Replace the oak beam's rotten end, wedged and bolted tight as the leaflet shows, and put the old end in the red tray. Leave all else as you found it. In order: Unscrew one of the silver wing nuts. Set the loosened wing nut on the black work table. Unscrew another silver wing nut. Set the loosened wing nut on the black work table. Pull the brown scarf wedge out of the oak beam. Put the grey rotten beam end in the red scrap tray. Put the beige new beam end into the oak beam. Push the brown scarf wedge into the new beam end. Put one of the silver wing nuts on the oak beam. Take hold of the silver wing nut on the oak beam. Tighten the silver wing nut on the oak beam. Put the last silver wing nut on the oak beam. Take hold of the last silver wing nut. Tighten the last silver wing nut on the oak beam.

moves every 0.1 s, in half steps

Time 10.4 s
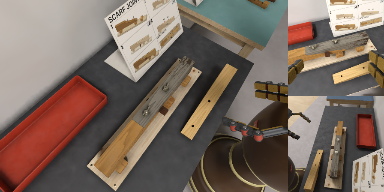C561 R567599303448563558577505564132e663477297

R504496501500500500460
R500500506497504501460
R494506511494508500460
R485512518487516500500
R479516524482522498500
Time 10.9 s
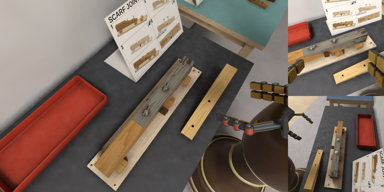C561 R565601305452566558581508559130e660477296

R475520529480526497460
R474522531479526499460
R474522533478528501460
R476520534477528498460
R474520531477528498460
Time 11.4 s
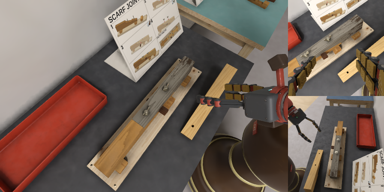C561 R557608314469579553594516532085e650478294

R474520531479528499460
R474522531479528499460
R474522531479528499465
R472522531477528500500
R472520533477528500500
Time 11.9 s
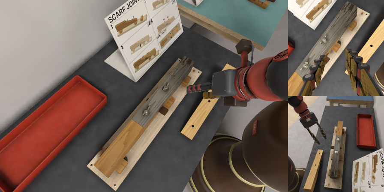C561 R550615321482588543598518505043e636479297

R474520533479528499500
R474520533479528499500
R472522531479528499500
R472522531479528499500
R472522531479528499500
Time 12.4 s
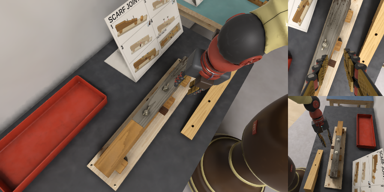C561 R541622330494596526595513473036e623483303

R474522533477528498500
R474524533477528500500
R474524533478528501500
R475524529481526500500
R476520528481524500500
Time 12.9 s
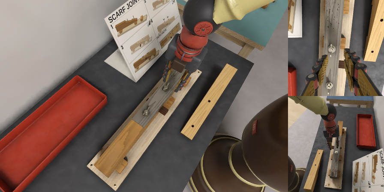C561 R533629338500600507586504448036e611489312

R482516521485518499500
R488510517489514501500
R495504509494508500500
hold
hold
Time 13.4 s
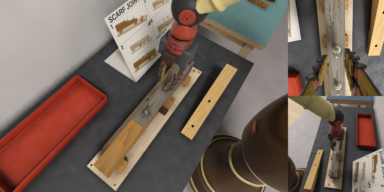C561 R530632341501600500581499441036e606493317

hold
hold
hold
R505496504
hold
hold
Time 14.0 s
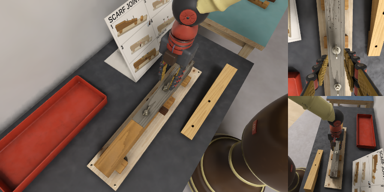C561 R531632341500600500581500441036e606493317

hold
R506514502499502502500
R507532505
R507540505
R505536504
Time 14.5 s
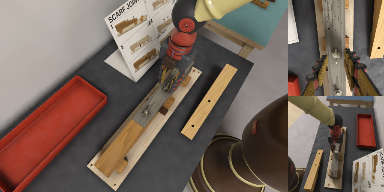C561 R531638342500600500580500440036e604495319

R504530501
R504522501
R504510501
hold
hold
R502496501500502500464
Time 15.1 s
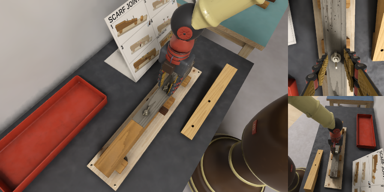C561 R532643342500600500580500440036e601498320

hold
hold
hold
hold
hold
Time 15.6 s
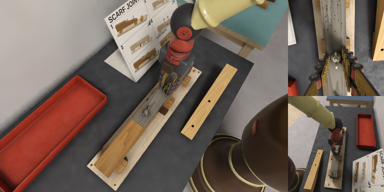C561 R532643342500600500580500440027e601498320

hold
hold
hold
hold
hold
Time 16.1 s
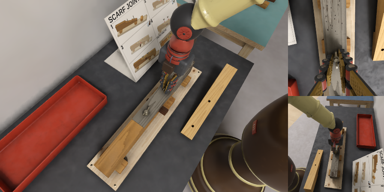C561 R531643342500600500580500440012e601498319

hold
hold
hold
R504498499500462500500
R504496499500424500500
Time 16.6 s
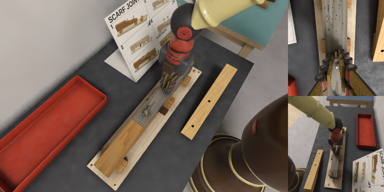C561 R531643342500600500585500448012e601498319

R504496499500408500500
R504496499500408500500
R504496499500408500500
R504496499500408500500
R504496499502408501500
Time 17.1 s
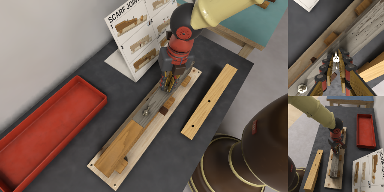C561 R531643342500600500596500528012e601498319

R504496499502408501500
R504496499500408500500
R504496499500414500534
R504496499500444500500
hold
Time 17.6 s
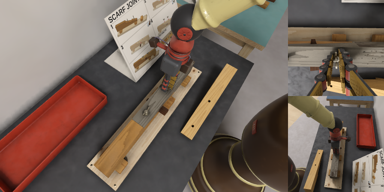C561 R531643342500600500553500585012e602498319

R504496499498496499500
hold
hold
hold
hold
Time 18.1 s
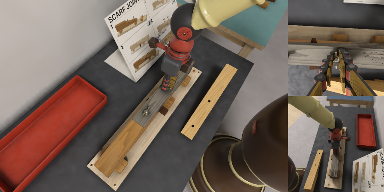C561 R532643341500600500552500586015e602498319

hold
R501498503
hold
hold
hold
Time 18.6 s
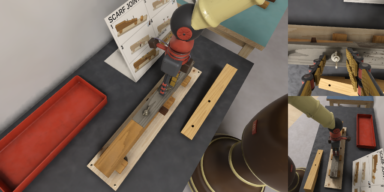C561 R532643341500600500551500586046e601498319

hold
R502496501500546500500
R501496503500592500500
R501496503500612500500
R503496503500612500500
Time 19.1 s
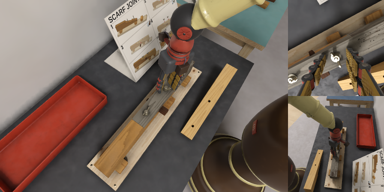C561 R531643342500600500588500548046e602498319

R504496501500612500500
R504498501498614499500
R502498501498614499500
R501496503500612500500
R504496501500612500500
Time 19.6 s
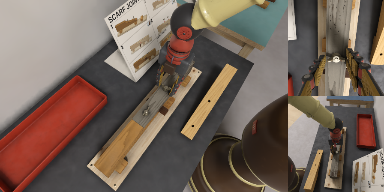C561 R531643342500600500586500449046e602498319

R504496501500614500500
R504498501498614499500
R504496501498612499500
R504498501498612499500
R504496501500614500500
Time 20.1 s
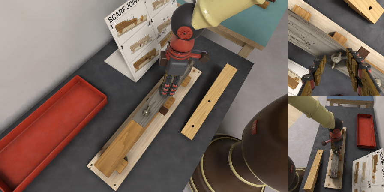C561 R532643342500600500489500401046e602498319

R504496501500614500500
R504496501498612499500
R502496501498612499500
R502498501500614500500
R503498499500614500500
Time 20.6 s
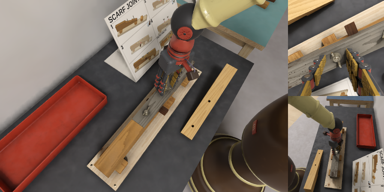C561 R532643342500600500413500450046e602498319

R504496499498614499500
R504496499498612499500
R504496501500612500500
R502496501500614500500
R502496501500614500500
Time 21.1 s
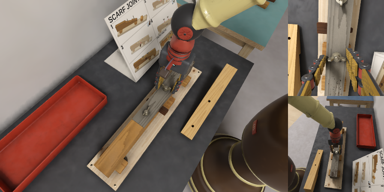C561 R532643342500600500419500559046e602498319

R503498499498612499500
R503498499498612499460
R502496501500614500460
R501496503500606500460
R502496501500566500500
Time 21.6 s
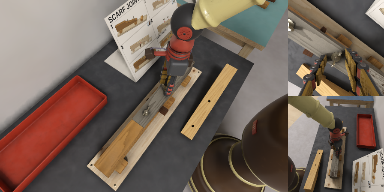C561 R532643342500600500504500600039e602498319

R502496501500524500460
R502496501500504500465
hold
hold
hold
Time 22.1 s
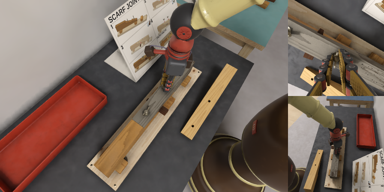C561 R532643342500600500509500600013e602498319

hold
hold
R504496499499454502500
R504496499501408503500
R504496499502386501500
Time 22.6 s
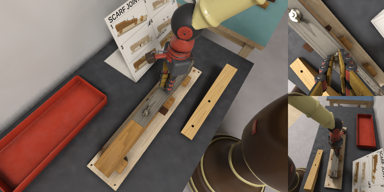C561 R532643342500600500477500597012e602498319

R504496499502384501500
R504496499500386500500
R504496501500386500500
R506496502500386500500
R506496502500386500500
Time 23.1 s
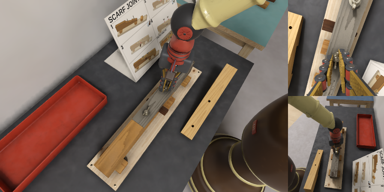C561 R532643342500600500404500529012e602498319

R504496501500386500500
R504496499500386500500
R504496499500386500500
R504496501500386500500
R504496501500386500500
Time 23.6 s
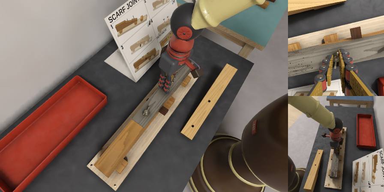C561 R532643342500600500434500425012e602498319

R504496501500386500500
R504496501500386500500
R504496501500386500500
R504496501501386503500
R504496501501386503500
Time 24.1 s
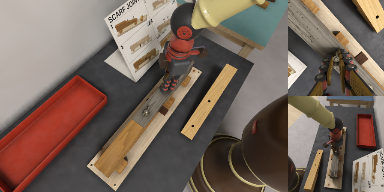C561 R531643342499600500532500405012e602498319

R504496501502386501500
R504496501503386499500
R504496499502386501500
R504496499500386500500
R504496499500386500500
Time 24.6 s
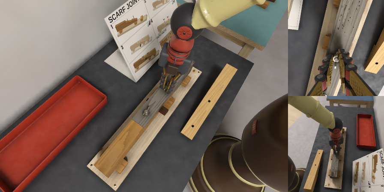C561 R531643342500600500598500480012e602498319

R504496499502388501500
R504496499502388501500
R504496499500386500500
R504496501500386500500
R504496501500394500534
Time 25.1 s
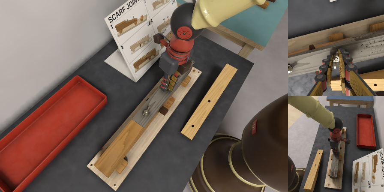C561 R531642342500600500568500574012e603498319

R504496501500432500500
R504496501500474500500
hold
hold
hold
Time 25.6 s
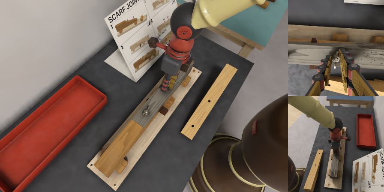C561 R531642342500600500551500586022e603498319

hold
hold
hold
R502498501
Re488496504
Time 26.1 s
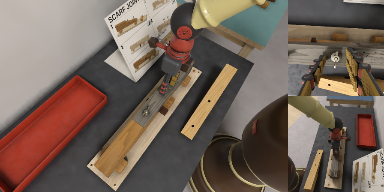C561 R532642342500600500551500586046e602498319

hold
hold
hold
R504496501500546500500
R502496501500592500500
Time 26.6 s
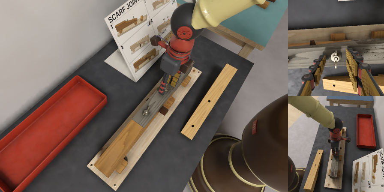C561 R532642342500600500569500572046e602498319

R502496501500612500500
R501496503500614500500
R503498503500614500500
R504498501498612499500
R504496501498612499500
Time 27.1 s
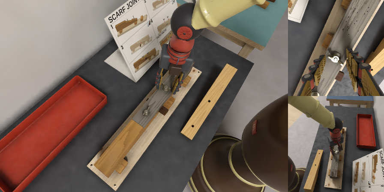C561 R532643342500600500597500478046e602498319

R501496503500614500500
R501496503500614500500
R504496501500612500500
R504496501500612500500
R504498501498614499500
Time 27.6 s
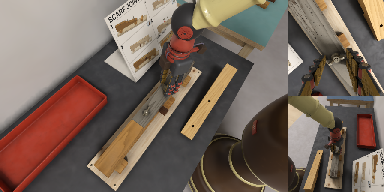C561 R532642342500600500540500408046e602498319

R504498501498614499500
R504496501498612499500
R503496499500612500500
R504496499500614500500
R504498499500614500500
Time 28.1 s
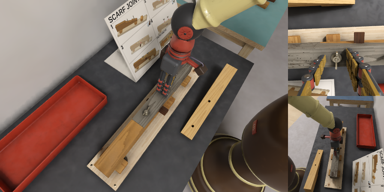C561 R532642342500600500441500420046e602498319

R504496501498614499500
R502496501498612499500
R502496501498612499500
R503498499500612500500
R502498501500614500500
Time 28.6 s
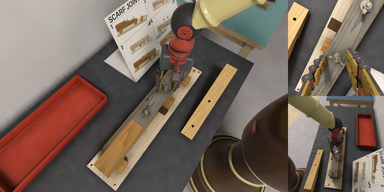C561 R532642342500600500402500521046e602498319

R502496501500614500500
R502496501500614500500
R502496501500612500500
R503498499498612499460
R502498501497614501460
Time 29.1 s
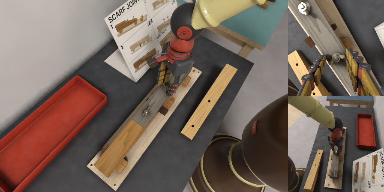C561 R532643341500600499469501595046e602498319

R502496501500606500460
R502496501500566500500
R502496501500524500460
R504498501500504500462
hold
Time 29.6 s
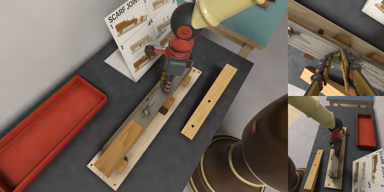C561 R531643342500600500509500600019e602498319

hold
hold
hold
hold
R504496499500452500500
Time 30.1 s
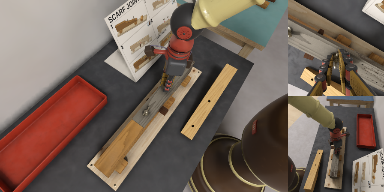C561 R531643342500600500506500600012e602498319

R506496500500406500500
R506494500502388501500
R506494500502386501500
R506494502500384500500
R506494502500384500500
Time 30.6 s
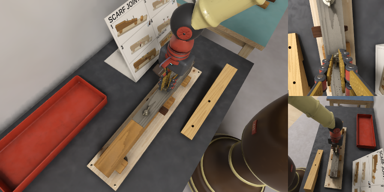C561 R532643342500600500418500557012e602498319

R506494502499384502500
R504494501499384502500
R504494501502384501500
R504494501502384501500
R504494501499384502500
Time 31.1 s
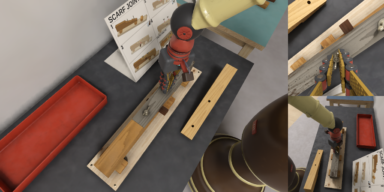C561 R532643342500600500409500458012e602498319

R504494501499386502500
R504494501500386500500
R504494501502384501500
R504494501501384503500
R502494501500384500500
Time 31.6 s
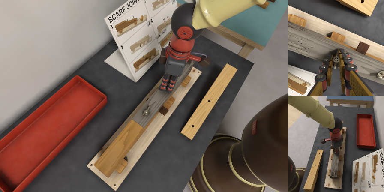C561 R532642342500600500480500402012e603498319

R502494501500386500500
R502494501500386500500
R502494501500386500500
R503494499502386501500
R503494499501386503500
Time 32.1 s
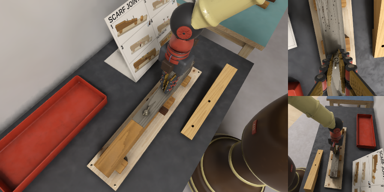C561 R531642342500600500575500433012e603498319

R504494499499386502500
R504494499500386500500
R504494499500386500500
R504494499500386500500
R504494499502386501500
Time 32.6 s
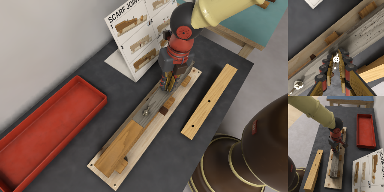C561 R531642342500600500591500541012e603498319

R504494499501386503500
R504494499499394502534
R504494499500432500500
hold
hold
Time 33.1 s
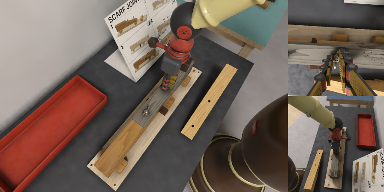C561 R531642342500600500551500586016e603498319

hold
hold
hold
hold
hold
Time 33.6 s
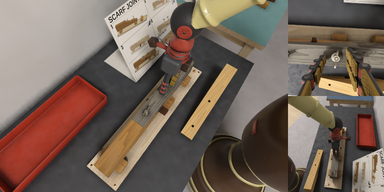C561 R532642341500600500551500586046e603498319

hold
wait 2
R502498501500546500500
R502498501500592500500
R503498503500612500500
R503496503500612500500
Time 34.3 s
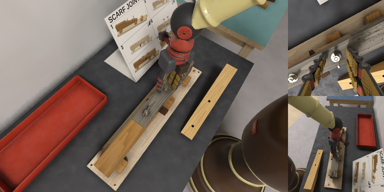C561 R532642342500600500592500539046e603498319

R504496501500614500500
R502496501500614500500
R502498501498612499500
R501498503498612499500
R503496503500614500500
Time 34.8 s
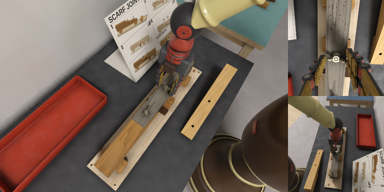C561 R531642342500600500580500440046e603499319

R504496501500614500500
R504496499500612500500
R504496501500612500500
R504496501498614499500
R504498501498614499500
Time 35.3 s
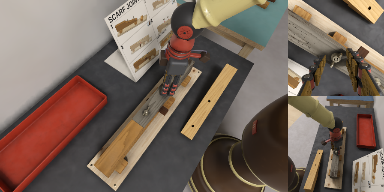C561 R532642342500600500499500400046e603498319

R504498501500614500500
R504496501500612500500
R504496499498612499500
R502496501498614499500
R502498501500614500500
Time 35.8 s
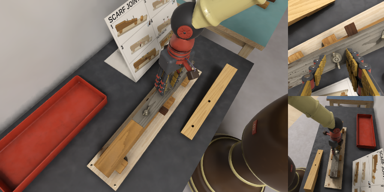C561 R532642342500600500408500460046e603498319

R502498501500612500500
R504496499500612500500
R504496501500614500500
R503496499500614500500
R502498501498612499500
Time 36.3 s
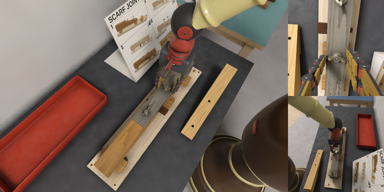C561 R532642342500600500419500559046e603498319

R502496501497612501500
R502496501500614500460
R502496501500614500460
R502498501500606500460
R502498501500566500500
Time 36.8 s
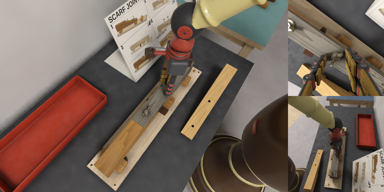C561 R532642342500600500504500600039e603498319

R502496501500524500460
R502496501500504500464
hold
hold
hold
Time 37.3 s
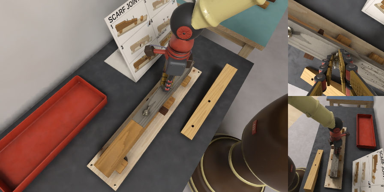C561 R531642342500600500509500600013e603499319

hold
hold
R504496499500452500500
R506496500500406500500
R506496502499388502500
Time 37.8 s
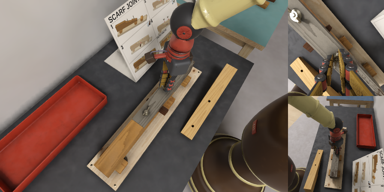C561 R531642342500600500467500594012e603499319

R506496502499386502500
R506496502502384501500
R504496501502384501500
R504496501502386501500
R504496501499386502500
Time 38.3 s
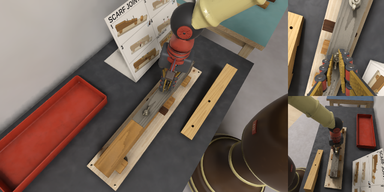C561 R532642342500600500402500519012e603499319

R504496501499386502500
R504496501501386503500
R504496501502386501500
R504496501502386501500
R504496501500386500500
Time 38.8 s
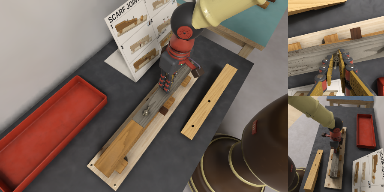C561 R532642342500600500435500424012e603499319

R504496501500386500500
R504496501499386502500
R502496501499388502500
R502496501501388503500
R502496501502386501500
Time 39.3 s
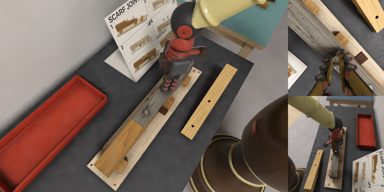C561 R532642342500600500532500405012e603499319

R502496501500386500500
R502496501500386500500
R503496499501386503500
R503496499501386503500
R503496499500386500500
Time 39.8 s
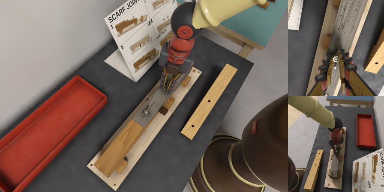C561 R531642342500600500598500480012e603499319

R504496499500386500500
R504496499502388501500
R504496499502388501500
R504496499500386500500
R504496499500394500534
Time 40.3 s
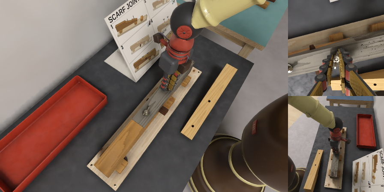C561 R531642342500600500567500574012e603499319

R504496499500432500500
R504496499500474500500
hold
hold
hold
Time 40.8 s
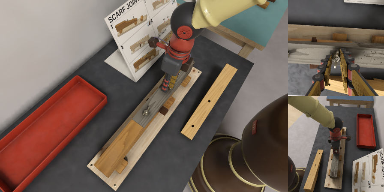C561 R532642341500600500551500586022e603499319

Re483492507
Re483492507
hold
hold
hold
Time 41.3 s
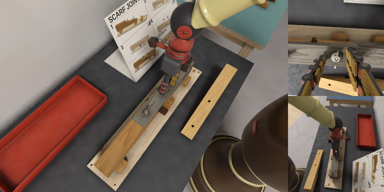C561 R531642341500600500551500586046e602498319

hold
R502496501500546500500
R501498503500592500500
R501498503500612500500
R503496503500614500500
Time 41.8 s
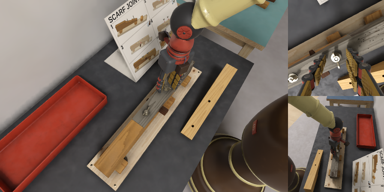C561 R531642342500600500592500539046e602498319

R504496501500614500500
R504496501500612500500
R502498501500612500500
R501496503498614499500
R504498501498614499500
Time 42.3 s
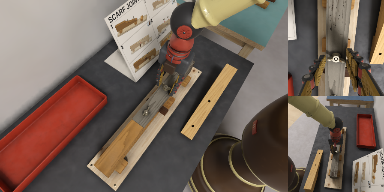C561 R531642342500600500586500448046e602498319

R503496503500612500500
R504496501500612500500
R504496501500614500500
R504498501500614500500
R502498501500612500500
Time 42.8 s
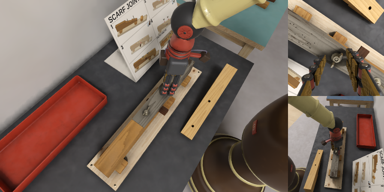C561 R532642342500600500488500401046e602498319

R502496501498612499500
R504496499498614499500
R504496501500614500500
R504498499500612500500
R504498499500612500500
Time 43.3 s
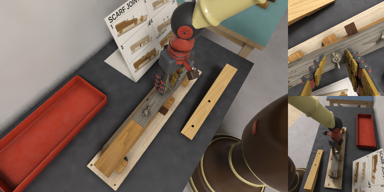C561 R532642342500600500409500459046e603498319

R504496501498614499500
R502496501497614501500
R502496501500614500500
R503498499500612500500
R503496499500612500500
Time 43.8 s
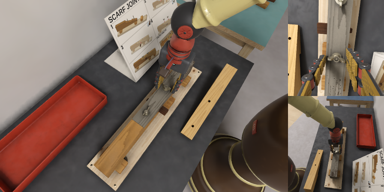C561 R532642342500600500419500559046e603498319

R502498501500614500500
R502496501500614500460
R502498501498612499460
R502496501498604499460
R501496503500568500500
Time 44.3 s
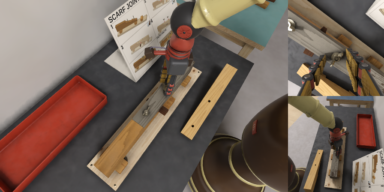C561 R532642341500600499497501600046e602498319

hold
R504498501500504500460
R504498499500500500465
hold
hold
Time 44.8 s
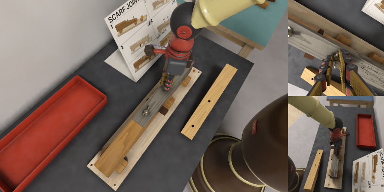C561 R531642342500600500509500600013e602498319

hold
hold
R504496501499456502500
R504494501499414502500
R504494501502396501500
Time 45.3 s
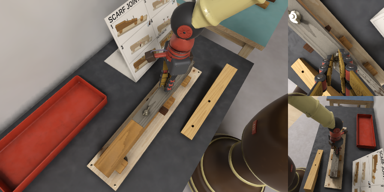C561 R531642342500600499470501595012e603498319

R504494501502394501500
R504494501502394501500
R504494501500394500500
R504494501499394502500
R504494501499396502500
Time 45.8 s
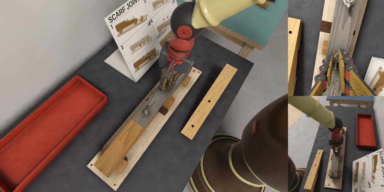C561 R532642342500600500404500529012e603498319

R504492501501396503500
R504492501501396503500
R504492501500394500500
R504492501500394500500
R504492501499396502500
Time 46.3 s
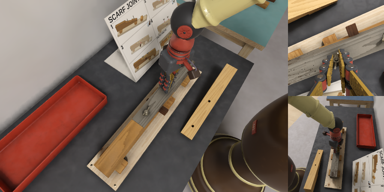C561 R532642342500600500416500446012e603498319

R504492501499396502500
R504492501501394503500
R502492501502394501500
R502490501500396500500
R502490501500396500500
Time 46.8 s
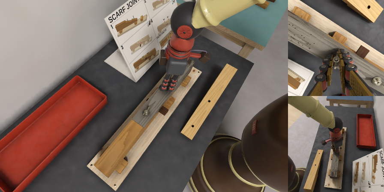C561 R532642342500600500496500400012e603498319

R502490501500394500500
R502490501500394500500
R502490501499396502500
R502490501499396502500
R503490499502396501500
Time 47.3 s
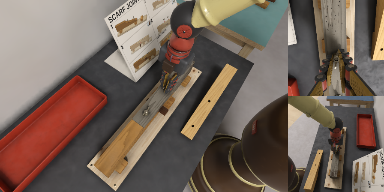C561 R531642342500600500585500448012e603498319

R503490499502402501500
R504490499499438502500
R504494501499476502500
Re480500508
hold
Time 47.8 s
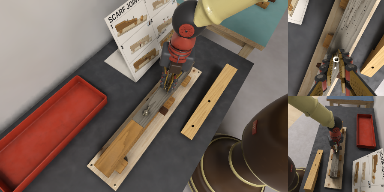C561 R531641342499600500599501483012e603497319

R502498501
R502494501
R504478499
R503462497500504500500
R505466480500514500500
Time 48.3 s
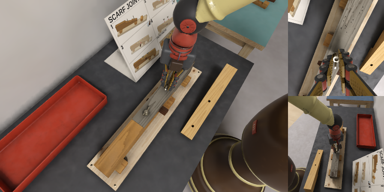C561 R531636341499600500598501481012e605495318

R506482464498524499500
R506498451499532497500
R506504447498536499500
R508508446500536500500
R510506446500536500500
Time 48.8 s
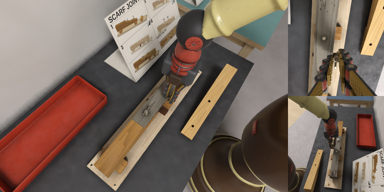C561 R533637328500600501588500452012e606494312

R508506446500536500500
R508506446497538501500
R508508446497538501500
R506506445498536499500
R506506445498536499500
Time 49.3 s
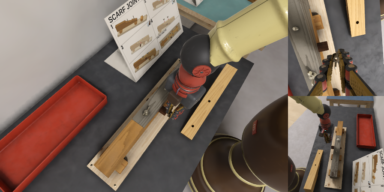C561 R534639314500600501569501428012e606493306

R508508446500536500500
R509512448500536500500
R508516452498536499500
R507528462497538501500
R505542474499538502500
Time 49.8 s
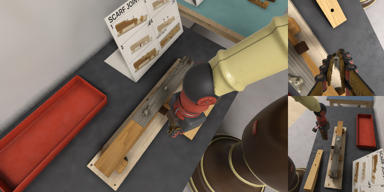C561 R535646300500600501537501407012e604495300

R505560485500536500500
R503572492498536499500e444544498
R503578499497536501500
R502576501499532502500
R506564502499524502500
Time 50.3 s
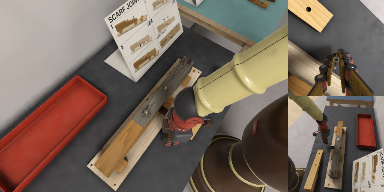C561 R535664298501600500509500400012e592506298

R504546501499518502500
R504530501
R504520501
R502508501
hold
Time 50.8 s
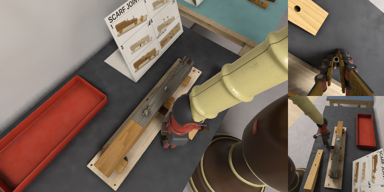C561 R535673298500600500501500400012e587512299

hold
R504498501500500500520
hold
hold
hold
hold
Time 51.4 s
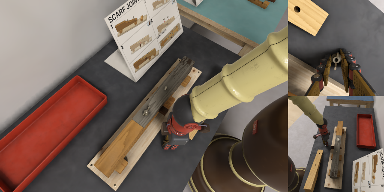C561 R536673298500600500501500400025e587512298

hold
hold
hold
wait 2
R502474501
R502452501500502500500
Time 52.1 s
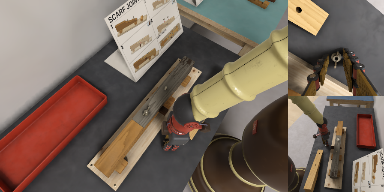C561 R535670298500600500501500400032e588511298

R499440502500512500500
R501444504500524500500
R496450505500532500500
R496458505500536500500
R497462503500538500500
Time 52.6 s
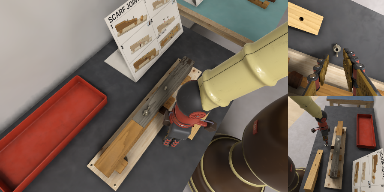C561 R534658299500600500479500402032e595503299

R499462504500538500500
R499462504498538499500
R498460506498536499500
R498462506501536498500
R496460505500538500500
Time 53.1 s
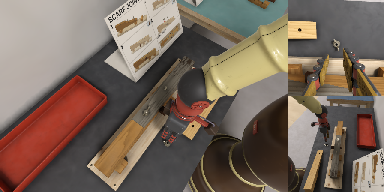C561 R533649300500600500447500415032e600498299

R497462503500538500500
R498462506500536500500
R498462506500536500500
R496460505500538500500
R496460505500538500500
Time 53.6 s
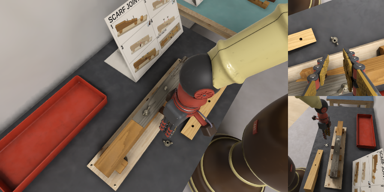C561 R532638301500600500419500441032e604493300

R498462506500536500500
R495468507500536500500
R493472508500538500500
R487478513500538500500
R487484514498536499500
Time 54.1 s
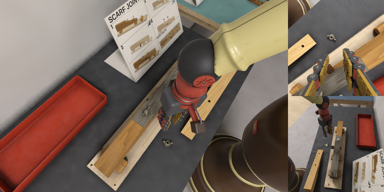C561 R529632304500600500404500472032e607491300

R483492518498536499500
R481496519500538500500
R481498519500538500500
R478498520500536500500
R478496520500536500500
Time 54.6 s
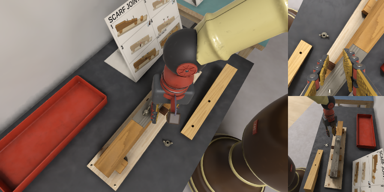C561 R523631308501600500400501506032e603493303

R480498521500538500500
R481498519502538501500
R481498519502536501500
R478498520499536502500
R480498521499536502500
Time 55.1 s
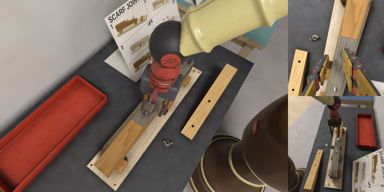C561 R517632313500600500408500539032e599496305

R483498519500534500500
R484496516500530500500
R488496511499524502500
R493498508500516500500
R498496506500508500500
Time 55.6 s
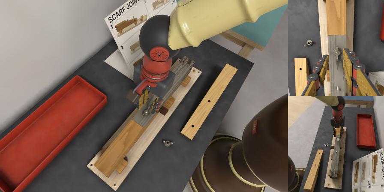C561 R513632316501600500419501559032e596498307

R501496503
hold
hold
R503512503502500501500
R505530504
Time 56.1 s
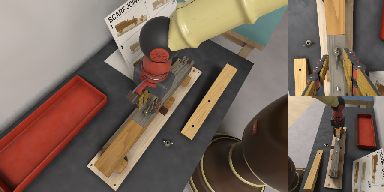C561 R513634317501600500419500559032e596498307

R505540504
R503536503
R503530503
R504522501
hold
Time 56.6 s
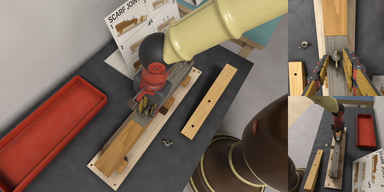C561 R513643317501600500419500559032e592503308

hold
R502496501
R502498501500502500468
hold
hold
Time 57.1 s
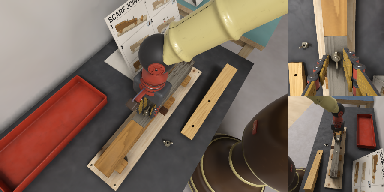C561 R513643317501600501420500560032e591503308

hold
hold
R504496501
hold
hold
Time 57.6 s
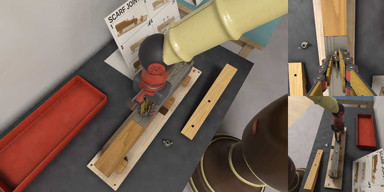C561 R513643317500600501420500560013e591503308

hold
hold
hold
hold
R504496501500456500500
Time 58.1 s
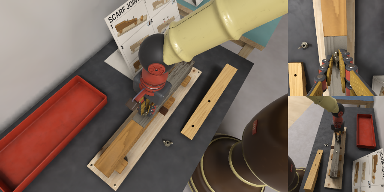C561 R513643317500600501420500560012e591503307

R504496501500414500500
R506496502500396500500
R506496502500394500500
R506496502500392500500
R506496502500394500500
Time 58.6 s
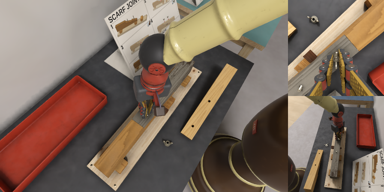C561 R513643317500600501406500467012e592503307

R506496502500394500500
R506496502501394498500
R506496502501394498500
R506496502501394498500
R508496503503394499500
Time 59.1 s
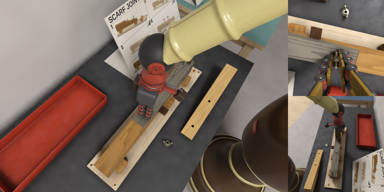C561 R513643317500600500473500404012e592503308

R508496503503394499500
R507496505501392498500
R507496505501392498500
R507496505501394498500
R505496504503394499500
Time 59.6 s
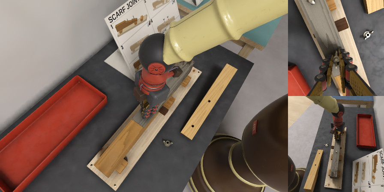C561 R513643317499600500564500423012e592503308

R505496504503394499500
R505496504503394499500
R505496504502394501500
R505496504502394501500
R505496504503394499500
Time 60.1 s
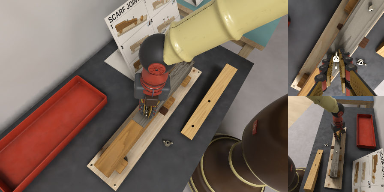C561 R513643317499600500600501508012e592503308

R505496504503392499500
R505496504502392501500
R505496504500394500500
R505496504503394499500
R505496504502400501534
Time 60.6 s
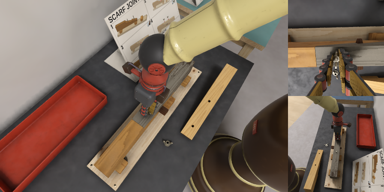C561 R513643317500600501550500587012e592503307

R505496504500436500500
hold
hold
hold
hold
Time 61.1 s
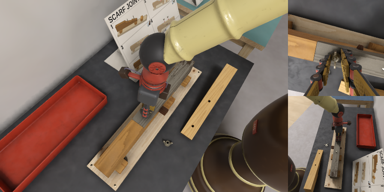C561 R513643317500600500533500594023e592503308

hold
hold
hold
hold
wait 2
R502496501500544500500
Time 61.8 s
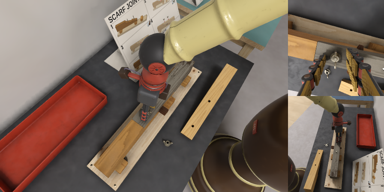C561 R513643317500600500533500594046e592503308

R502496501500592500500
R502496501500612500500
R504496501500612500500
R503496503500614500500
R501496503500614500500
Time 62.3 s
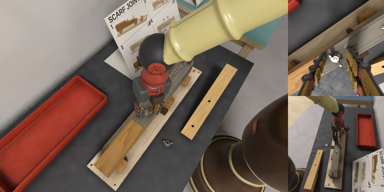C561 R513643317500600500592500538046e592503307

R501498503499614502500
R502498501499612502500
R504496501500612500500
R504494501500614500500
R504496501500614500500
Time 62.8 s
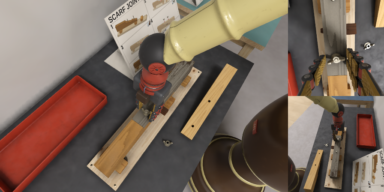C561 R513643317500600501573501431046e592503307

R504498501500612500500
R504498501500612500500
R504496501500614500500
R504496501499614502500
R502496501499612502500
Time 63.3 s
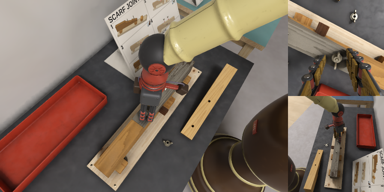C561 R513643317500600501477501403046e592503307

R504496499499612502500
R503496499498614499500
R502496501498614499500
R502496501500612500500
R504496501499612502500
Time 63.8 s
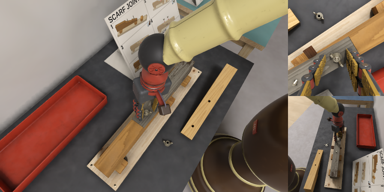C561 R513643317501600501405501470046e592504307

R504496499499614502500
R503496499499614502500
R503496499500612500500
R502496501500612500500
R502498501500614500460
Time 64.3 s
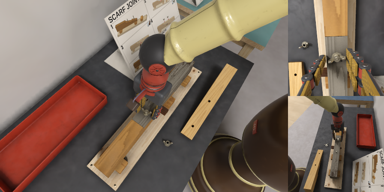C561 R513643317500600501426500567046e592504307

R502498501499614502460
R502496501499606502460
R502494501499566502500
R502496501500524500500
R502498501500504500460
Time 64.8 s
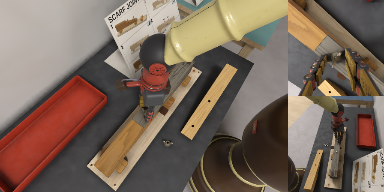C561 R513643317500600501488499599038e592504307

R502498501500500500462
hold
hold
hold
hold
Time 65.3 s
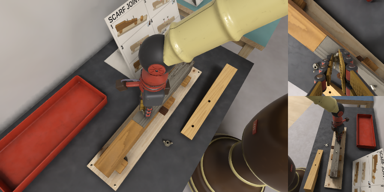C561 R513643317500600501488499599013e592504307

R504494501500454500500
R504494501500408500500
R504494501500388500500
R504494501500386500500
R504494501500386500500
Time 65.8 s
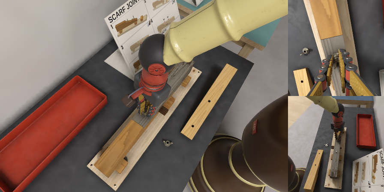C561 R513643317500600500424500565012e592504307

R504494501502386501500
R504494501502386501500
R504494501500386500500
R504494501500386500500
R504494501500386500500
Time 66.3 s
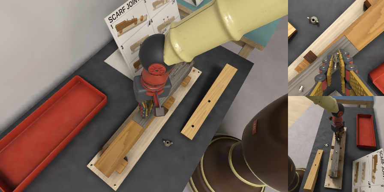C561 R513643317500600501405500467012e592504307

R504494501500388500500
R504494501500388500500
R504494501502386501500
R504494501502386501500
R504494501501386498500
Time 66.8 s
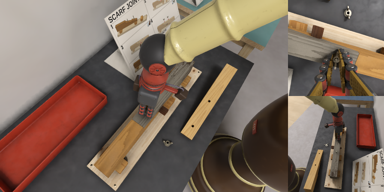C561 R513643317499600501470501405012e592503307

R504494501501386498500
R504494501501386498500
R504494501500386500500
R504494501500388500500
R504494499500388500500
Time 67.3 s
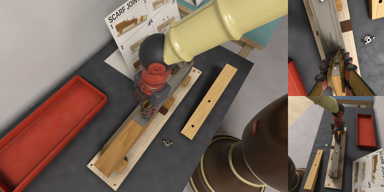C561 R513643317500600500574501433012e592504307

R504494499502386501500
R504494499503386499500
R504494499503386499500
R504494499501386498500
R504494499501386498500
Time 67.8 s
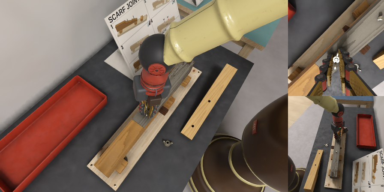C561 R513643317500600501595500531012e592504307

R504494499501386498500
R504494499501386498500
R504494499500394500534
R504494499500434500500
R504494501500476500500
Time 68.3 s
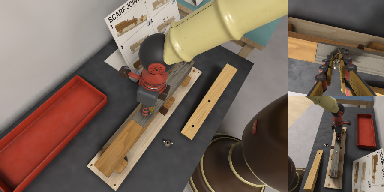C561 R513643317500600500537500593012e592504307

hold
hold
hold
R504498501
hold
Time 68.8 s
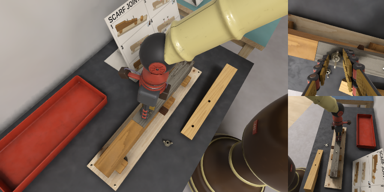C561 R513642317500600500533500594036e592504307

hold
hold
hold
hold
R502496501500546500500
R502496501500592500500
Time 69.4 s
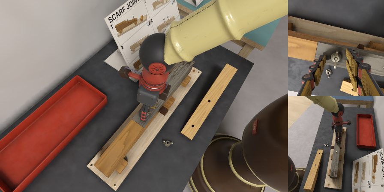C561 R513642317500600500545500590046e592504307

R502496501500612500500
R502496501500612500500
R501496503500612500500
R503498503500612500500
R504498501500614500500
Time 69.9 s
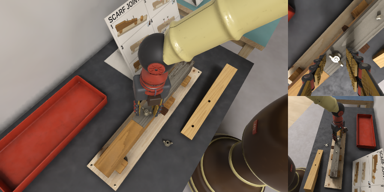C561 R513642317500600501600500508046e592504307

R504496501499614502500
R504496501499614502500
R504496501500612500500
R502496501500612500500
R501496503500614500500
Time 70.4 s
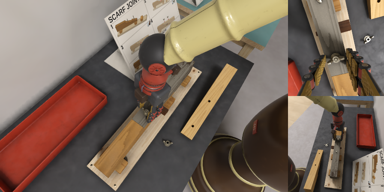C561 R513642317500600501557501418046e592504307

R504496501500614500500
R504496501499612502500
R504496501499612502500
R504496501497614501500
R504496501498614499500
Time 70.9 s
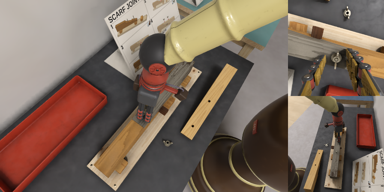C561 R513642317500600501458501409046e592504307

R504496501500614500500
R503498499500612500500
R504498499499612502500
R504496501499612502500
R504494501500614500500
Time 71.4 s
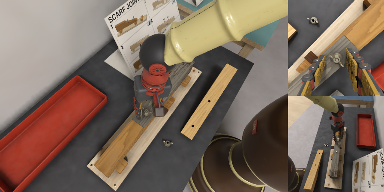C561 R513643317500600501400500490046e593504307

R502496501500614500500
R501498498499614502500
R503498499499612502500
R502496501499612502460
R502494501500612500460
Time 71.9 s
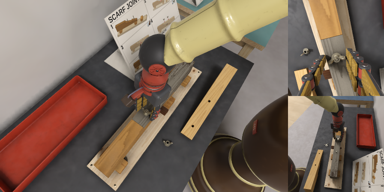C561 R513643317500600501433499574046e592504307

R502496501500606500460
R502496501499568502500
hold
R504496501500504500461
hold
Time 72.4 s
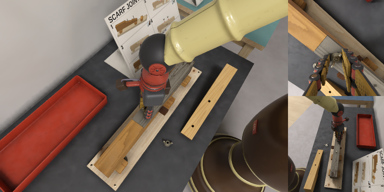C561 R513642317500600501489499599024e592504307

hold
hold
hold
hold
R504496501500452500500
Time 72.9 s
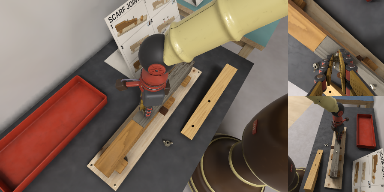C561 R513643317500600501489499599012e592504307

R504494501500406500500
R504494501500388500500
R504494501500388500500
R504494501500386500500
R504494501500386500500
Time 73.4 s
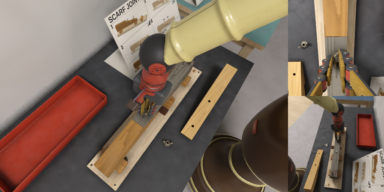C561 R513643317500600501412499548012e593504307

R504494501500386500500
R504494501501386498500
R504494501501388498500
R504494501500388500500
R504494501500386500500
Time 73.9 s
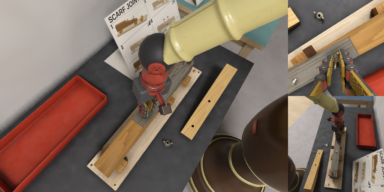C561 R513643317500600501414500449012e593504307

R504494501500386500500
R504494501500386500500
R504494501502386501500
R504494501502386501500
R504494501501386498500
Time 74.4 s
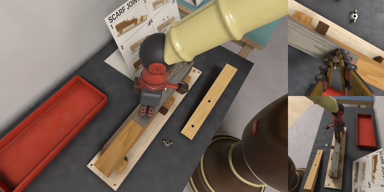C561 R513642317499600501501501400012e593504307

R504494501501386498500
R504494501502388501500
R504494501500388500500
R504494501501386498500
R504494501502386501500
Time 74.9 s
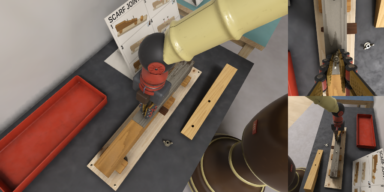C561 R513642317500600500587500450012e593504307

R504494501502386501500
R504494501500386500500
R504494501501386498500
R504494501503386499500
R504494501502386501500
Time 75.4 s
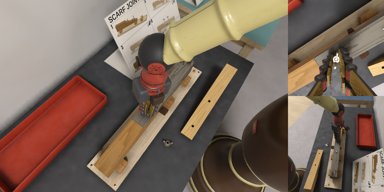C561 R513642317500600500591500540012e593504307

R504494501500386500500
R504494501500394500534
R504494501500434500500
R504494501502476501500
hold
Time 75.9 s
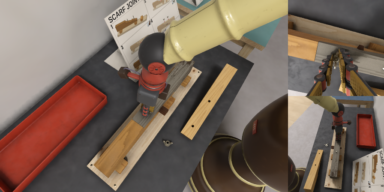C561 R513642317500600501533499594015e593504307

R503496499500500500500
hold
R502498501
hold
hold
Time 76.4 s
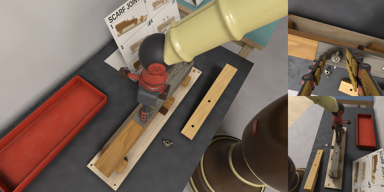C561 R513642317500600501533499594046e593504307

hold
R502496501500546500500
R501496503500592500500
R501498503499612502500
R502498501499614502500
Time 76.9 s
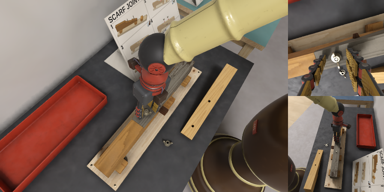C561 R513642317500600501583500556046e593504307

R504496501500614500500
R504494501500612500500
R501496503500612500500
R501498503499614502500
R503498503499614502500
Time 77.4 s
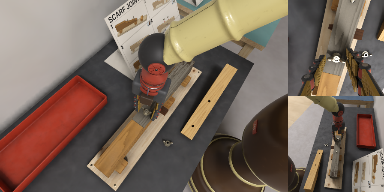C561 R513642317500600501590501457046e593504307

R504496501500612500500
R504494501500612500500
R504496501500614500500
R504496501499614502500
R504496501499612502500
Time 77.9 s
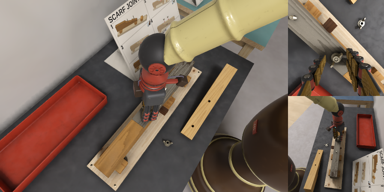C561 R513642317500600501519501402046e593504307

R504496501497612501500
R504498501498614499500
R504498501500614500500
R504496499500612500500
R504496499499612502500
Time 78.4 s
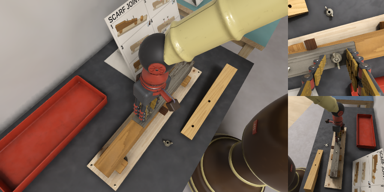C561 R513642317500600501419501442046e593504307

R502496501499614502500
R502496501500614500500
R502496501500612500500
R503496499499612502500
R503496499499614502500
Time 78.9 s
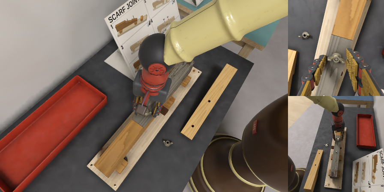C561 R513642317500600501409500541046e593504307

R504496499499614502500
R504498501500612500460
R502496501500612500460
R500496500499606502460
R502496501499568502500
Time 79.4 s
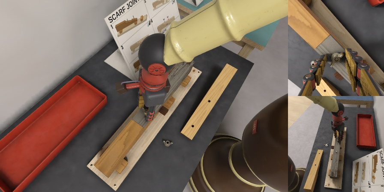C561 R513642317500600501484499599040e593504307

R504496501500526500460
R504496501500504500464
hold
hold
hold
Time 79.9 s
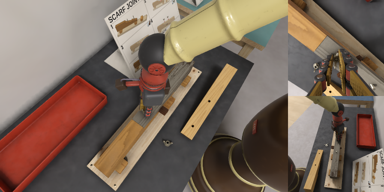C561 R513642317500600501489499599013e593504307

hold
hold
R504496501500452500500
R504496501500406500500
R504496501500386500500
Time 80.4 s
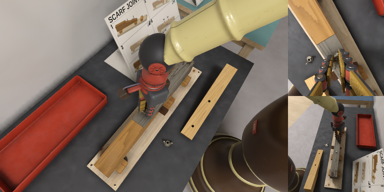C561 R513642317500600501448499585012e593504307

R504496501500386500500
R504496501500388500500
R504496501500388500500
R504496501500386500500
R504496501502386501500
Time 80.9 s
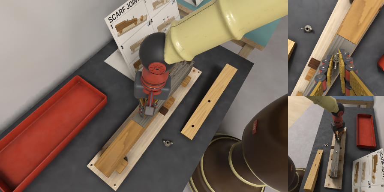C561 R513642317500600500400500498012e593504307

R504496501502386501500
R504496501501386498500
R504496501501386498500
R504496501500386500500
R504496501500386500500
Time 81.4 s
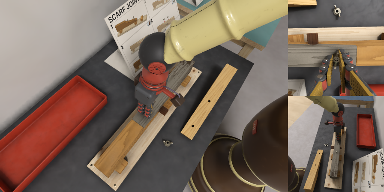C561 R513642317500600501442500418012e593504307

R504496501502386501500
R502496501500386500500
R502496501500388500500
R502496501500388500500
R502496501500386500500
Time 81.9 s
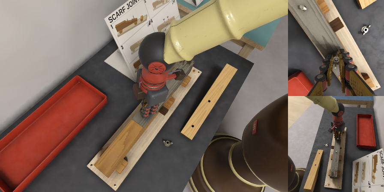C561 R513642317500600500541501409012e593504307

R502496501502386501500
R503496499502386501500
R503496499500386500500
R504496499501386498500
R504496499502386501500
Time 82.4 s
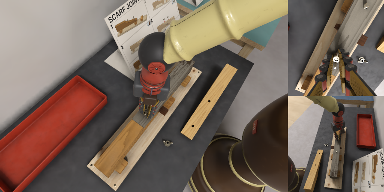C561 R513642317500600500599500490012e593504307

R504496499502386501500
R504496499501388498500
R504496499501388498500
R504496499500386500500
R504496499500394500534
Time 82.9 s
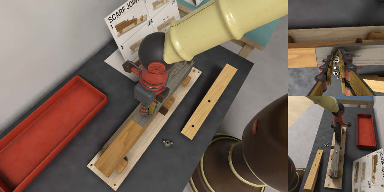C561 R513642317500600500559500580012e593504307

R504496499502432501500
hold
R504496499500496500500
hold
hold
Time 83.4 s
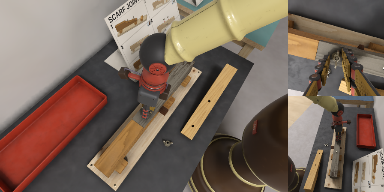C561 R513642316500600501532500595031e593504307

R501496503
hold
hold
hold
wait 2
R504496501500542500500
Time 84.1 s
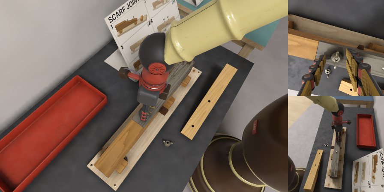C561 R513642317500600501535499593046e593504307

R501496503500586500500
R501496503500604500500
R501496503500604500500
R504496501499604502500
R504496501499604502500
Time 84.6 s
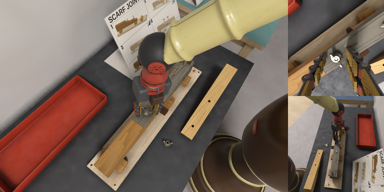C561 R513642317500600501597500526046e593504307

R504496501500604500500
R501498503500604500500
R501498503500604500500
R504496501500604500500
R504496501499604502500
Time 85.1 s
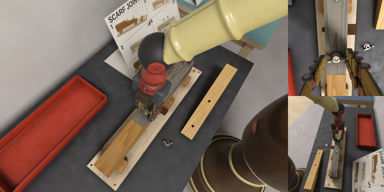C561 R513642317500600501577501436046e593504307

R504496501499604502460
R504496501500604500460
R504496501500598500460
R502498501500562500500
R502496501500524500460
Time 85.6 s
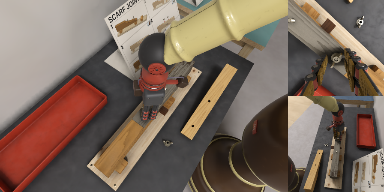C561 R513642317500600501512501401034e593504307

R504496501499504502462
R504496501
R501496503500498500500
hold
R502496501
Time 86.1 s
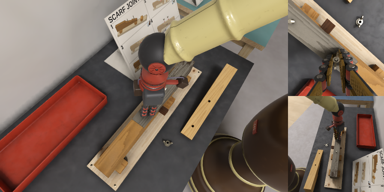C561 R513642317500600501512501401013e593504307

hold
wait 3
R502494501
hold
hold
R502494501499476502500
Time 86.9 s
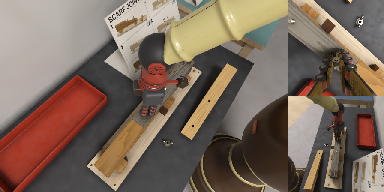C561 R513642317500600501512501401012e593504307

R502492501500452500500
R502492501500442500500
R502492501500442500500
R502492501500442500500
R502490501500442500500
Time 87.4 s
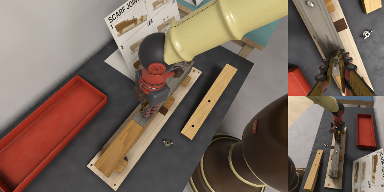C561 R513642317500600501553501415012e593504307

R503490499500442500500
R503490499500442500500
R503490499500442500500
R503488499500442500500
R503488499500442500500
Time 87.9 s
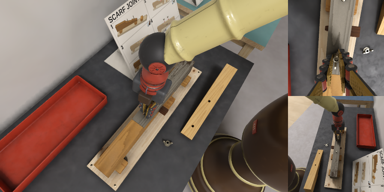C561 R513642317500600501591501459012e593504307

R503488499500446500500
R504496499498466499500
R502500501
hold
R504500499500500500500
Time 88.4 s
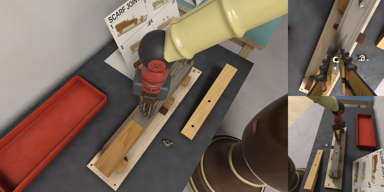C561 R513641317500600500599500484012e593504307

R504494499
R504480499
R506464496500498500500
R510468482500488500500
R516482467500478500500
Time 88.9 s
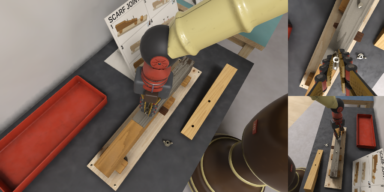C561 R513636315499600501599501488012e596501306

R520498454500470500500
R521506450500466500500
R524510449498464499500
R524510449498464499500
R524510449498464499500
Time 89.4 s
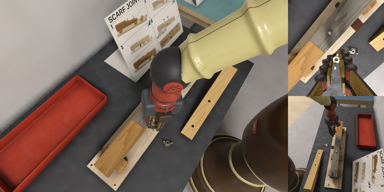C561 R518638303500600501599500515012e598499300

R524510449500466500500
R522510448500466500500
R521512450498464499500
R519526458498464499500
R518542466498464499500
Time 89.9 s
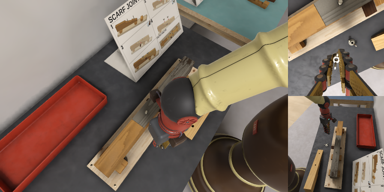C561 R523643289500600501587500549012e599500294

R514562477500464500500
R510576484500466500500
R506586494500468500500
R503584499499472502500
R504570501499480502500
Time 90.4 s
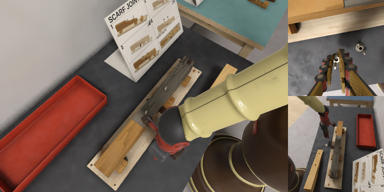C561 R525664285501600501568499573012e589511291

R506550502499488502500
R503528503499494502500
R503518503
R502508501
hold
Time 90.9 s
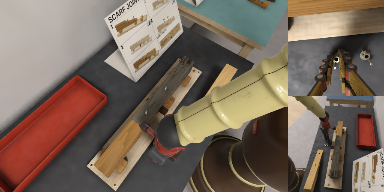C561 R525673285500600501564499577012e585517290

hold
hold
R504498501500500500520
hold
hold
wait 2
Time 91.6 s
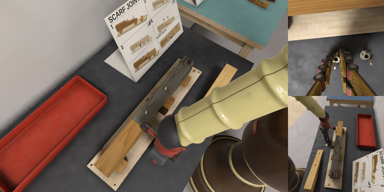C561 R525673285500600501564499577019e585517290

hold
hold
hold
hold
hold
R502476501
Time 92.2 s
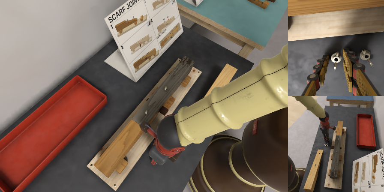C561 R525673285501600501564499577032e585517290

R503454503501500503514
R505442510507502509500
R512448521516502514500
R516458527523504519500
R517466529526504522500
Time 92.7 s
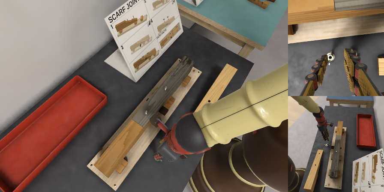C561 R527661289489599513566497575041e595507289

R517472531528504522500
R517472531528504522500
R518472534528504524500
R521472537524504527500
R522476541521502532500
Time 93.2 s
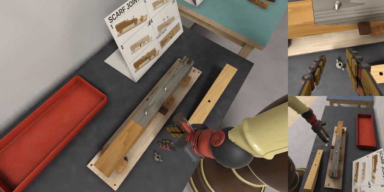C561 R531655297471589534569495572046e610506287

R523480544516498533500
R525486545511496536500
R526490547507496536500e571528522
R526492547505494535500
R524492546503492535500
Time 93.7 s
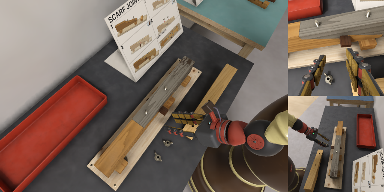C561 R537651309444573539566510575046e631513292

R523490544503494535500e554532521
R523492538502496530500e516518514
R514494526503496522500e495510507
R511498518501498515500e492508506
R507496511501498509500e492504504
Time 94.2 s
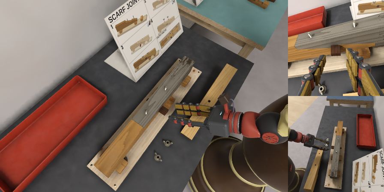C561 R541650317426556537558525578046e638517296

Re496504501
hold
hold
R492504506
R480512510
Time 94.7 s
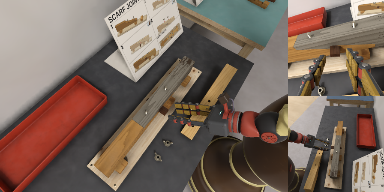C561 R541650318426556537557524578046e637518296

R472518514
R472518514
R476514513
R482510509
hold
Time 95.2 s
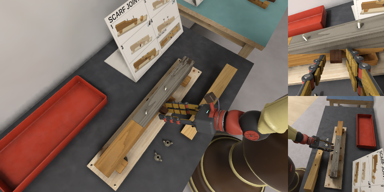C561 R533656321426556537557524578046e629523297

R499498502
hold
R504496501499500502460
R502496501499500502460
R502498501500500500460
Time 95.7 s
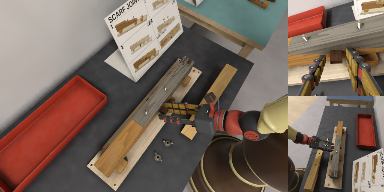C561 R533656321425555537557525578046e629523297

hold
hold
R504496501500500500460
R504496501500500500464
hold
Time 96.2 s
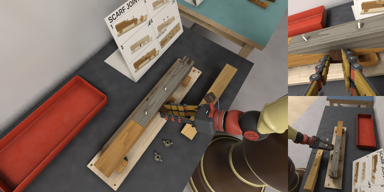C561 R533656321426555537557524578025e629523297

hold
hold
hold
hold
hold
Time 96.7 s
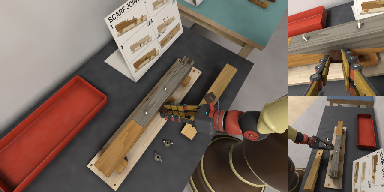C561 R533656321426555537557524578024e629523297

hold
R510496495
R522496486
R533496478
R541496472
R546496471
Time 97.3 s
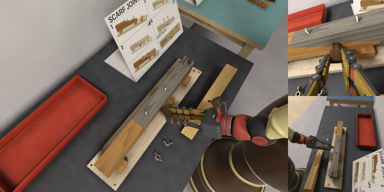C561 R538656317425555537557525578024e631521295

R546496471
R538496475
R531498479
R518498489
hold
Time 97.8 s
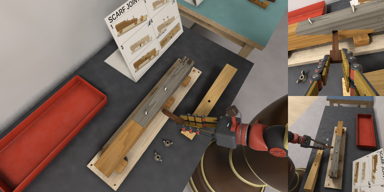C561 R547656310425555537557525578024e634519292

hold
hold
R493484485503500499500
R479470468505500498500
R465456448510500495500
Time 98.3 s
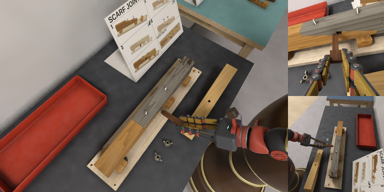C561 R545653307426555538557523579024e634518290

R456448438511500491500
R445444432513500492500
R434448435513500492500
R418464449513500492500
R404480465511500493500
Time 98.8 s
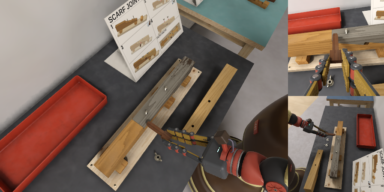C561 R529641291431556546559508580024e624511280

R402494479510500495500
R412502486508498496500
R436510495505498498500
R463514504
R483514507
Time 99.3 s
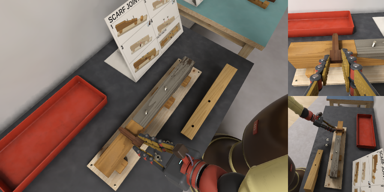C561 R508644287434556550560500580024e609518275

R495514507
R501508504
R501500503502500501500
hold
hold
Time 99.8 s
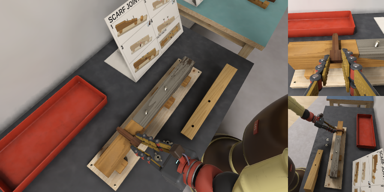C561 R507646288433555550560500580024e608520275

R502500501498500499521
hold
hold
hold
hold
hold
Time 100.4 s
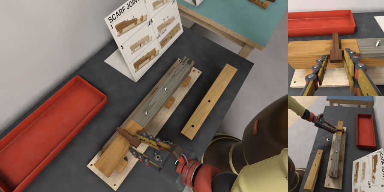C561 R507646288433555549560500580041e607520275

hold
hold
hold
hold
R515480493
R528462486500498500500
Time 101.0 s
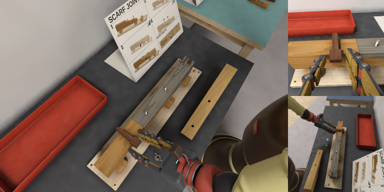C561 R507646288433556549560500580046e609519275

R540448495499490496500
R544446513498482489500
R539454535495474484500
R532466549494470481500
R530474555495470479500
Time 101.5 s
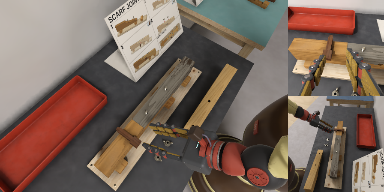C561 R517634292431564535544497590046e623505286

R530472553495470479500
R531470551496468480500
R531470551496468482500
R530474553496468482500
R530476555495466484500
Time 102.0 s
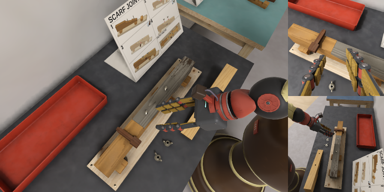C561 R525627306437576513515496599046e637495298

R528480554494466485500
R528482554495466490532
R525486555494466494500
R523490555492464497500
R520494553494464500500
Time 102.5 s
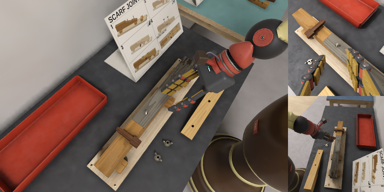C561 R531624319443582492486500599048e648501304

R518498551494464504500
R515502549493464508500
R513504547492466512500
R512508546491466514500
R512510544490468516500
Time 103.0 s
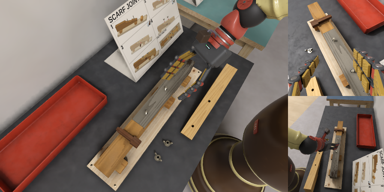C561 R535626333445576465451505587078e644510313

R510512544490468516500
R509512541490468518500
R509512541490468518500
R510514544492470518500
R512522544493474514500
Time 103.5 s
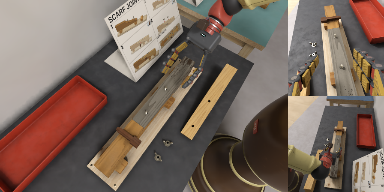C561 R537630344449564442427502568078e634521328

R513532543494478513500
R512536534495486507500
R509532522
R506516508
hold
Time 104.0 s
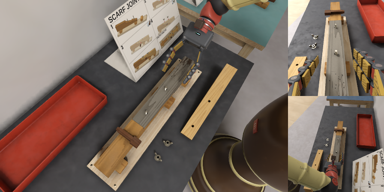C561 R539638353453559434419501559078e628530339

hold
hold
hold
Re480482521
hold
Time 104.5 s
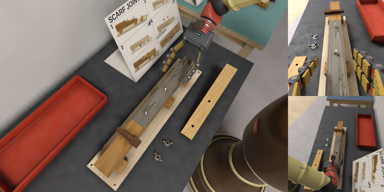C561 R539638352452559435420500559078e627529339

hold
R503516499
R503538499
R503554499
R502556501
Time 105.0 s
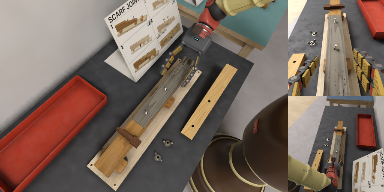C561 R539644352452559435419501559078e625533342

R504548501
R504534499502502501500
R504516499
Re490500511
R501496498
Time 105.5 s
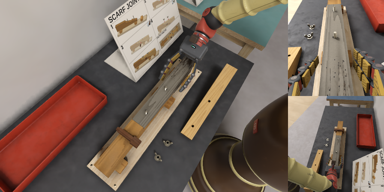C561 R540654353452559435420500560078e623537345

R501498498500500500460
R501498496500500500460
R501496498500500500460
hold
R503498499500500500460
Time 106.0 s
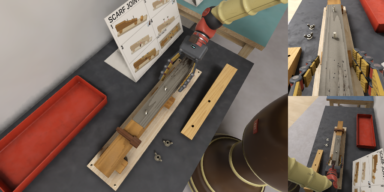C561 R539654353452559435420500560070e623537345

R503498499500500500460
R503496499500500500460
R501496498500500500460
R501496498500500500490
R501496498500500500490
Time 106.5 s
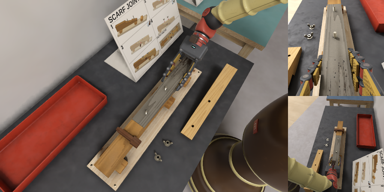C561 R540654353452559435420500560049e623537345

R501496498500500500490
hold
hold
hold
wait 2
R501478498
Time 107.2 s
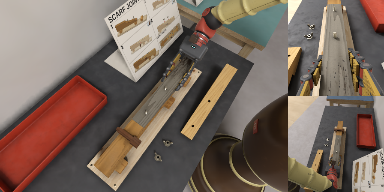C561 R540654353452559435420501560049e623537345

R501458498
R501442498
R503440497
R503440499
R500440500
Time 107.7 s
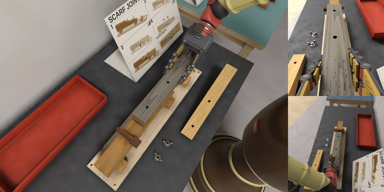C561 R540640353452560436420500560049e626529341

R495432496
R484426490500500500500
R452440475503500499500
R421468458506502496500
R403492450506502496500
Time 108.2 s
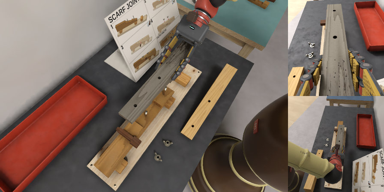C561 R527628346453563438421501561049e625521336

R399500450505504498500
R401502451505504498500
R404502452506504496500
R403500456506504496500
R400502459505506498500
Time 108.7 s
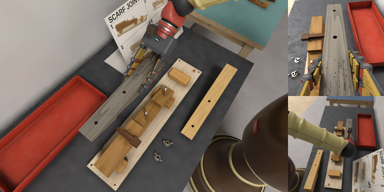C561 R500630334455568442422502563049e610525331

R397502462505506498500
R396502464505504498500
R395500468507504498500
R396500470507504498500
R395500474504504499500
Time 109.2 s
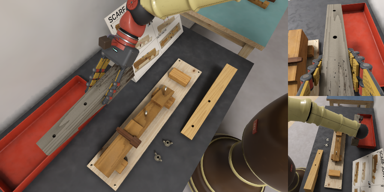C561 R471631325456573447424501565049e592532328

R394500476504504499500
R393502480505504498500
R396500483505504498500
R408508485504504499500
R420514487504504501500
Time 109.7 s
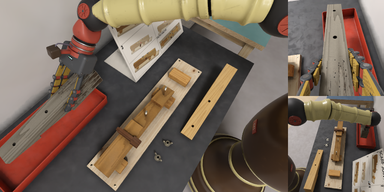C561 R444634319458577452426502567049e573548325

R436528489
R458552494501504503500
R479568499
R495558502501502503500
R503534503
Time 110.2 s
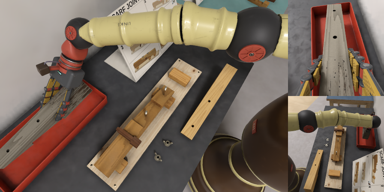C561 R435649318457577453427501568049e564565325

R508512503
hold
hold
hold
hold
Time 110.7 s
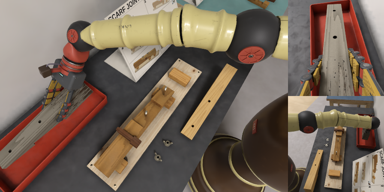C561 R435650318457578454427500568049e564566325

hold
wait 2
R513506500
R516522497497502501500
R513538498
R508544501
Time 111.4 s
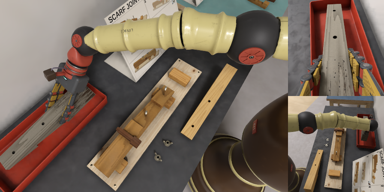C561 R437654317456577453427501569049e565568325

R506538502
R504526499
R506514500
R506510500
hold
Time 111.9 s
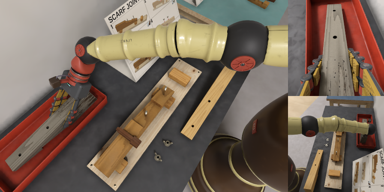C561 R437664317456577453427501569049e564574325

hold
hold
R506496500500500500521
hold
hold
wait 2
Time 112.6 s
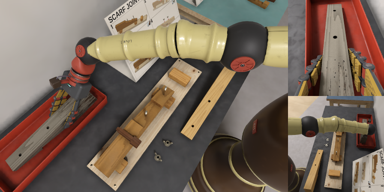C561 R437664318456577453427500569059e564574325

hold
hold
hold
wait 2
R504474499
R504450501
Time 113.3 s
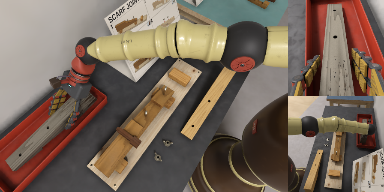C561 R437663317457577453427501569070e564573325

R502420501
R506406500
R511394499e506454500
R520394503500498500510
R544406509
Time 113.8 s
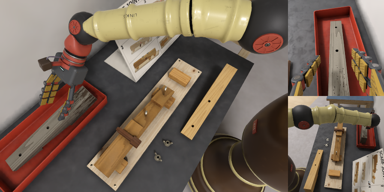C561 R438640318456577453427500569070e568556324

R569424515
R593452519
R602474523500496500500
R609492523
R607496522499496497500
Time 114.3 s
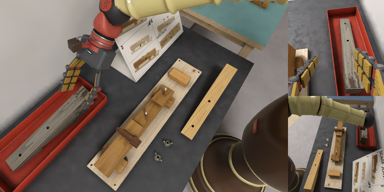C561 R458629322455576453427499568080e584533325

R606498524
R606498524499496497500
R609498523
R609496523501494498500
R608496525
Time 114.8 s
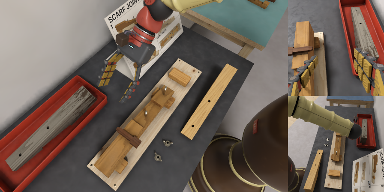C561 R489628328457576452425499566080e602520326

R608498525
R609498523499496497500
R609498523
R608498525499496497500
R608498525
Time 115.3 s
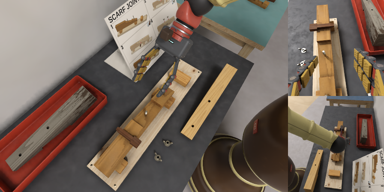C561 R517628334458576451424499565080e619512326

R606496524501496498500
R607498522
R607498522499496497500
R606498524499496497500
R606498524
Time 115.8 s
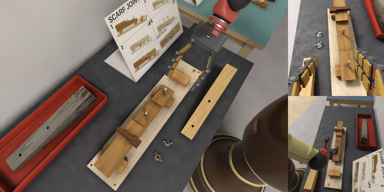C561 R544628341459576450423500563080e634506325

R607498522501496498500
R607496522501494498500
R607498522
R607506522
R602516523499496496500
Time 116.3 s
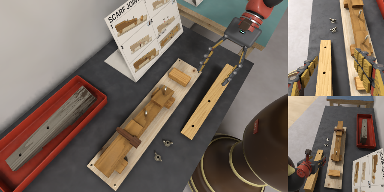C561 R572628346460577450421499562080e647502323

R588540520e510506527
R571562516501496498500e497520539
R542580508
R518582502
R504566499
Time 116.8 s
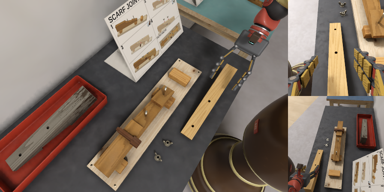C561 R587642350462577448420500560080e646508332

R503542499
R503518499
hold
R503498499
hold
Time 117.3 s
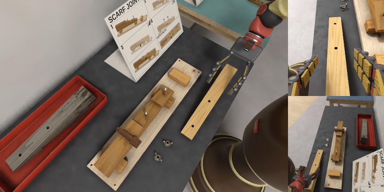C561 R587651350462577449420500560080e644511335

hold
hold
R499498497
hold
R499498497
R501498498
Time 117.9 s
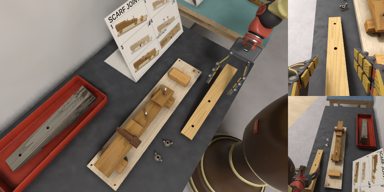C561 R587651350462577449420500560080e644511335

hold
hold
R503516499
R504534499
R504548499
R502550501
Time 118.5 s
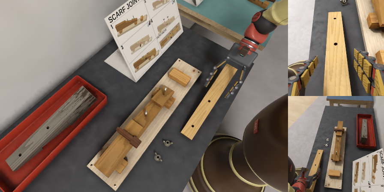C561 R587657350462577448420501560080e642515339

R503544499
R503532499
R503514499
hold
hold
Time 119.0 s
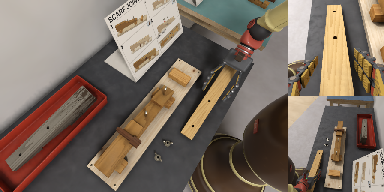C561 R587665350462577449420500560080e640520342

R501498498502500501460
R501498498502500501460
R501498498500500500460
Re504508489
hold
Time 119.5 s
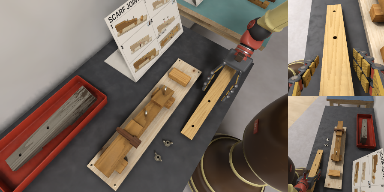C561 R587665350462577449420500560076e640521342

R501496498500500500460
R501496498500500500460
R503496499500500500460
R503496499502500501460e501502496
R503496499502500501490e501502496
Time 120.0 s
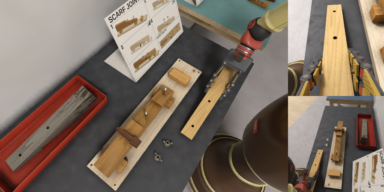C561 R587665350462577449420500560049e641521341

R503496499500500500490e498502499
R501496498500500500490e497502501
Re497500501
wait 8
R503496499
hold
hold
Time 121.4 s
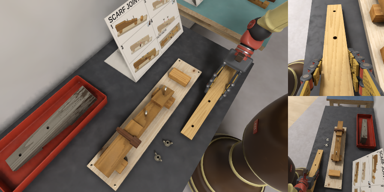C561 R587665350462577449420500560049e641521341

R503474499
R501452498
R489428501497500501500
R479412499492498504500
R459408503489500509500e503472486
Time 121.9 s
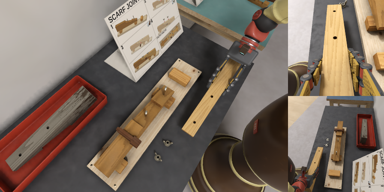C561 R585653350461576448420500560049e643513336

R444410504485500512500e493484495
R429418503483500511500e484494505
R420426504485500512500e475500512
R412446504488500511500e464510519
R403462505490500511500
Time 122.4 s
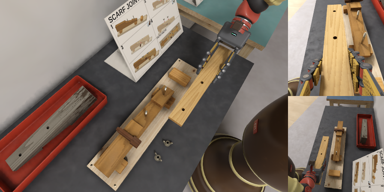C561 R566634351455565439420501559049e638511337

R399480505491502507500
R399490505494502506500
R411498505496502505500
R427504504496502505500
R459512503
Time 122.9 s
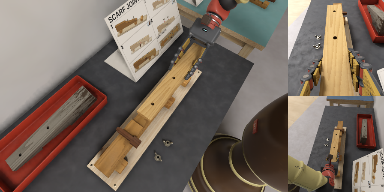C561 R543633352453560435420501559049e625518342

R485518501
R500512500
hold
hold
hold
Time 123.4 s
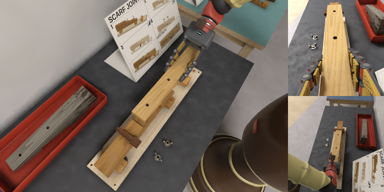C561 R539637352452559435420500560049e623521344

R502500501
R505506504
R505508504
R504508501
R503506499
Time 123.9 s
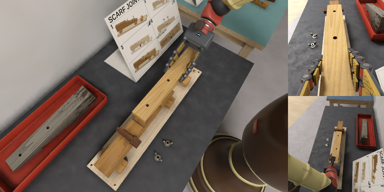C561 R540640353452559435420501560049e623522345

R503506497
hold
hold
hold
hold
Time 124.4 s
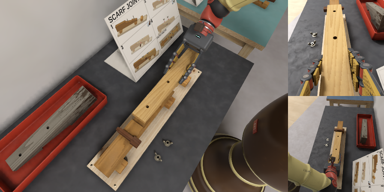C561 R540641353452559435420500560049e622523345

R500504500502498501500
R502512501
R503520499499500502500
R504522499
R504524499
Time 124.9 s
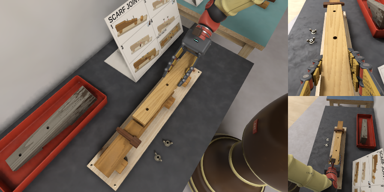C561 R540646353452559435420500559049e621526347

R502524501
R503522499
R503518499
R501512496
R501510496
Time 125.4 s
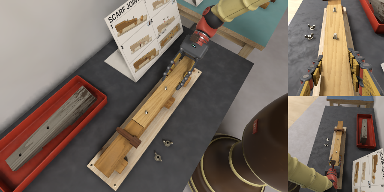C561 R540653353452559435420500559049e619531349

R501502496
R501498498
hold
Re501508496
hold
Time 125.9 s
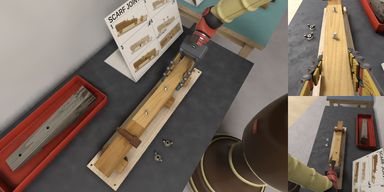C561 R540653353452559435420500559049e619531349

hold
R501500496502500501527
hold
hold
hold
R501498498
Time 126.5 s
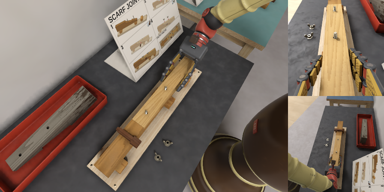C561 R540654352452559435420500559062e619532349

hold
hold
hold
hold
hold
R501474498
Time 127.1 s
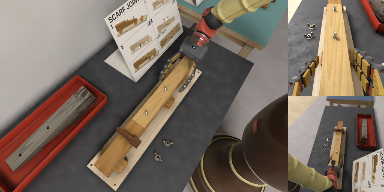C561 R540654353452559435420499559076e619532349

R501450496
R499424491501504498500
R498416480502510494500
R494428468506520489500
R494452456509528486500
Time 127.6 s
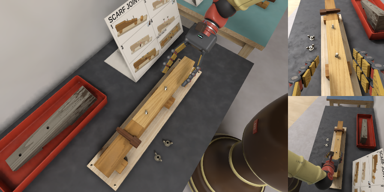C561 R539636348448564443427502568076e625517339

R492466449510530484500e534448427
R490470450508530482500e533458429
R489472452508530482500
R491474452510532484500
R491474452509532486500
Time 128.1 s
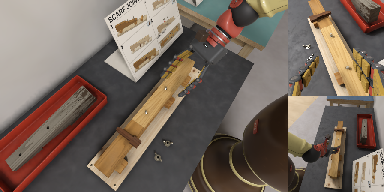C561 R535629335445576466451504587076e635504320

R494476451508532488500
R490478448508534490500
R489482447507534492470
R487488447506536494500
R483494445505536498500
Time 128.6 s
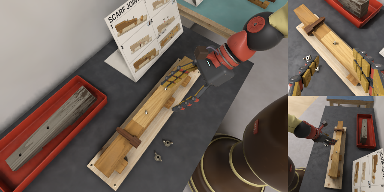C561 R532625321444582489482500598075e641495307

R481500445506536502500
R481504445504534506500
R479508444504534508500
R479512444504534512500
R478516446506534515500
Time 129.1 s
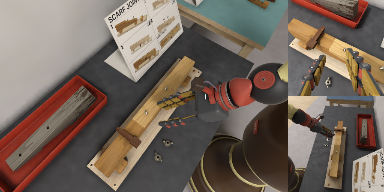C561 R525628306438578513514495599046e639496299

R478520448505532516500
R475522449504530518500
R475524449504530520500
R478524448504532520500e454550457
R477524450504530520500e438542447
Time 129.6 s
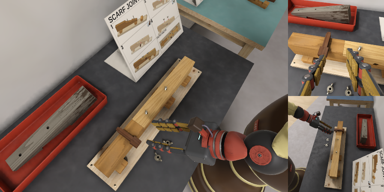C561 R519634293434567533541496591046e633510290

R476522452504528518500e434540446
R481520457503524516500
R488512468502520513500
R494504481501512509500
R499500491501506504500
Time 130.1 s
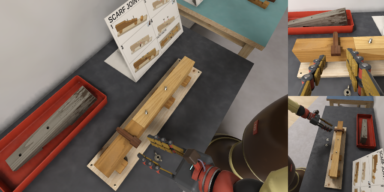C561 R514639283434558548559500581046e622519278

R501498498
hold
hold
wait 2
R503496503
hold
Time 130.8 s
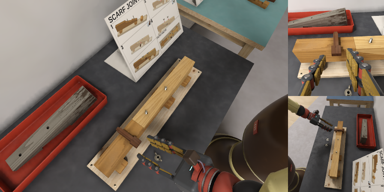C561 R514639283434557549560500580046e621520278

R503498503
R504498501
hold
hold
R493504508
R484512516502498501500
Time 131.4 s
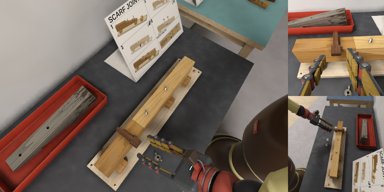C561 R513640283434557549560500580046e620520278

R478518520
R476518519
R481514517
R487508513
R495502509
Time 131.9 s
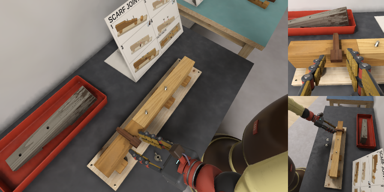C561 R507645288434557549559499581046e616525279

hold
hold
R504496499499500502460
R504496501500500500460
R502496501500500500460
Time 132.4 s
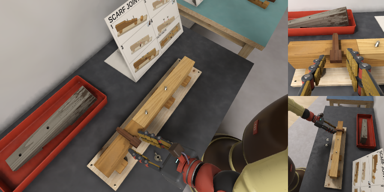C561 R507645288433557549559500581046e615525279

hold
R502498501500500500460
R504496501500500500461
hold
hold
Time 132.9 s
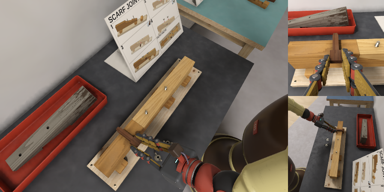C561 R507645288434557549559500581025e615525279

hold
hold
hold
hold
R516482497499500502500
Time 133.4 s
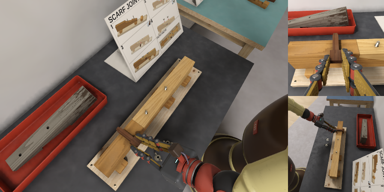C561 R507645288434557549559500581025e615525279

R534470495497500501500
R564472499495500502500
R590486503494500506500
R605496509493502508500
R606502518491502507500
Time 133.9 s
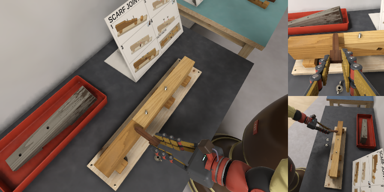C561 R522641287431556546558505581024e630518282

R596518533489502507500
R584534552489502507500
R570546567489502509500
R560548571487500508500
R547546567489500507500
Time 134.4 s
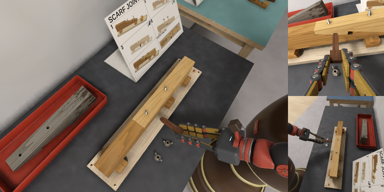C561 R544649299427555540558518580024e639518289

R531536557492502506500
R509520541496502505500
R491504526
R491496514500500500500
hold
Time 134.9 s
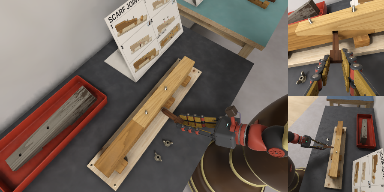C561 R547656311425555537557524578024e634520292

R502496501
hold
Re488500498
R496498505
R490496511
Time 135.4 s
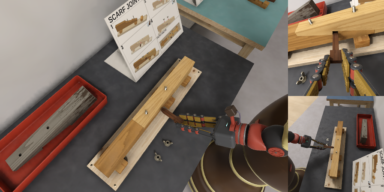C561 R546656311425555537557524578024e633520292

R488498515500498500500
R487496514
R481496517
R476496519
R471496524
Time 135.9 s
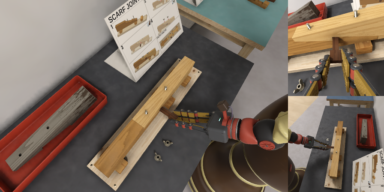C561 R541656315425555537556524579024e631521294

R467496527
R470496526
R476496521
R482496515
R488496511
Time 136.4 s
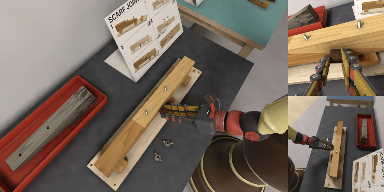C561 R533656321425555537557524579024e628523297

hold
hold
R499496504501500503519
R499496502
hold
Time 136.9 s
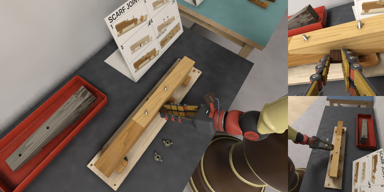C561 R533656321425555537557524579024e628523297

Re481492500
R501496503
Re487496500
hold
hold
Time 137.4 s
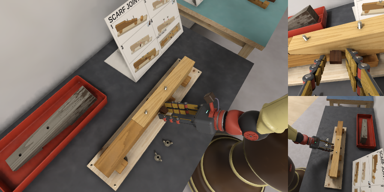C561 R533656321425554537556524579044e626522297

hold
R502496501
hold
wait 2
R519484494
R533474484501502498490
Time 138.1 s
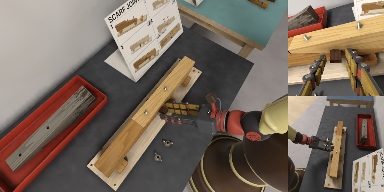C561 R535654320425555537557524579044e627521297

R532470469499506489500
R516478459496510480500
R497488453495514473500
R485498452497516467500
R478500452495516466500
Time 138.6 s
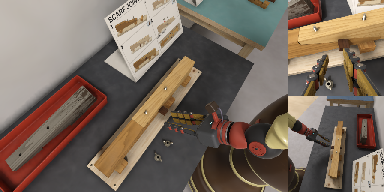C561 R536651310440568543567514572034e622510290

R480502453493516466500
R482504454490516467500
R482506454486512466500
R483510456481508468500
R485516459476506471500
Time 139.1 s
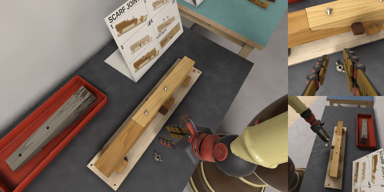C561 R531654297471587539578498563034e604503283

R485520463473504474500
R486520468470502477500
R487520470467500478500
R489522471467500480500
R488520473469500481500
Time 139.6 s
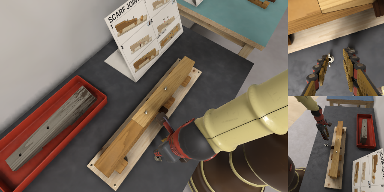C561 R527659289490598517579497562034e590503286

R490518475472500484500
R492512480479500488500
R496508488486500491500
R498500493491500495500
hold
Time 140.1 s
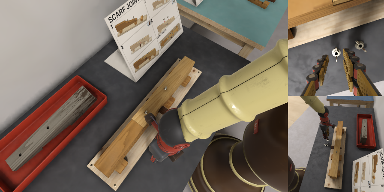C561 R525663285501600501579499562034e584507290

hold
R504498501
hold
hold
R504512501
R504526501
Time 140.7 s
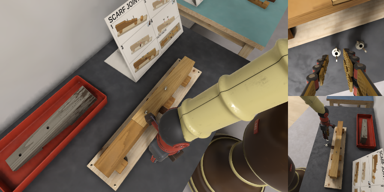C561 R525664285501600501579499562034e583507290

R504532501
R502528501
R504524501
R502518501
R502508501
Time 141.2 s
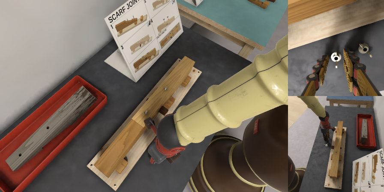C561 R525672285501600501578499562034e580513290

hold
hold
R504496501499500502466
hold
hold
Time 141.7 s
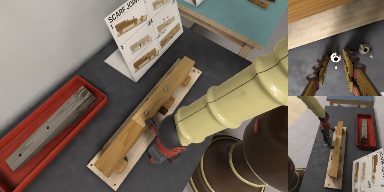C561 R526673285500600500578500562034e580513290

hold
hold
hold
hold
hold
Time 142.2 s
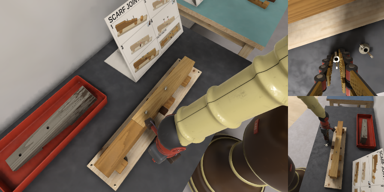C561 R526673285500600500579500562013e580513290

hold
hold
hold
hold
R502476501500498500500
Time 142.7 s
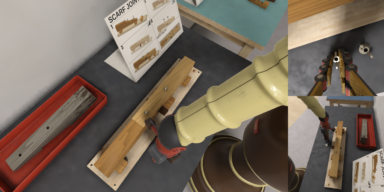C561 R526673285500600500578500562012e579513290

R502450501500496500500
R502422501500492500500
R504408501500490500500
R502396501500488500500
R499394504501486498500
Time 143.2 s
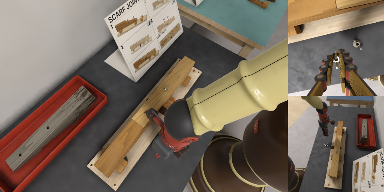C561 R526651285499600500573500568012e590500291

R493398521501480498500
R484410541501476498500
R475436567498472499500
R467462588500468500500
R464480598500466500500
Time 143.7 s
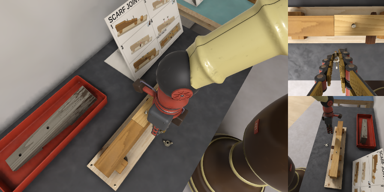C561 R519634300500600500554500584012e597492298

R463488595502468501500
R469500583502474501500
R478508564502480501500
R492518535502488501500
R498522512
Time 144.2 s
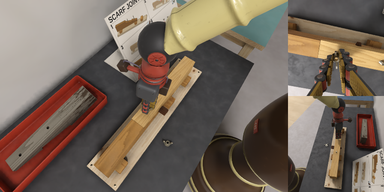C561 R513637317501600500537500593012e592497307

R504516501
hold
hold
hold
R504502501
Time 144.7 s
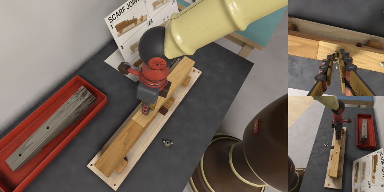C561 R513638317500600500537499593012e591498307

R504508501
R504512501
R504510501
R504510501
R504508501
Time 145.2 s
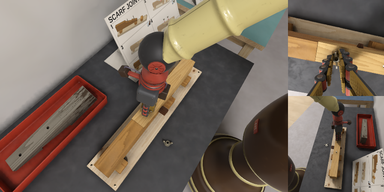C561 R513642317500600500537499593012e589500308

R504504501
hold
hold
R504502501500546500500
R504502501500592500500
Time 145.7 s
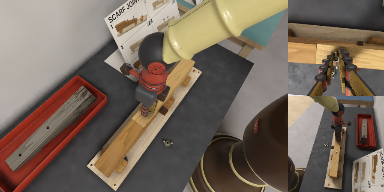C561 R513642317500600500557500582012e589500308

R503502503500612500500
R503500503501614498500
R503500503501614498500
R503500503500614500500
R503500503500616500500
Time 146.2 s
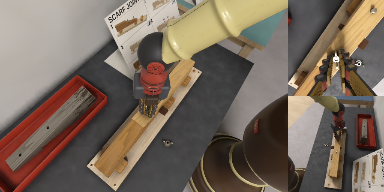C561 R513642317500600500600500494012e589500308

R503500503500616500500
R505500504500614500500
R506500502501614498500
R506500502501616498500
R506500502500616500500
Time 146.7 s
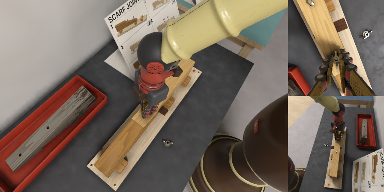C561 R513642317501600500554500416012e589500308

R506500502500614500500
R506500502500614500500
R506500502500616500500
R506500502498616499500
R506500500498614499500
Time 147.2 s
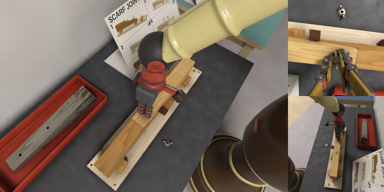C561 R513642317500600500445500416012e589500308

R504500499500614500500
R504500499501614498500
R504500499500616500500
R504500499500616500500
R504500499500614500500
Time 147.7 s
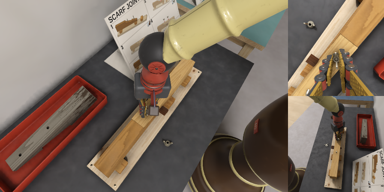C561 R513642317500600500400500494012e589500308

R504500499500614500500
R503500499500614500500
R503500499500614500500
R502500501500616500500
R502500501500616500500
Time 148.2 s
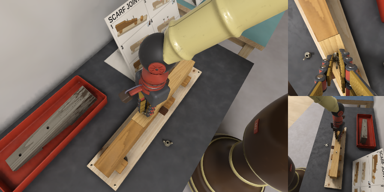C561 R513642317500600500454500589012e589501308

R502500501500608500534
R502500501500568500500
R502500501500526500500
hold
hold
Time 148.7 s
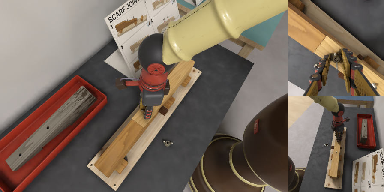C561 R513643317500600501493499600030e589501307

hold
hold
hold
hold
hold
R504496501500454500500
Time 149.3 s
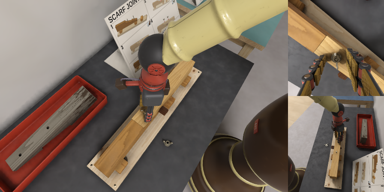C561 R513643317500600501492499600046e589501307

R504496501500408500500
R504496501498388499500
R504496501498388499500
R503496503499386502500
R503496503499386502500
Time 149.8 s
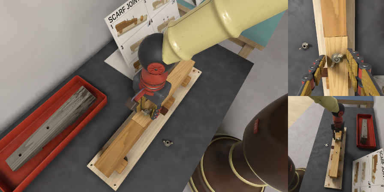C561 R513643317500600500415500552046e590501308

R504496501500388500500
R502494501500388500500
R502496501500386500500
R501496503500386500500
R503496503500388500500
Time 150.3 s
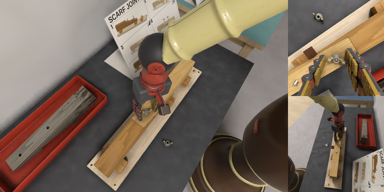C561 R513643317501600500412501452046e589501308

R503496503498388499500
R504496501498386499500
R502496501499386502500
R502496501499386502500
R502496501500388500500
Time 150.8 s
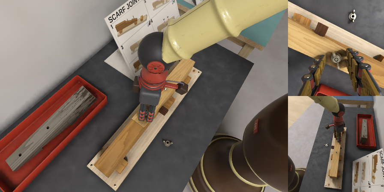C561 R513642317501600500497500400046e590501308

R502496501500388500500
R502496501500386500500
R502496501499386502500
R502496501499388502500
R504496501500388500500
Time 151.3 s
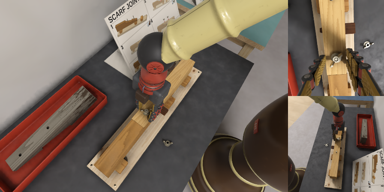C561 R513642317501600500584499446046e590501308

R504496501500386500500
R503496499499386502500
R503496499499388502500
R502496501500388500500
R502496501500386500460
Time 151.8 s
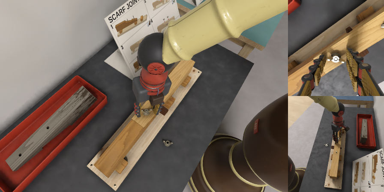C561 R513642317501600501589499546046e590501308

R502496501500386500460
R504496501499394502460
R504496501499434502500
R504496501500476500460
R504496501500496500461
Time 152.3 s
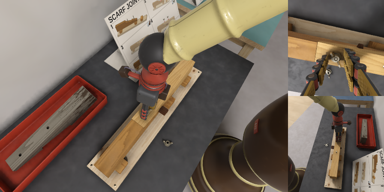C561 R513642317500600501537499593031e590501307

hold
hold
hold
hold
hold
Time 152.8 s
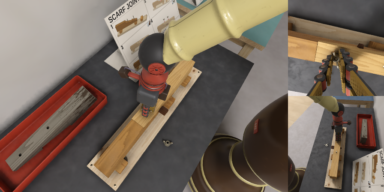C561 R513642317500600501537499593013e590501307

hold
R502496501500548500500
R501496503500594500500
R501496503500612500500
R503496503501612498500
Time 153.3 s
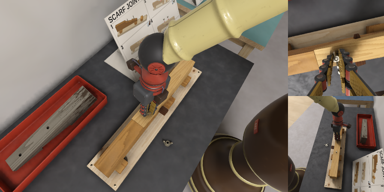C561 R513642317500600500579500561012e590501308

R503496503501614498500
R503496503500614500500
R503496503500614500500
R505496504501614498500
R505496504501612498500
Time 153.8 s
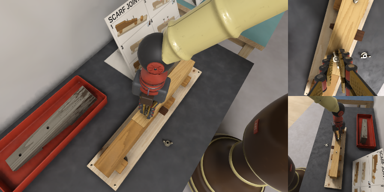C561 R513642317500600500593500462012e590502308

R505496504501612498500
R505496504500614500500
R506496502500614500500
R506496502501614498500
R508496503499614497500
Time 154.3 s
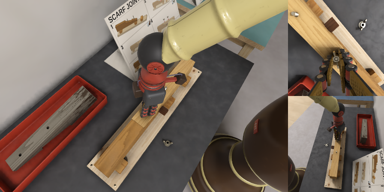C561 R513642317500600500525500403012e590502308

R508496503500614500500
R508496501500614500500
R506496500500612500500
R506496500498612499500
R506496500498614499500
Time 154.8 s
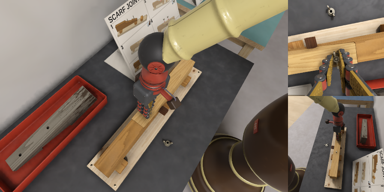C561 R513642317500600500429500429012e590501308

R506496500500614500500
R504496499500614500500
R504496499500614500500
R504496499500614500500
R504496499498614499500
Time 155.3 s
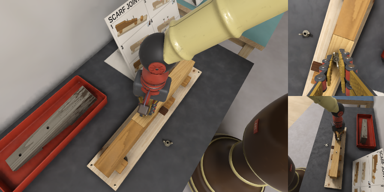C561 R513642317500600500407500536012e591501308

R504496499498614499500
R503496499500612500500
R503496499501612498500
R502496501500606500534
R502496501500568500500
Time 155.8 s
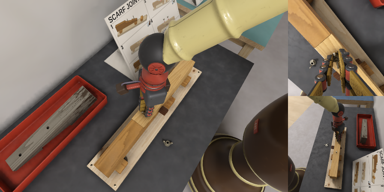C561 R513643317500600500481500598012e590502307

R504496501500526500500
hold
hold
R502496501
hold
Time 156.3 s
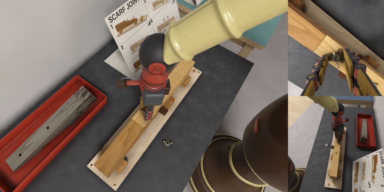C561 R513642317500600500493500600039e590502307

hold
hold
hold
R504496501500454500500
R504496501500408500500
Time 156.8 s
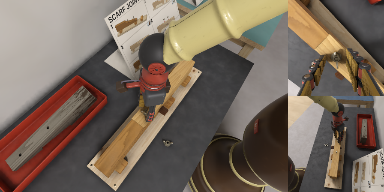C561 R513642317500600500471500596046e590502307

R504496501500388500500
R504496501500386500500
R504496501500386500500
R504496501498388499500
R501496503498388499500
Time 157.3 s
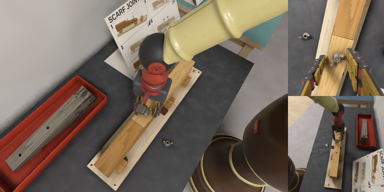C561 R513642317501600500403501523046e591502308

R501498503499386502500
R501498503499386502500
R504496501500388500500
R504496501500388500500
R504496501500386500500
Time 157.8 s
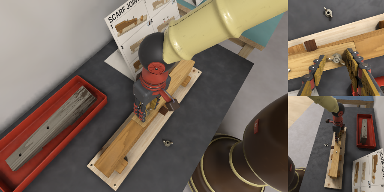C561 R513642317501600500431500428046e591502308

R501496503500386500500
R501496503500388500500
R502498501498388499500
R502498501497386501500
R502496501499386502500
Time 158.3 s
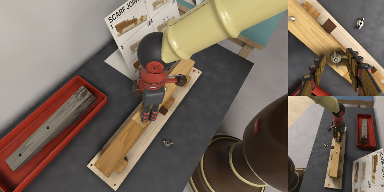C561 R513643317501600500517499401046e590502308

R502496501499388502500
R502496501500388500500
R502496501500386500500
R502496501499386502500
R502496501499388502500
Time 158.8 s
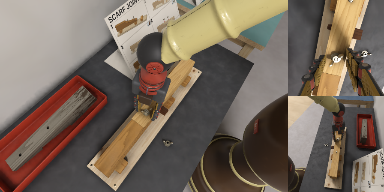C561 R513642317501600500594499465046e590502308

R504496501499388502500
R503496499500386500500
R503498499500386500500
R503498499499386502460
R504496501499388502460
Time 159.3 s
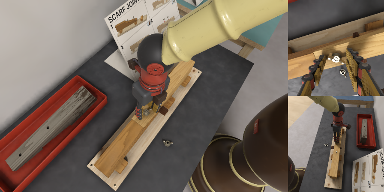C561 R513643317501600500577499563046e590502307

R504494501500396500460
R504496501500434500500
R504498501500474500500
R504498501500496500460
R502496501500500500462
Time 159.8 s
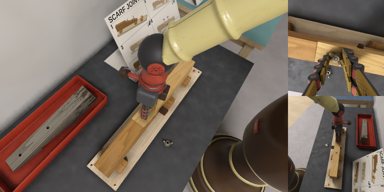C561 R513643317501600501537499593030e591502307

hold
Re484494503
hold
hold
hold
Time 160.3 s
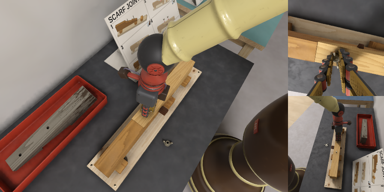C561 R513643317501600501537499593012e590502307

R504496501499548502500
R504496501500594500500
R504496501500612500500
R503496503500612500500
R503496503500614500500
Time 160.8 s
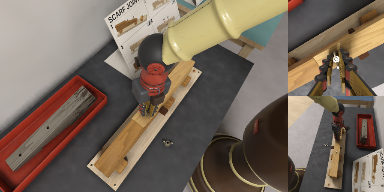C561 R513643317500600500590500544012e590502308

R503496503501614498500
R503496503501612498500
R505496504500614500500
R506496502500614500500
R506496502501614498500
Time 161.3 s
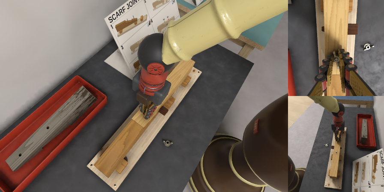C561 R513643317500600500577500436012e590502308

R506496502499614497500
R506496502499614497500
R506496502501612498500
R506496502500612500500
R506496500500614500500
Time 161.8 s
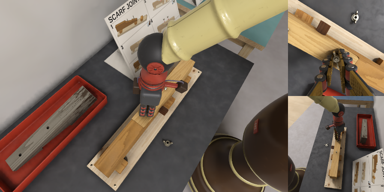C561 R513643317500600500484500401012e590502308

R506496500500614500500
R506496500498614499500
R506496500498614499500
R506496500500614500500
R506496500500612500500
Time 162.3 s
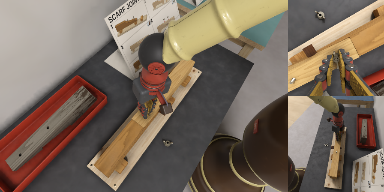C561 R513643317500600500407500464012e590502308

R504496499500612500500
R504496499500614500500
R504496499500614500500
R504496499500614500500
R504496499500614500500
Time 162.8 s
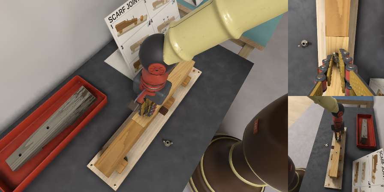C561 R513643317500600500416500554012e590502308

R503496499500614500500
R503496499500614500500
R503496499500606500534
R504496501500566500500
R504496501500524500500
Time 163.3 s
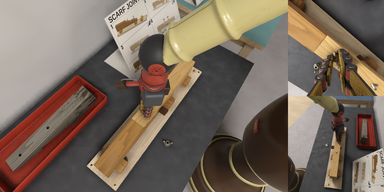C561 R513643317500600501492499600014e590502307

hold
R502496501
hold
R502496501
hold
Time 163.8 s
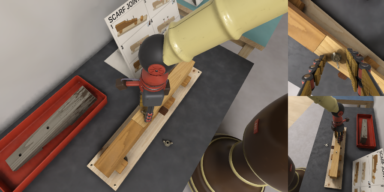C561 R513643317500600501492499600046e590502307

hold
hold
R504496501498454499500
R504496501498408499500
R504496501499390502500
R504496501499388502500
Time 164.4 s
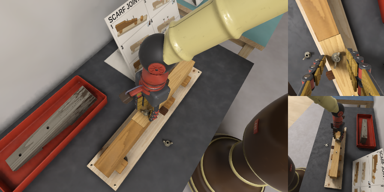C561 R513643317500600500443500582046e590502308

R504496501500386500500
R503498503500386500500
R501498503500386500500
R501496503500388500500
R504496501500388500500
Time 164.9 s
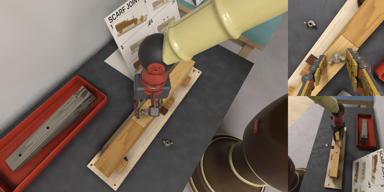C561 R513643317501600500402501482046e590502308

R504496501499386502500
R502496501497386501500
R501496503500388500500
R501496503500388500500
R502496501500386500500
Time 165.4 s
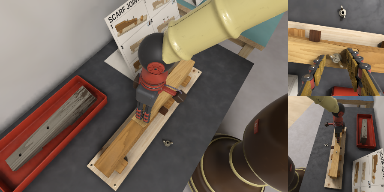C561 R513643317501600500466500406046e590502308

R502496501500386500500
R504496501500386500500
R501496503499388502500
R501496503499388502500
R502498501500388500500
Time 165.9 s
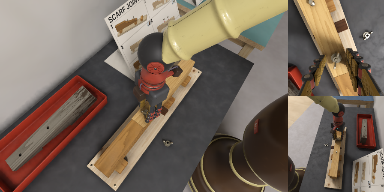C561 R513643317501600500555500417046e590502308

R503496499500386500500
R503496499500386500500
R502496501499388502500
R504498501499388502500
R504496501500386500500
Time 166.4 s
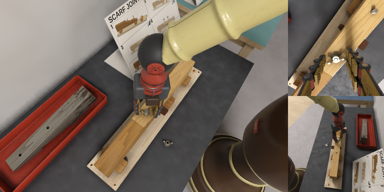C561 R513643317500600500600500506046e590502308

R504496501500386500500
R503496499500388500460
R503498499500388500460
R504496501500394500460
R504496501498432499500
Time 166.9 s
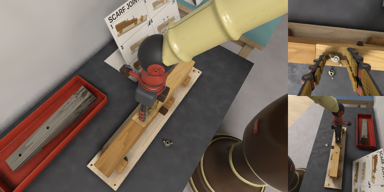C561 R513643317501600501541499591045e590502307

Re482494502
R502498501499496502460
R502498501499500502463
R504496501
hold
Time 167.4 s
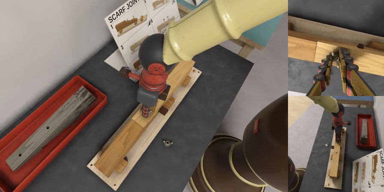C561 R513643317500600500537500593014e590502308

hold
hold
hold
hold
hold
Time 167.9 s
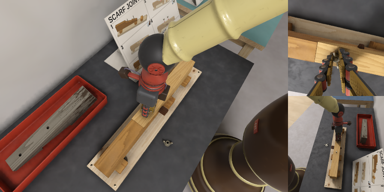C561 R513643317500600500537500593012e590502308

R504492501
Re482500502
hold
hold
hold
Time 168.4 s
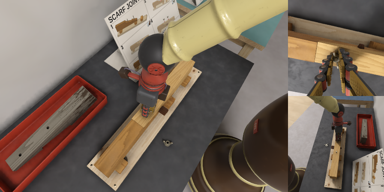C561 R513643317500600500537500593012e590501308

R503492503500546500500
R503492503501592498500
R503492503501614498500
R503492503501616498500
R503492503501614498500
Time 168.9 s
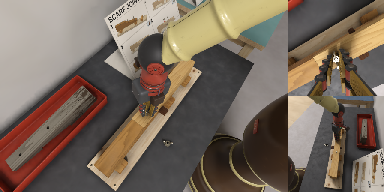C561 R513643317500600500594500534012e590501308

R505492504501614498500
R505492504501616498500
R505492504501616498500
R505492504501614498500
R507492505501614498500
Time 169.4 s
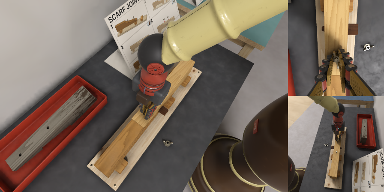C561 R513643317500600500577500437012e590501308

R507492505501616498500
R507492505501616498500
R508492503499614497500
R508492503499614497500
R508492503501616498500
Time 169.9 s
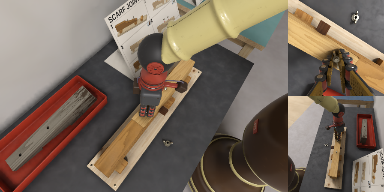C561 R513643317500600500484500401012e590502308

R508492503501616498500
R508492501500614500500
R508492501500614500500
R506492500498616499500
R506492500498616499500
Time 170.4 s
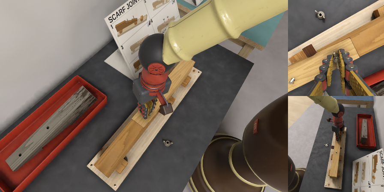C561 R513643317500600500407500464012e590501308

R506492500498614499500
R506492500501614498500
R506492500501616498500
R504492499500616500500
R504494501500616500500
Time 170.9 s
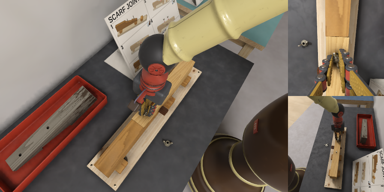C561 R513643317500600500422500562012e590502308

R504494501500614500500
R504492501500614500500
R504492501500608500534
R504492501500570500500
hold
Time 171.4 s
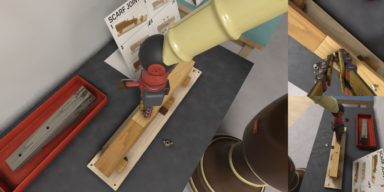C561 R513643317500600500492500600012e590502308

hold
R504492501500502500500
hold
hold
hold
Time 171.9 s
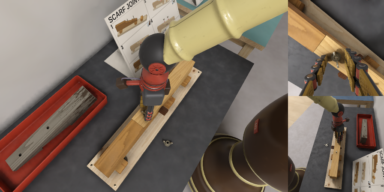C561 R513643317500600500493500600044e590502308

hold
hold
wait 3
R504498501
R502498501
R502498501
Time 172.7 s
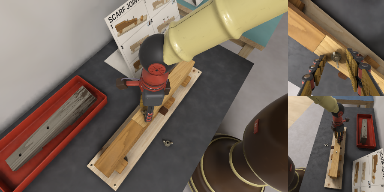C561 R513643317500600500493500600046e590502308

hold
hold
R504496501500456500500
R504496501500414500500
R504496501500398500500
R504496501500396500500
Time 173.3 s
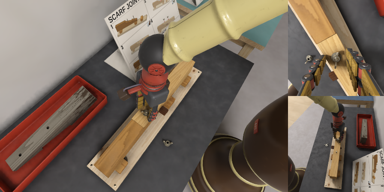C561 R513643317500600500447500585046e590502307

R504496501500396500500
R504496501498396499500
R504498501498396499500
R501498503499396502500
R501496503499396502500
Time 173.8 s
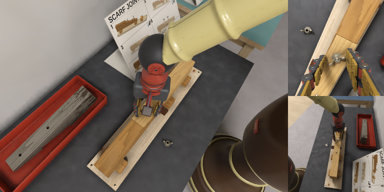C561 R513643317501600500401501514046e590502308

R504496501500396500500
R504496501500396500500
R502496501500394500460
R501496503500396500460
R501498503500404500460
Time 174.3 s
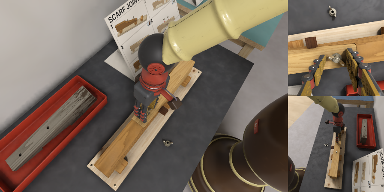C561 R513643317501600500432501427046e590502308

R504498501500438500500
R504496501500476500460
R504496501500496500464
hold
Re486496504
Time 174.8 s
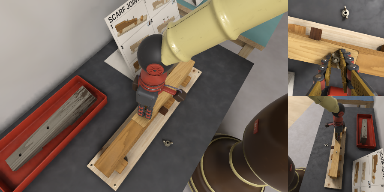C561 R513643317501600500464501407014e590502308

hold
R504494501
hold
hold
R506494502498528499500
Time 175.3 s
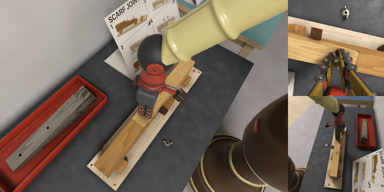C561 R513643317501600500464501407012e589502308

R506494502498554499500
R506494502500564500500
R506494502500564500500
R506494500500562500500
R504494499500558500500
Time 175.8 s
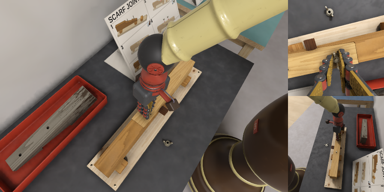C561 R513643317501600500423501437012e590502308

R504494499500558500500
R506494502500554500500
R506494502497536501500
R506494502497518501500
hold
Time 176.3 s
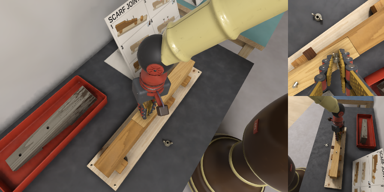C561 R513643317501600500407501464012e590502308

hold
R506494502499516502500
R506494502499524502500
R506494502499522502500
hold
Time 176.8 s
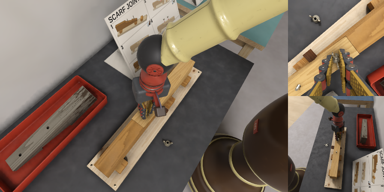C561 R513643317501600501404501472013e590502308

hold
R506494502497508501521
hold
hold
hold
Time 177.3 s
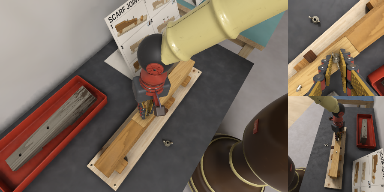C561 R513643317501600500404501474018e590502308

hold
hold
hold
hold
R504496501
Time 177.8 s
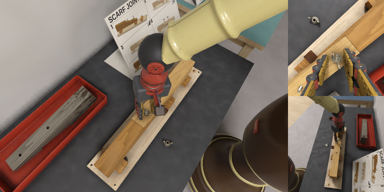C561 R513643317501600499403501476034e590502308

hold
hold
hold
R502474501
R504452499500498500500
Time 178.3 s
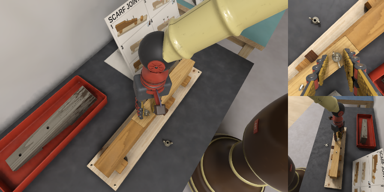C561 R513640317500600500403500476034e590501308

R514444490500488500500
R528458480500476500500
R537478473500468500500
R540494469500464500500
R541502468500462500500
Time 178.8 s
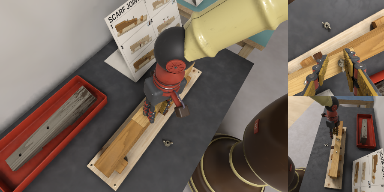C561 R521634310500600500412500452034e598494305

R541504468500462500500
R543504468498462499500
R543504468498462499500
R540506471498462499500
R537514473500460500500
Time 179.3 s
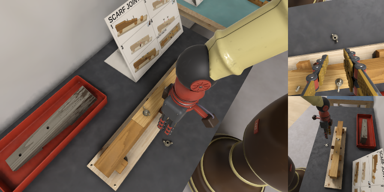C561 R531636302500600499435500424034e603491301

R531528477500460500500
R525544483500462500500
R515562493500462500500
R509574499500462500500
R504576501500466500500
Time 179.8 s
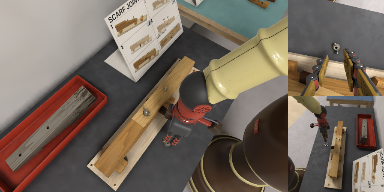C561 R535652299501600500465500406034e598496299

R504572501500468500500
R504554501499476502500
R504534501499484502500
R504512501499492502500
R504502501
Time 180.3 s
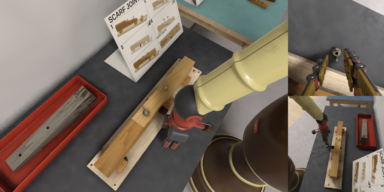C561 R535663299501600500481500402034e590505299

hold
hold
R503512499
R503526499
R503532499
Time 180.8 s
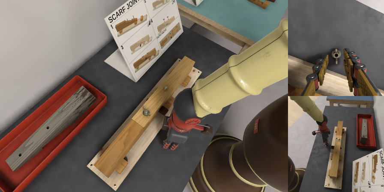C561 R535667299501600500481500402034e589507299

R502528501
R504524501
R504518501
hold
R502500501
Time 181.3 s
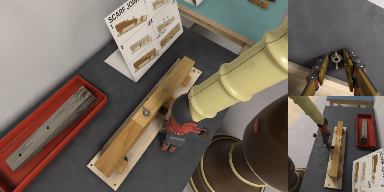C561 R535673298501600500481500402034e585511299

hold
R502496501500500500466
hold
hold
hold
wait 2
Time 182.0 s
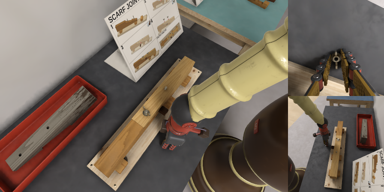C561 R535673298501600500481500402018e585511299

hold
hold
hold
hold
hold
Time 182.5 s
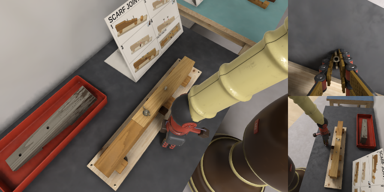C561 R535673298501600500481500402012e585511299

hold
hold
hold
R502476501500496500500
R502452501500492500500
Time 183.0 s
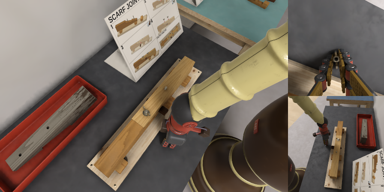C561 R535671298501600500482500402012e586510299

R502426501500482500500
R504412501500472500500
R502402501500464500500
R500400500498462499500
R501406504499462497500
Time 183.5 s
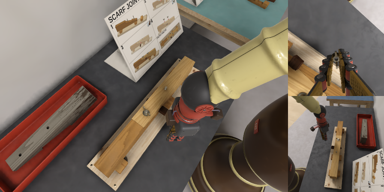C561 R535647298500600500511500401012e599496299

R500418513501464498500
R498438523501462498500
R499456534501462498500
R497474546500462500500
R497488552500464500500
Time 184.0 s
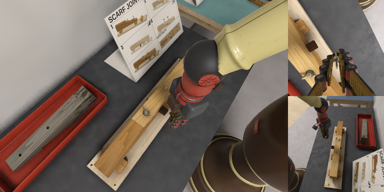C561 R534635307501600500544499410012e606489302

R498494554500464500500
R498494554500462500500
R498494554499462502500
R498494554501464503500
R498492554502464501500
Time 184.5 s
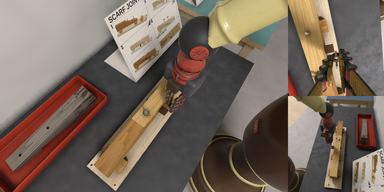C561 R533634321501600500571499430012e606490308

R498492554502462501500
R496494554500462500500
R498494554500464500500
R498494556502464501500
R498494554501464503500
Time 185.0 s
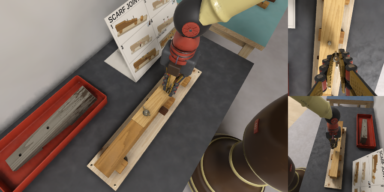C561 R532633335501600500591499459012e605491315

R499502546499468502500
R500510536500476500500
R501520522502486501500
R502524507
R504516501
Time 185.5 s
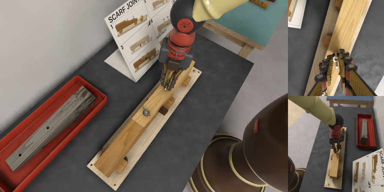C561 R531638342501600500596499473012e602494319

hold
Re483500507
hold
R502498501
hold
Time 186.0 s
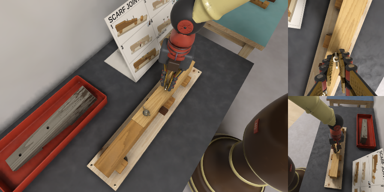C561 R531638342501600500596499473012e601494319

R503504499
R503510499
R502512501
R504510501
R504510501
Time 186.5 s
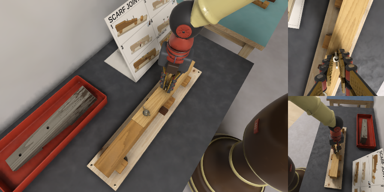C561 R531641342501600500596499473012e600495320

R504510501
hold
hold
R502504501498546499500
R502504501498590499500
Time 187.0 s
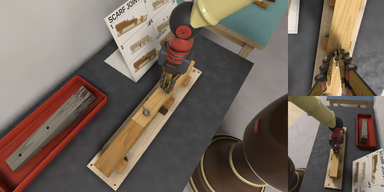C561 R531642342501600500588499453012e599496320

R504504501500610500500
R504504501500612500500
R504504499498614499500
R504504499498614499500
R504504499500614500500
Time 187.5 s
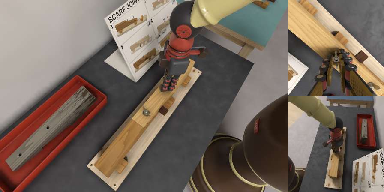C561 R531642342500600500506500400012e600496320

R504504499500614500500
R504504499498614499500
R503504499498612499500
R503504499498612499500
R503504497498614499500
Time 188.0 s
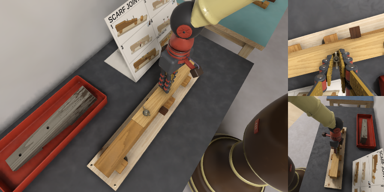C561 R532642342500600500418500443012e600496320

R503504497500614500500
R503504497500612500500
R503504497498612499500
R503502499498614499500
R501502498500614500500
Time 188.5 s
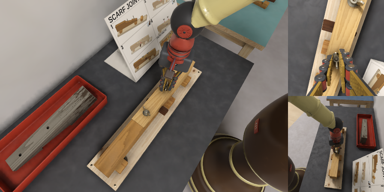C561 R532642342500600500409500541012e600496320

R501502498500614500500
R501502498500612500500
R501502498500612500500
R501502498500614500500
R501502498500606500534
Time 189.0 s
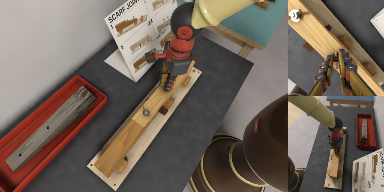C561 R532642342500600500487500599012e600496320

R501502498500568500500
hold
hold
R502498501499502502500
Re485502507
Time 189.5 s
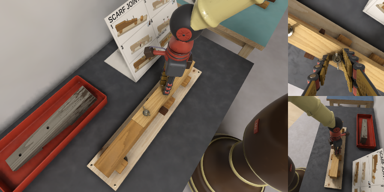C561 R531643341500600500508500600036e600496319

hold
hold
hold
hold
hold
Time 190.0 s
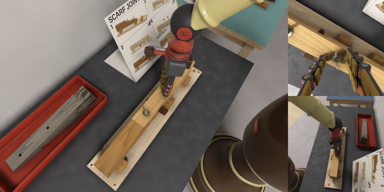C561 R531643341500600500508500600046e599496320

R504496501500454500500
R504496501500406500500
R504496501500388500500
R504496501500388500500
R503496503499386502500
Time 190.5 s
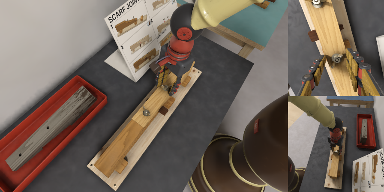C561 R532643341500600500430500572046e599496320

R501496503499386502500
R504496501500386500500
R504496501500386500500
R504498501500388500500
R503498503499388502500
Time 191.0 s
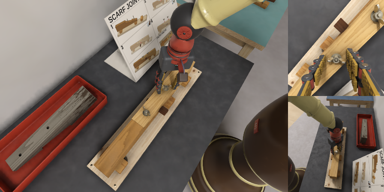C561 R532642342500600500403500476046e600496320

R501496503499386502500
R501496503500386500500
R502496501500388500500
R504498501500388500500
R504496501499386502500
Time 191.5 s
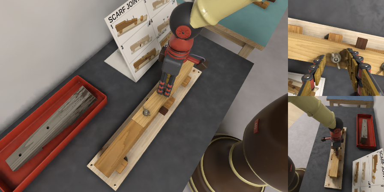C561 R532642342501600499462500408046e600496320

R502496501499386502500
R502496501499388502500
R502496501502388501500
R502496501502386501500
R502496501499386502500
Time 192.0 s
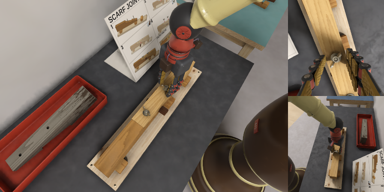C561 R531642342501600500561499420046e600496320

R502496501499388502500
R501496503499388502500
R502496501500386500500
R502496501500386500500
R503496499499388502500
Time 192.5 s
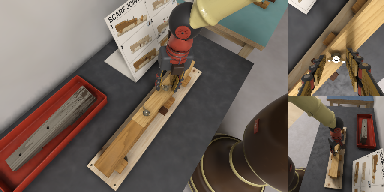C561 R531642342501600500597499522046e600496320

R504496499499388502460
R504496501499386502460
R504496501499394502460
R502496501500434500500
R504496501500476500500
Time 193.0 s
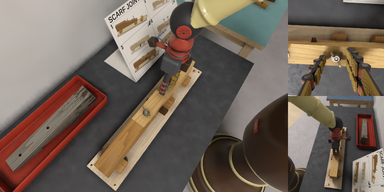C561 R531642342501600500552500585046e600496320

hold
R504498501
R502498501500500500460
R502498501500500500462
Re488496504
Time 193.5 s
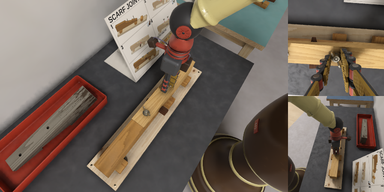C561 R531642342501600500550500586022e600496320

hold
hold
hold
hold
R502496501500546500500
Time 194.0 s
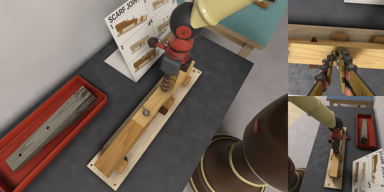C561 R531642342501600500553500585012e600496320

R502496501500592500500
R502496501500612500500
R502496501500614500500
R504496501501614498500
R504496501501612498500
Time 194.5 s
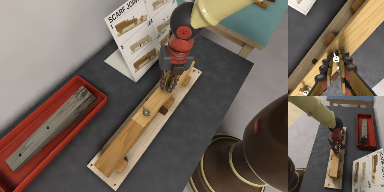C561 R531642342500600500600500499012e600496320

R504496501501612498500
R504496501499614497500
R504496501499614497500
R504496501499614497500
R504496501498614499500
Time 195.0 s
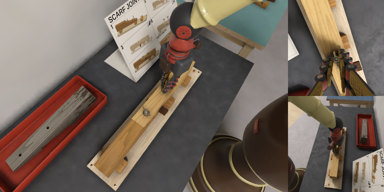C561 R531642342500600500550500413012e600496320

R504496501498614499500
R504496501499614497500
R504496499498614499500
R504496499498614499500
R504496499498614499500
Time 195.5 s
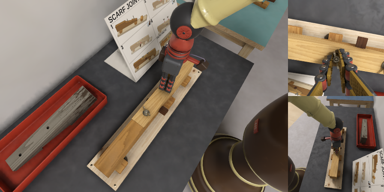C561 R531642342500600500450500413012e600496320

R504496499498614499500
R504496499498612499500
R504496499498612499500
R504496499498614499500
R504496499498614499500
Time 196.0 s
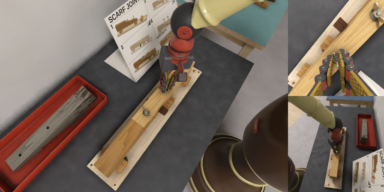C561 R532642342500600500401500489012e600496320

R503496499498614499500
R503496499498614499500
R503496499498614499500
R503496499500614500500
R503496499500614500500
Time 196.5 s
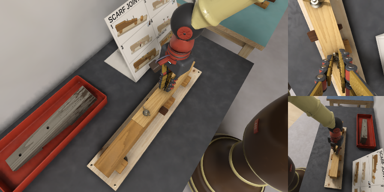C561 R532642342500600500449500586012e600496320

R502496501500614500500
R502496501498606499534
R502496501498566499500
R502496501500526500500
hold
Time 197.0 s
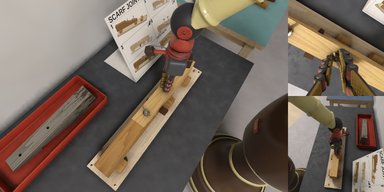C561 R532642341500600500508500600018e600496320

hold
hold
hold
hold
hold
hold
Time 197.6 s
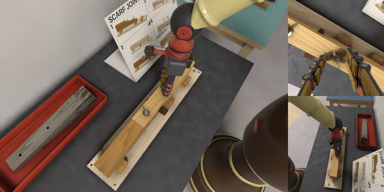C561 R531642342500600500508500600046e600496320

R504496501500454500500
R504496501500406500500
R504496501499388502500
R504496501499388502500
R504496501500386500500
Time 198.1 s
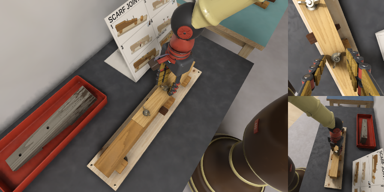C561 R532642342500600500439500579046e600496320

R504498501500386500500
R502498501500386500500
R503498503499386502500
R504496501499388502500
R504496501500388500500
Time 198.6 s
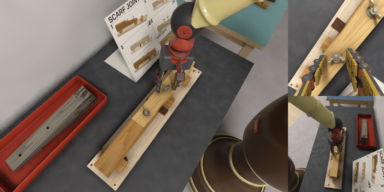C561 R532642342500600499401500486046e600496320

R502496501500386500500
R501498503500386500500
R503498503499388502500
R504498501499388502500
R504496501499386502500
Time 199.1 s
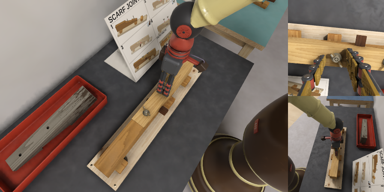C561 R532642342500600499462499408046e600496320

R502496501500386500500
R500496500502388501500
R500498500500388500500
R502496501499386502500
R504496501499386502500
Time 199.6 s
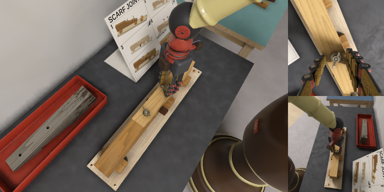C561 R531642342501600499560499420046e600497320

R504496501499388502500
R502498501500388500500
R502498501501386503500
R503496499499386502500
R503496499499388502500
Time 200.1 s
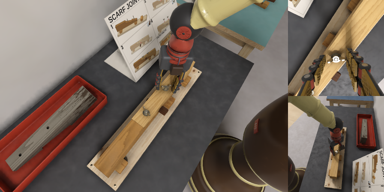C561 R531642342500600500600500502046e600497320

R502496501500388500460
R504498501500386500460
R502496501499394502460
R504496501499434502500
R504496501500476500460
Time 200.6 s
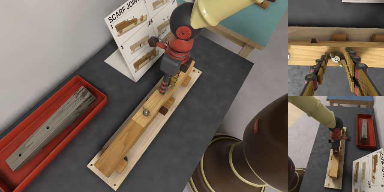C561 R531642342500600500552500585034e601497320

R504498501500496500500
hold
hold
R502496501
hold
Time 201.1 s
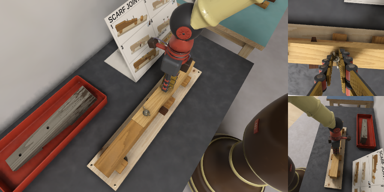C561 R532642342501600500550500587013e600497320

hold
R502496501500546500500
R502496501500594500500
R502496501500612500500
R501496503500612500500
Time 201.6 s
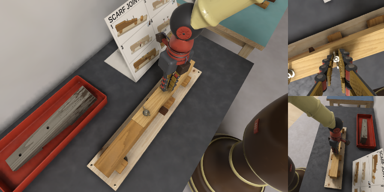C561 R531642341500600500587500549012e600497320

R503496503501614498500
R503496503501614498500
R503496503501614498500
R504496501500614500500
R504496501498614499500
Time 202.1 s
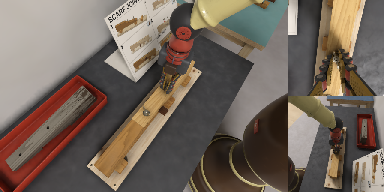C561 R531643342500600500586500449012e601497320

R504496501499614497500
R506496502499612497500
R506496502499612497500
R506496502498614499500
R506496500498614499500
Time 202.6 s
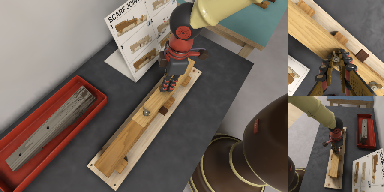C561 R531643342500600500500500400012e601497320

R506496500499614497500
R504496499499614497500
R504496499498614499500
R504496499500614500500
R504496499498614499500
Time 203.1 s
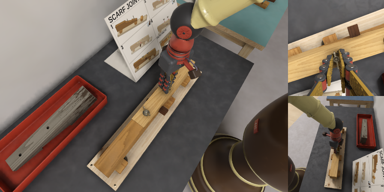C561 R532643342500600500414500450012e601497320

R504496499498612499500
R504496499498612499500
R503496499500614500500
R503496499500614500500
R503496499498614499500
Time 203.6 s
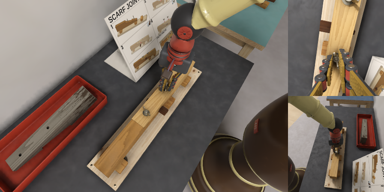C561 R532643342500600500413500549012e601497320

R503496499498614499500
R503496499500614500500
R503496499501614498500
R502496501499606497534
R502496501500566500500
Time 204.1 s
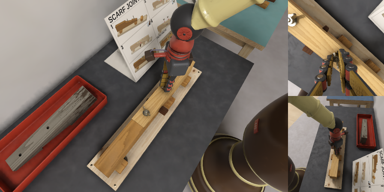C561 R532643342500600500496500600012e601497320

R502496501500526500500
hold
hold
hold
hold
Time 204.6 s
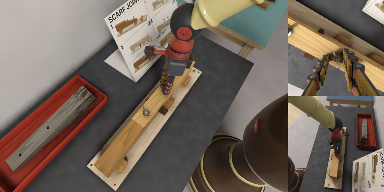C561 R532643341500600500508500600036e601497320

hold
hold
hold
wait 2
R504496501500454500500
R504496501499406502500
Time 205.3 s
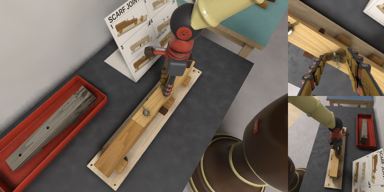C561 R532643342500600500496500600046e601497320

R504496501499388502500
R504496501500388500500
R502496501500386500500
R502498501499386502500
R504498501499386502500
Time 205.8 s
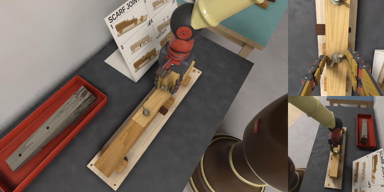C561 R532643341500600500412500547046e601497320

R505496504500386500500
R503496503500388500500
R502496501499388502500
R502498501499386502500
R504496501500386500500
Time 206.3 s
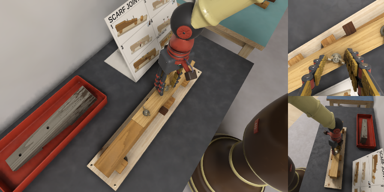C561 R532643342500600499415500447046e601497320

R504496501500388500500
R502496501499388502500
R501498503499386502500
R501498503499386502500
R502498501500388500500
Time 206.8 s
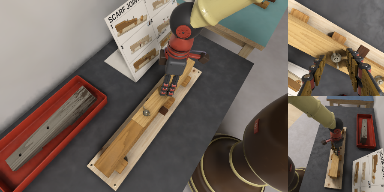C561 R532643342501600499503499400046e601497320

R502496501502388501500
R502496501501386503500
R502496501499386502500
R504496501500388500500
R502498501500388500500
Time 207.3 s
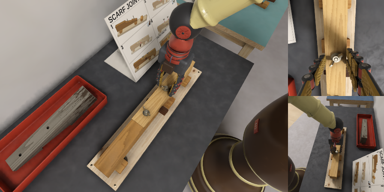C561 R531643342501600500582499443046e601497320

R503498499499386502500
R503496499499386502500
R502496501499388502500
R502496501499388502460
R504498501500386500460
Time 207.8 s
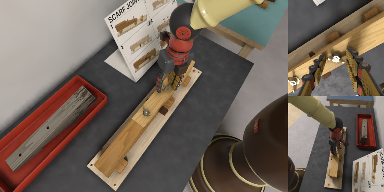C561 R531643342500600500586500551046e601497320

R504496501500394500460
R504496499499434502500
R502496501499476502500
R504496501500496500460
hold
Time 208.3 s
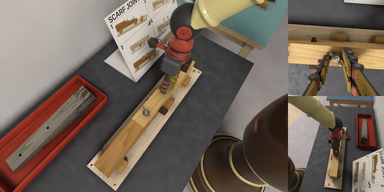C561 R532643342501600500550500587025e601497319

hold
R498496499
hold
hold
hold
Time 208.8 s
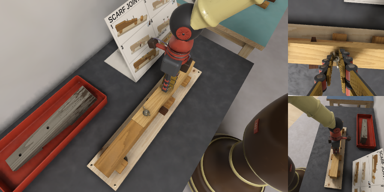C561 R532643342501600500550500586012e601497319

R502496501500546500500
R502496501500592500500
R501496503500612500500
R501496503500614500500
R501496503500614500500
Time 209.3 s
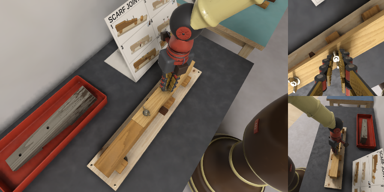C561 R531643341500600500592500540012e601497320

R503496503501614498500
R503496503501614498500
R503496503501614498500
R503496503500614500500
R506496502500612500500
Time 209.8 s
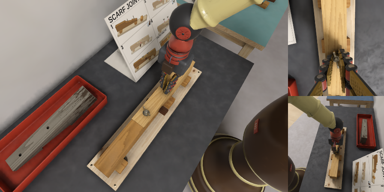C561 R531643342500600500574500432012e601498320

R506496502499612497500
R506496502499614497500
R506496502498614499500
R506496500500614500500
R506496500501614498500
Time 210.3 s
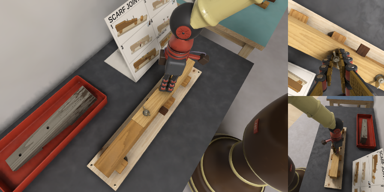C561 R531643342500600500479500402012e601497320

R506496500499614497500
R506496500498612499500
R504496499498612499500
R504496499500614500500
R504496499500614500500
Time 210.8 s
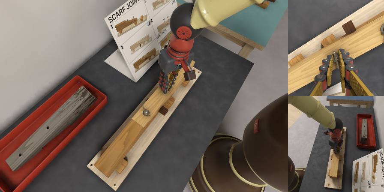C561 R532643342500600500409500459012e601497320

R504496499498614499500
R503496499498614499500
R503496499500614500500
R503496499500614500500
R503496499500612500500
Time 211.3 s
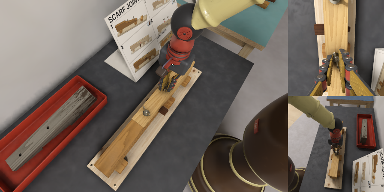C561 R532643342500600500419500558012e601497320

R503496499500612500500
R503496499498614499500
R502496501498606499534
R502496501500568500500
R502496501500526500500
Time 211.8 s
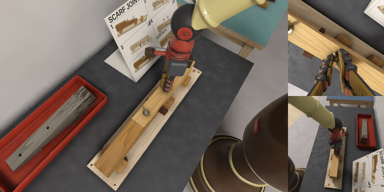C561 R532643342500600500506500600012e601497319

hold
hold
hold
hold
hold
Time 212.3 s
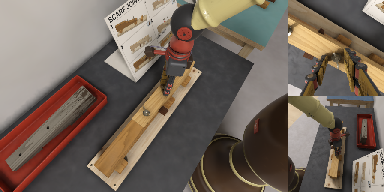C561 R532643341500600500507500600042e601497319

hold
hold
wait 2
R504496501500458500500
R504496501500414500500
R504496501500396500500
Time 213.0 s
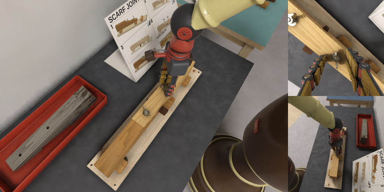C561 R532643342500600500477500597046e601497319

R502498501500396500500
R502498501499396502500
R504496501499396502500
R504496501500396500500
R504496501500396500500
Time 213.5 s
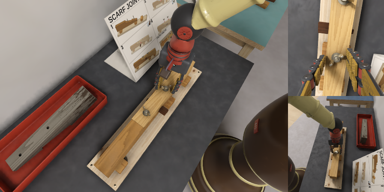C561 R532643342500600500407500538046e601497320

R504498501500396500500
R503496503499396502500
R501496503499396502500
R501496503500396500460
R502498501500396500460
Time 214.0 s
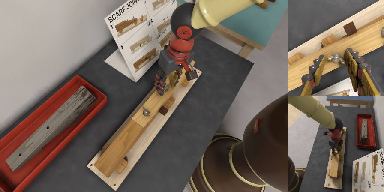C561 R532643342500600499416500446046e601498320

R502498501500402500460
R504496501499438502500
R504496501
R504496501500496500460
R502498501500500500462
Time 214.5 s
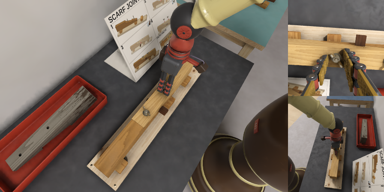C561 R532643342500600499450499413030e601498320

hold
hold
R506496502
hold
hold
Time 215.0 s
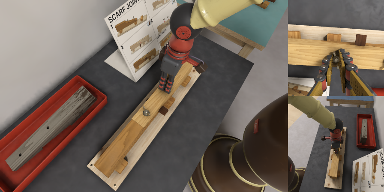C561 R531643342500600499450499414012e601498320

R504496499500540500500
R504496499500580500500
R504496499500596500500
R504496499498598499500
R504496499498600499500
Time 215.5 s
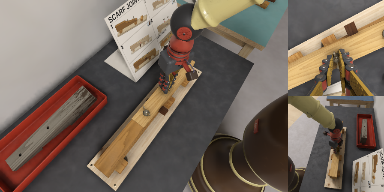C561 R532643342500600500408500460012e601498320

R504496499498600499500
R504496499498598499500
R503496499498598499500
R503496499500600500500
R503496499500596500500
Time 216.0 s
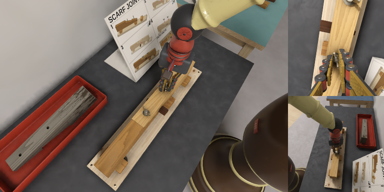C561 R532643342500600500411500547012e601497319

R503496499498580499500
R503496499498564499500
R502496501500558500500
R502496501500554500500
R504496499500536500500
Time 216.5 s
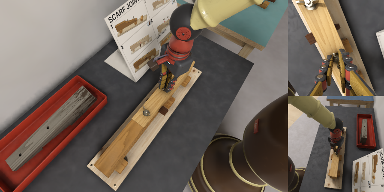C561 R532643342501600499451501587012e601498320

R504496499
hold
hold
R504496499501516503500
R504496499501524503500
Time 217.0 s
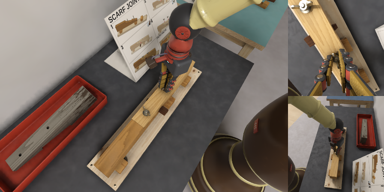C561 R531643342501600499456501590013e601498320

R504496499502520501500
hold
hold
R505496498502506501520
hold
hold
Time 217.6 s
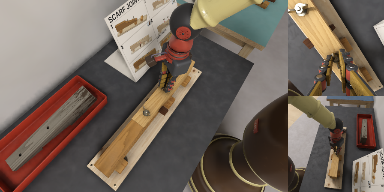C561 R531643342500600499463501593014e601498320

hold
R504496499
hold
hold
hold
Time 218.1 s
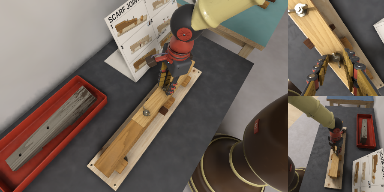C561 R532643341500600500465500594034e601498319

hold
hold
R504476501
R504454501499500502540
R504434499501500509540
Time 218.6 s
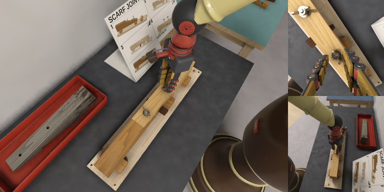C561 R532637342499600500465500594034e604495319

R509430499506500515540
R514438496507500523540
R518454496509500529540
R518464498510500533540e563466482
R518464498512500534540e562470481
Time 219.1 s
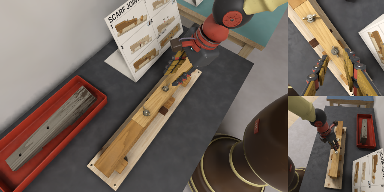C561 R535624340474596508467484593034e621484313

R518462498512500534540e562474481
R518464496510500533540
R518462498510500533537
R518462498510500531500
R516466497511500529500
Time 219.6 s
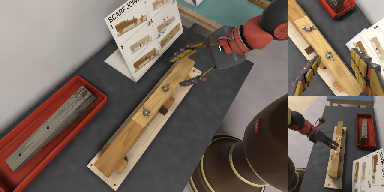C561 R539615339447583517475466590074e639478307

R514470496508500526500
R511476498505500521500
R509484499504500514500
R506492502
hold
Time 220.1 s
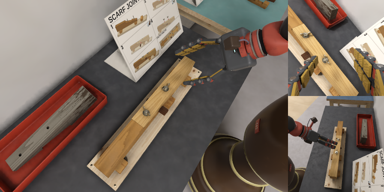C561 R541611339436574520480459589080e647478305

hold
hold
hold
hold
hold
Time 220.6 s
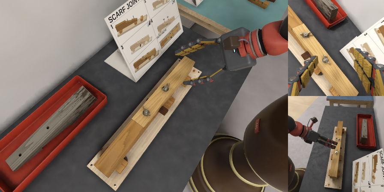C561 R541611339437575520480459589080e647478305

hold
hold
hold
hold
hold
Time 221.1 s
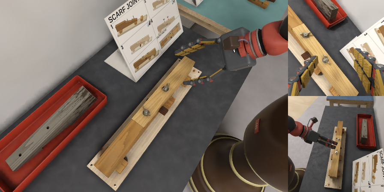C561 R541611339437575520480459589080e647478305

done
